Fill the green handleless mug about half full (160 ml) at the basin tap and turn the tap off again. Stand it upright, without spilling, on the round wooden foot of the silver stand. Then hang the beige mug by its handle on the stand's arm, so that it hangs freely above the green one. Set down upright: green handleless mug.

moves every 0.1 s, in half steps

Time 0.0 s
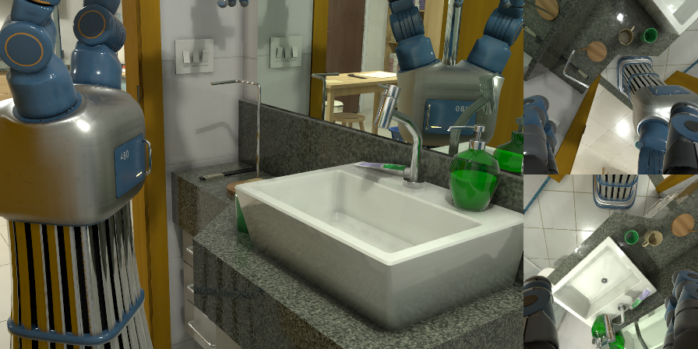C517 R484503596500600500519500598115t500428616i515570617m485570617e414454565 L481487683500600500481500402115t500572616i515429617m485429617e406448692

hold
R500504500 L500504500
R500514500e500514500 L500514500e500514500
R500528500e500530500 L498528501e500532500
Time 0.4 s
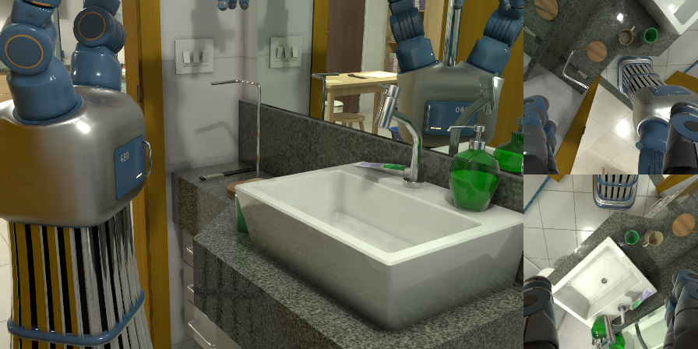C517 R484506596500600500519500598115t500428616i515570617m485570617e414455565 L481490683500600500481500402115t500572616i515429617m485429617e406449692

R498540501e500540500 L498540501e500540500
R498548501e499540498 L500548500e498540501
R499548498e499540498 L499548498e498540501
R499542498e500540500 L499540498e500540500
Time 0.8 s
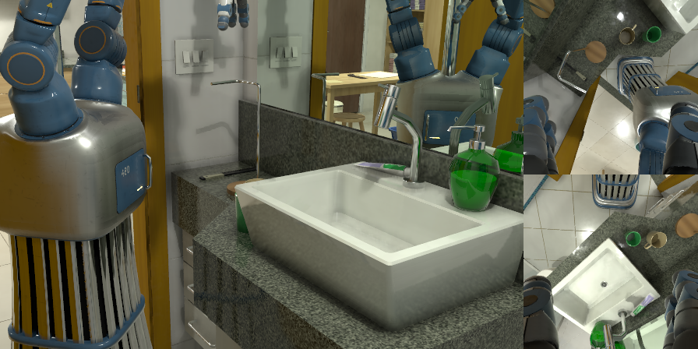C517 R484517596500600500519500598115t500428616i515570617m485570617e414464565 L481500683500600500481500402115t500572616i515429617m485429617e406458692

R500536500e500540500 L498536501e500540500
R500536500e500540500 L498538501e500540500
R500540500e500540500 L500540500e500540500
R498538501e500540500 L500538500e500540500
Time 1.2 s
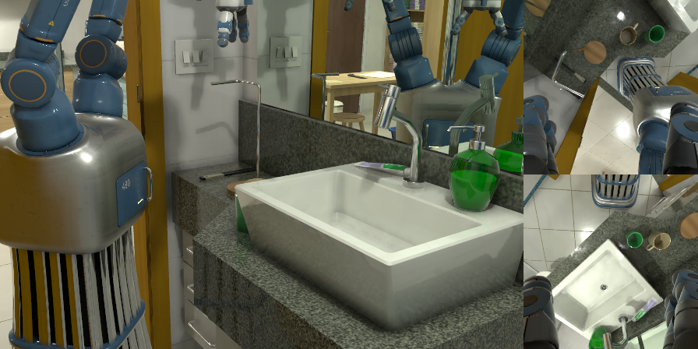C517 R484525596500600500519500598115t500428616i515570617m485570617e414473565 L481509683500600500481500402115t500572616i515429617m485429617e406467692

R498540501e500540500 L500540500e500540500
R499540498e500540500 L498538501e500540500
R499536498e500540500 L498536501e500540500
R500528500e500540500 L499530498e502540499
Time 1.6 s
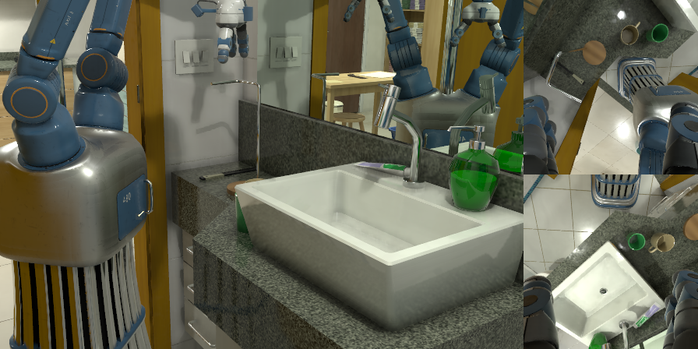C517 R484534596500600500519500598115t500428616i515570617m485570617e414482565 L481518683500600500481500402115t500572616i515429617m485429617e406476692

R500518500e500530503 L499518498e502530499
hold
hold
hold
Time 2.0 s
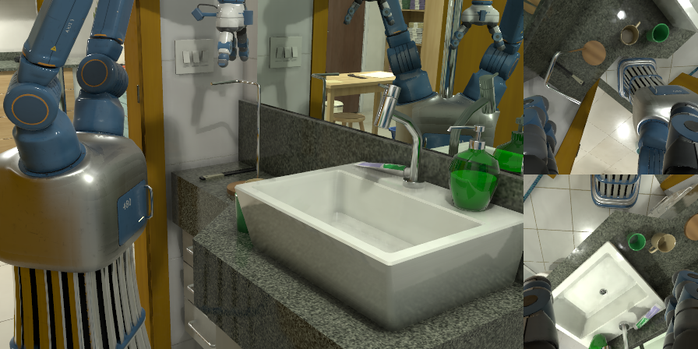C517 R484535596500600500519500598115t500428616i515570617m485570617e414485565 L481519683500600500481500402115t500572616i515429617m485429617e406480692

hold
hold
R501506512504502499500t500504500i500495500m500495500
R505514524509506498500t500510500i500490500m500490500
R511528544513512498500t500509503i500496502m500496502
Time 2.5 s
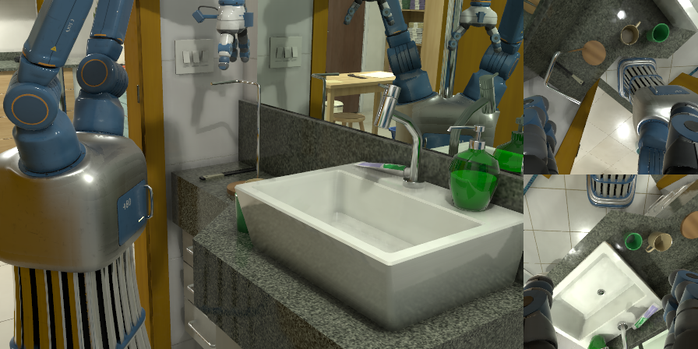C517 R485537599500600503521497598110t500433617i515565618m485565618e414486565 L481519683500600500481500402115t500572616i515429617m485429617e406480692

R517540567519518496500t500500499i500501499m500501499
R521548584526524495500t500502499i500497499m500497499
R519554596532530496500i500498499m500498499
R518556601534534499500t500503499i500497499m500497499
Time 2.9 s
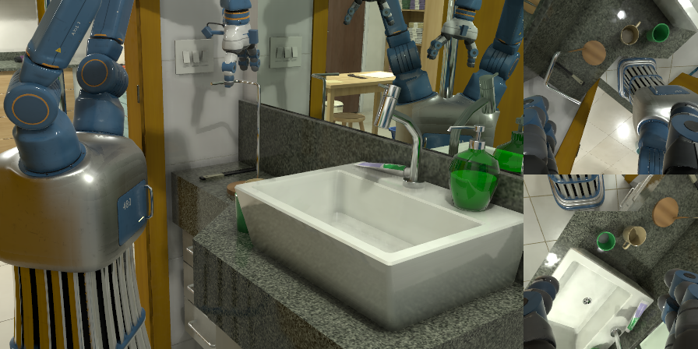C517 R489547616505598521538478590103t500437616i515562618m485562618e419488568 L481519683500600500481500402115t500572616i515429617m485429617e406480692

R516556602537538503500t500504501i500497501m500497501
R515556604539544506500t500514502i500489502m500489502
R511554602540550510500t500501500i500499500m500499500
R509552593540552513500t500506500i500495500m500495500
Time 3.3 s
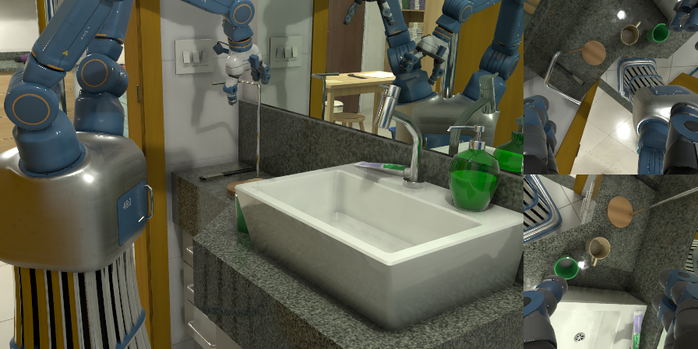C517 R493560639512589545566459563089t500445618i515556619m485556619e425491572 L481519683500600500481500402115t500572616i515429617m485429617e406480692

R509550583538554514500t500494498i500504498m500504498
R508550571535554517500i500503499m500503499
R508550561533556518500
R507548550530556517500
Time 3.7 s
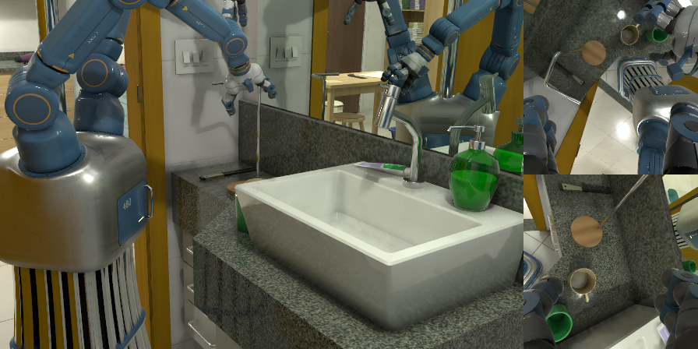C517 R495571655523577559589458519096t500440616i515559618m485559618e430495577 L481519683500600500481500402115t500572616i515429617m485429617e406480692

R507550540529556519500
R506552528527558520500
R503554518526560518500
R502556506523560518500
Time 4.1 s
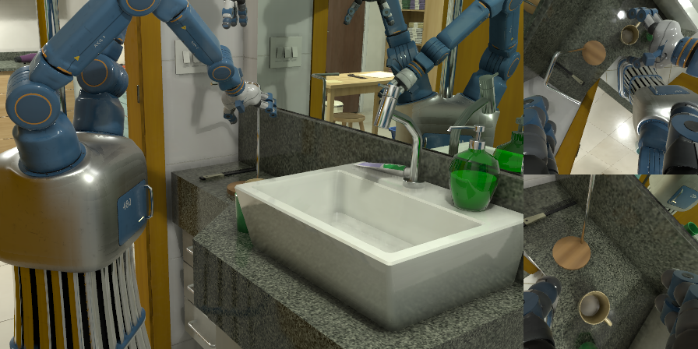C517 R496583662540569561592473471098t500439616i515560618m485560618e434499582 L481519683500600500481500402115t500572616i515429617m485429617e406480692

R500558497522560519500
R498560487519562516500
R494560475516562515500
R488560464514562512500
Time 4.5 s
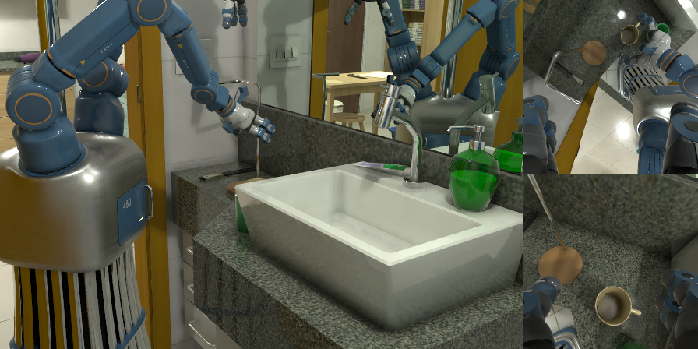C517 R496596659557567548570492429098t500439616i515560618m485560618e439504586 L481519683500600500481500402115t500572616i515429617m485429617e406480692

R484562452512564509500
R479560441509564506500
R471556431507564502500
R464548422503564498500
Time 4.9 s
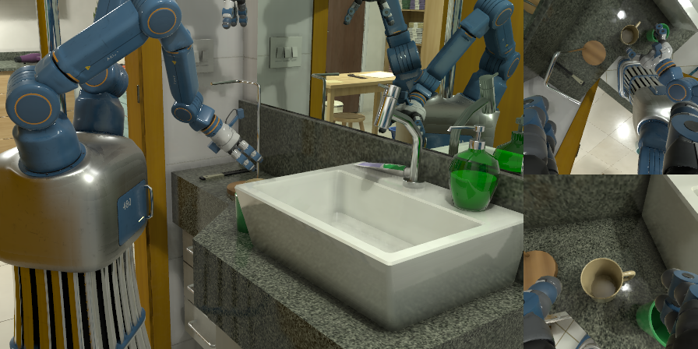C517 R491610646571567521527501404098t500439616i515560618m485560618e443511589 L481519683500600500481500402115t500572616i515429617m485429617e406480692

R461540417500562493500
R464528425498552491500
R468518437498540491500
R478512457497526492500
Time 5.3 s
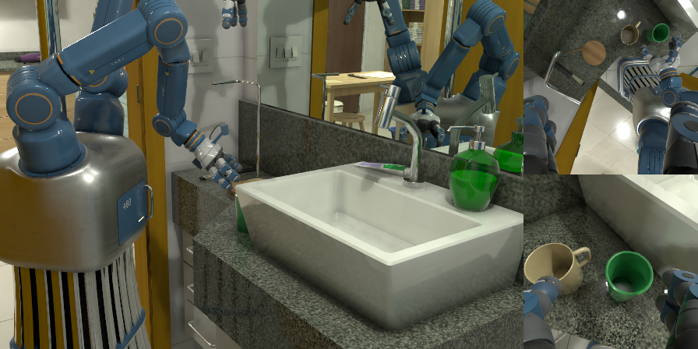C517 R483616630577563492488501401098t500439616i515560618m485560618e446516594 L481519683500600500481500402115t500572616i515429617m485429617e406480692

R486506475496516495500
R493502488
hold
hold
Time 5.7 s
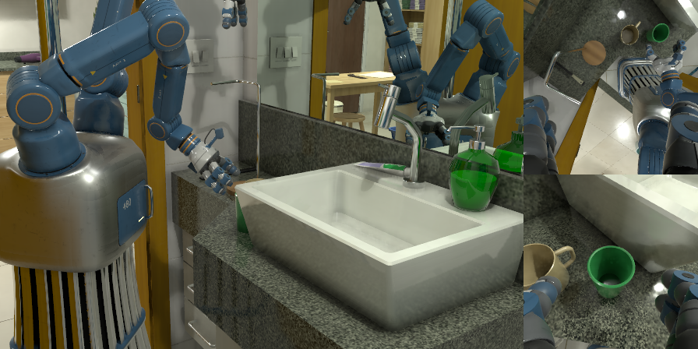C517 R481617626578561485481500402098t500439616i515560618m485560618e446517596 L481519683500600500481500402115t500572616i515429617m485429617e406480692

R501500502
R501502502
R504512499500502500500
R510524497
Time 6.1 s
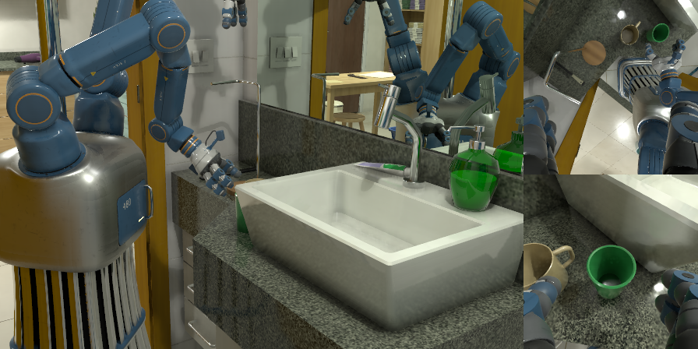C517 R482619626577561484480500402098t500439616i515560618m485560618e447518596 L481519683500600500481500402115t500572616i515429617m485429617e406480692

R524544495
R534560492
R538558491
R537548493
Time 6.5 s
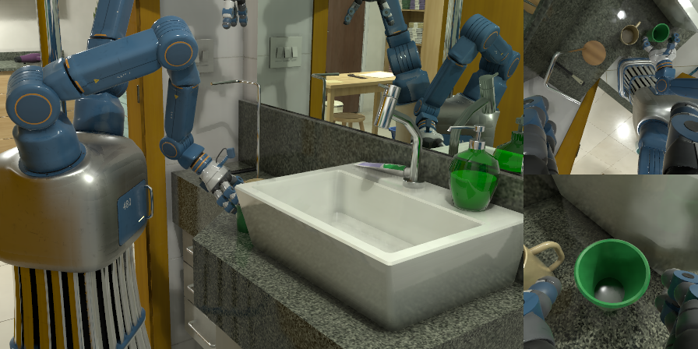C517 R489631625577561484480500402098t500439616i515560618m485560618e451528597 L481519683500600500481500402115t500572616i515429617m485429617e406480692

R530534493
R521520494
R512508499
hold
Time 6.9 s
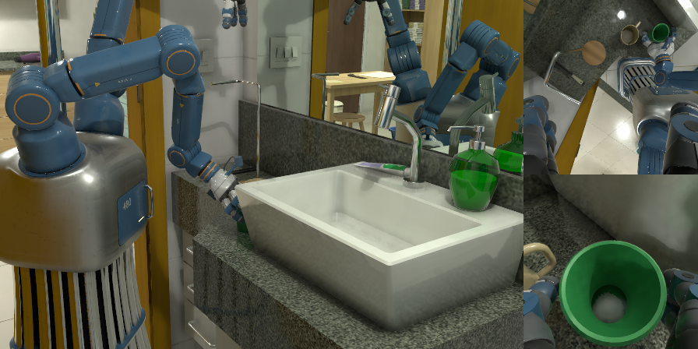C517 R494635624577561484480500402098t500439616i515560618m485560618e453533596 L481519683500600500481500402115t500572616i515429617m485429617e406480692

hold
hold
hold
R496492501
R491484502
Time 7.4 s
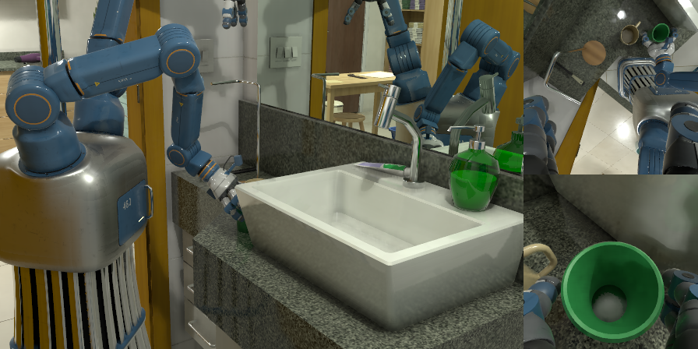C517 R493634624577561484480500402098t500439616i515560618m485560618e453533596 L481519683500600500481500402115t500572616i515429617m485429617e406480692

R484468502
R478454504
R475450506
R476452505
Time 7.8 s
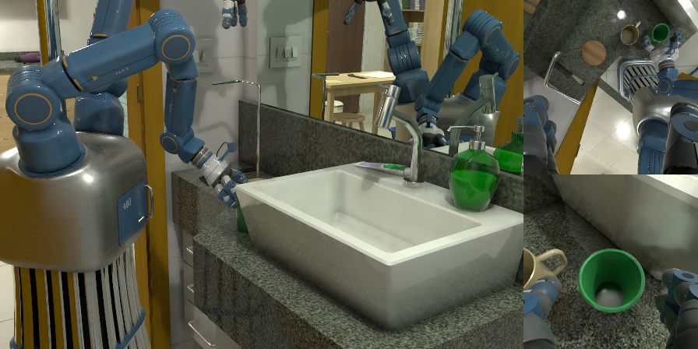C517 R488624625577561485481500402098t500439616i515560618m485560618e450525596 L481519683500600500481500402115t500572616i515429617m485429617e406480692

R482464503
R490478503
R496490501
hold
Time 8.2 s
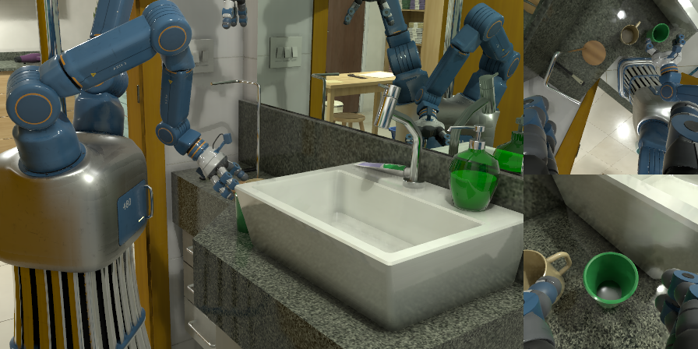C517 R486620625577561484480500402098t500439616i515560618m485560618e448520595 L481519683500600500481500402115t500572616i515429617m485429617e406480692

hold
R500510500
R503522500
R509538498
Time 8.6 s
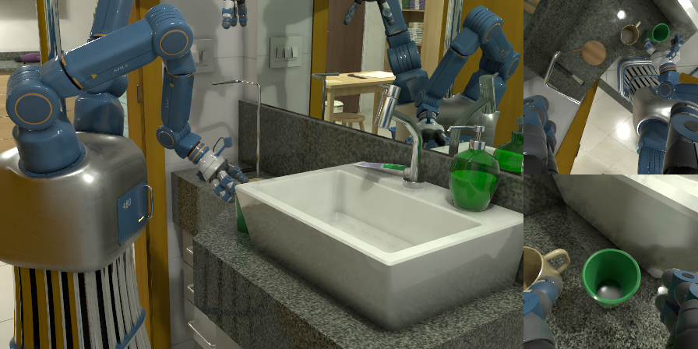C517 R487624625577561484480500402098t500439616i515560618m485560618e449522596 L481519683500600500481500402115t500572616i515429617m485429617e406480692

R513550498
R521548494
R525540494
R524528495
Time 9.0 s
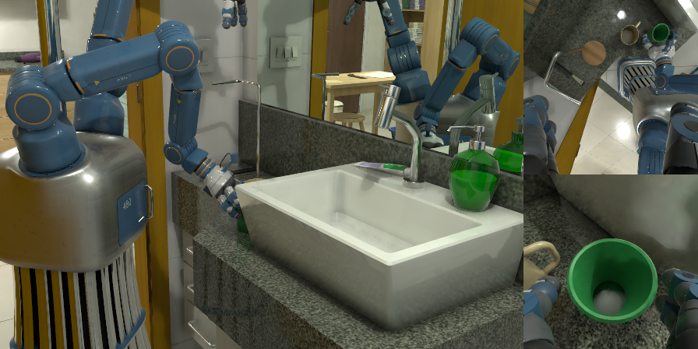C517 R492634624577561484480500402098t500439616i515560618m485560618e452531597 L481519683500600500481500402115t500572616i515429617m485429617e406480692

R519516496
R509506498
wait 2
R500500500
R500498500
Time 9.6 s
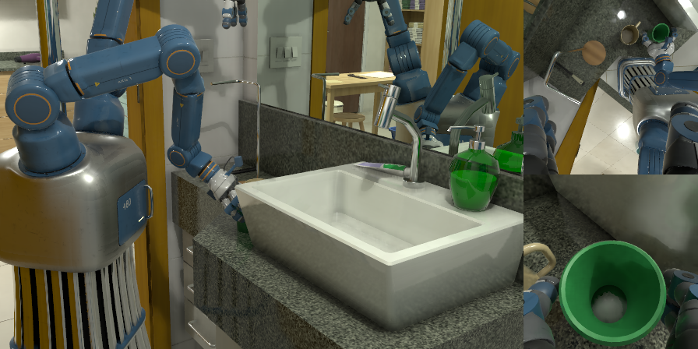C517 R494635624577561484480500402098t500439616i515560618m485560618e453533597 L481519683500600500481500402115t500572616i515429617m485429617e406480692

R496492501
R491484502
R484468505
R476454505
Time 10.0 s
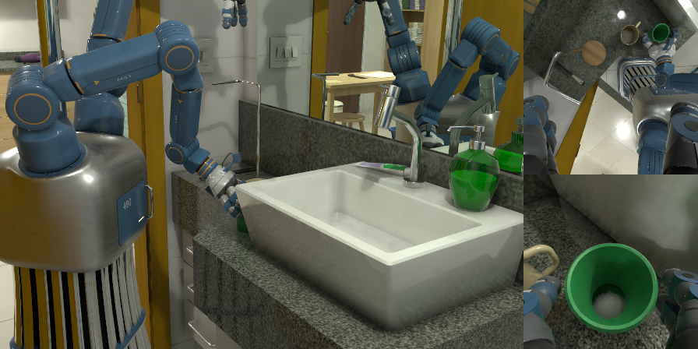C517 R492631624577561485480500402098t500439616i515560618m485560618e452530596 L481519683500600500481500402115t500572616i515429617m485429617e406480692

R475450504
R478452504
R482464503
R490478503
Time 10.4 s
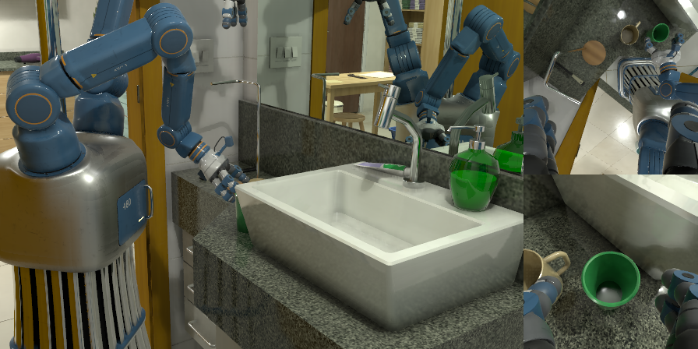C517 R487621625577561485480500402098t500439616i515560618m485560618e448521595 L481519683500600500481500402115t500572616i515429617m485429617e406480692

R494490502
hold
R500500500
hold
hold
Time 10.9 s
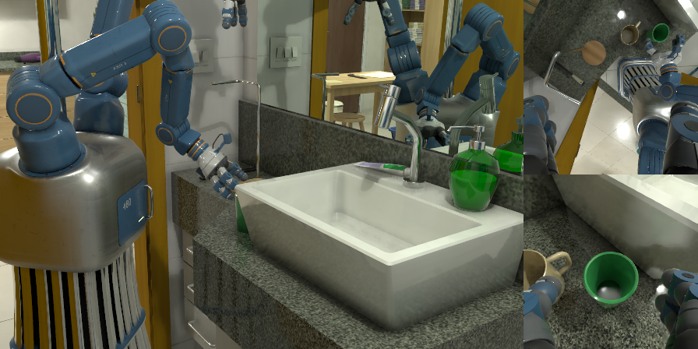C517 R486620625577561484480500402098t500439616i515560618m485560618e448520595 L481519683500600500481500402115t500572616i515429617m485429617e406480692

R500508500
R503522500
R509538498
R515550496
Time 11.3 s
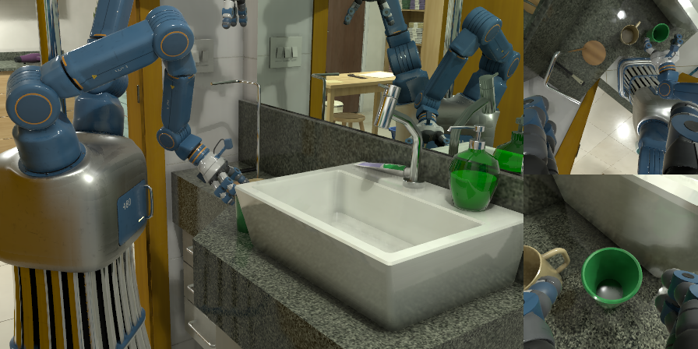C517 R487625625577561484480500402098t500439616i515560618m485560618e449524596 L481519683500600500481500402115t500572616i515429617m485429617e406480692

R521548494
R525540494
R524528495
R519516496
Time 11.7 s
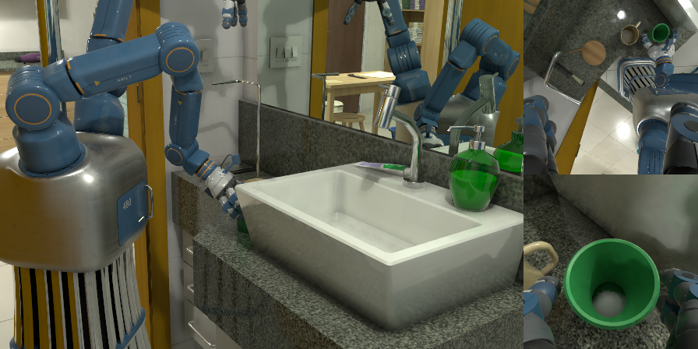C517 R492634624577561484480500402098t500439616i515560618m485560618e453532597 L481519683500600500481500402115t500572616i515429617m485429617e406480692

R509506498
hold
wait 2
R500500500
R498496501
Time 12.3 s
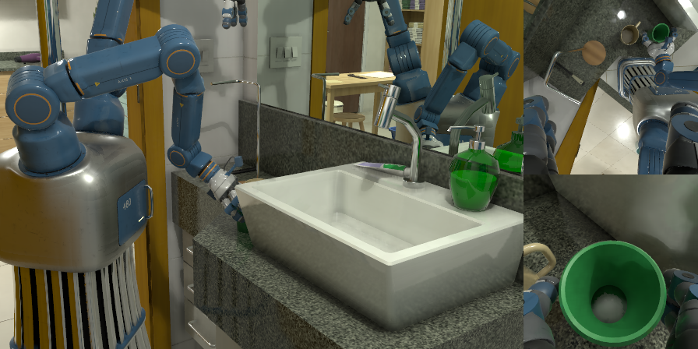C517 R494635624577561484480500402098t500439616i515560618m485560618e453533597 L481519683500600500481500402115t500572616i515429617m485429617e406480692

R494488502
R487476502
R480462503
R476450505
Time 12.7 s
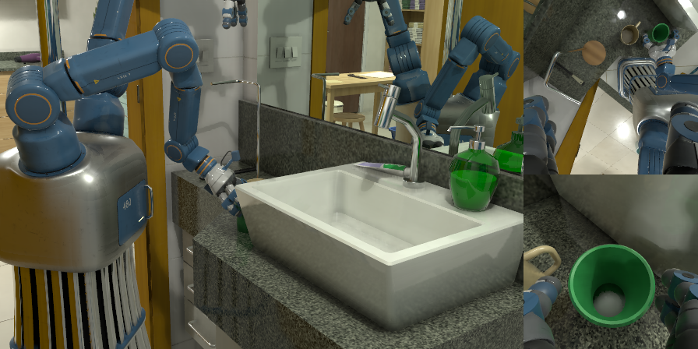C517 R491630624577561485480500402098t500439616i515560618m485560618e451528596 L481519683500600500481500402115t500572616i515429617m485429617e406480692

R476448505
R479458506
R485472504
R493484500
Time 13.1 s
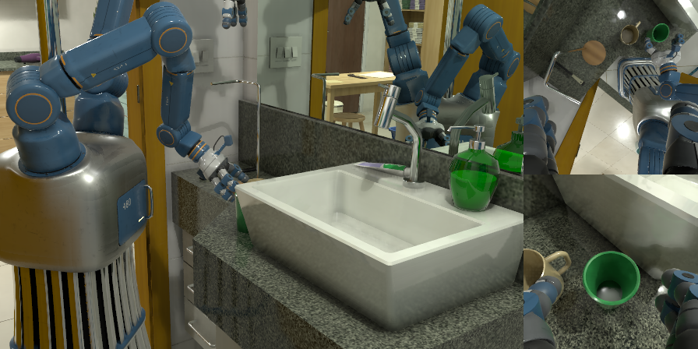C517 R486621625577561485480500402098t500439616i515560618m485560618e448520596 L481519683500600500481500402115t500572616i515429617m485429617e406480692

hold
hold
hold
Rt500519500i500485501m500485501
Rt500524502i500481501m500481501
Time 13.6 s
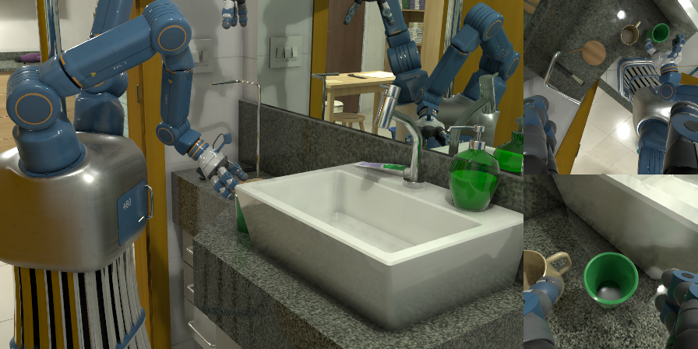C517 R486620625577561484480500402092t500442616i515557618m485557618e448520595 L481519683500600500481500402115t500572616i515429617m485429617e406480692

Rt500517504i500492504m500492504
Rt500513503i500492503m500492503
Rt500515501i500491503m500491503
Rt500517499i500490502m500490502
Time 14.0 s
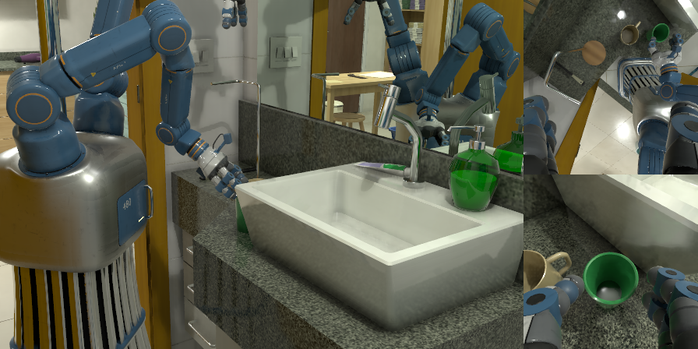C517 R486620625577561484480500402058t500463620i515544622m485544622e448520595 L481519683500600500481500402115t500572616i515429617m485429617e406480692

Rt500518497i500489501m500489501
Rt500516496i500488500m500488500
Rt500511497i500487499m500487499
Ri500487499m500487499
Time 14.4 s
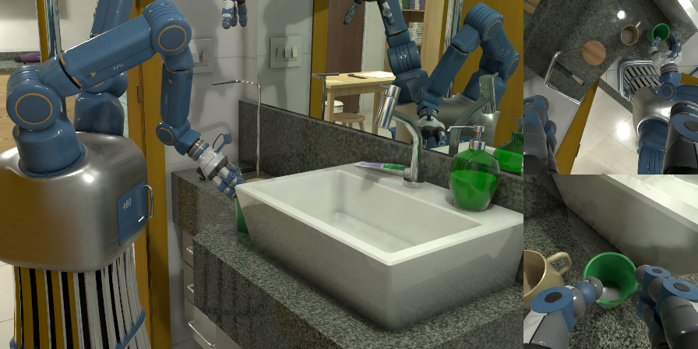C517 R486620625577561484480500402027t500482616i515532622m485532622e448520595 L481519683500600500481500402115t500572616i515429617m485429617e406480692

Ri500487498m500487498
Ri500487497m500487497
Ri500488497m500486496
Rm500487496
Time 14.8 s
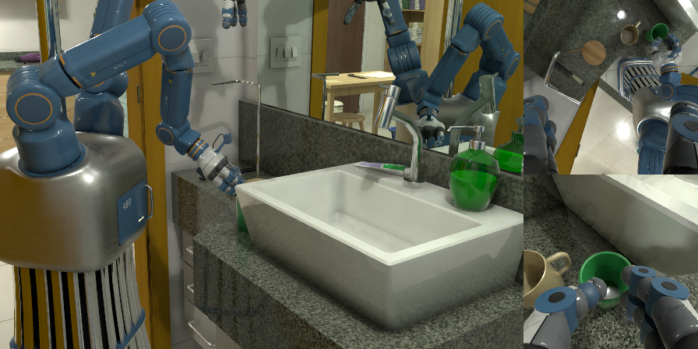C517 R486620625577561484480500402011t500485616i515518620m485519620e448520595 L481519683500600500481500402115t500572616i515429617m485429617e406480692

Rm500487495
Rm500487494
Rm499490495
Rm499496498
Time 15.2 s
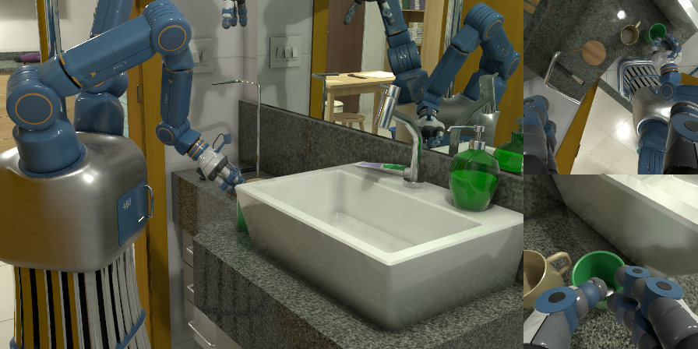C517 R486620625577561484480500402002t500485616i515513619m485505615e448520595 L481519683500600500481500402115t500572616i515429617m485429617e406480692

Rm499505502
Rm500514506
Rm501514506
Rm502515505
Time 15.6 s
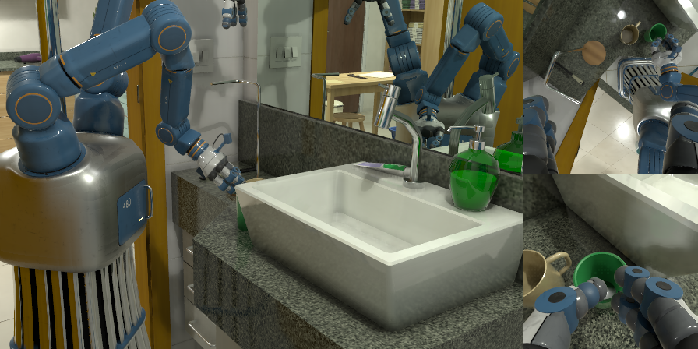C517 R486620625577561484480500402006t500485616i515513619m484513619e448520595 L481519683500600500481500402115t500572616i515429617m485429617e406480692

Rm502514504
Rt500489500i500509501m501509500
Rt500487501m500509500
Rt500480504i500509500m499509499
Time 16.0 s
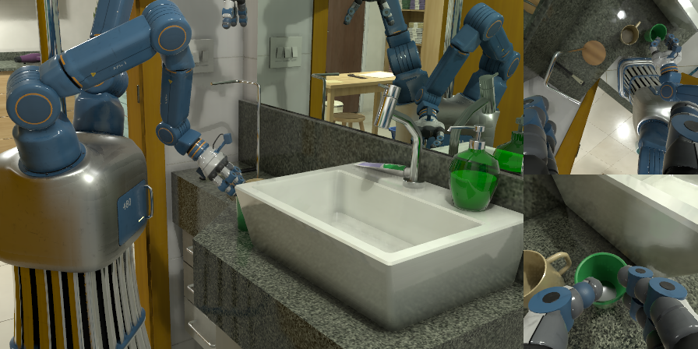C517 R486620625577561484480500402017t500480616i515516619m486524621e448520595 L481519683500600500481500402115t500572616i515429617m485429617e406480692

Rt500477504i500510501m499511500
Rt500477502i500512501m499512500
Rt500480499i500513502m500513500
Rt500482497i500513501m500513499
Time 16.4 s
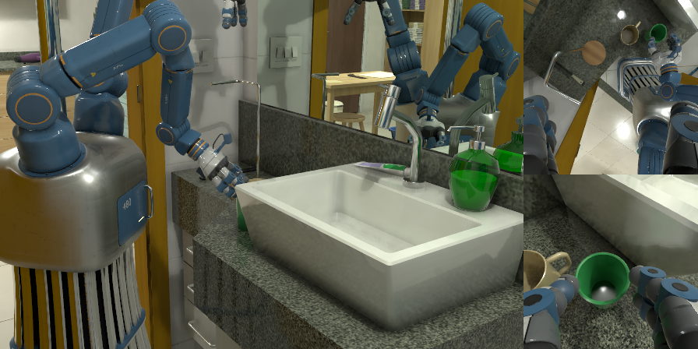C517 R486620625577561484480500402057t500453619i515529620m485537621e448520595 L481519683500600500481500402115t500572616i515429617m485429617e406480692

Rt500486496i500514500m500513498
Ri500513500m500513498
Ri500514498m500514497
Ri500514498
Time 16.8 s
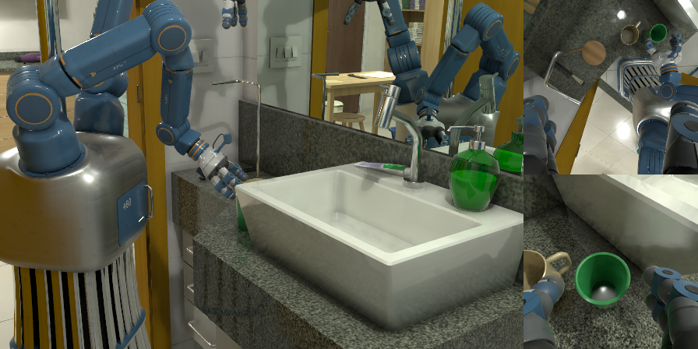C517 R486620625577561484480500402084t500440616i515543621m485552619e448520595 L481519683500600500481500402115t500572616i515429617m485429617e406480692

Ri500513497
Ri500511497
R498502501t500499500i500509498m500503499
R498512501
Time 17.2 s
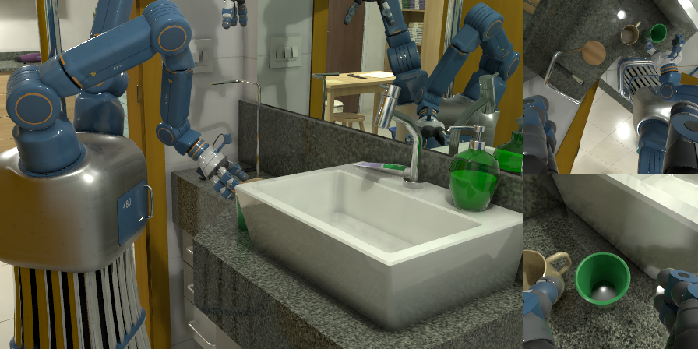C517 R486620625577561484480500402095t500439616i515556618m485558618e448520595 L481519683500600500481500402115t500572616i515429617m485429617e406480692

R504524502m500502500
R510538503
R514546502
R523542500
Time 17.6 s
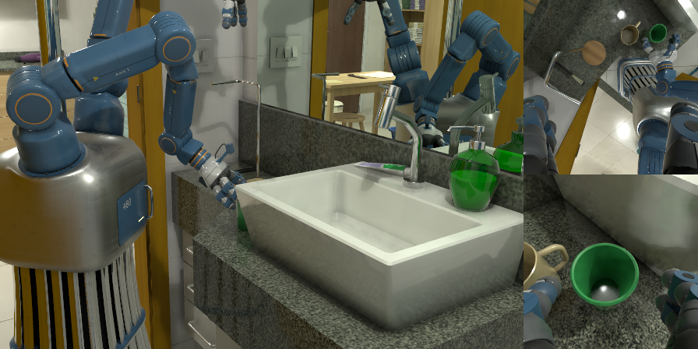C517 R488628626577561484480500402098t500439616i515560617m485560617e450527598 L481519683500600500481500402115t500572616i515429617m485429617e406480692

R526532501
R521522502
R516512501
hold
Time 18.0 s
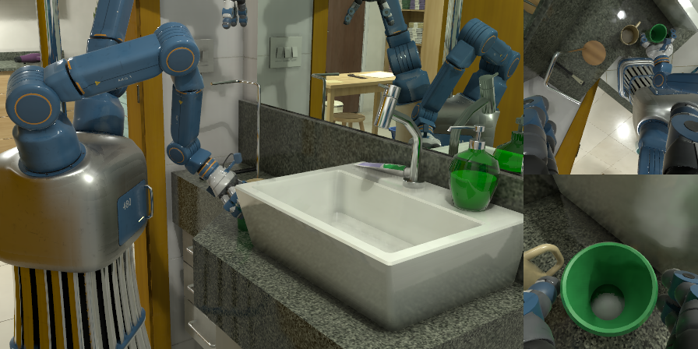C517 R493634626577561484480500402099t500439616i515560617m485560617e452532598 L481519683500600500481500402115t500572616i515429617m485429617e406480692

R500502500
hold
hold
Rt500515500i500488500m500488500
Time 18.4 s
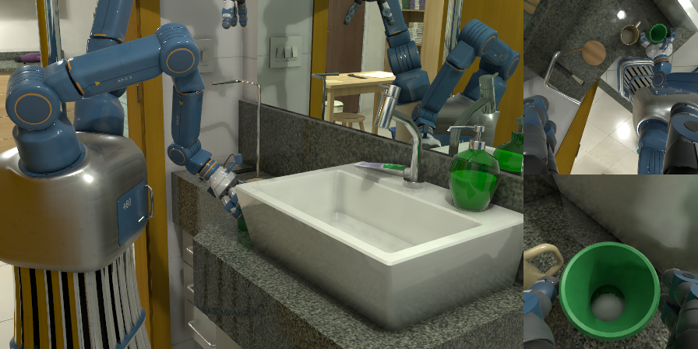C517 R493634626577561484480500402099t500439616i515560617m485560617e452532598 L481519683500600500481500402115t500572616i515429617m485429617e406480692

Rt500526501i500481501m500481501
Rt500517504i500492504m500492504
Rt500513503i500492503m500492503
Rt500512503i500492503m500492503
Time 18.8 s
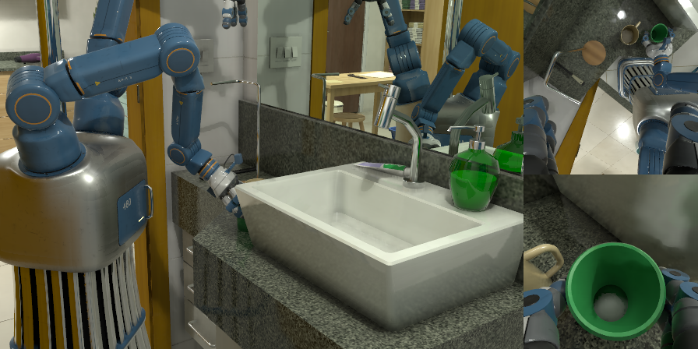C517 R493634626577561484480500402067t500458619i515548620m485548620e452532598 L481519683500600500481500402115t500572616i515429617m485429617e406480692

Rt500512502i500491503m500491503
Rt500513501i500491502m500491502
Rt500516499i500491502m500491502
Ri499491502m500490502
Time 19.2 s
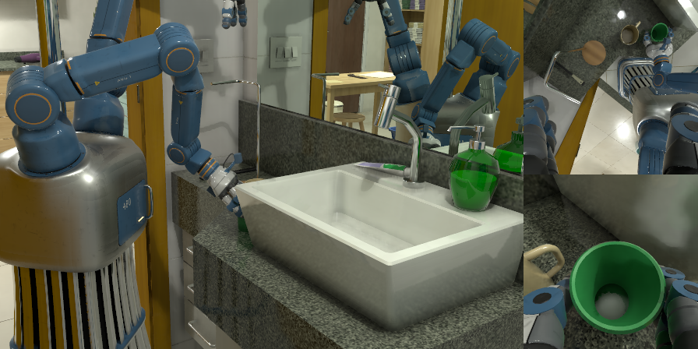C517 R493634626578561485480500402063t500461622i516548623m485547623e452532598 L481519683500600500481500402115t500572616i515429617m485429617e406480692

Ri499489501m499489501
hold
hold
R502490499
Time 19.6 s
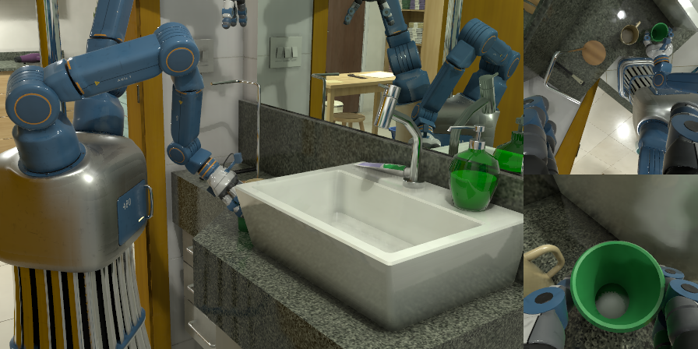C517 R493633626577561485480500402063t500461622i515548623m485547624e452532598 L481519683500600500481500402115t500572616i515429617m485429617e406480692

R504476499
R516452505500498500500
R528430511
R542418516500498500500
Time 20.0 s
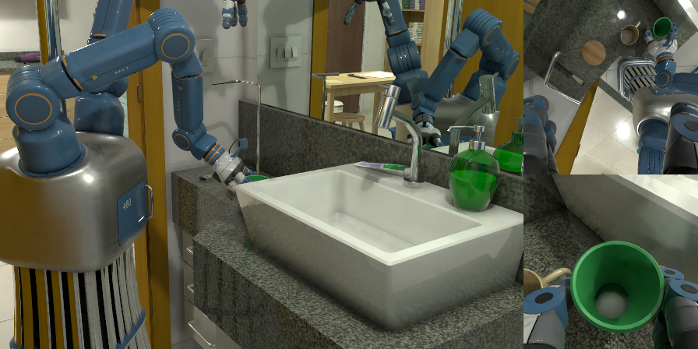C517 R498622628577562485481500402063t500461622i515548623m485547624e450524596 L481519683500600500481500402115t500572616i515429617m485429617e406480692

R554416519500496500500
R560416520
R559416519500498500500
R558414517500496500500
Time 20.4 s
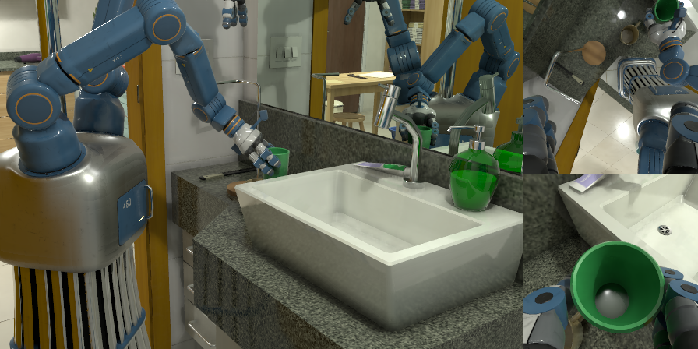C517 R511603632577562487484500401063t500461622i515548623m485547624e445514593 L481519683500600500481500402115t500572616i515429617m485429617e406480692

R559416516499496498500e487476482
R561418512500496497500e491484484
R566422505502496499500
R565430497500494500500
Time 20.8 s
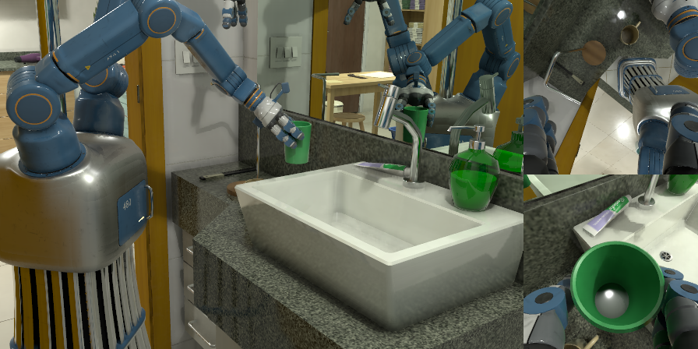C517 R526586634578562490487500401063t500461622i515548623m485547624e442510590 L481519683500600500481500402115t500572616i515429617m485429617e406480692

R561444482500494500500
R555474459500494500500
R546502438500494500500
R537522423499494498500
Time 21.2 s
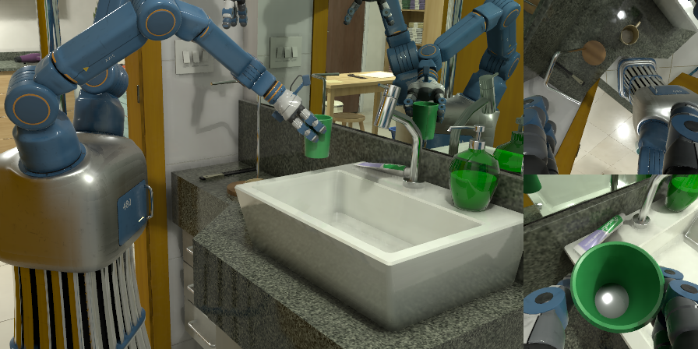C517 R537582624578562493491500400063t500461622i515548623m485547624e444511584 L481519683500600500481500402115t500572616i515429617m485429617e406480692

R530534413500496497500
R525542409502496499500
R520546410500494500500
R519550411500494500500
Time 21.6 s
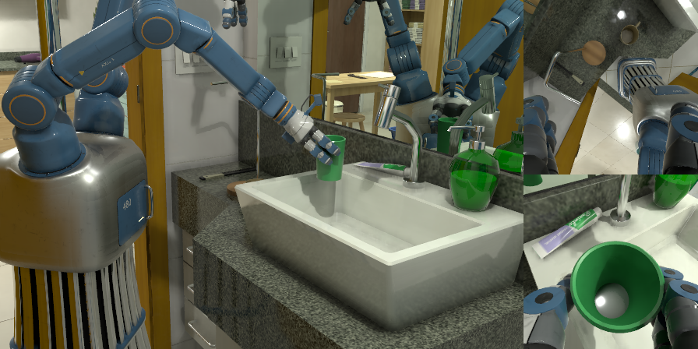C517 R543592604579561496495500400063t500461622i515548623m485547624e446514573 L481519683500600500481500402115t500572616i515429617m485429617e406480692

R520552413500496500500
R521554417500496500500
R523558420500494500500
R530564430500494500500
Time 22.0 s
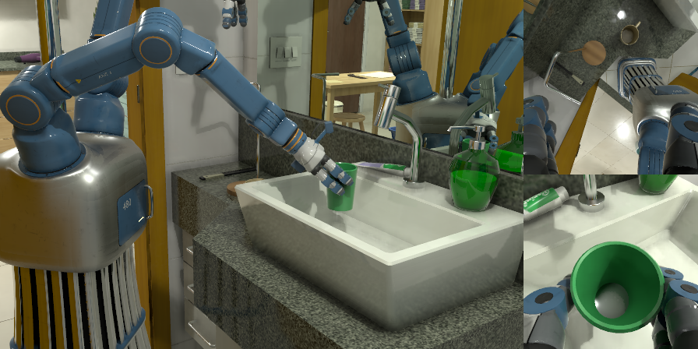C517 R548605585579562499499500400063t500461622i515548623m485547624e449523562 L481519683500600500481500402115t500572616i515429617m485429617e406480692

R541568442499494498500
R553562463499494498500
R556552481500496500500
R543532498
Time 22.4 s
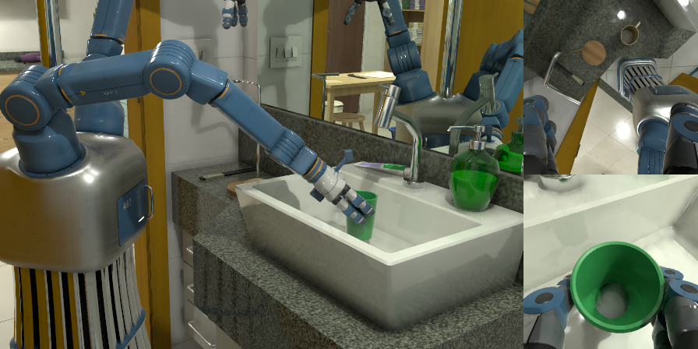C517 R560619578578562502503500400063t500461622i515548623m485547624e454539562 L481519683500600500481500402115t500572616i515429617m485429617e406480692

R527516502500498497500
R512502503
R504498499500500500500
hold
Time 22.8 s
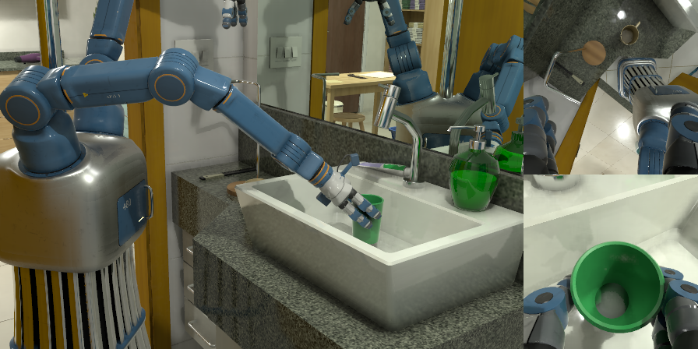C517 R562620578579562503504500400063t500461622i515548623m485547624e456543566 L481519683500600500481500402115t500572616i515429617m485429617e406480692

R500498503
hold
hold
hold
R498496501
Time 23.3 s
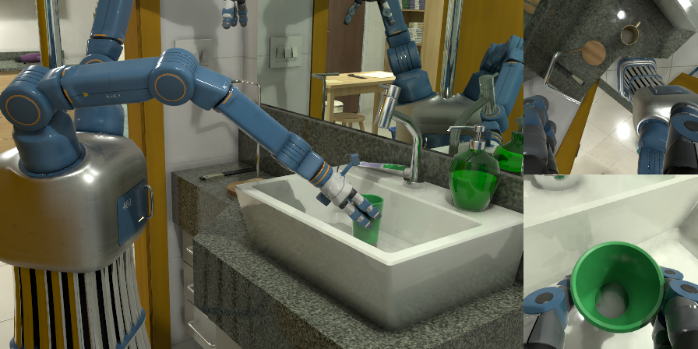C517 R562620578579562503504500400063t500461622i515548623m485547624e456543566 L481519683500600500481500402115t500572616i515429617m485429617e406480692

hold
hold
hold
R499504498
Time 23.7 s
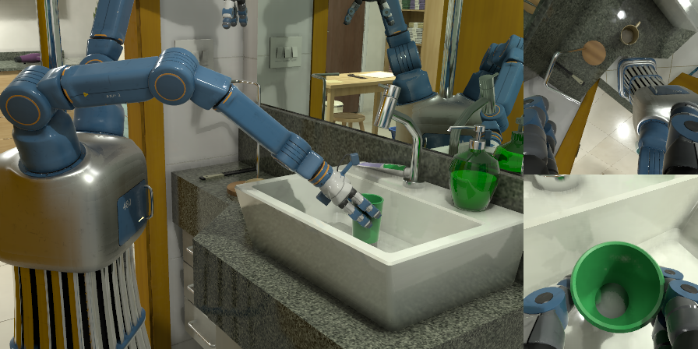C517 R562620578579562503504500400063t500461622i515548623m485547624e456543566 L481519683500600500481500402115t500572616i515429617m485429617e406480692

R499512498
R500518500
R500520500
R498518501
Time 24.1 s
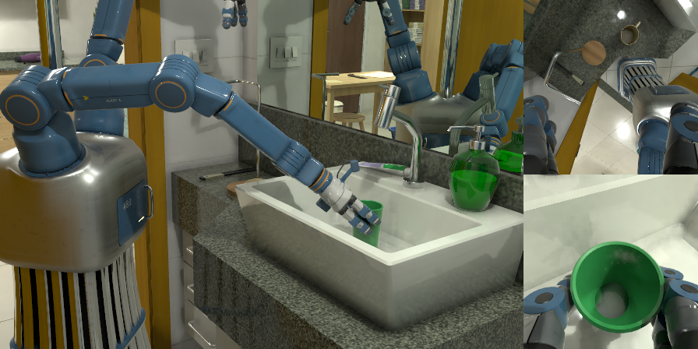C517 R562625578579562503504500400063t500461622i515548623m485547624e456547565 L481519683500600500481500402115t500572616i515429617m485429617e406480692

R498514501
hold
hold
hold
Rt500490499i500503500m500506500
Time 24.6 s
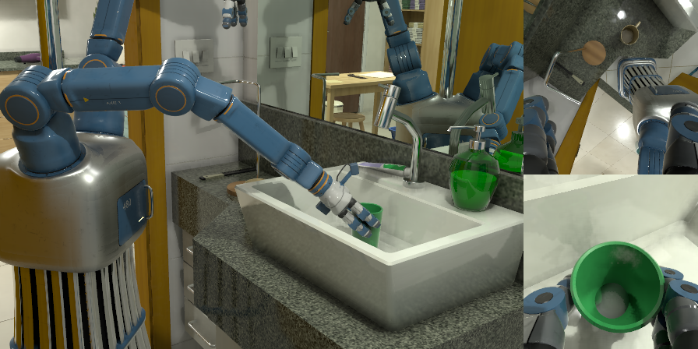C517 R562626578579562503504500400064t500461622i515548623m485547624e457549565 L481519683500600500481500402115t500572616i515429617m485429617e406480692

Rt500481497i500505499m500510498
Rt500489497i500508497m500509497
R500500500t500488496i500508497m500508497
Rt500489494i500508496m500507496
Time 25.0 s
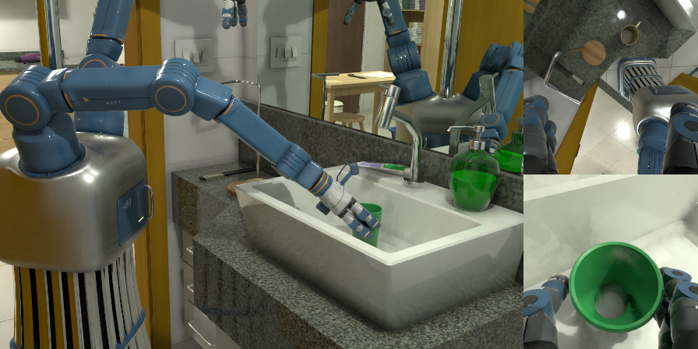C517 R562626578579561503504500400087t500446619i515555621m485556622e457549565 L481519683500600500481500402115t500572616i515429617m485429617e406480692

Rt500493496i500505497m500505497
R498500501t500499498i500502498
Ri500499498m500500498
Rt500503500i500497499m500498499
Ri500497499m500497499
Ri500498499m500497499
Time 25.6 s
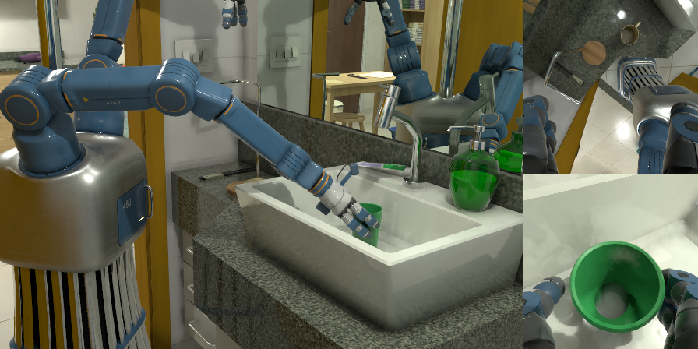C517 R562626578579562503504500400088t500444616i515554618m485555618e457549565 L481519683500600500481500402115t500572616i515429617m485429617e406480692

hold
R497498500t500497500i500503499m500502499
R489492498
R478482497i500503500
R458464497
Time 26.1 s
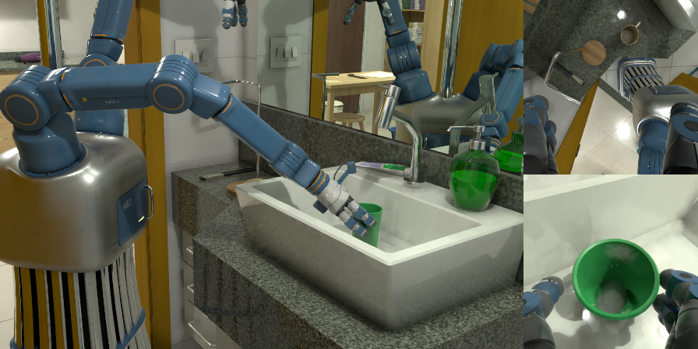C517 R560624578579562503504500400092t500442616i515557617m485557618e455546561 L481519683500600500481500402115t500572616i515429617m485429617e406480692

R439446495
R438426494505498494500
R447412492509494488500
R472402489514492482500
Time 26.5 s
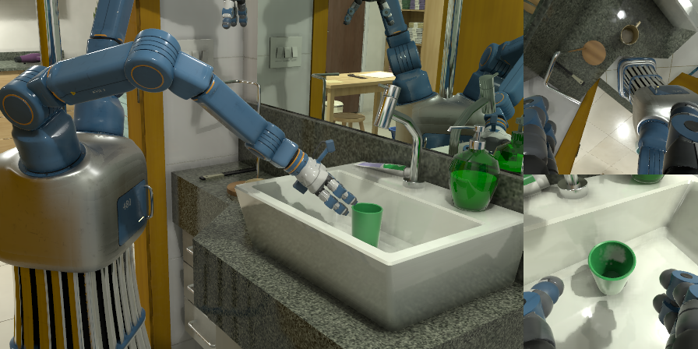C517 R547609577582558506505503400093t500441616i515558617m485557617e447532546 L481519683500600500481500402115t500572616i515429617m485429617e406480692

R494396489518490474500
R504394489520488473500
R508392487520488473500
R509392488520490473500
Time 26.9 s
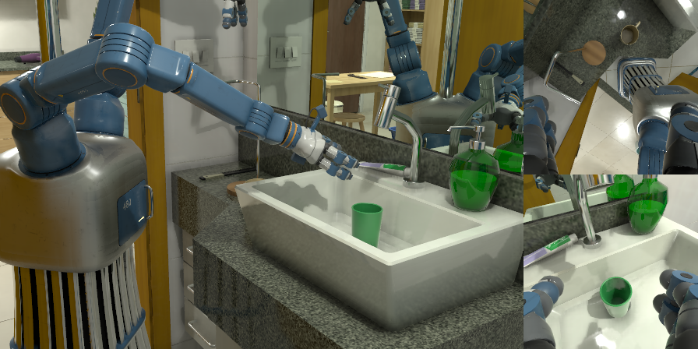C517 R547586574590539520515515402094t500441616i515558617m485557617e437530531 L481519683500600500481500402115t500572616i515429617m485429617e406480692

R512392489520490473500
R517392490516490478500
R523396488511494484500
R528404491506496491500
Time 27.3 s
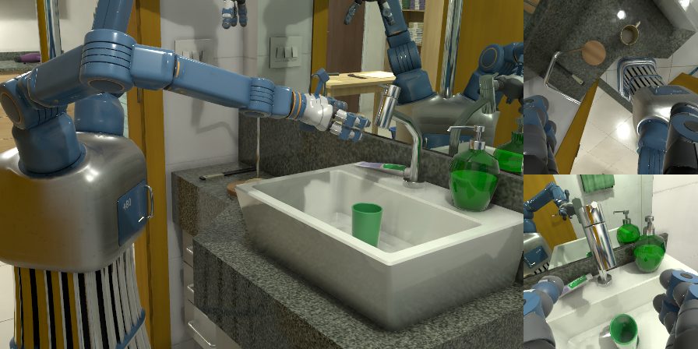C517 R551562572593522529524523406094t500441616i515558617m485557617e432531525 L481519683500600500481500402115t500572616i515429617m485429617e406480692

R528416494504498495500
R522440496
R515464496
R506482498
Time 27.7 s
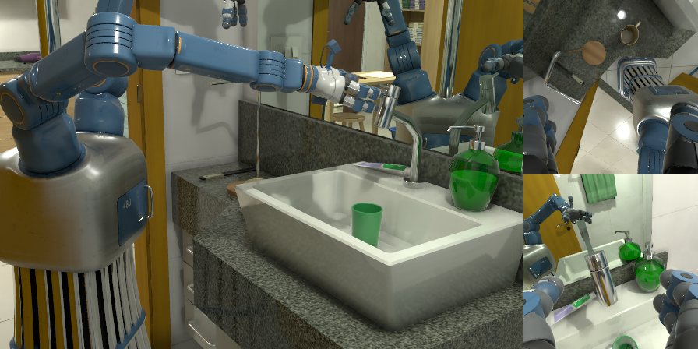C517 R556549571593519530525524406094t500441616i515558617m485557617e433524530 L481519683500600500481500402115t500572616i515429617m485429617e406480692

hold
hold
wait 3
R500500500
hold
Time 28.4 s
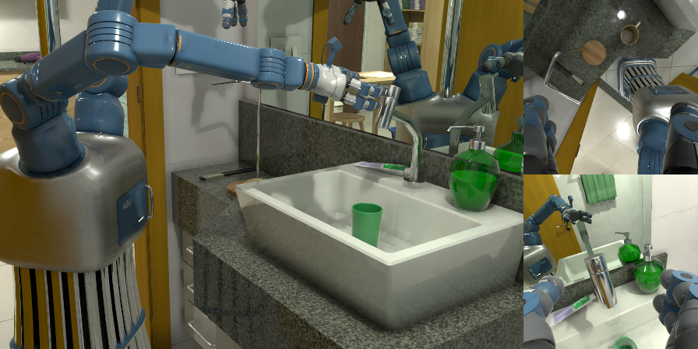C517 R556548571593519530525524406094t500441616i515558617m485557617e433524530 L481519683500600500481500402115t500572616i515429617m485429617e406480692

hold
R509504498
R520508497
R534512495
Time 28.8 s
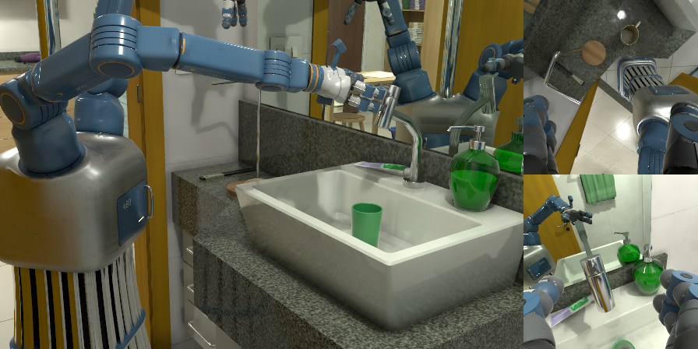C517 R559549570593519530525524406094t500441616i515558617m485557617e435526531 L481519683500600500481500402115t500572616i515429617m485429617e406480692

R544514492
R540512490
R528508491
R519504486
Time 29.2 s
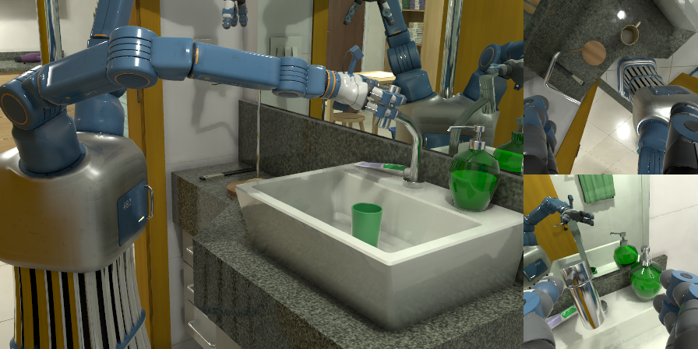C517 R567552568593519530525524406094t500441616i515558617m485557617e441531536 L481519683500600500481500402115t500572616i515429617m485429617e406480692

R516500481
R516500478
R517500472
R518500474t500504501
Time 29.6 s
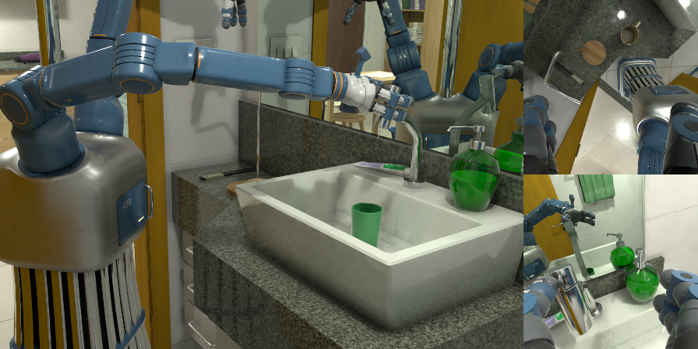C517 R570552564593519531526523406098t500437615i515558617m485557617e443534538 L481519683500600500481500402115t500572616i515429617m485429617e406480692

R517500480t500505501
Rt500506501
Rt500507501
Rt500508502
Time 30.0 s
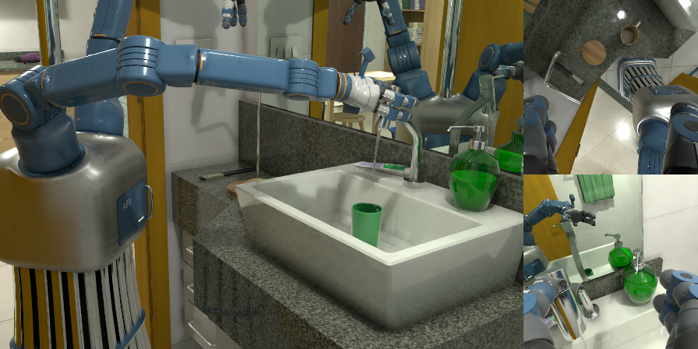C517 R572552563593519531526523406097t500438615i515558617m485557617e444535539 L481519683500600500481500402115t500572616i515429617m485429617e406480692

R502498493
R495492494t500508502
R491484494
R498470501t500507501
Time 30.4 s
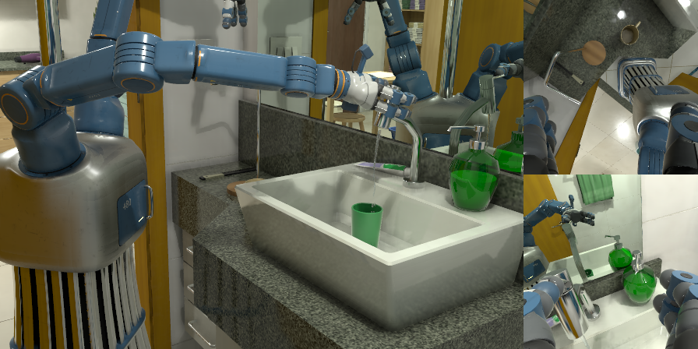C517 R571550563593519530526524406092t500443616i515558617m485557617e443534539 L481519683500600500481500402115t500572616i515429617m485429617e406480692

R511458512
R518464517t500501500
R518476517t500497499
Rt500496499
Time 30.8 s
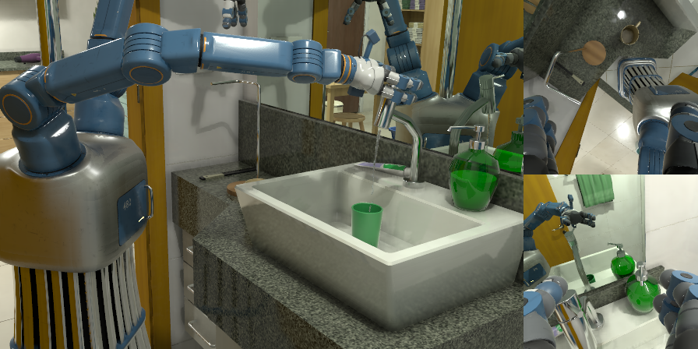C517 R574543566593519530525524406091t500444616i515558617m485557617e446530546 L481519683500600500481500402115t500572616i515429617m485429617e406480692

R501496502t500496499
hold
hold
Rt500499500
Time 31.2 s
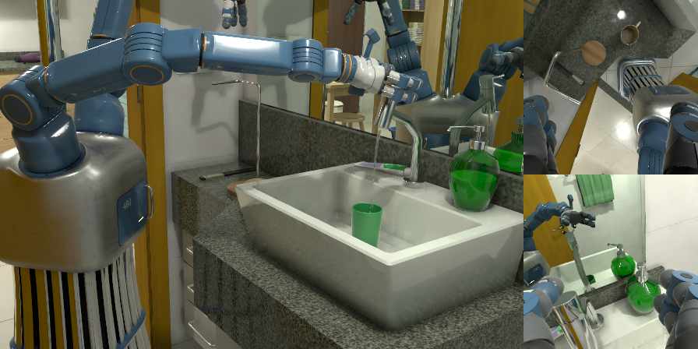C517 R574543566593519530525524406093t500441616i515558617m485557617e446530546 L481519683500600500481500402115t500572616i515429617m485429617e406480692

hold
hold
hold
R498500501
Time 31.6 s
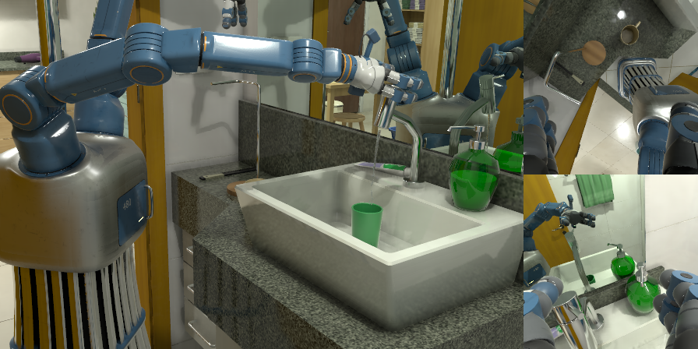C517 R574543566593519530525524406094t500441616i515558617m485557617e446530546 L481519683500600500481500402115t500572616i515429617m485429617e406480692

hold
hold
hold
hold
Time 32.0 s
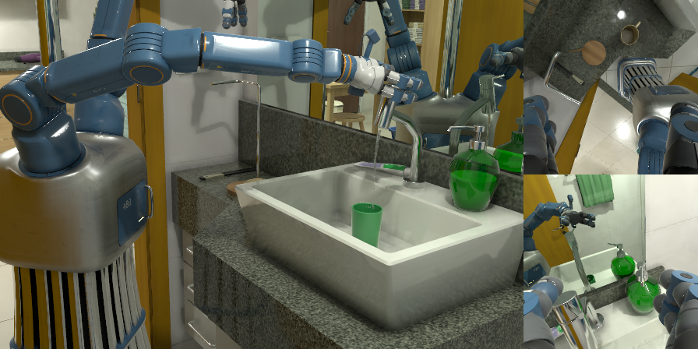C517 R574543566593519530525524406094t500441616i515558617m485557617e446530546 L481519683500600500481500402115t500572616i515429617m485429617e406480692

hold
hold
Rt500495500m500494500
Rt500503504m500481500
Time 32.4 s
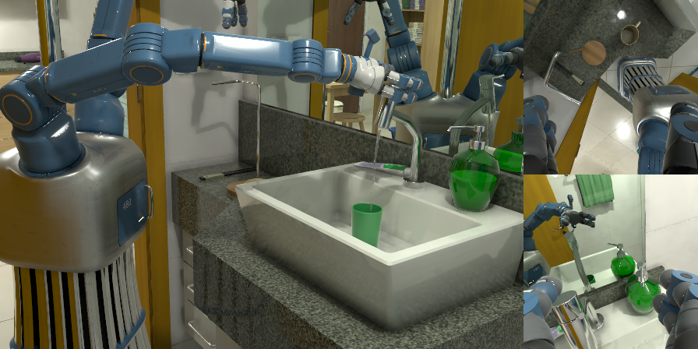C517 R574543566593519530525524406095t500439616i515558617m485554617e446530546 L481519683500600500481500402115t500572616i515429617m485429617e406480692

Rt500502504m500489503
Rt500500503m500492504
Rt500495500m500492503
Rt500492499m500491503
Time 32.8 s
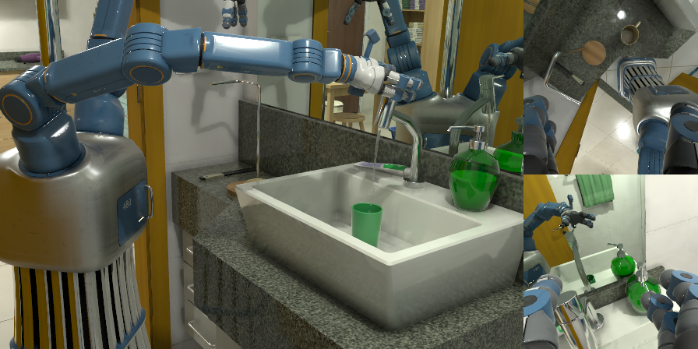C517 R574543566593519530525524406090t500438619i515558617m485543621e446530546 L481519683500600500481500402115t500572616i515429617m485429617e406480692

Rt500491497m500491502
Rt500492497m500490501
Rm500488500
Rm500487499
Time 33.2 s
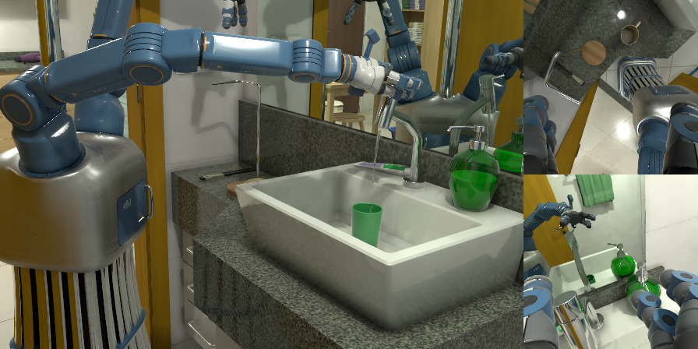C517 R574543566593519530525524406093t500429616i515558617m485531623e446530546 L481519683500600500481500402115t500572616i515429617m485429617e406480692

Rm500487498
Rm500486497
Rm500487497
hold
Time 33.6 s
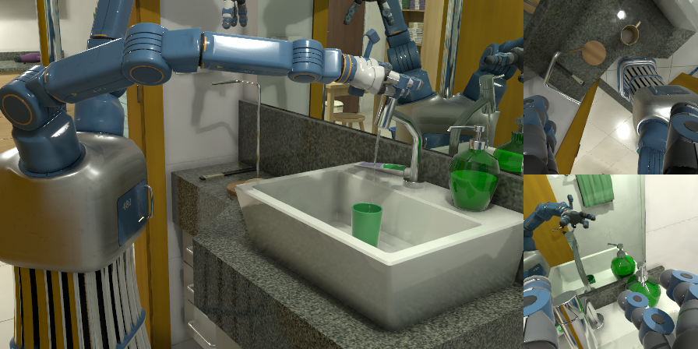C517 R574543566593519530525524406086t500428616i515558617m485517620e446530546 L481519683500600500481500402115t500572616i515429617m485429617e406480692

hold
hold
hold
hold
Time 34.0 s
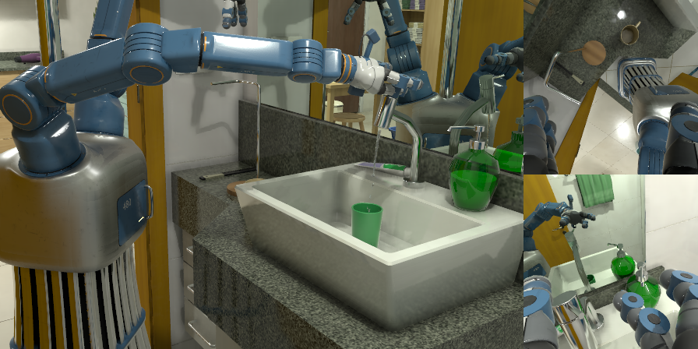C517 R574543566593519530525524406085t500428616i515558617m485513619e446530546 L481519683500600500481500402115t500572616i515429617m485429617e406480692

hold
hold
hold
hold
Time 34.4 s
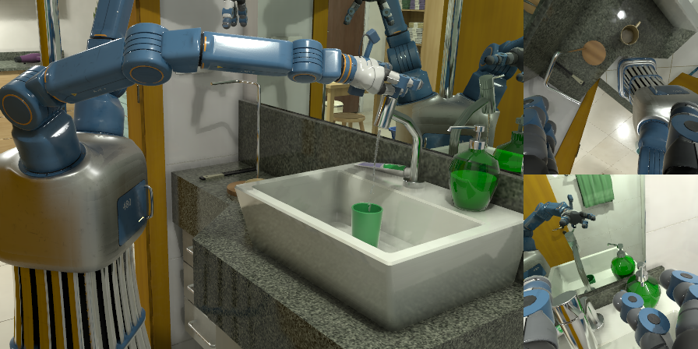C517 R574543566593519530525524406085t500428616i515558617m485513619e446530546 L481519683500600500481500402115t500572616i515429617m485429617e406480692

hold
hold
hold
hold
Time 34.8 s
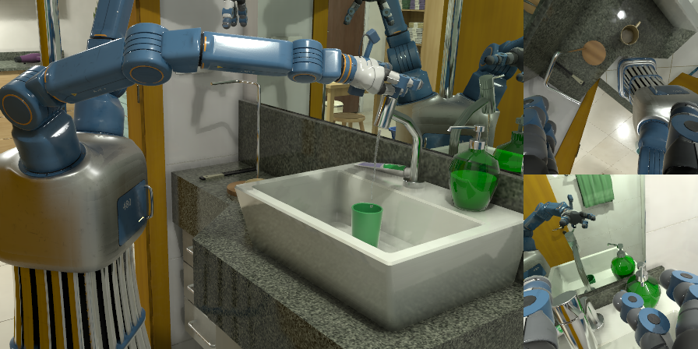C517 R574543566593519530525524406085t500428616i515558617m485513619e446530546 L481519683500600500481500402115t500572616i515429617m485429617e406480692

hold
hold
hold
hold
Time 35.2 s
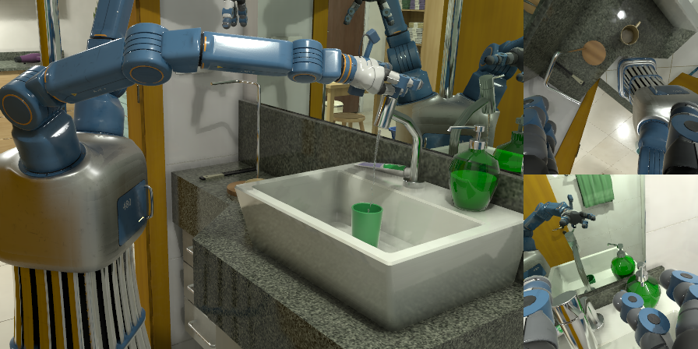C517 R574543566593519530525524406085t500428616i515558617m485513619e446530546 L481519683500600500481500402115t500572616i515429617m485429617e406480692

hold
hold
hold
hold
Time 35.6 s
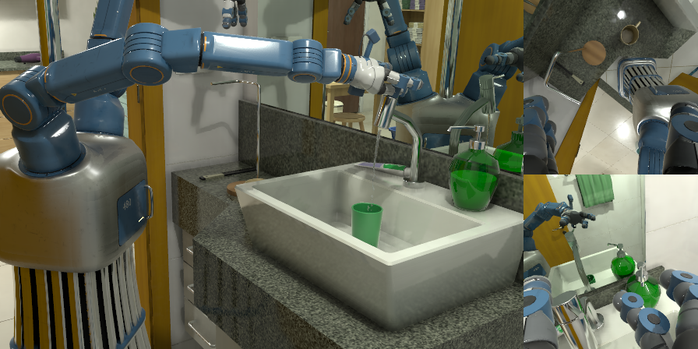C517 R574543566593519530525524406085t500428616i515558617m485513619e446530546 L481519683500600500481500402115t500572616i515429617m485429617e406480692

hold
hold
hold
hold
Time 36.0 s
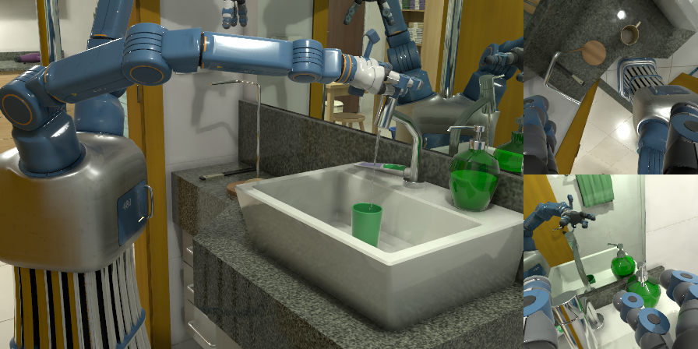C517 R574543566593519530525524406085t500428616i515558617m485513619e446530546 L481519683500600500481500402115t500572616i515429617m485429617e406480692

hold
hold
hold
hold
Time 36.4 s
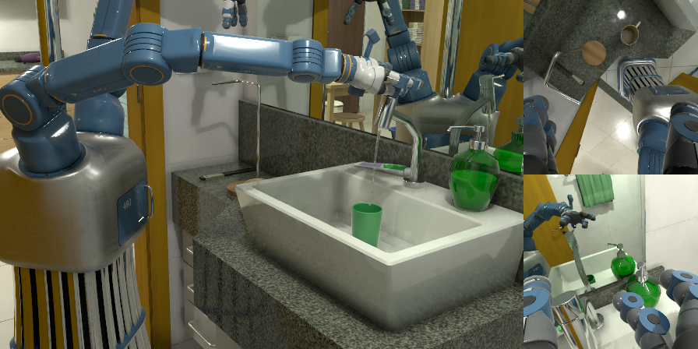C517 R574543566593519530525524406085t500428616i515558617m485513619e446530546 L481519683500600500481500402115t500572616i515429617m485429617e406480692

hold
hold
hold
hold
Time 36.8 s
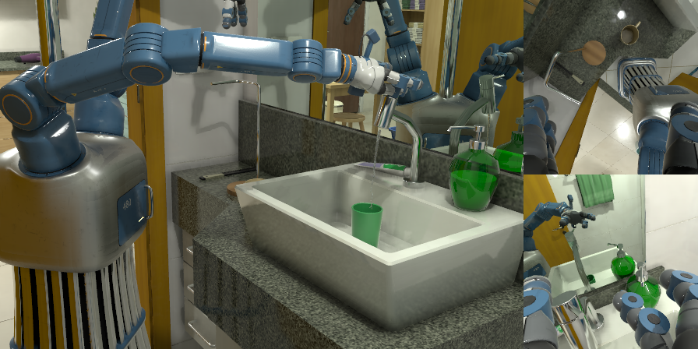C517 R574543566593519530525524406085t500428616i515558617m485513619e446530546 L481519683500600500481500402115t500572616i515429617m485429617e406480692

hold
hold
hold
hold
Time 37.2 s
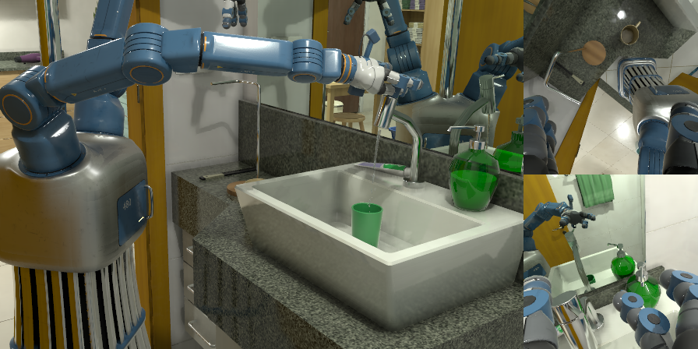C517 R574543566593519530525524406085t500428616i515558617m485513619e446530546 L481519683500600500481500402115t500572616i515429617m485429617e406480692

hold
hold
hold
hold
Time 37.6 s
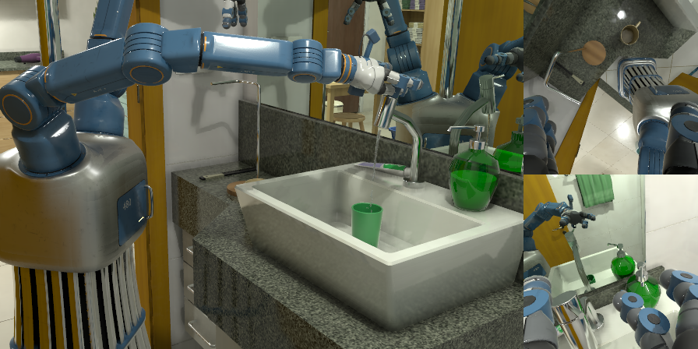C517 R574543566593519530525524406085t500428616i515558617m485513619e446530546 L481519683500600500481500402115t500572616i515429617m485429617e406480692

hold
hold
hold
hold
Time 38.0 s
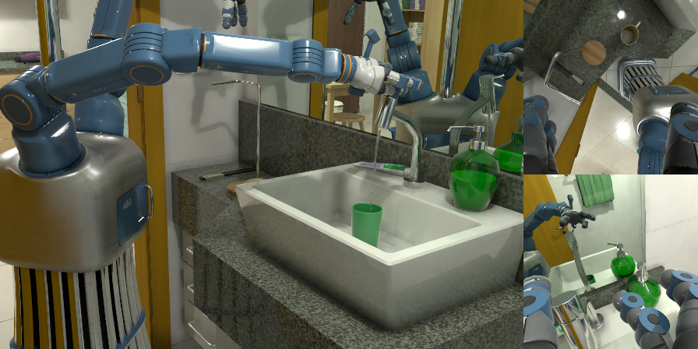C517 R574543566593519530525524406085t500428616i515558617m485513619e446530546 L481519683500600500481500402115t500572616i515429617m485429617e406480692

hold
hold
hold
hold
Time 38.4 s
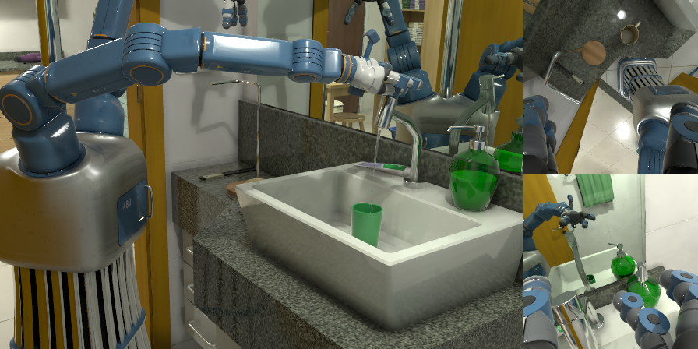C517 R574543566593519530525524406085t500428616i515558617m485513619e446530546 L481519683500600500481500402115t500572616i515429617m485429617e406480692

hold
hold
hold
hold
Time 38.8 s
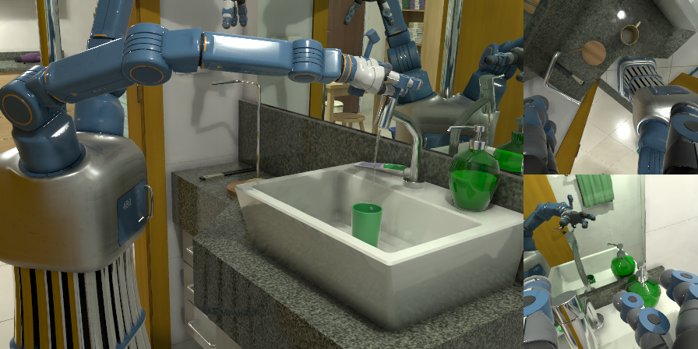C517 R574543566593519530525524406085t500428616i515558617m485513619e446530546 L481519683500600500481500402115t500572616i515429617m485429617e406480692

R500500503
R501502512
R504506525
R504508539
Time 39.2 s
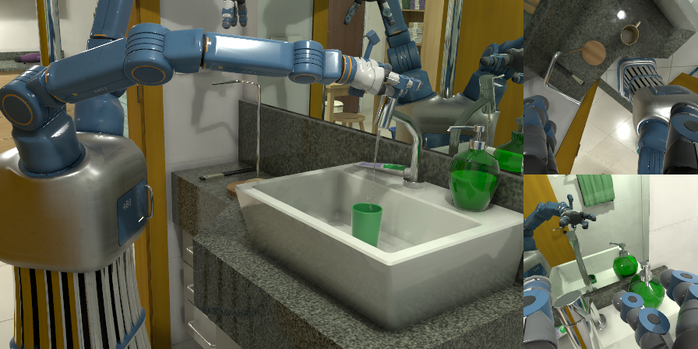C517 R575545570593519530525524406085t500428616i515558617m485513619e447530547 L481519683500600500481500402115t500572616i515429617m485429617e406480692

R502508546
R491502534
R478496521
R472494513
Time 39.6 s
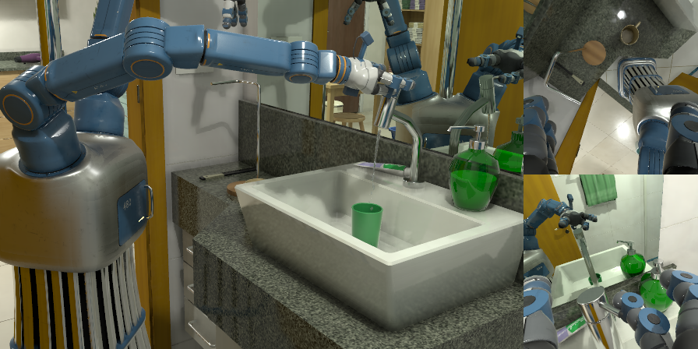C517 R572545576594519530525524406085t500428616i515558617m485514619e446528548 L481519683500600500481500402115t500572616i515429617m485429617e406480692

R471494511
R473494518m501496498
R474492522m501492496
R478494524
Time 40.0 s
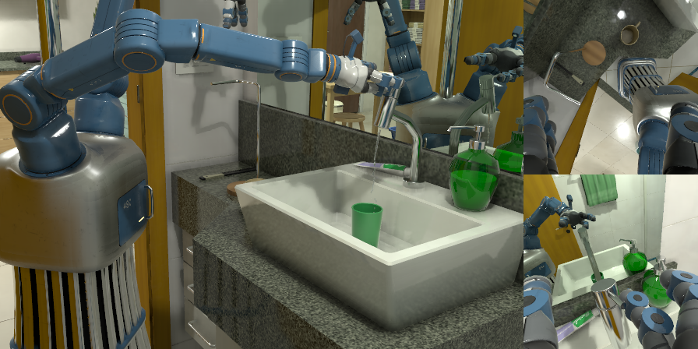C517 R568545579594519529525523406088t500428616i515558617m485520621e442524544 L481519683500600500481500402115t500572616i515429617m485429617e406480692

R484496522
R490496517
hold
hold
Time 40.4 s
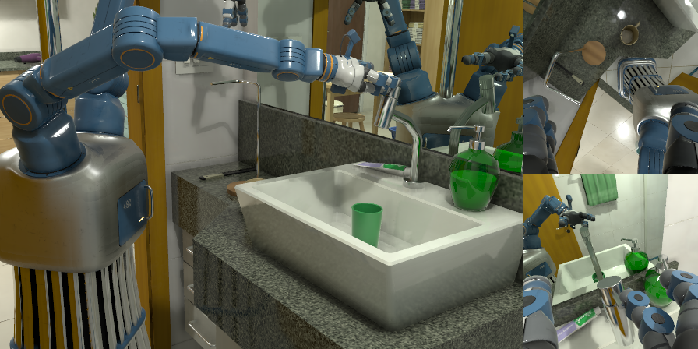C517 R567545580594519529524523406088t500428616i515558617m486520621e442523544 L481519683500600500481500402115t500572616i515429617m485429617e406480692

hold
R499494498t500504502i500498500m499506499
R501494484t500511501i500501500m499540495
R491492467t500509500m499549490
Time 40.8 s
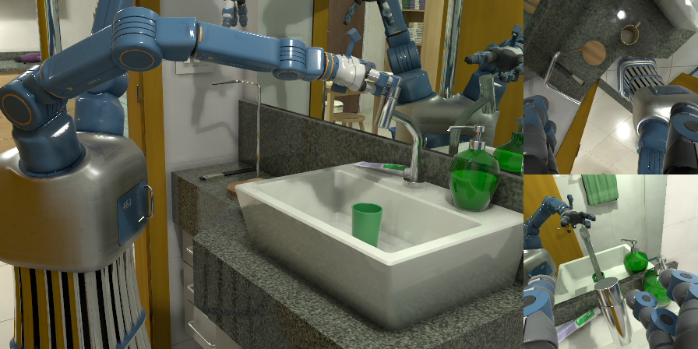C517 R567544578593519530525524406090t500435618i515557617m485537621e442523544 L481519683500600500481500402115t500572616i515429617m485429617e406480692

R478496454m499533495
R460504450498500501500t500503498m500515496
R446514458497500502500t500502499m500503500
R452534479494504509500m500500501
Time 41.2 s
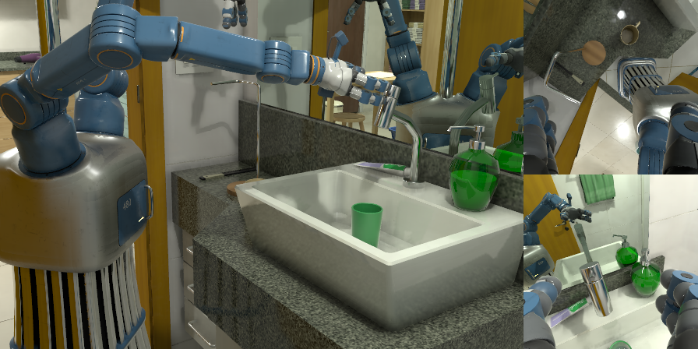C517 R557546568593521529524523406097t500439616i515558618m485560617e434521534 L481519683500600500481500402115t500572616i515429617m485429617e406480692

R466558498489506516500
R476580515484508522500
R480596520480510527500m500499500
R478598521480512527500
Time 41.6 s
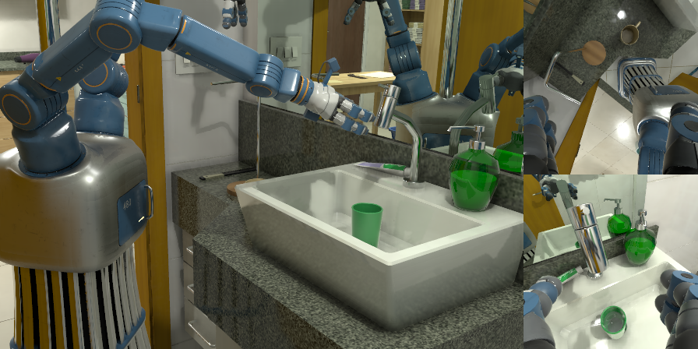C517 R552565571590540519515514402096t500440616i515558618m485559617e434514540 L481519683500600500481500402115t500572616i515429617m485429617e406480692

R477598520480512527500
R480598517482512526500
R483600518484510522500
R488604514488508517500
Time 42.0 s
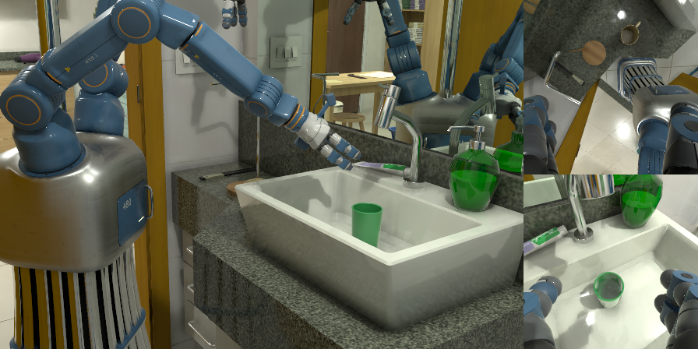C517 R548587575582557506505503400096t500440616i515558618m485559617e440511557 L481519683500600500481500402115t500572616i515429617m485429617e406480692

R493604510491504512500
R498596507495502506500
R500586503
R501562502
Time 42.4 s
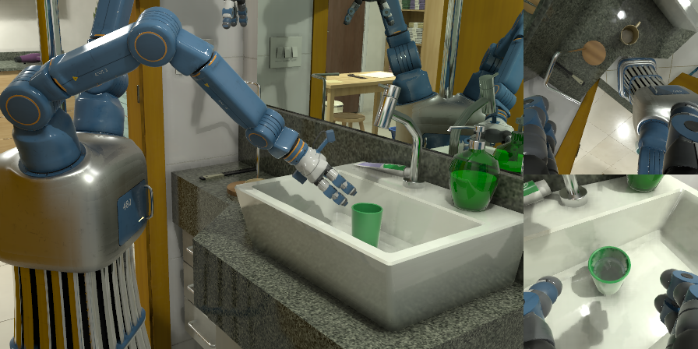C517 R548608576580560503503500400096t500440616i515558618m485559617e448522559 L481519683500600500481500402115t500572616i515429617m485429617e406480692

R500536500
R498514501
hold
hold
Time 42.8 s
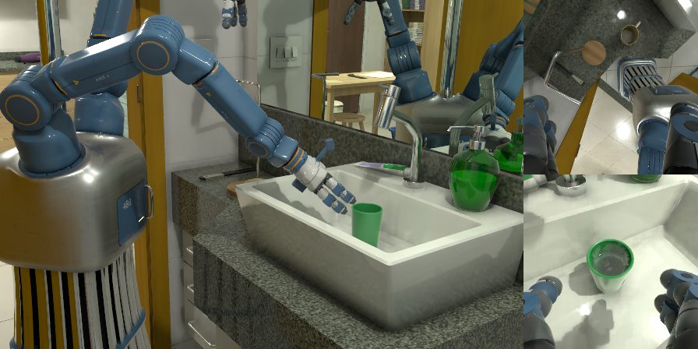C517 R548611577580560503504500400096t500440616i515558618m485559617e449526558 L481519683500600500481500402115t500572616i515429617m485429617e406480692

hold
hold
hold
R500498500
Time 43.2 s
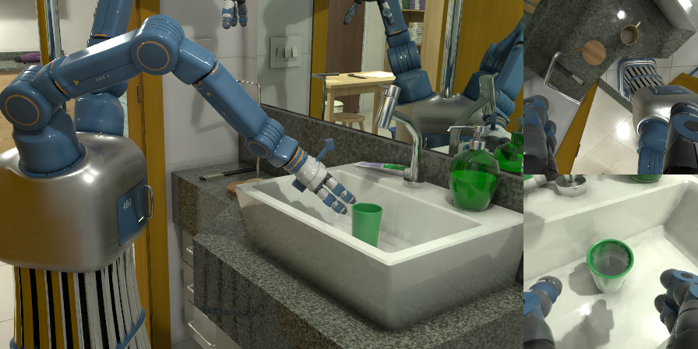C517 R548611576580560503504500400096t500440616i515558618m485559617e449526558 L481519683500600500481500402115t500572616i515429617m485429617e406480692

hold
hold
R507508500
R517520502
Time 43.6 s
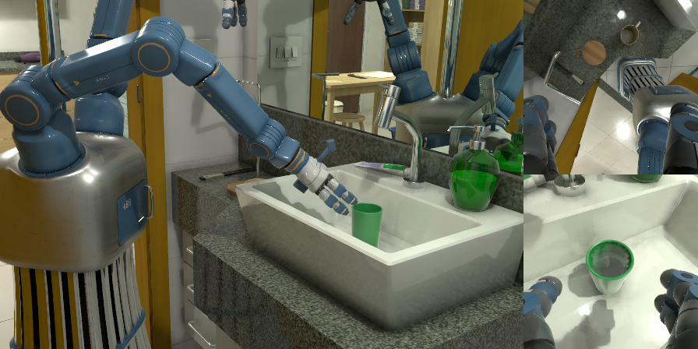C517 R549612576580560503504500400096t500440616i515558618m485559617e450527558 L481519683500600500481500402115t500572616i515429617m485429617e406480692

R532538506
R545550507
R546550505
R542540503
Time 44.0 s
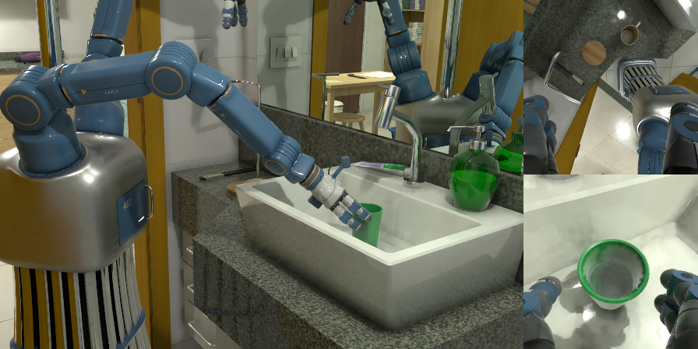C517 R559622578580561503504500400096t500440616i515558618m485559617e455540564 L481519683500600500481500402115t500572616i515429617m485429617e406480692

R534528502
R524520502
R511510502
hold
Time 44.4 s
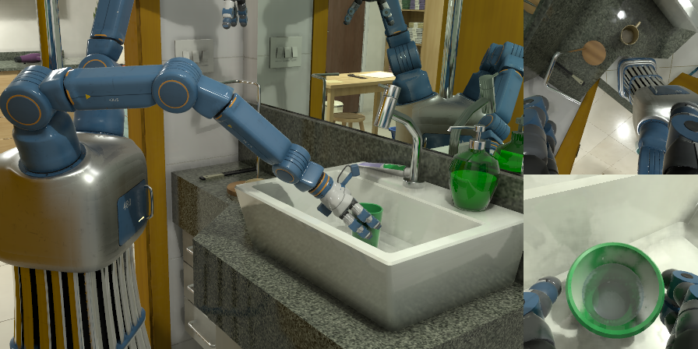C517 R563626578580560503504500400096t500440616i515558618m485559617e457548569 L481519683500600500481500402115t500572616i515429617m485429617e406480692

hold
Rt500509500i500491500m500492500
Rt500526500i500481501m500481501
Rt500518503i500489503m500488503
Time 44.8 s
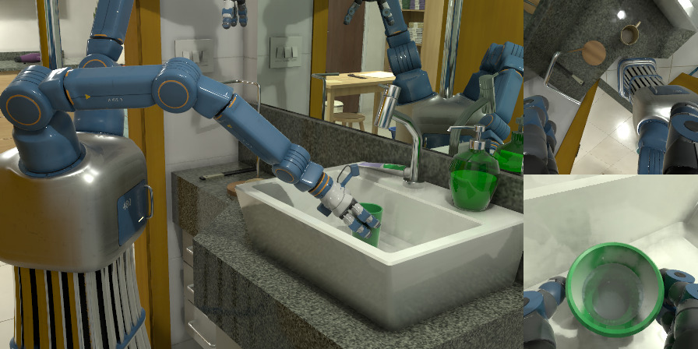C517 R563626578580560503504500400072t500453617i515548618m485549618e457548569 L481519683500600500481500402115t500572616i515429617m485429617e406480692

Rt500514503i500492503m500492503
Rt500512503i500492503m500492503
Rt500511503i500491503m500491503
Rt500512502
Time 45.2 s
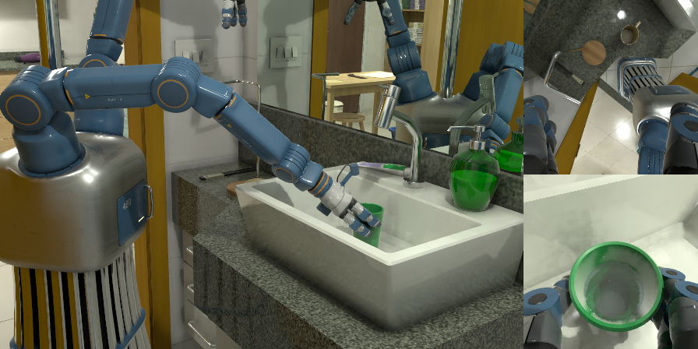C517 R563626578580560503504500400064t500460621i515547622m485546622e457548569 L481519683500600500481500402115t500572616i515429617m485429617e406480692

Rt500516500i501491502m501491502
Ri501491502m501491502
R502504499i500489501m501490501
Ri500487501m500488501
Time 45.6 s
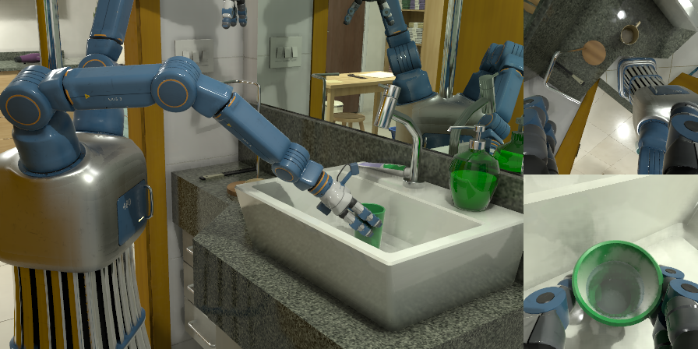C517 R563625578580560503504500400063t500461623i516548624m485546624e457548568 L481519683500600500481500402115t500572616i515429617m485429617e406480692

hold
R502502499
R500492500
R498476504
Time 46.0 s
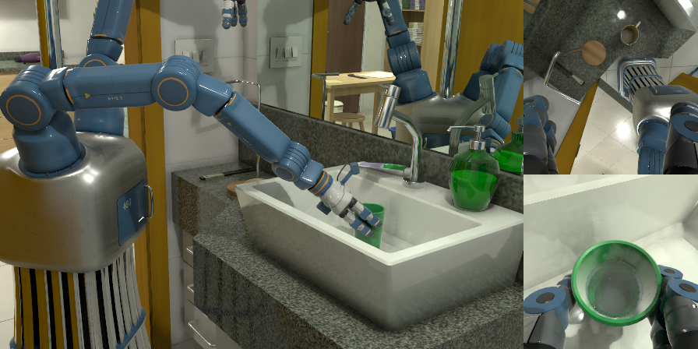C517 R563625578579561503504500400063t500461623i516548624m485545624e457547569 L481519683500600500481500402115t500572616i515429617m485429617e406480692

R491450522499496498500
R481430539499492498500
R471422554500490500500
R465420563500488500500
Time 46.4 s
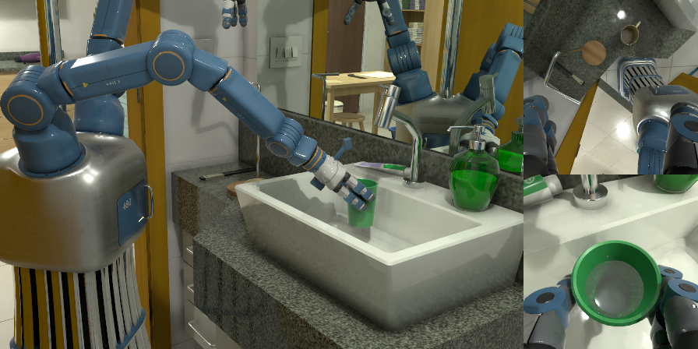C517 R558610587579560508510500400063t500461623i516548624m485545624e454534570 L481519683500600500481500402115t500572616i515429617m485429617e406480692

R464420569500486500500
R465422571500486500500
R462426573500486500500
R460432577500486500500
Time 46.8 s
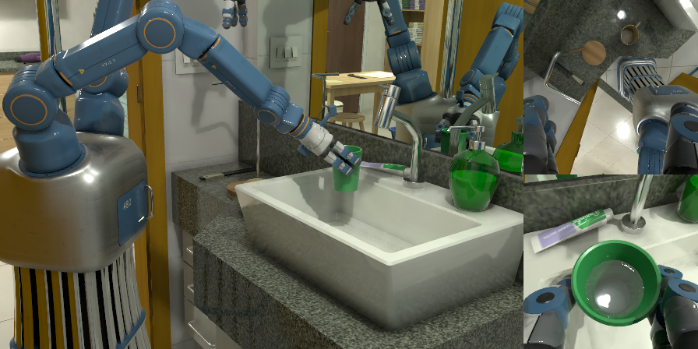C517 R550594603578560516520500402063t500461623i516548624m485545624e448518575 L481519683500600500481500402115t500572616i515429617m485429617e406480692

R458442581500488500500
R454452586500488500500
R450468590500486500500
R446484592500486500500
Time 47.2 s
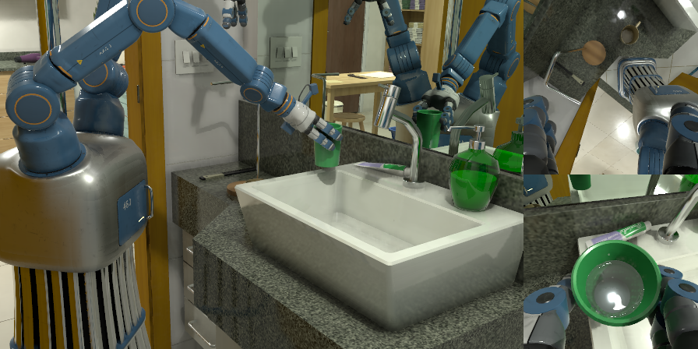C517 R540585623576560524530500405063t500461623i516548624m485545624e442508583 L481519683500600500481500402115t500572616i515429617m485429617e406480692

R445500591500486500500
R445512591500488500500
R444524589500488500500
R444530589500488500500
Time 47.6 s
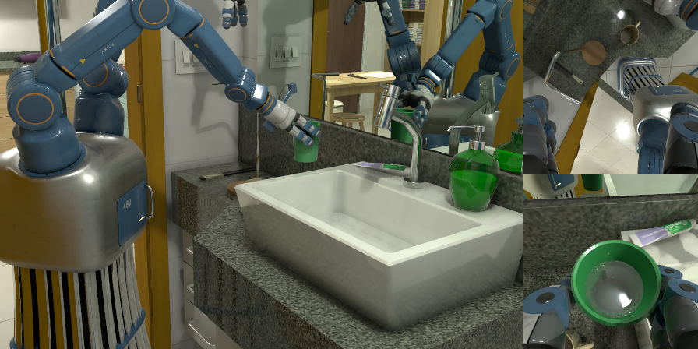C517 R527589643573560531539500408063t500461623i516548624m485545624e440506589 L481519683500600500481500402115t500572616i515429617m485429617e406480692

R445536583500488500500
R444540582502488499500
R444542579502488499500
R444544579500488500500
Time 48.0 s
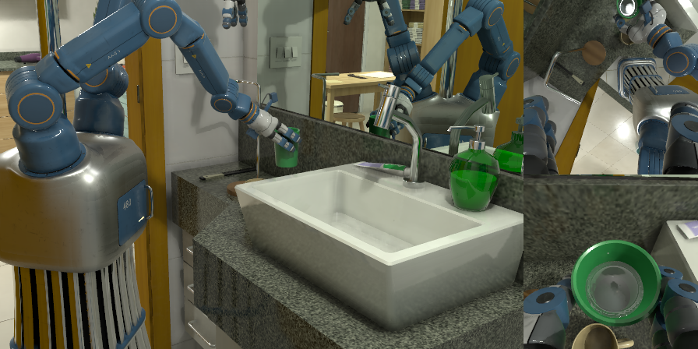C517 R515599661571560538547500412063t500461623i516548624m485545624e442511596 L481519683500600500481500402115t500572616i515429617m485429617e406480692

R444546579500488500500
R446546578500488500500
R448544571500490500500
R454540562500492500500
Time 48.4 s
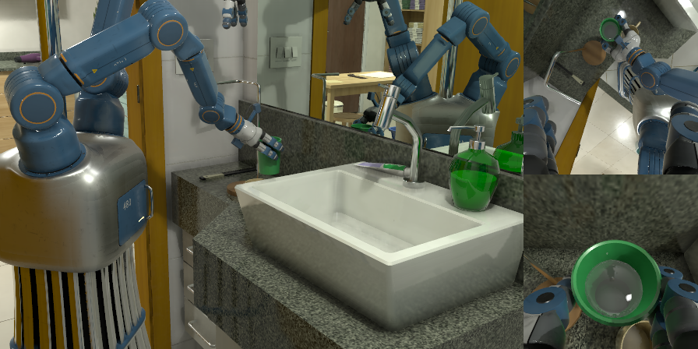C517 R504610677567560543554500416063t500461623i516548624m485545624e444519606 L481519683500600500481500402115t500572616i515429617m485429617e406480692

R466526545502494499500
R480514527502496499500
R491506512
hold
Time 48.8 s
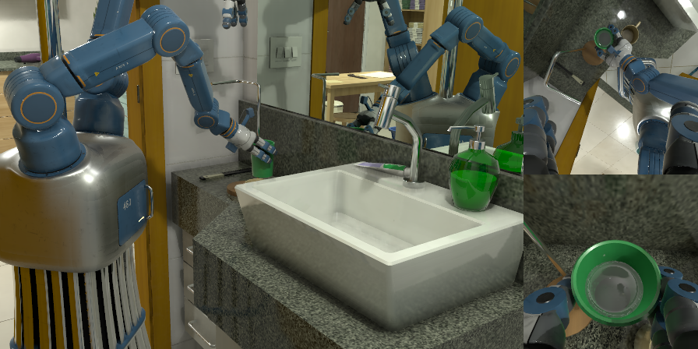C517 R500613683566560545556500417063t500461623i516548624m485545624e444523611 L481519683500600500481500402115t500572616i515429617m485429617e406480692

hold
R494502505
R486508515500498500500
R477516530500496500500
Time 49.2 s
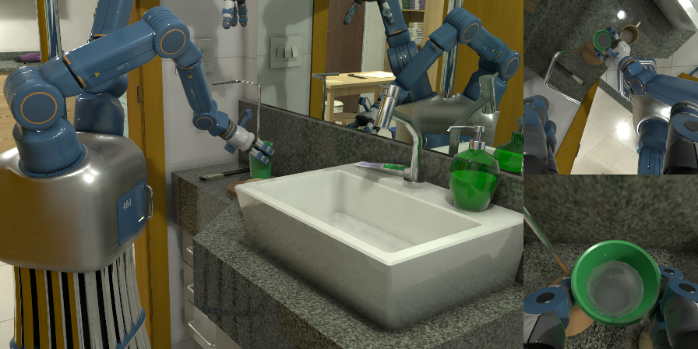C517 R498615685566560546557500418063t500461623i516548624m485545624e444523612 L481519683500600500481500402115t500572616i515429617m485429617e406480692

R469524543500494500500
R459532553500492500500
R457534557500492500500
R466530545
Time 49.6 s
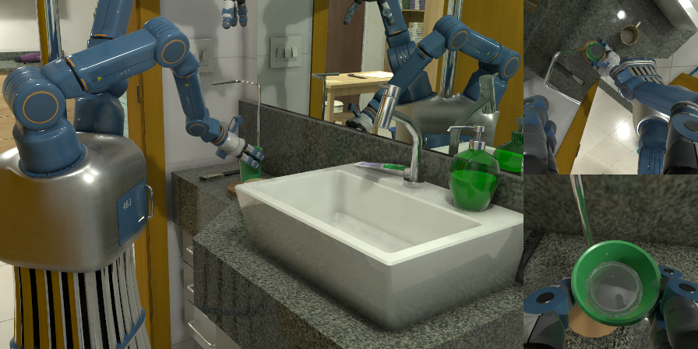C517 R490622697563560549561500421063t500461623i516548624m485545624e442530620 L481519683500600500481500402115t500572616i515429617m485429617e406480692

R474526532499496498500
R484522519
R492522509
R497518502
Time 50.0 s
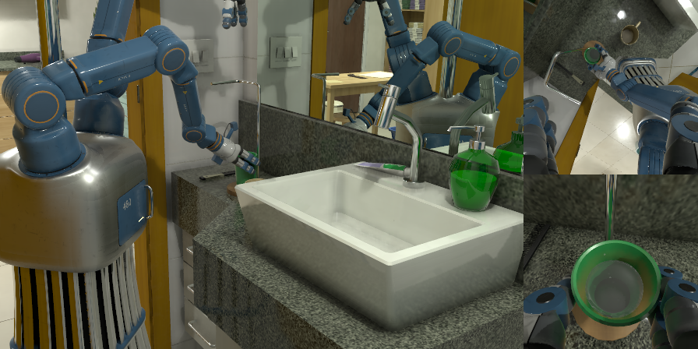C517 R487628700562560549562499422063t500461623i516548624m485545624e441535625 L481519683500600500481500402115t500572616i515429617m485429617e406480692

R499516498
R500508500
R499502498
hold
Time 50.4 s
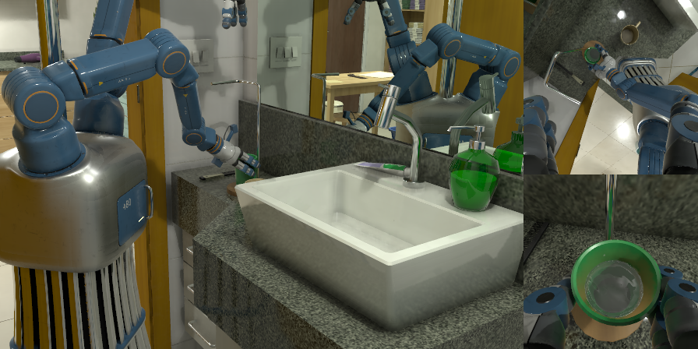C517 R487629700563560550562500422063t500461623i516548624m486545624e442537625 L481519683500600500481500402115t500572616i515429617m485429617e406480692

hold
hold
Rt500504499i500502500m500504500
Rt500491496i499506497m500510497
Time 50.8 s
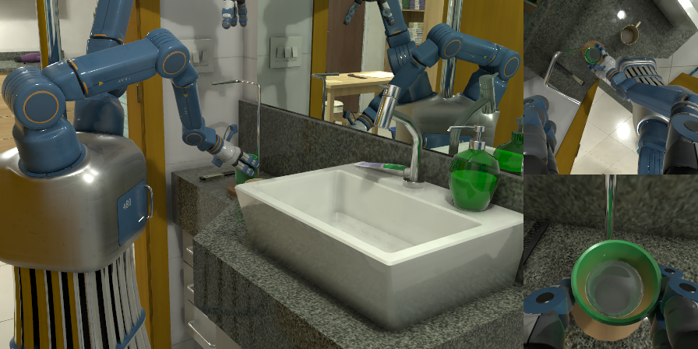C517 R487629700562560550562500422066t500460622i516550624m486547624e442537625 L481519683500600500481500402115t500572616i515429617m485429617e406480692

Ri499508497m499509497
Ri498508497m499509497
R500500500i499508496m499508496
Ri500504497
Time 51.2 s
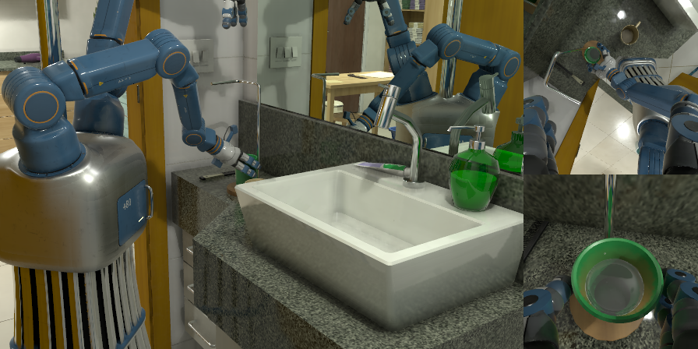C517 R487630700563560550562499422082t500452619i515557620m485556621e442537625 L481519683500600500481500402115t500572616i515429617m485429617e406480692

Ri500501498
Ri500498498m500500498
Ri500497498m500498498
Rm500497499
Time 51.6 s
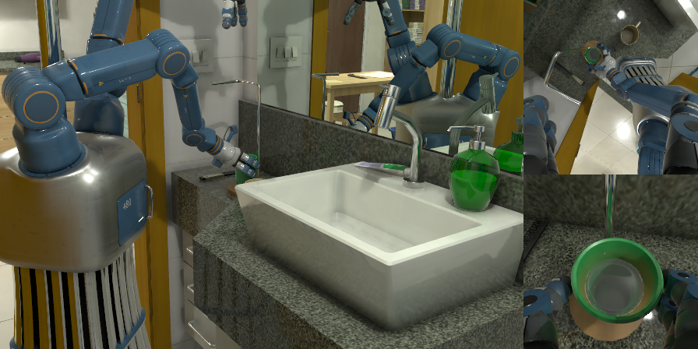C517 R487629700563560550562499422081t500452619i515555618m485556618e442537625 L481519683500600500481500402115t500572616i515429617m485429617e406480692

Rm500497499
hold
R497498500t500487497i500505500m500505499 L500498503
R494488495t500484497i500508500m500508499 L496494511
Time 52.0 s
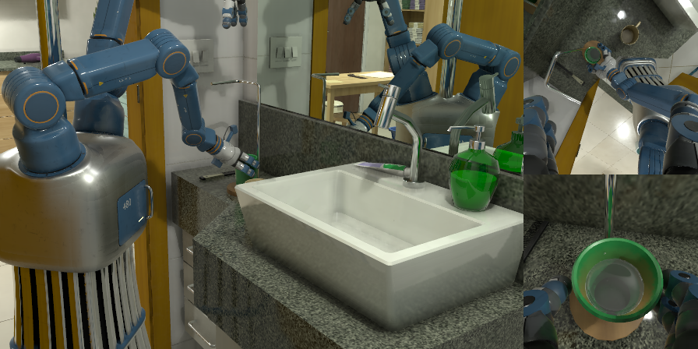C517 R487629700563560550562499422087t500446618i515556617m485556618e442537625 L481519684500600500481500402115t500572616i515429617m485429617e406480692

R487476490 L492490523
R476458478m500505500 L486478545
R471444467500498500500t500497499 L482470563
R480454463498492501500 L480466570
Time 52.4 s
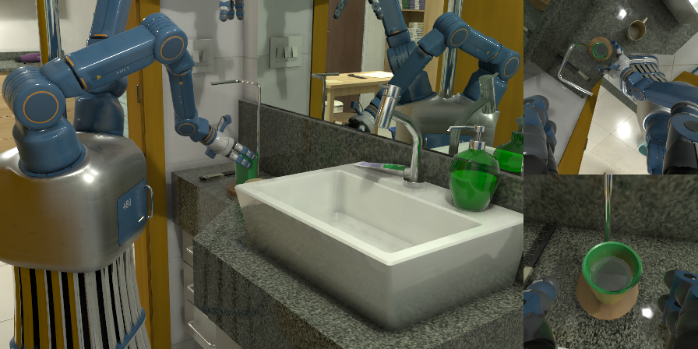C517 R482619694562560551564500423103t500436616i515562617m485562617e441528620 L478514695500600500481500402115t500572616i515429617m485429617e404480693

R494472462497486502500 L480468567
R511486457494476502500 L485476551
R521494452491468502500 L491486532
R527498445490466503500 L497494512
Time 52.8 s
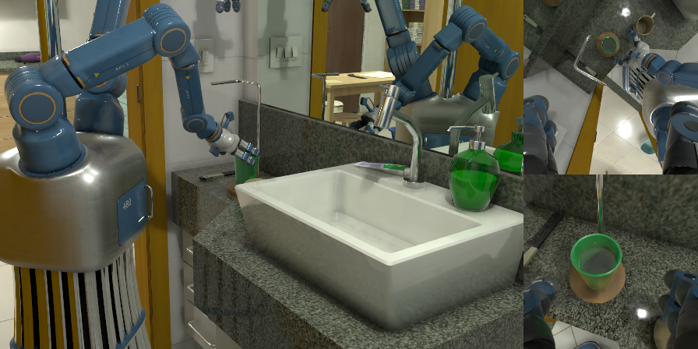C517 R485617684550564558577497437104t500436616i515562617m485563617e445522607 L475509705500600500481500402115t500572616i515429617m485429617e403480694

R525500444491464504500 L500498503
R525500446491464504500
R525498446490464503500
R525498446490464503500
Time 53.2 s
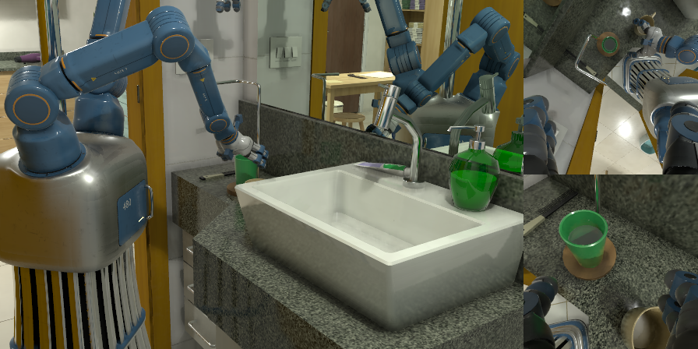C517 R490617672531570564592495461104t500436616i515562617m485563617e450523590 L475509705500600500481500402115t500572616i515429617m485429617e403480694

R525498446492466503500
R527500445492466503500
R527500445491464504500
R525498446490464503500
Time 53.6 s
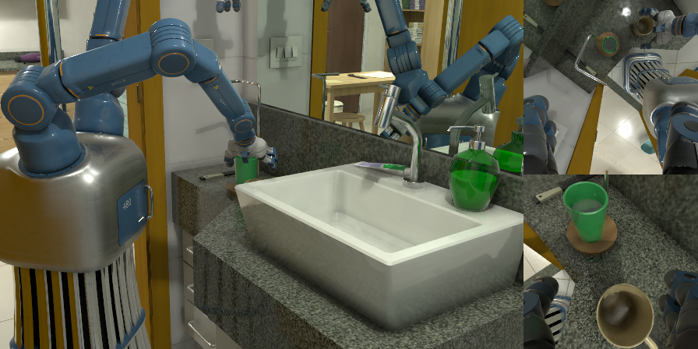C517 R496617660512575565599495487104t500436616i515562617m485563617e453529575 L475509705500600500481500402115t500572616i515429617m485429617e403480694

R522498446490466503500
R522500446491466504500
R523500448491466504500
R523500450491466504500
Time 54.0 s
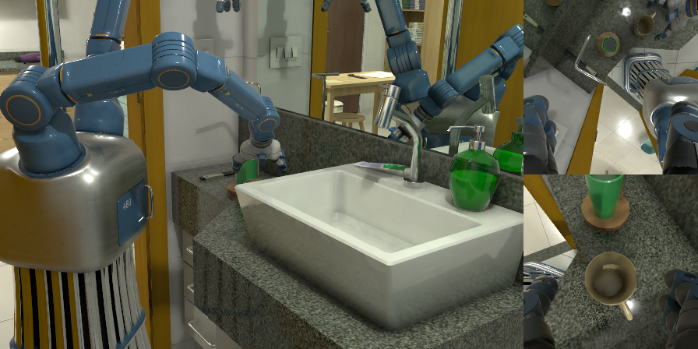C517 R502616648493580560599498514104t500436616i515562617m485563617e455536569 L475509705500600500481500402115t500572616i515429617m485429617e403480694

R521500454492470503500
R513498468494478502500
R507498480496486501500
hold
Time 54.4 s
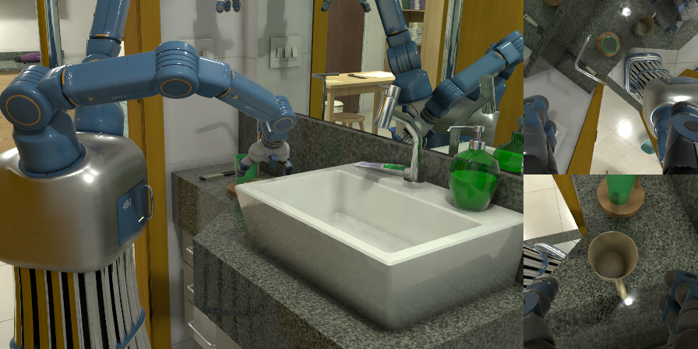C517 R505616641484582555596500529104t500436616i515562617m485563617e456540570 L475509705500600500481500402115t500572616i515429617m485429617e403480694

hold
hold
R500500500
R500500500
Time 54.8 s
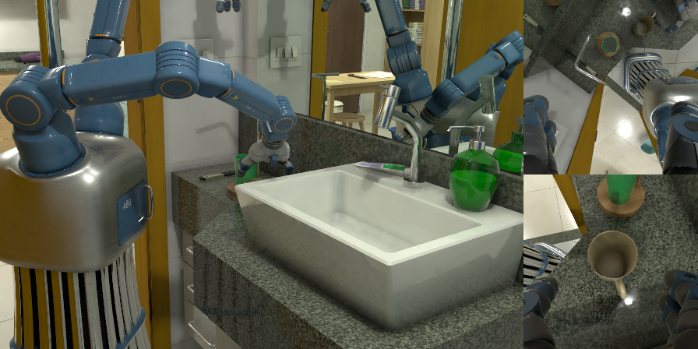C517 R505616642484582555596500529104t500436616i515562617m485563617e456541570 L475509705500600500481500402115t500572616i515429617m485429617e403480694

R498508504
R497516512
R492532523
R491544532500502500500
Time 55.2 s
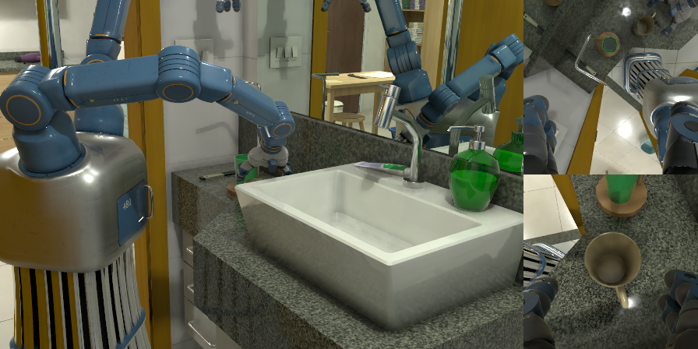C517 R504622645484582555596500529104t500436616i515562617m485563617e457543572 L475509705500600500481500402115t500572616i515429617m485429617e403480694

R489550533
R491548532
R490542530
R492538526
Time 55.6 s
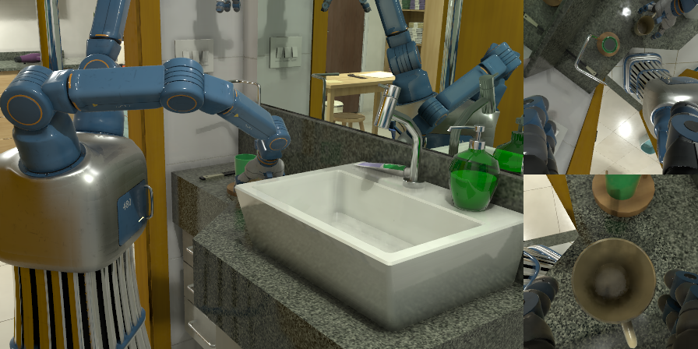C517 R502632652484582555596500528104t500436616i515562617m485563617e458550578 L475509705500600500481500402115t500572616i515429617m485429617e403480694

R494530519
R495520514
R498508507
hold
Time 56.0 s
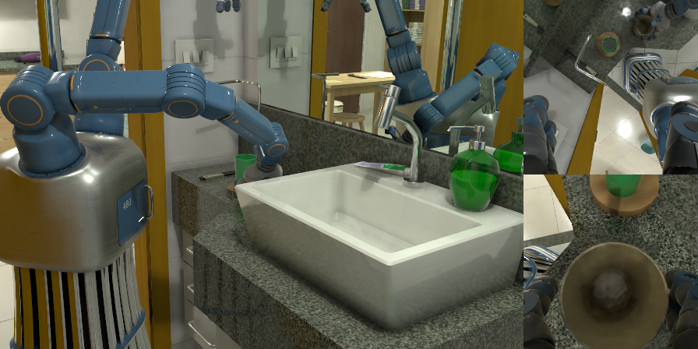C517 R501636655484582555596500528104t500436616i515562617m485563617e458554581 L475509705500600500481500402115t500572616i515429617m485429617e403480694

R500500500500502500500
hold
hold
Rt500508500i500492500m500493500
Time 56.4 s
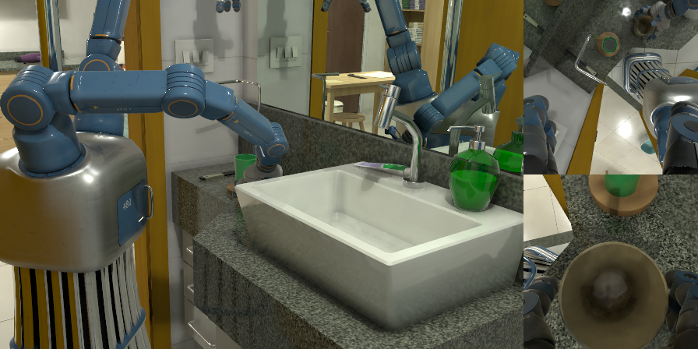C517 R501636655484582555596500527103t500436616i515562617m485562618e458553581 L475509705500600500481500402115t500572616i515429617m485429617e403480694

Rt500525501i500481502m500481502
Rt500526502i500481502m500481502
Rt500522501i500484501m500483501
Rt500520499i500485500m500484500
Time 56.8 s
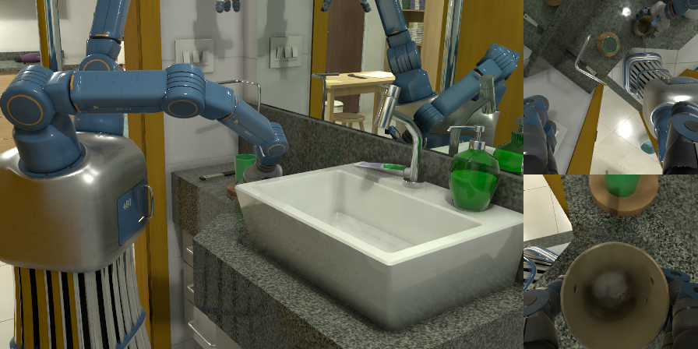C517 R501636655484582555596500527071t500455618i515548619m485549619e458553581 L475509705500600500481500402115t500572616i515429617m485429617e403480694

Rt500522497i500483499m500481498
hold
hold
hold
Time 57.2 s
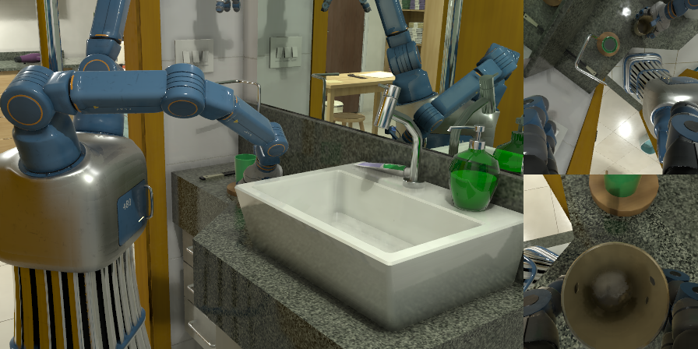C517 R501636655484582555596500527070t500455619i515548619m484549619e458553581 L475509705500600500481500402115t500572616i515429617m485429617e403480694

Rm501482498e500510490
Re501522482
Re502528479
Re500528480 Le502500499
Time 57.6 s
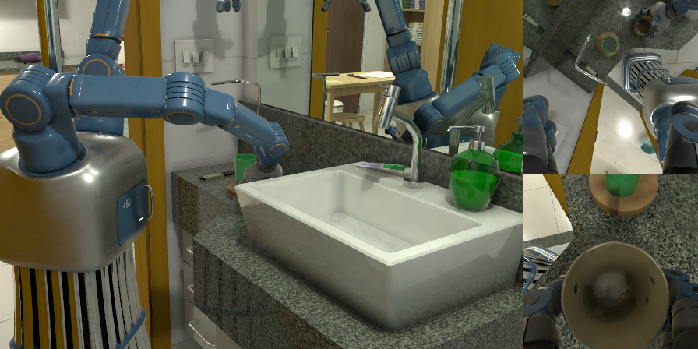C517 R501636655484582555596500527070t500455619i515548619m485549619e458557578 L475509705500600500481500402115t500572616i515429617m485429617e403480694

Re500530483
R498496501e497528480
R498484501
R495470504499498498500
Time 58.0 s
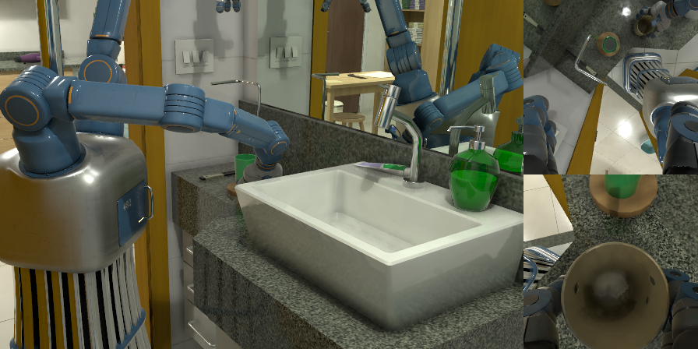C517 R501634655484582555596500527070t500456619i515548619m484549619e458562574 L476509705500600500481500402115t500572616i515429617m485429617e403480694

R485454514494496492500
R472448526489494486500
R457446539484488479500
R444446549480486473500
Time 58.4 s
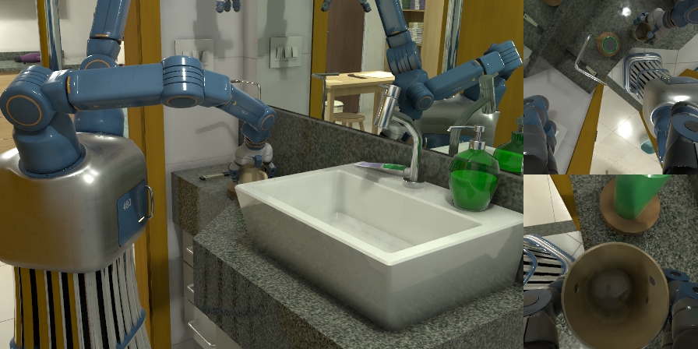C517 R494623662492588546593491534070t500456619i515548619m484549619e458548577 L475509705500600500481500402115t500572616i515429617m485429617e403480694

R436444555476484471500
R435444556476484471500e469402573
R435444556477484470500
R433446555476484471500
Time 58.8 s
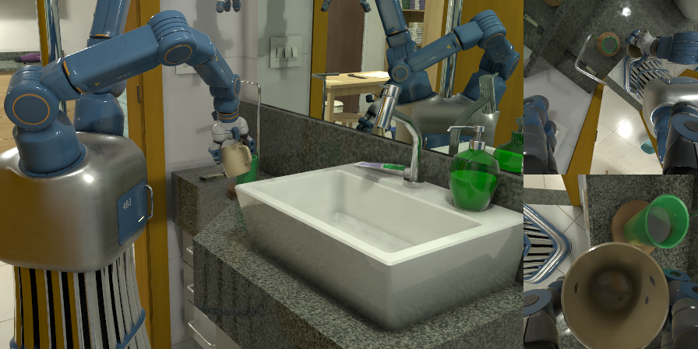C517 R481613673507595531586479546070t500455619i515548619m484549619e451525592 L475509705500600500481500402115t500572616i515429617m485429617e403480694

R432448556475484469500
R429450555476484468500
R428454554476484468500
R428458554475484469500e433466580
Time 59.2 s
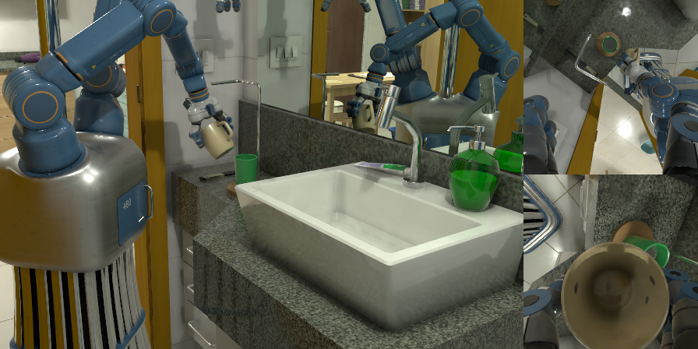C517 R463601686529595514571469563070t500455619i515548619m485549619e436511612 L475509705500600500481500402115t500572616i515429617m485429617e403480694

R426458555475484469500
R430454557476484471500
R441444559477484472500
R459434555481486474500
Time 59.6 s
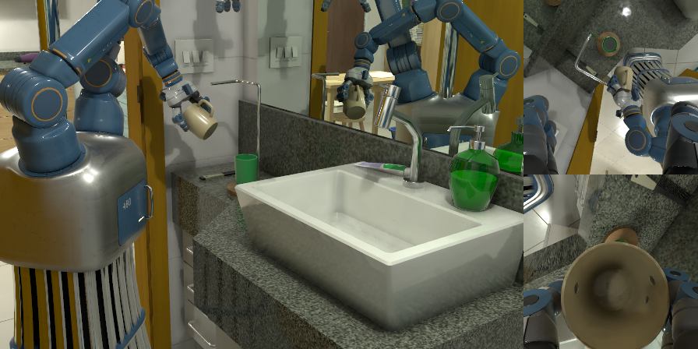C517 R449590699549587502555467577070t500455619i515548619m485549619e421507628 L475509705500600500481500402115t500572616i515429617m485429617e403480694

R483428548486490481500
R499434536490494487500
R502452523494496492500
R501472514496498495500
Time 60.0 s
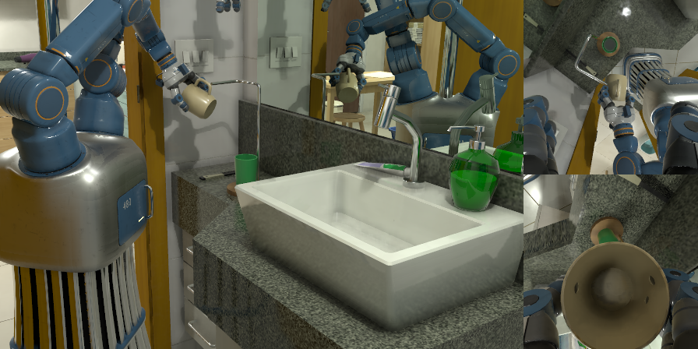C517 R449577706556583499549468581070t500455619i515548619m485549619e413507634 L475509705500600500481500402115t500572616i515429617m485429617e403480694

R500488507
hold
hold
hold
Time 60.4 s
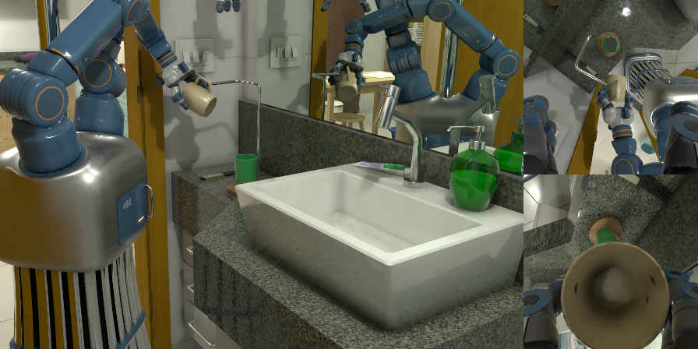C517 R449577707556583498549468581070t500455619i515548619m485549619e413507635 L475509705500600500481500402115t500572616i515429617m485429617e403480694

hold
R503498508500502500500
R509498516500504500500
R514498519500504497500
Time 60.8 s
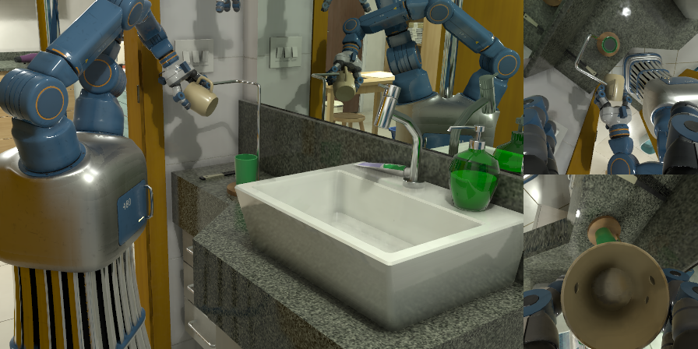C517 R450577709556583497550468580070t500455619i515548619m485549619e413509636 L475509705500600500481500402115t500572616i515429617m485429617e403480694

R518498521
R518498521
R520498520500500500500
R522500519
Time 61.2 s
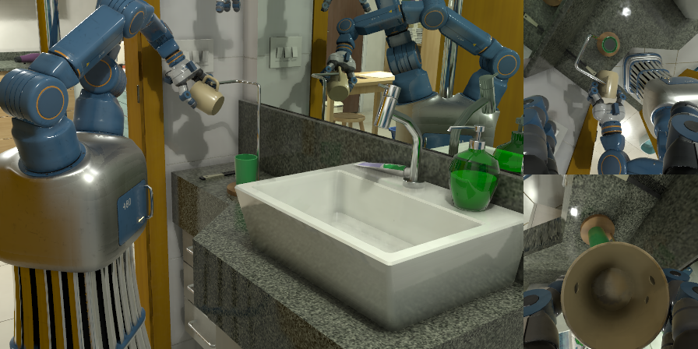C517 R455577714557582497551468580070t500455619i515548619m485549619e413514640 L475509705500600500481500402115t500572616i515429617m485429617e403480694

R523502518499498498500
R525502516499496496500
R526502515499496496500
R524502515499498496500
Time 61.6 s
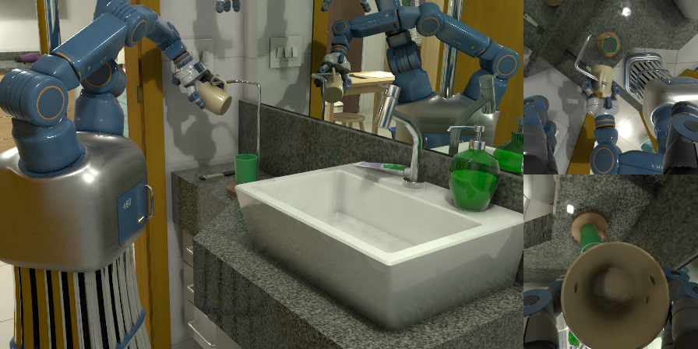C517 R461578717558581497548468581070t500455619i515548619m485549619e413520644 L475509705500600500481500402115t500572616i515429617m485429617e403480694

R519504516499498496500
R510508510
R501508504
R498502501
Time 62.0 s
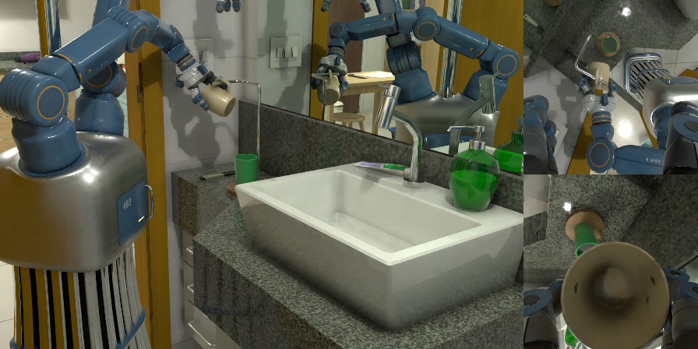C517 R463580719559580498547467582070t500455619i515548619m485549619e413524646 L475509705500600500481500402115t500572616i515429617m485429617e403480694

hold
hold
Rt500495501i500511500m500510500
Rt500492501i500515498m500513498
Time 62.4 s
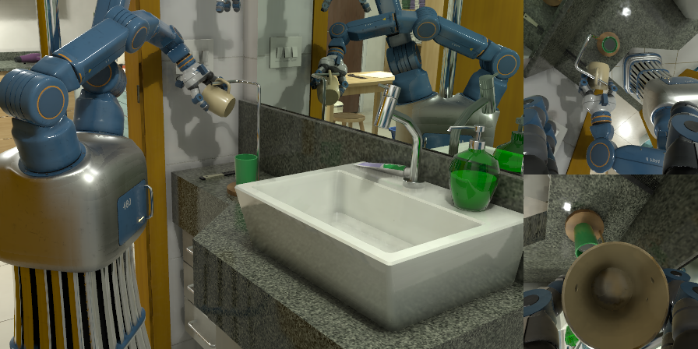C517 R463579719559580498547467582075t500454619i515551620m485552620e413524646 L475509705500600500481500402115t500572616i515429617m485429617e403480694

Rt500490501i500519496m500516497
R500502500t500492500i500511498m500509498
Rt500494498i500501499m500501499
Rt500496497i500496500m500497500
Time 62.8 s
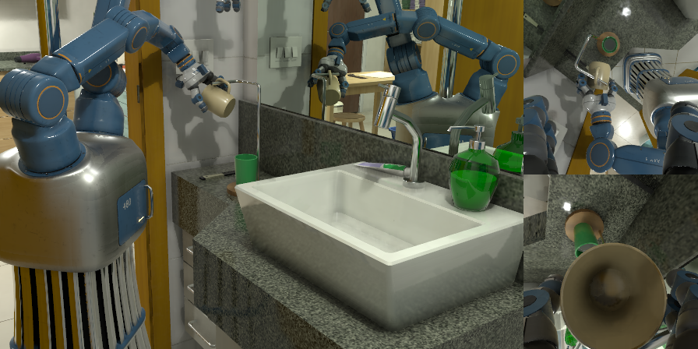C517 R463580719560580498547467582095t500445619i515563618m485562618e413524646 L475509705500600500481500402115t500572616i515429617m485429617e403480694

Rt500496497i500495500m500496500
hold
Rt500497499i500498500
Rt500498499
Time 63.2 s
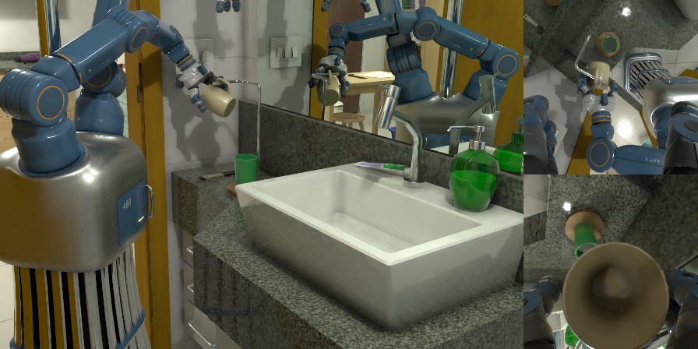C517 R463580719560580498547467582095t500441617i515559617m485559618e413524646 L475509705500600500481500402115t500572616i515429617m485429617e403480694

hold
hold
hold
Re509504496
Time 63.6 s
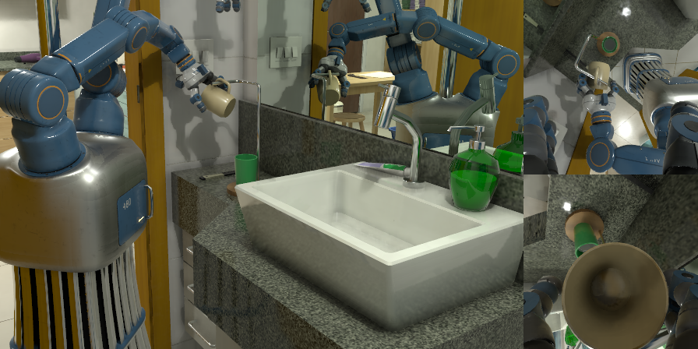C517 R463580719560580498547467582096t500440616i515559617m485559618e413524646 L475509705500600500481500402115t500572616i515429617m485429617e403480694

hold
R497498500e512506496
R490490500
R483478500
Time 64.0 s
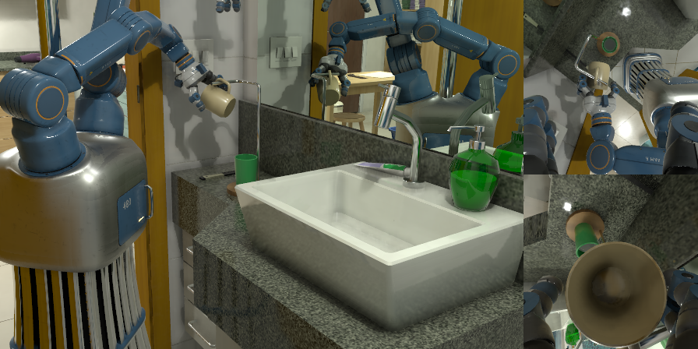C517 R461578719560580498547467582096t500440616i515559617m485559618e415525645 L475509705500600500481500402115t500572616i515429617m485429617e403480694

R471460501
R463448500
R463440497
R471440491
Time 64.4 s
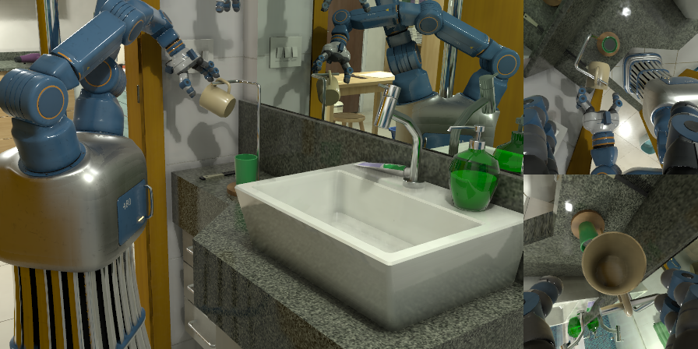C517 R454566719560580498547467582096t500440616i515559617m485559618e411519644 L475509705500600500481500402115t500572616i515429617m485429617e403480694

R488440481
R504448472
R511464474
R508478484
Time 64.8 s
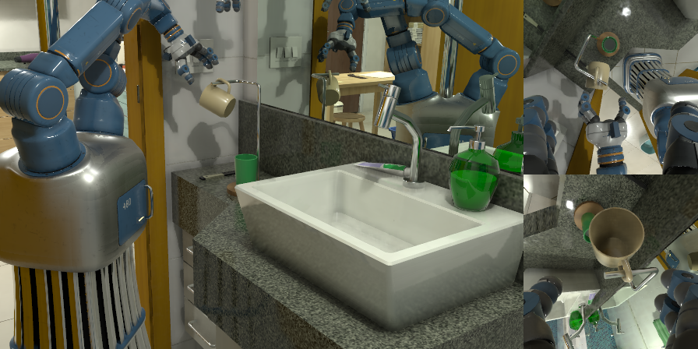C517 R455557714560580498547467582096t500440616i515559617m485559618e411511639 L475509705500600500481500402115t500572616i515429617m485429617e403480694

R505490494
R502498499
hold
hold
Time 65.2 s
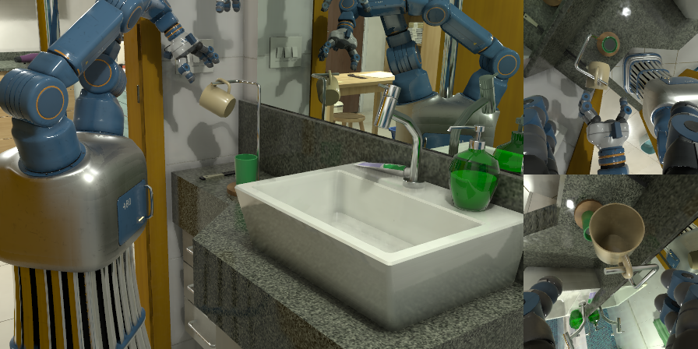C517 R455556714560580498547467582096t500440616i515559617m485559618e412511638 L475509705500600500481500402115t500572616i515429617m485429617e403480694

hold
hold
hold
hold
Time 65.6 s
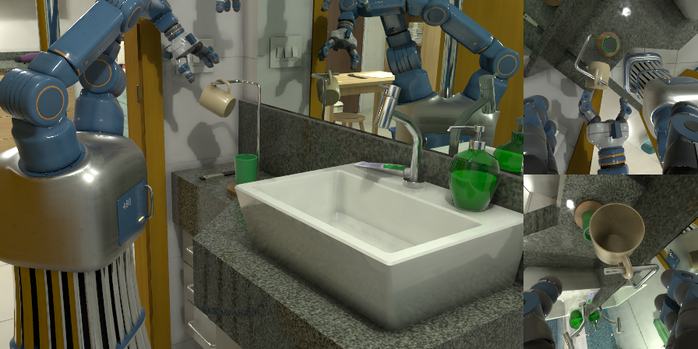C517 R455556714560580498547467582096t500440616i515559617m485559618e412511638 L475509705500600500481500402115t500572616i515429617m485429617e403480694

hold
hold
hold
hold
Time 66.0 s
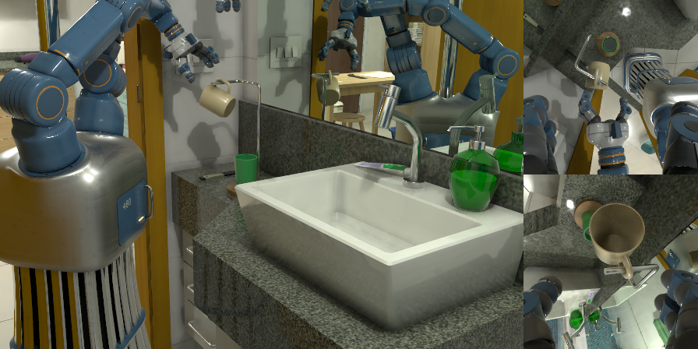C517 R455556714560580498547467582096t500440616i515559617m485559618e412511638 L475509705500600500481500402115t500572616i515429617m485429617e403480694

hold
hold
hold
hold
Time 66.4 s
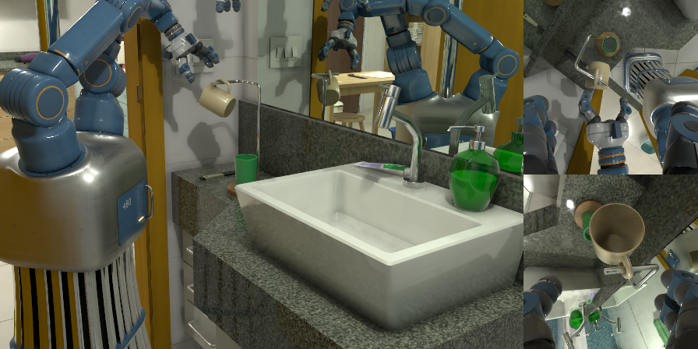C517 R455556714560580498547467582096t500440616i515559617m485559618e412511638 L475509705500600500481500402115t500572616i515429617m485429617e403480694

done
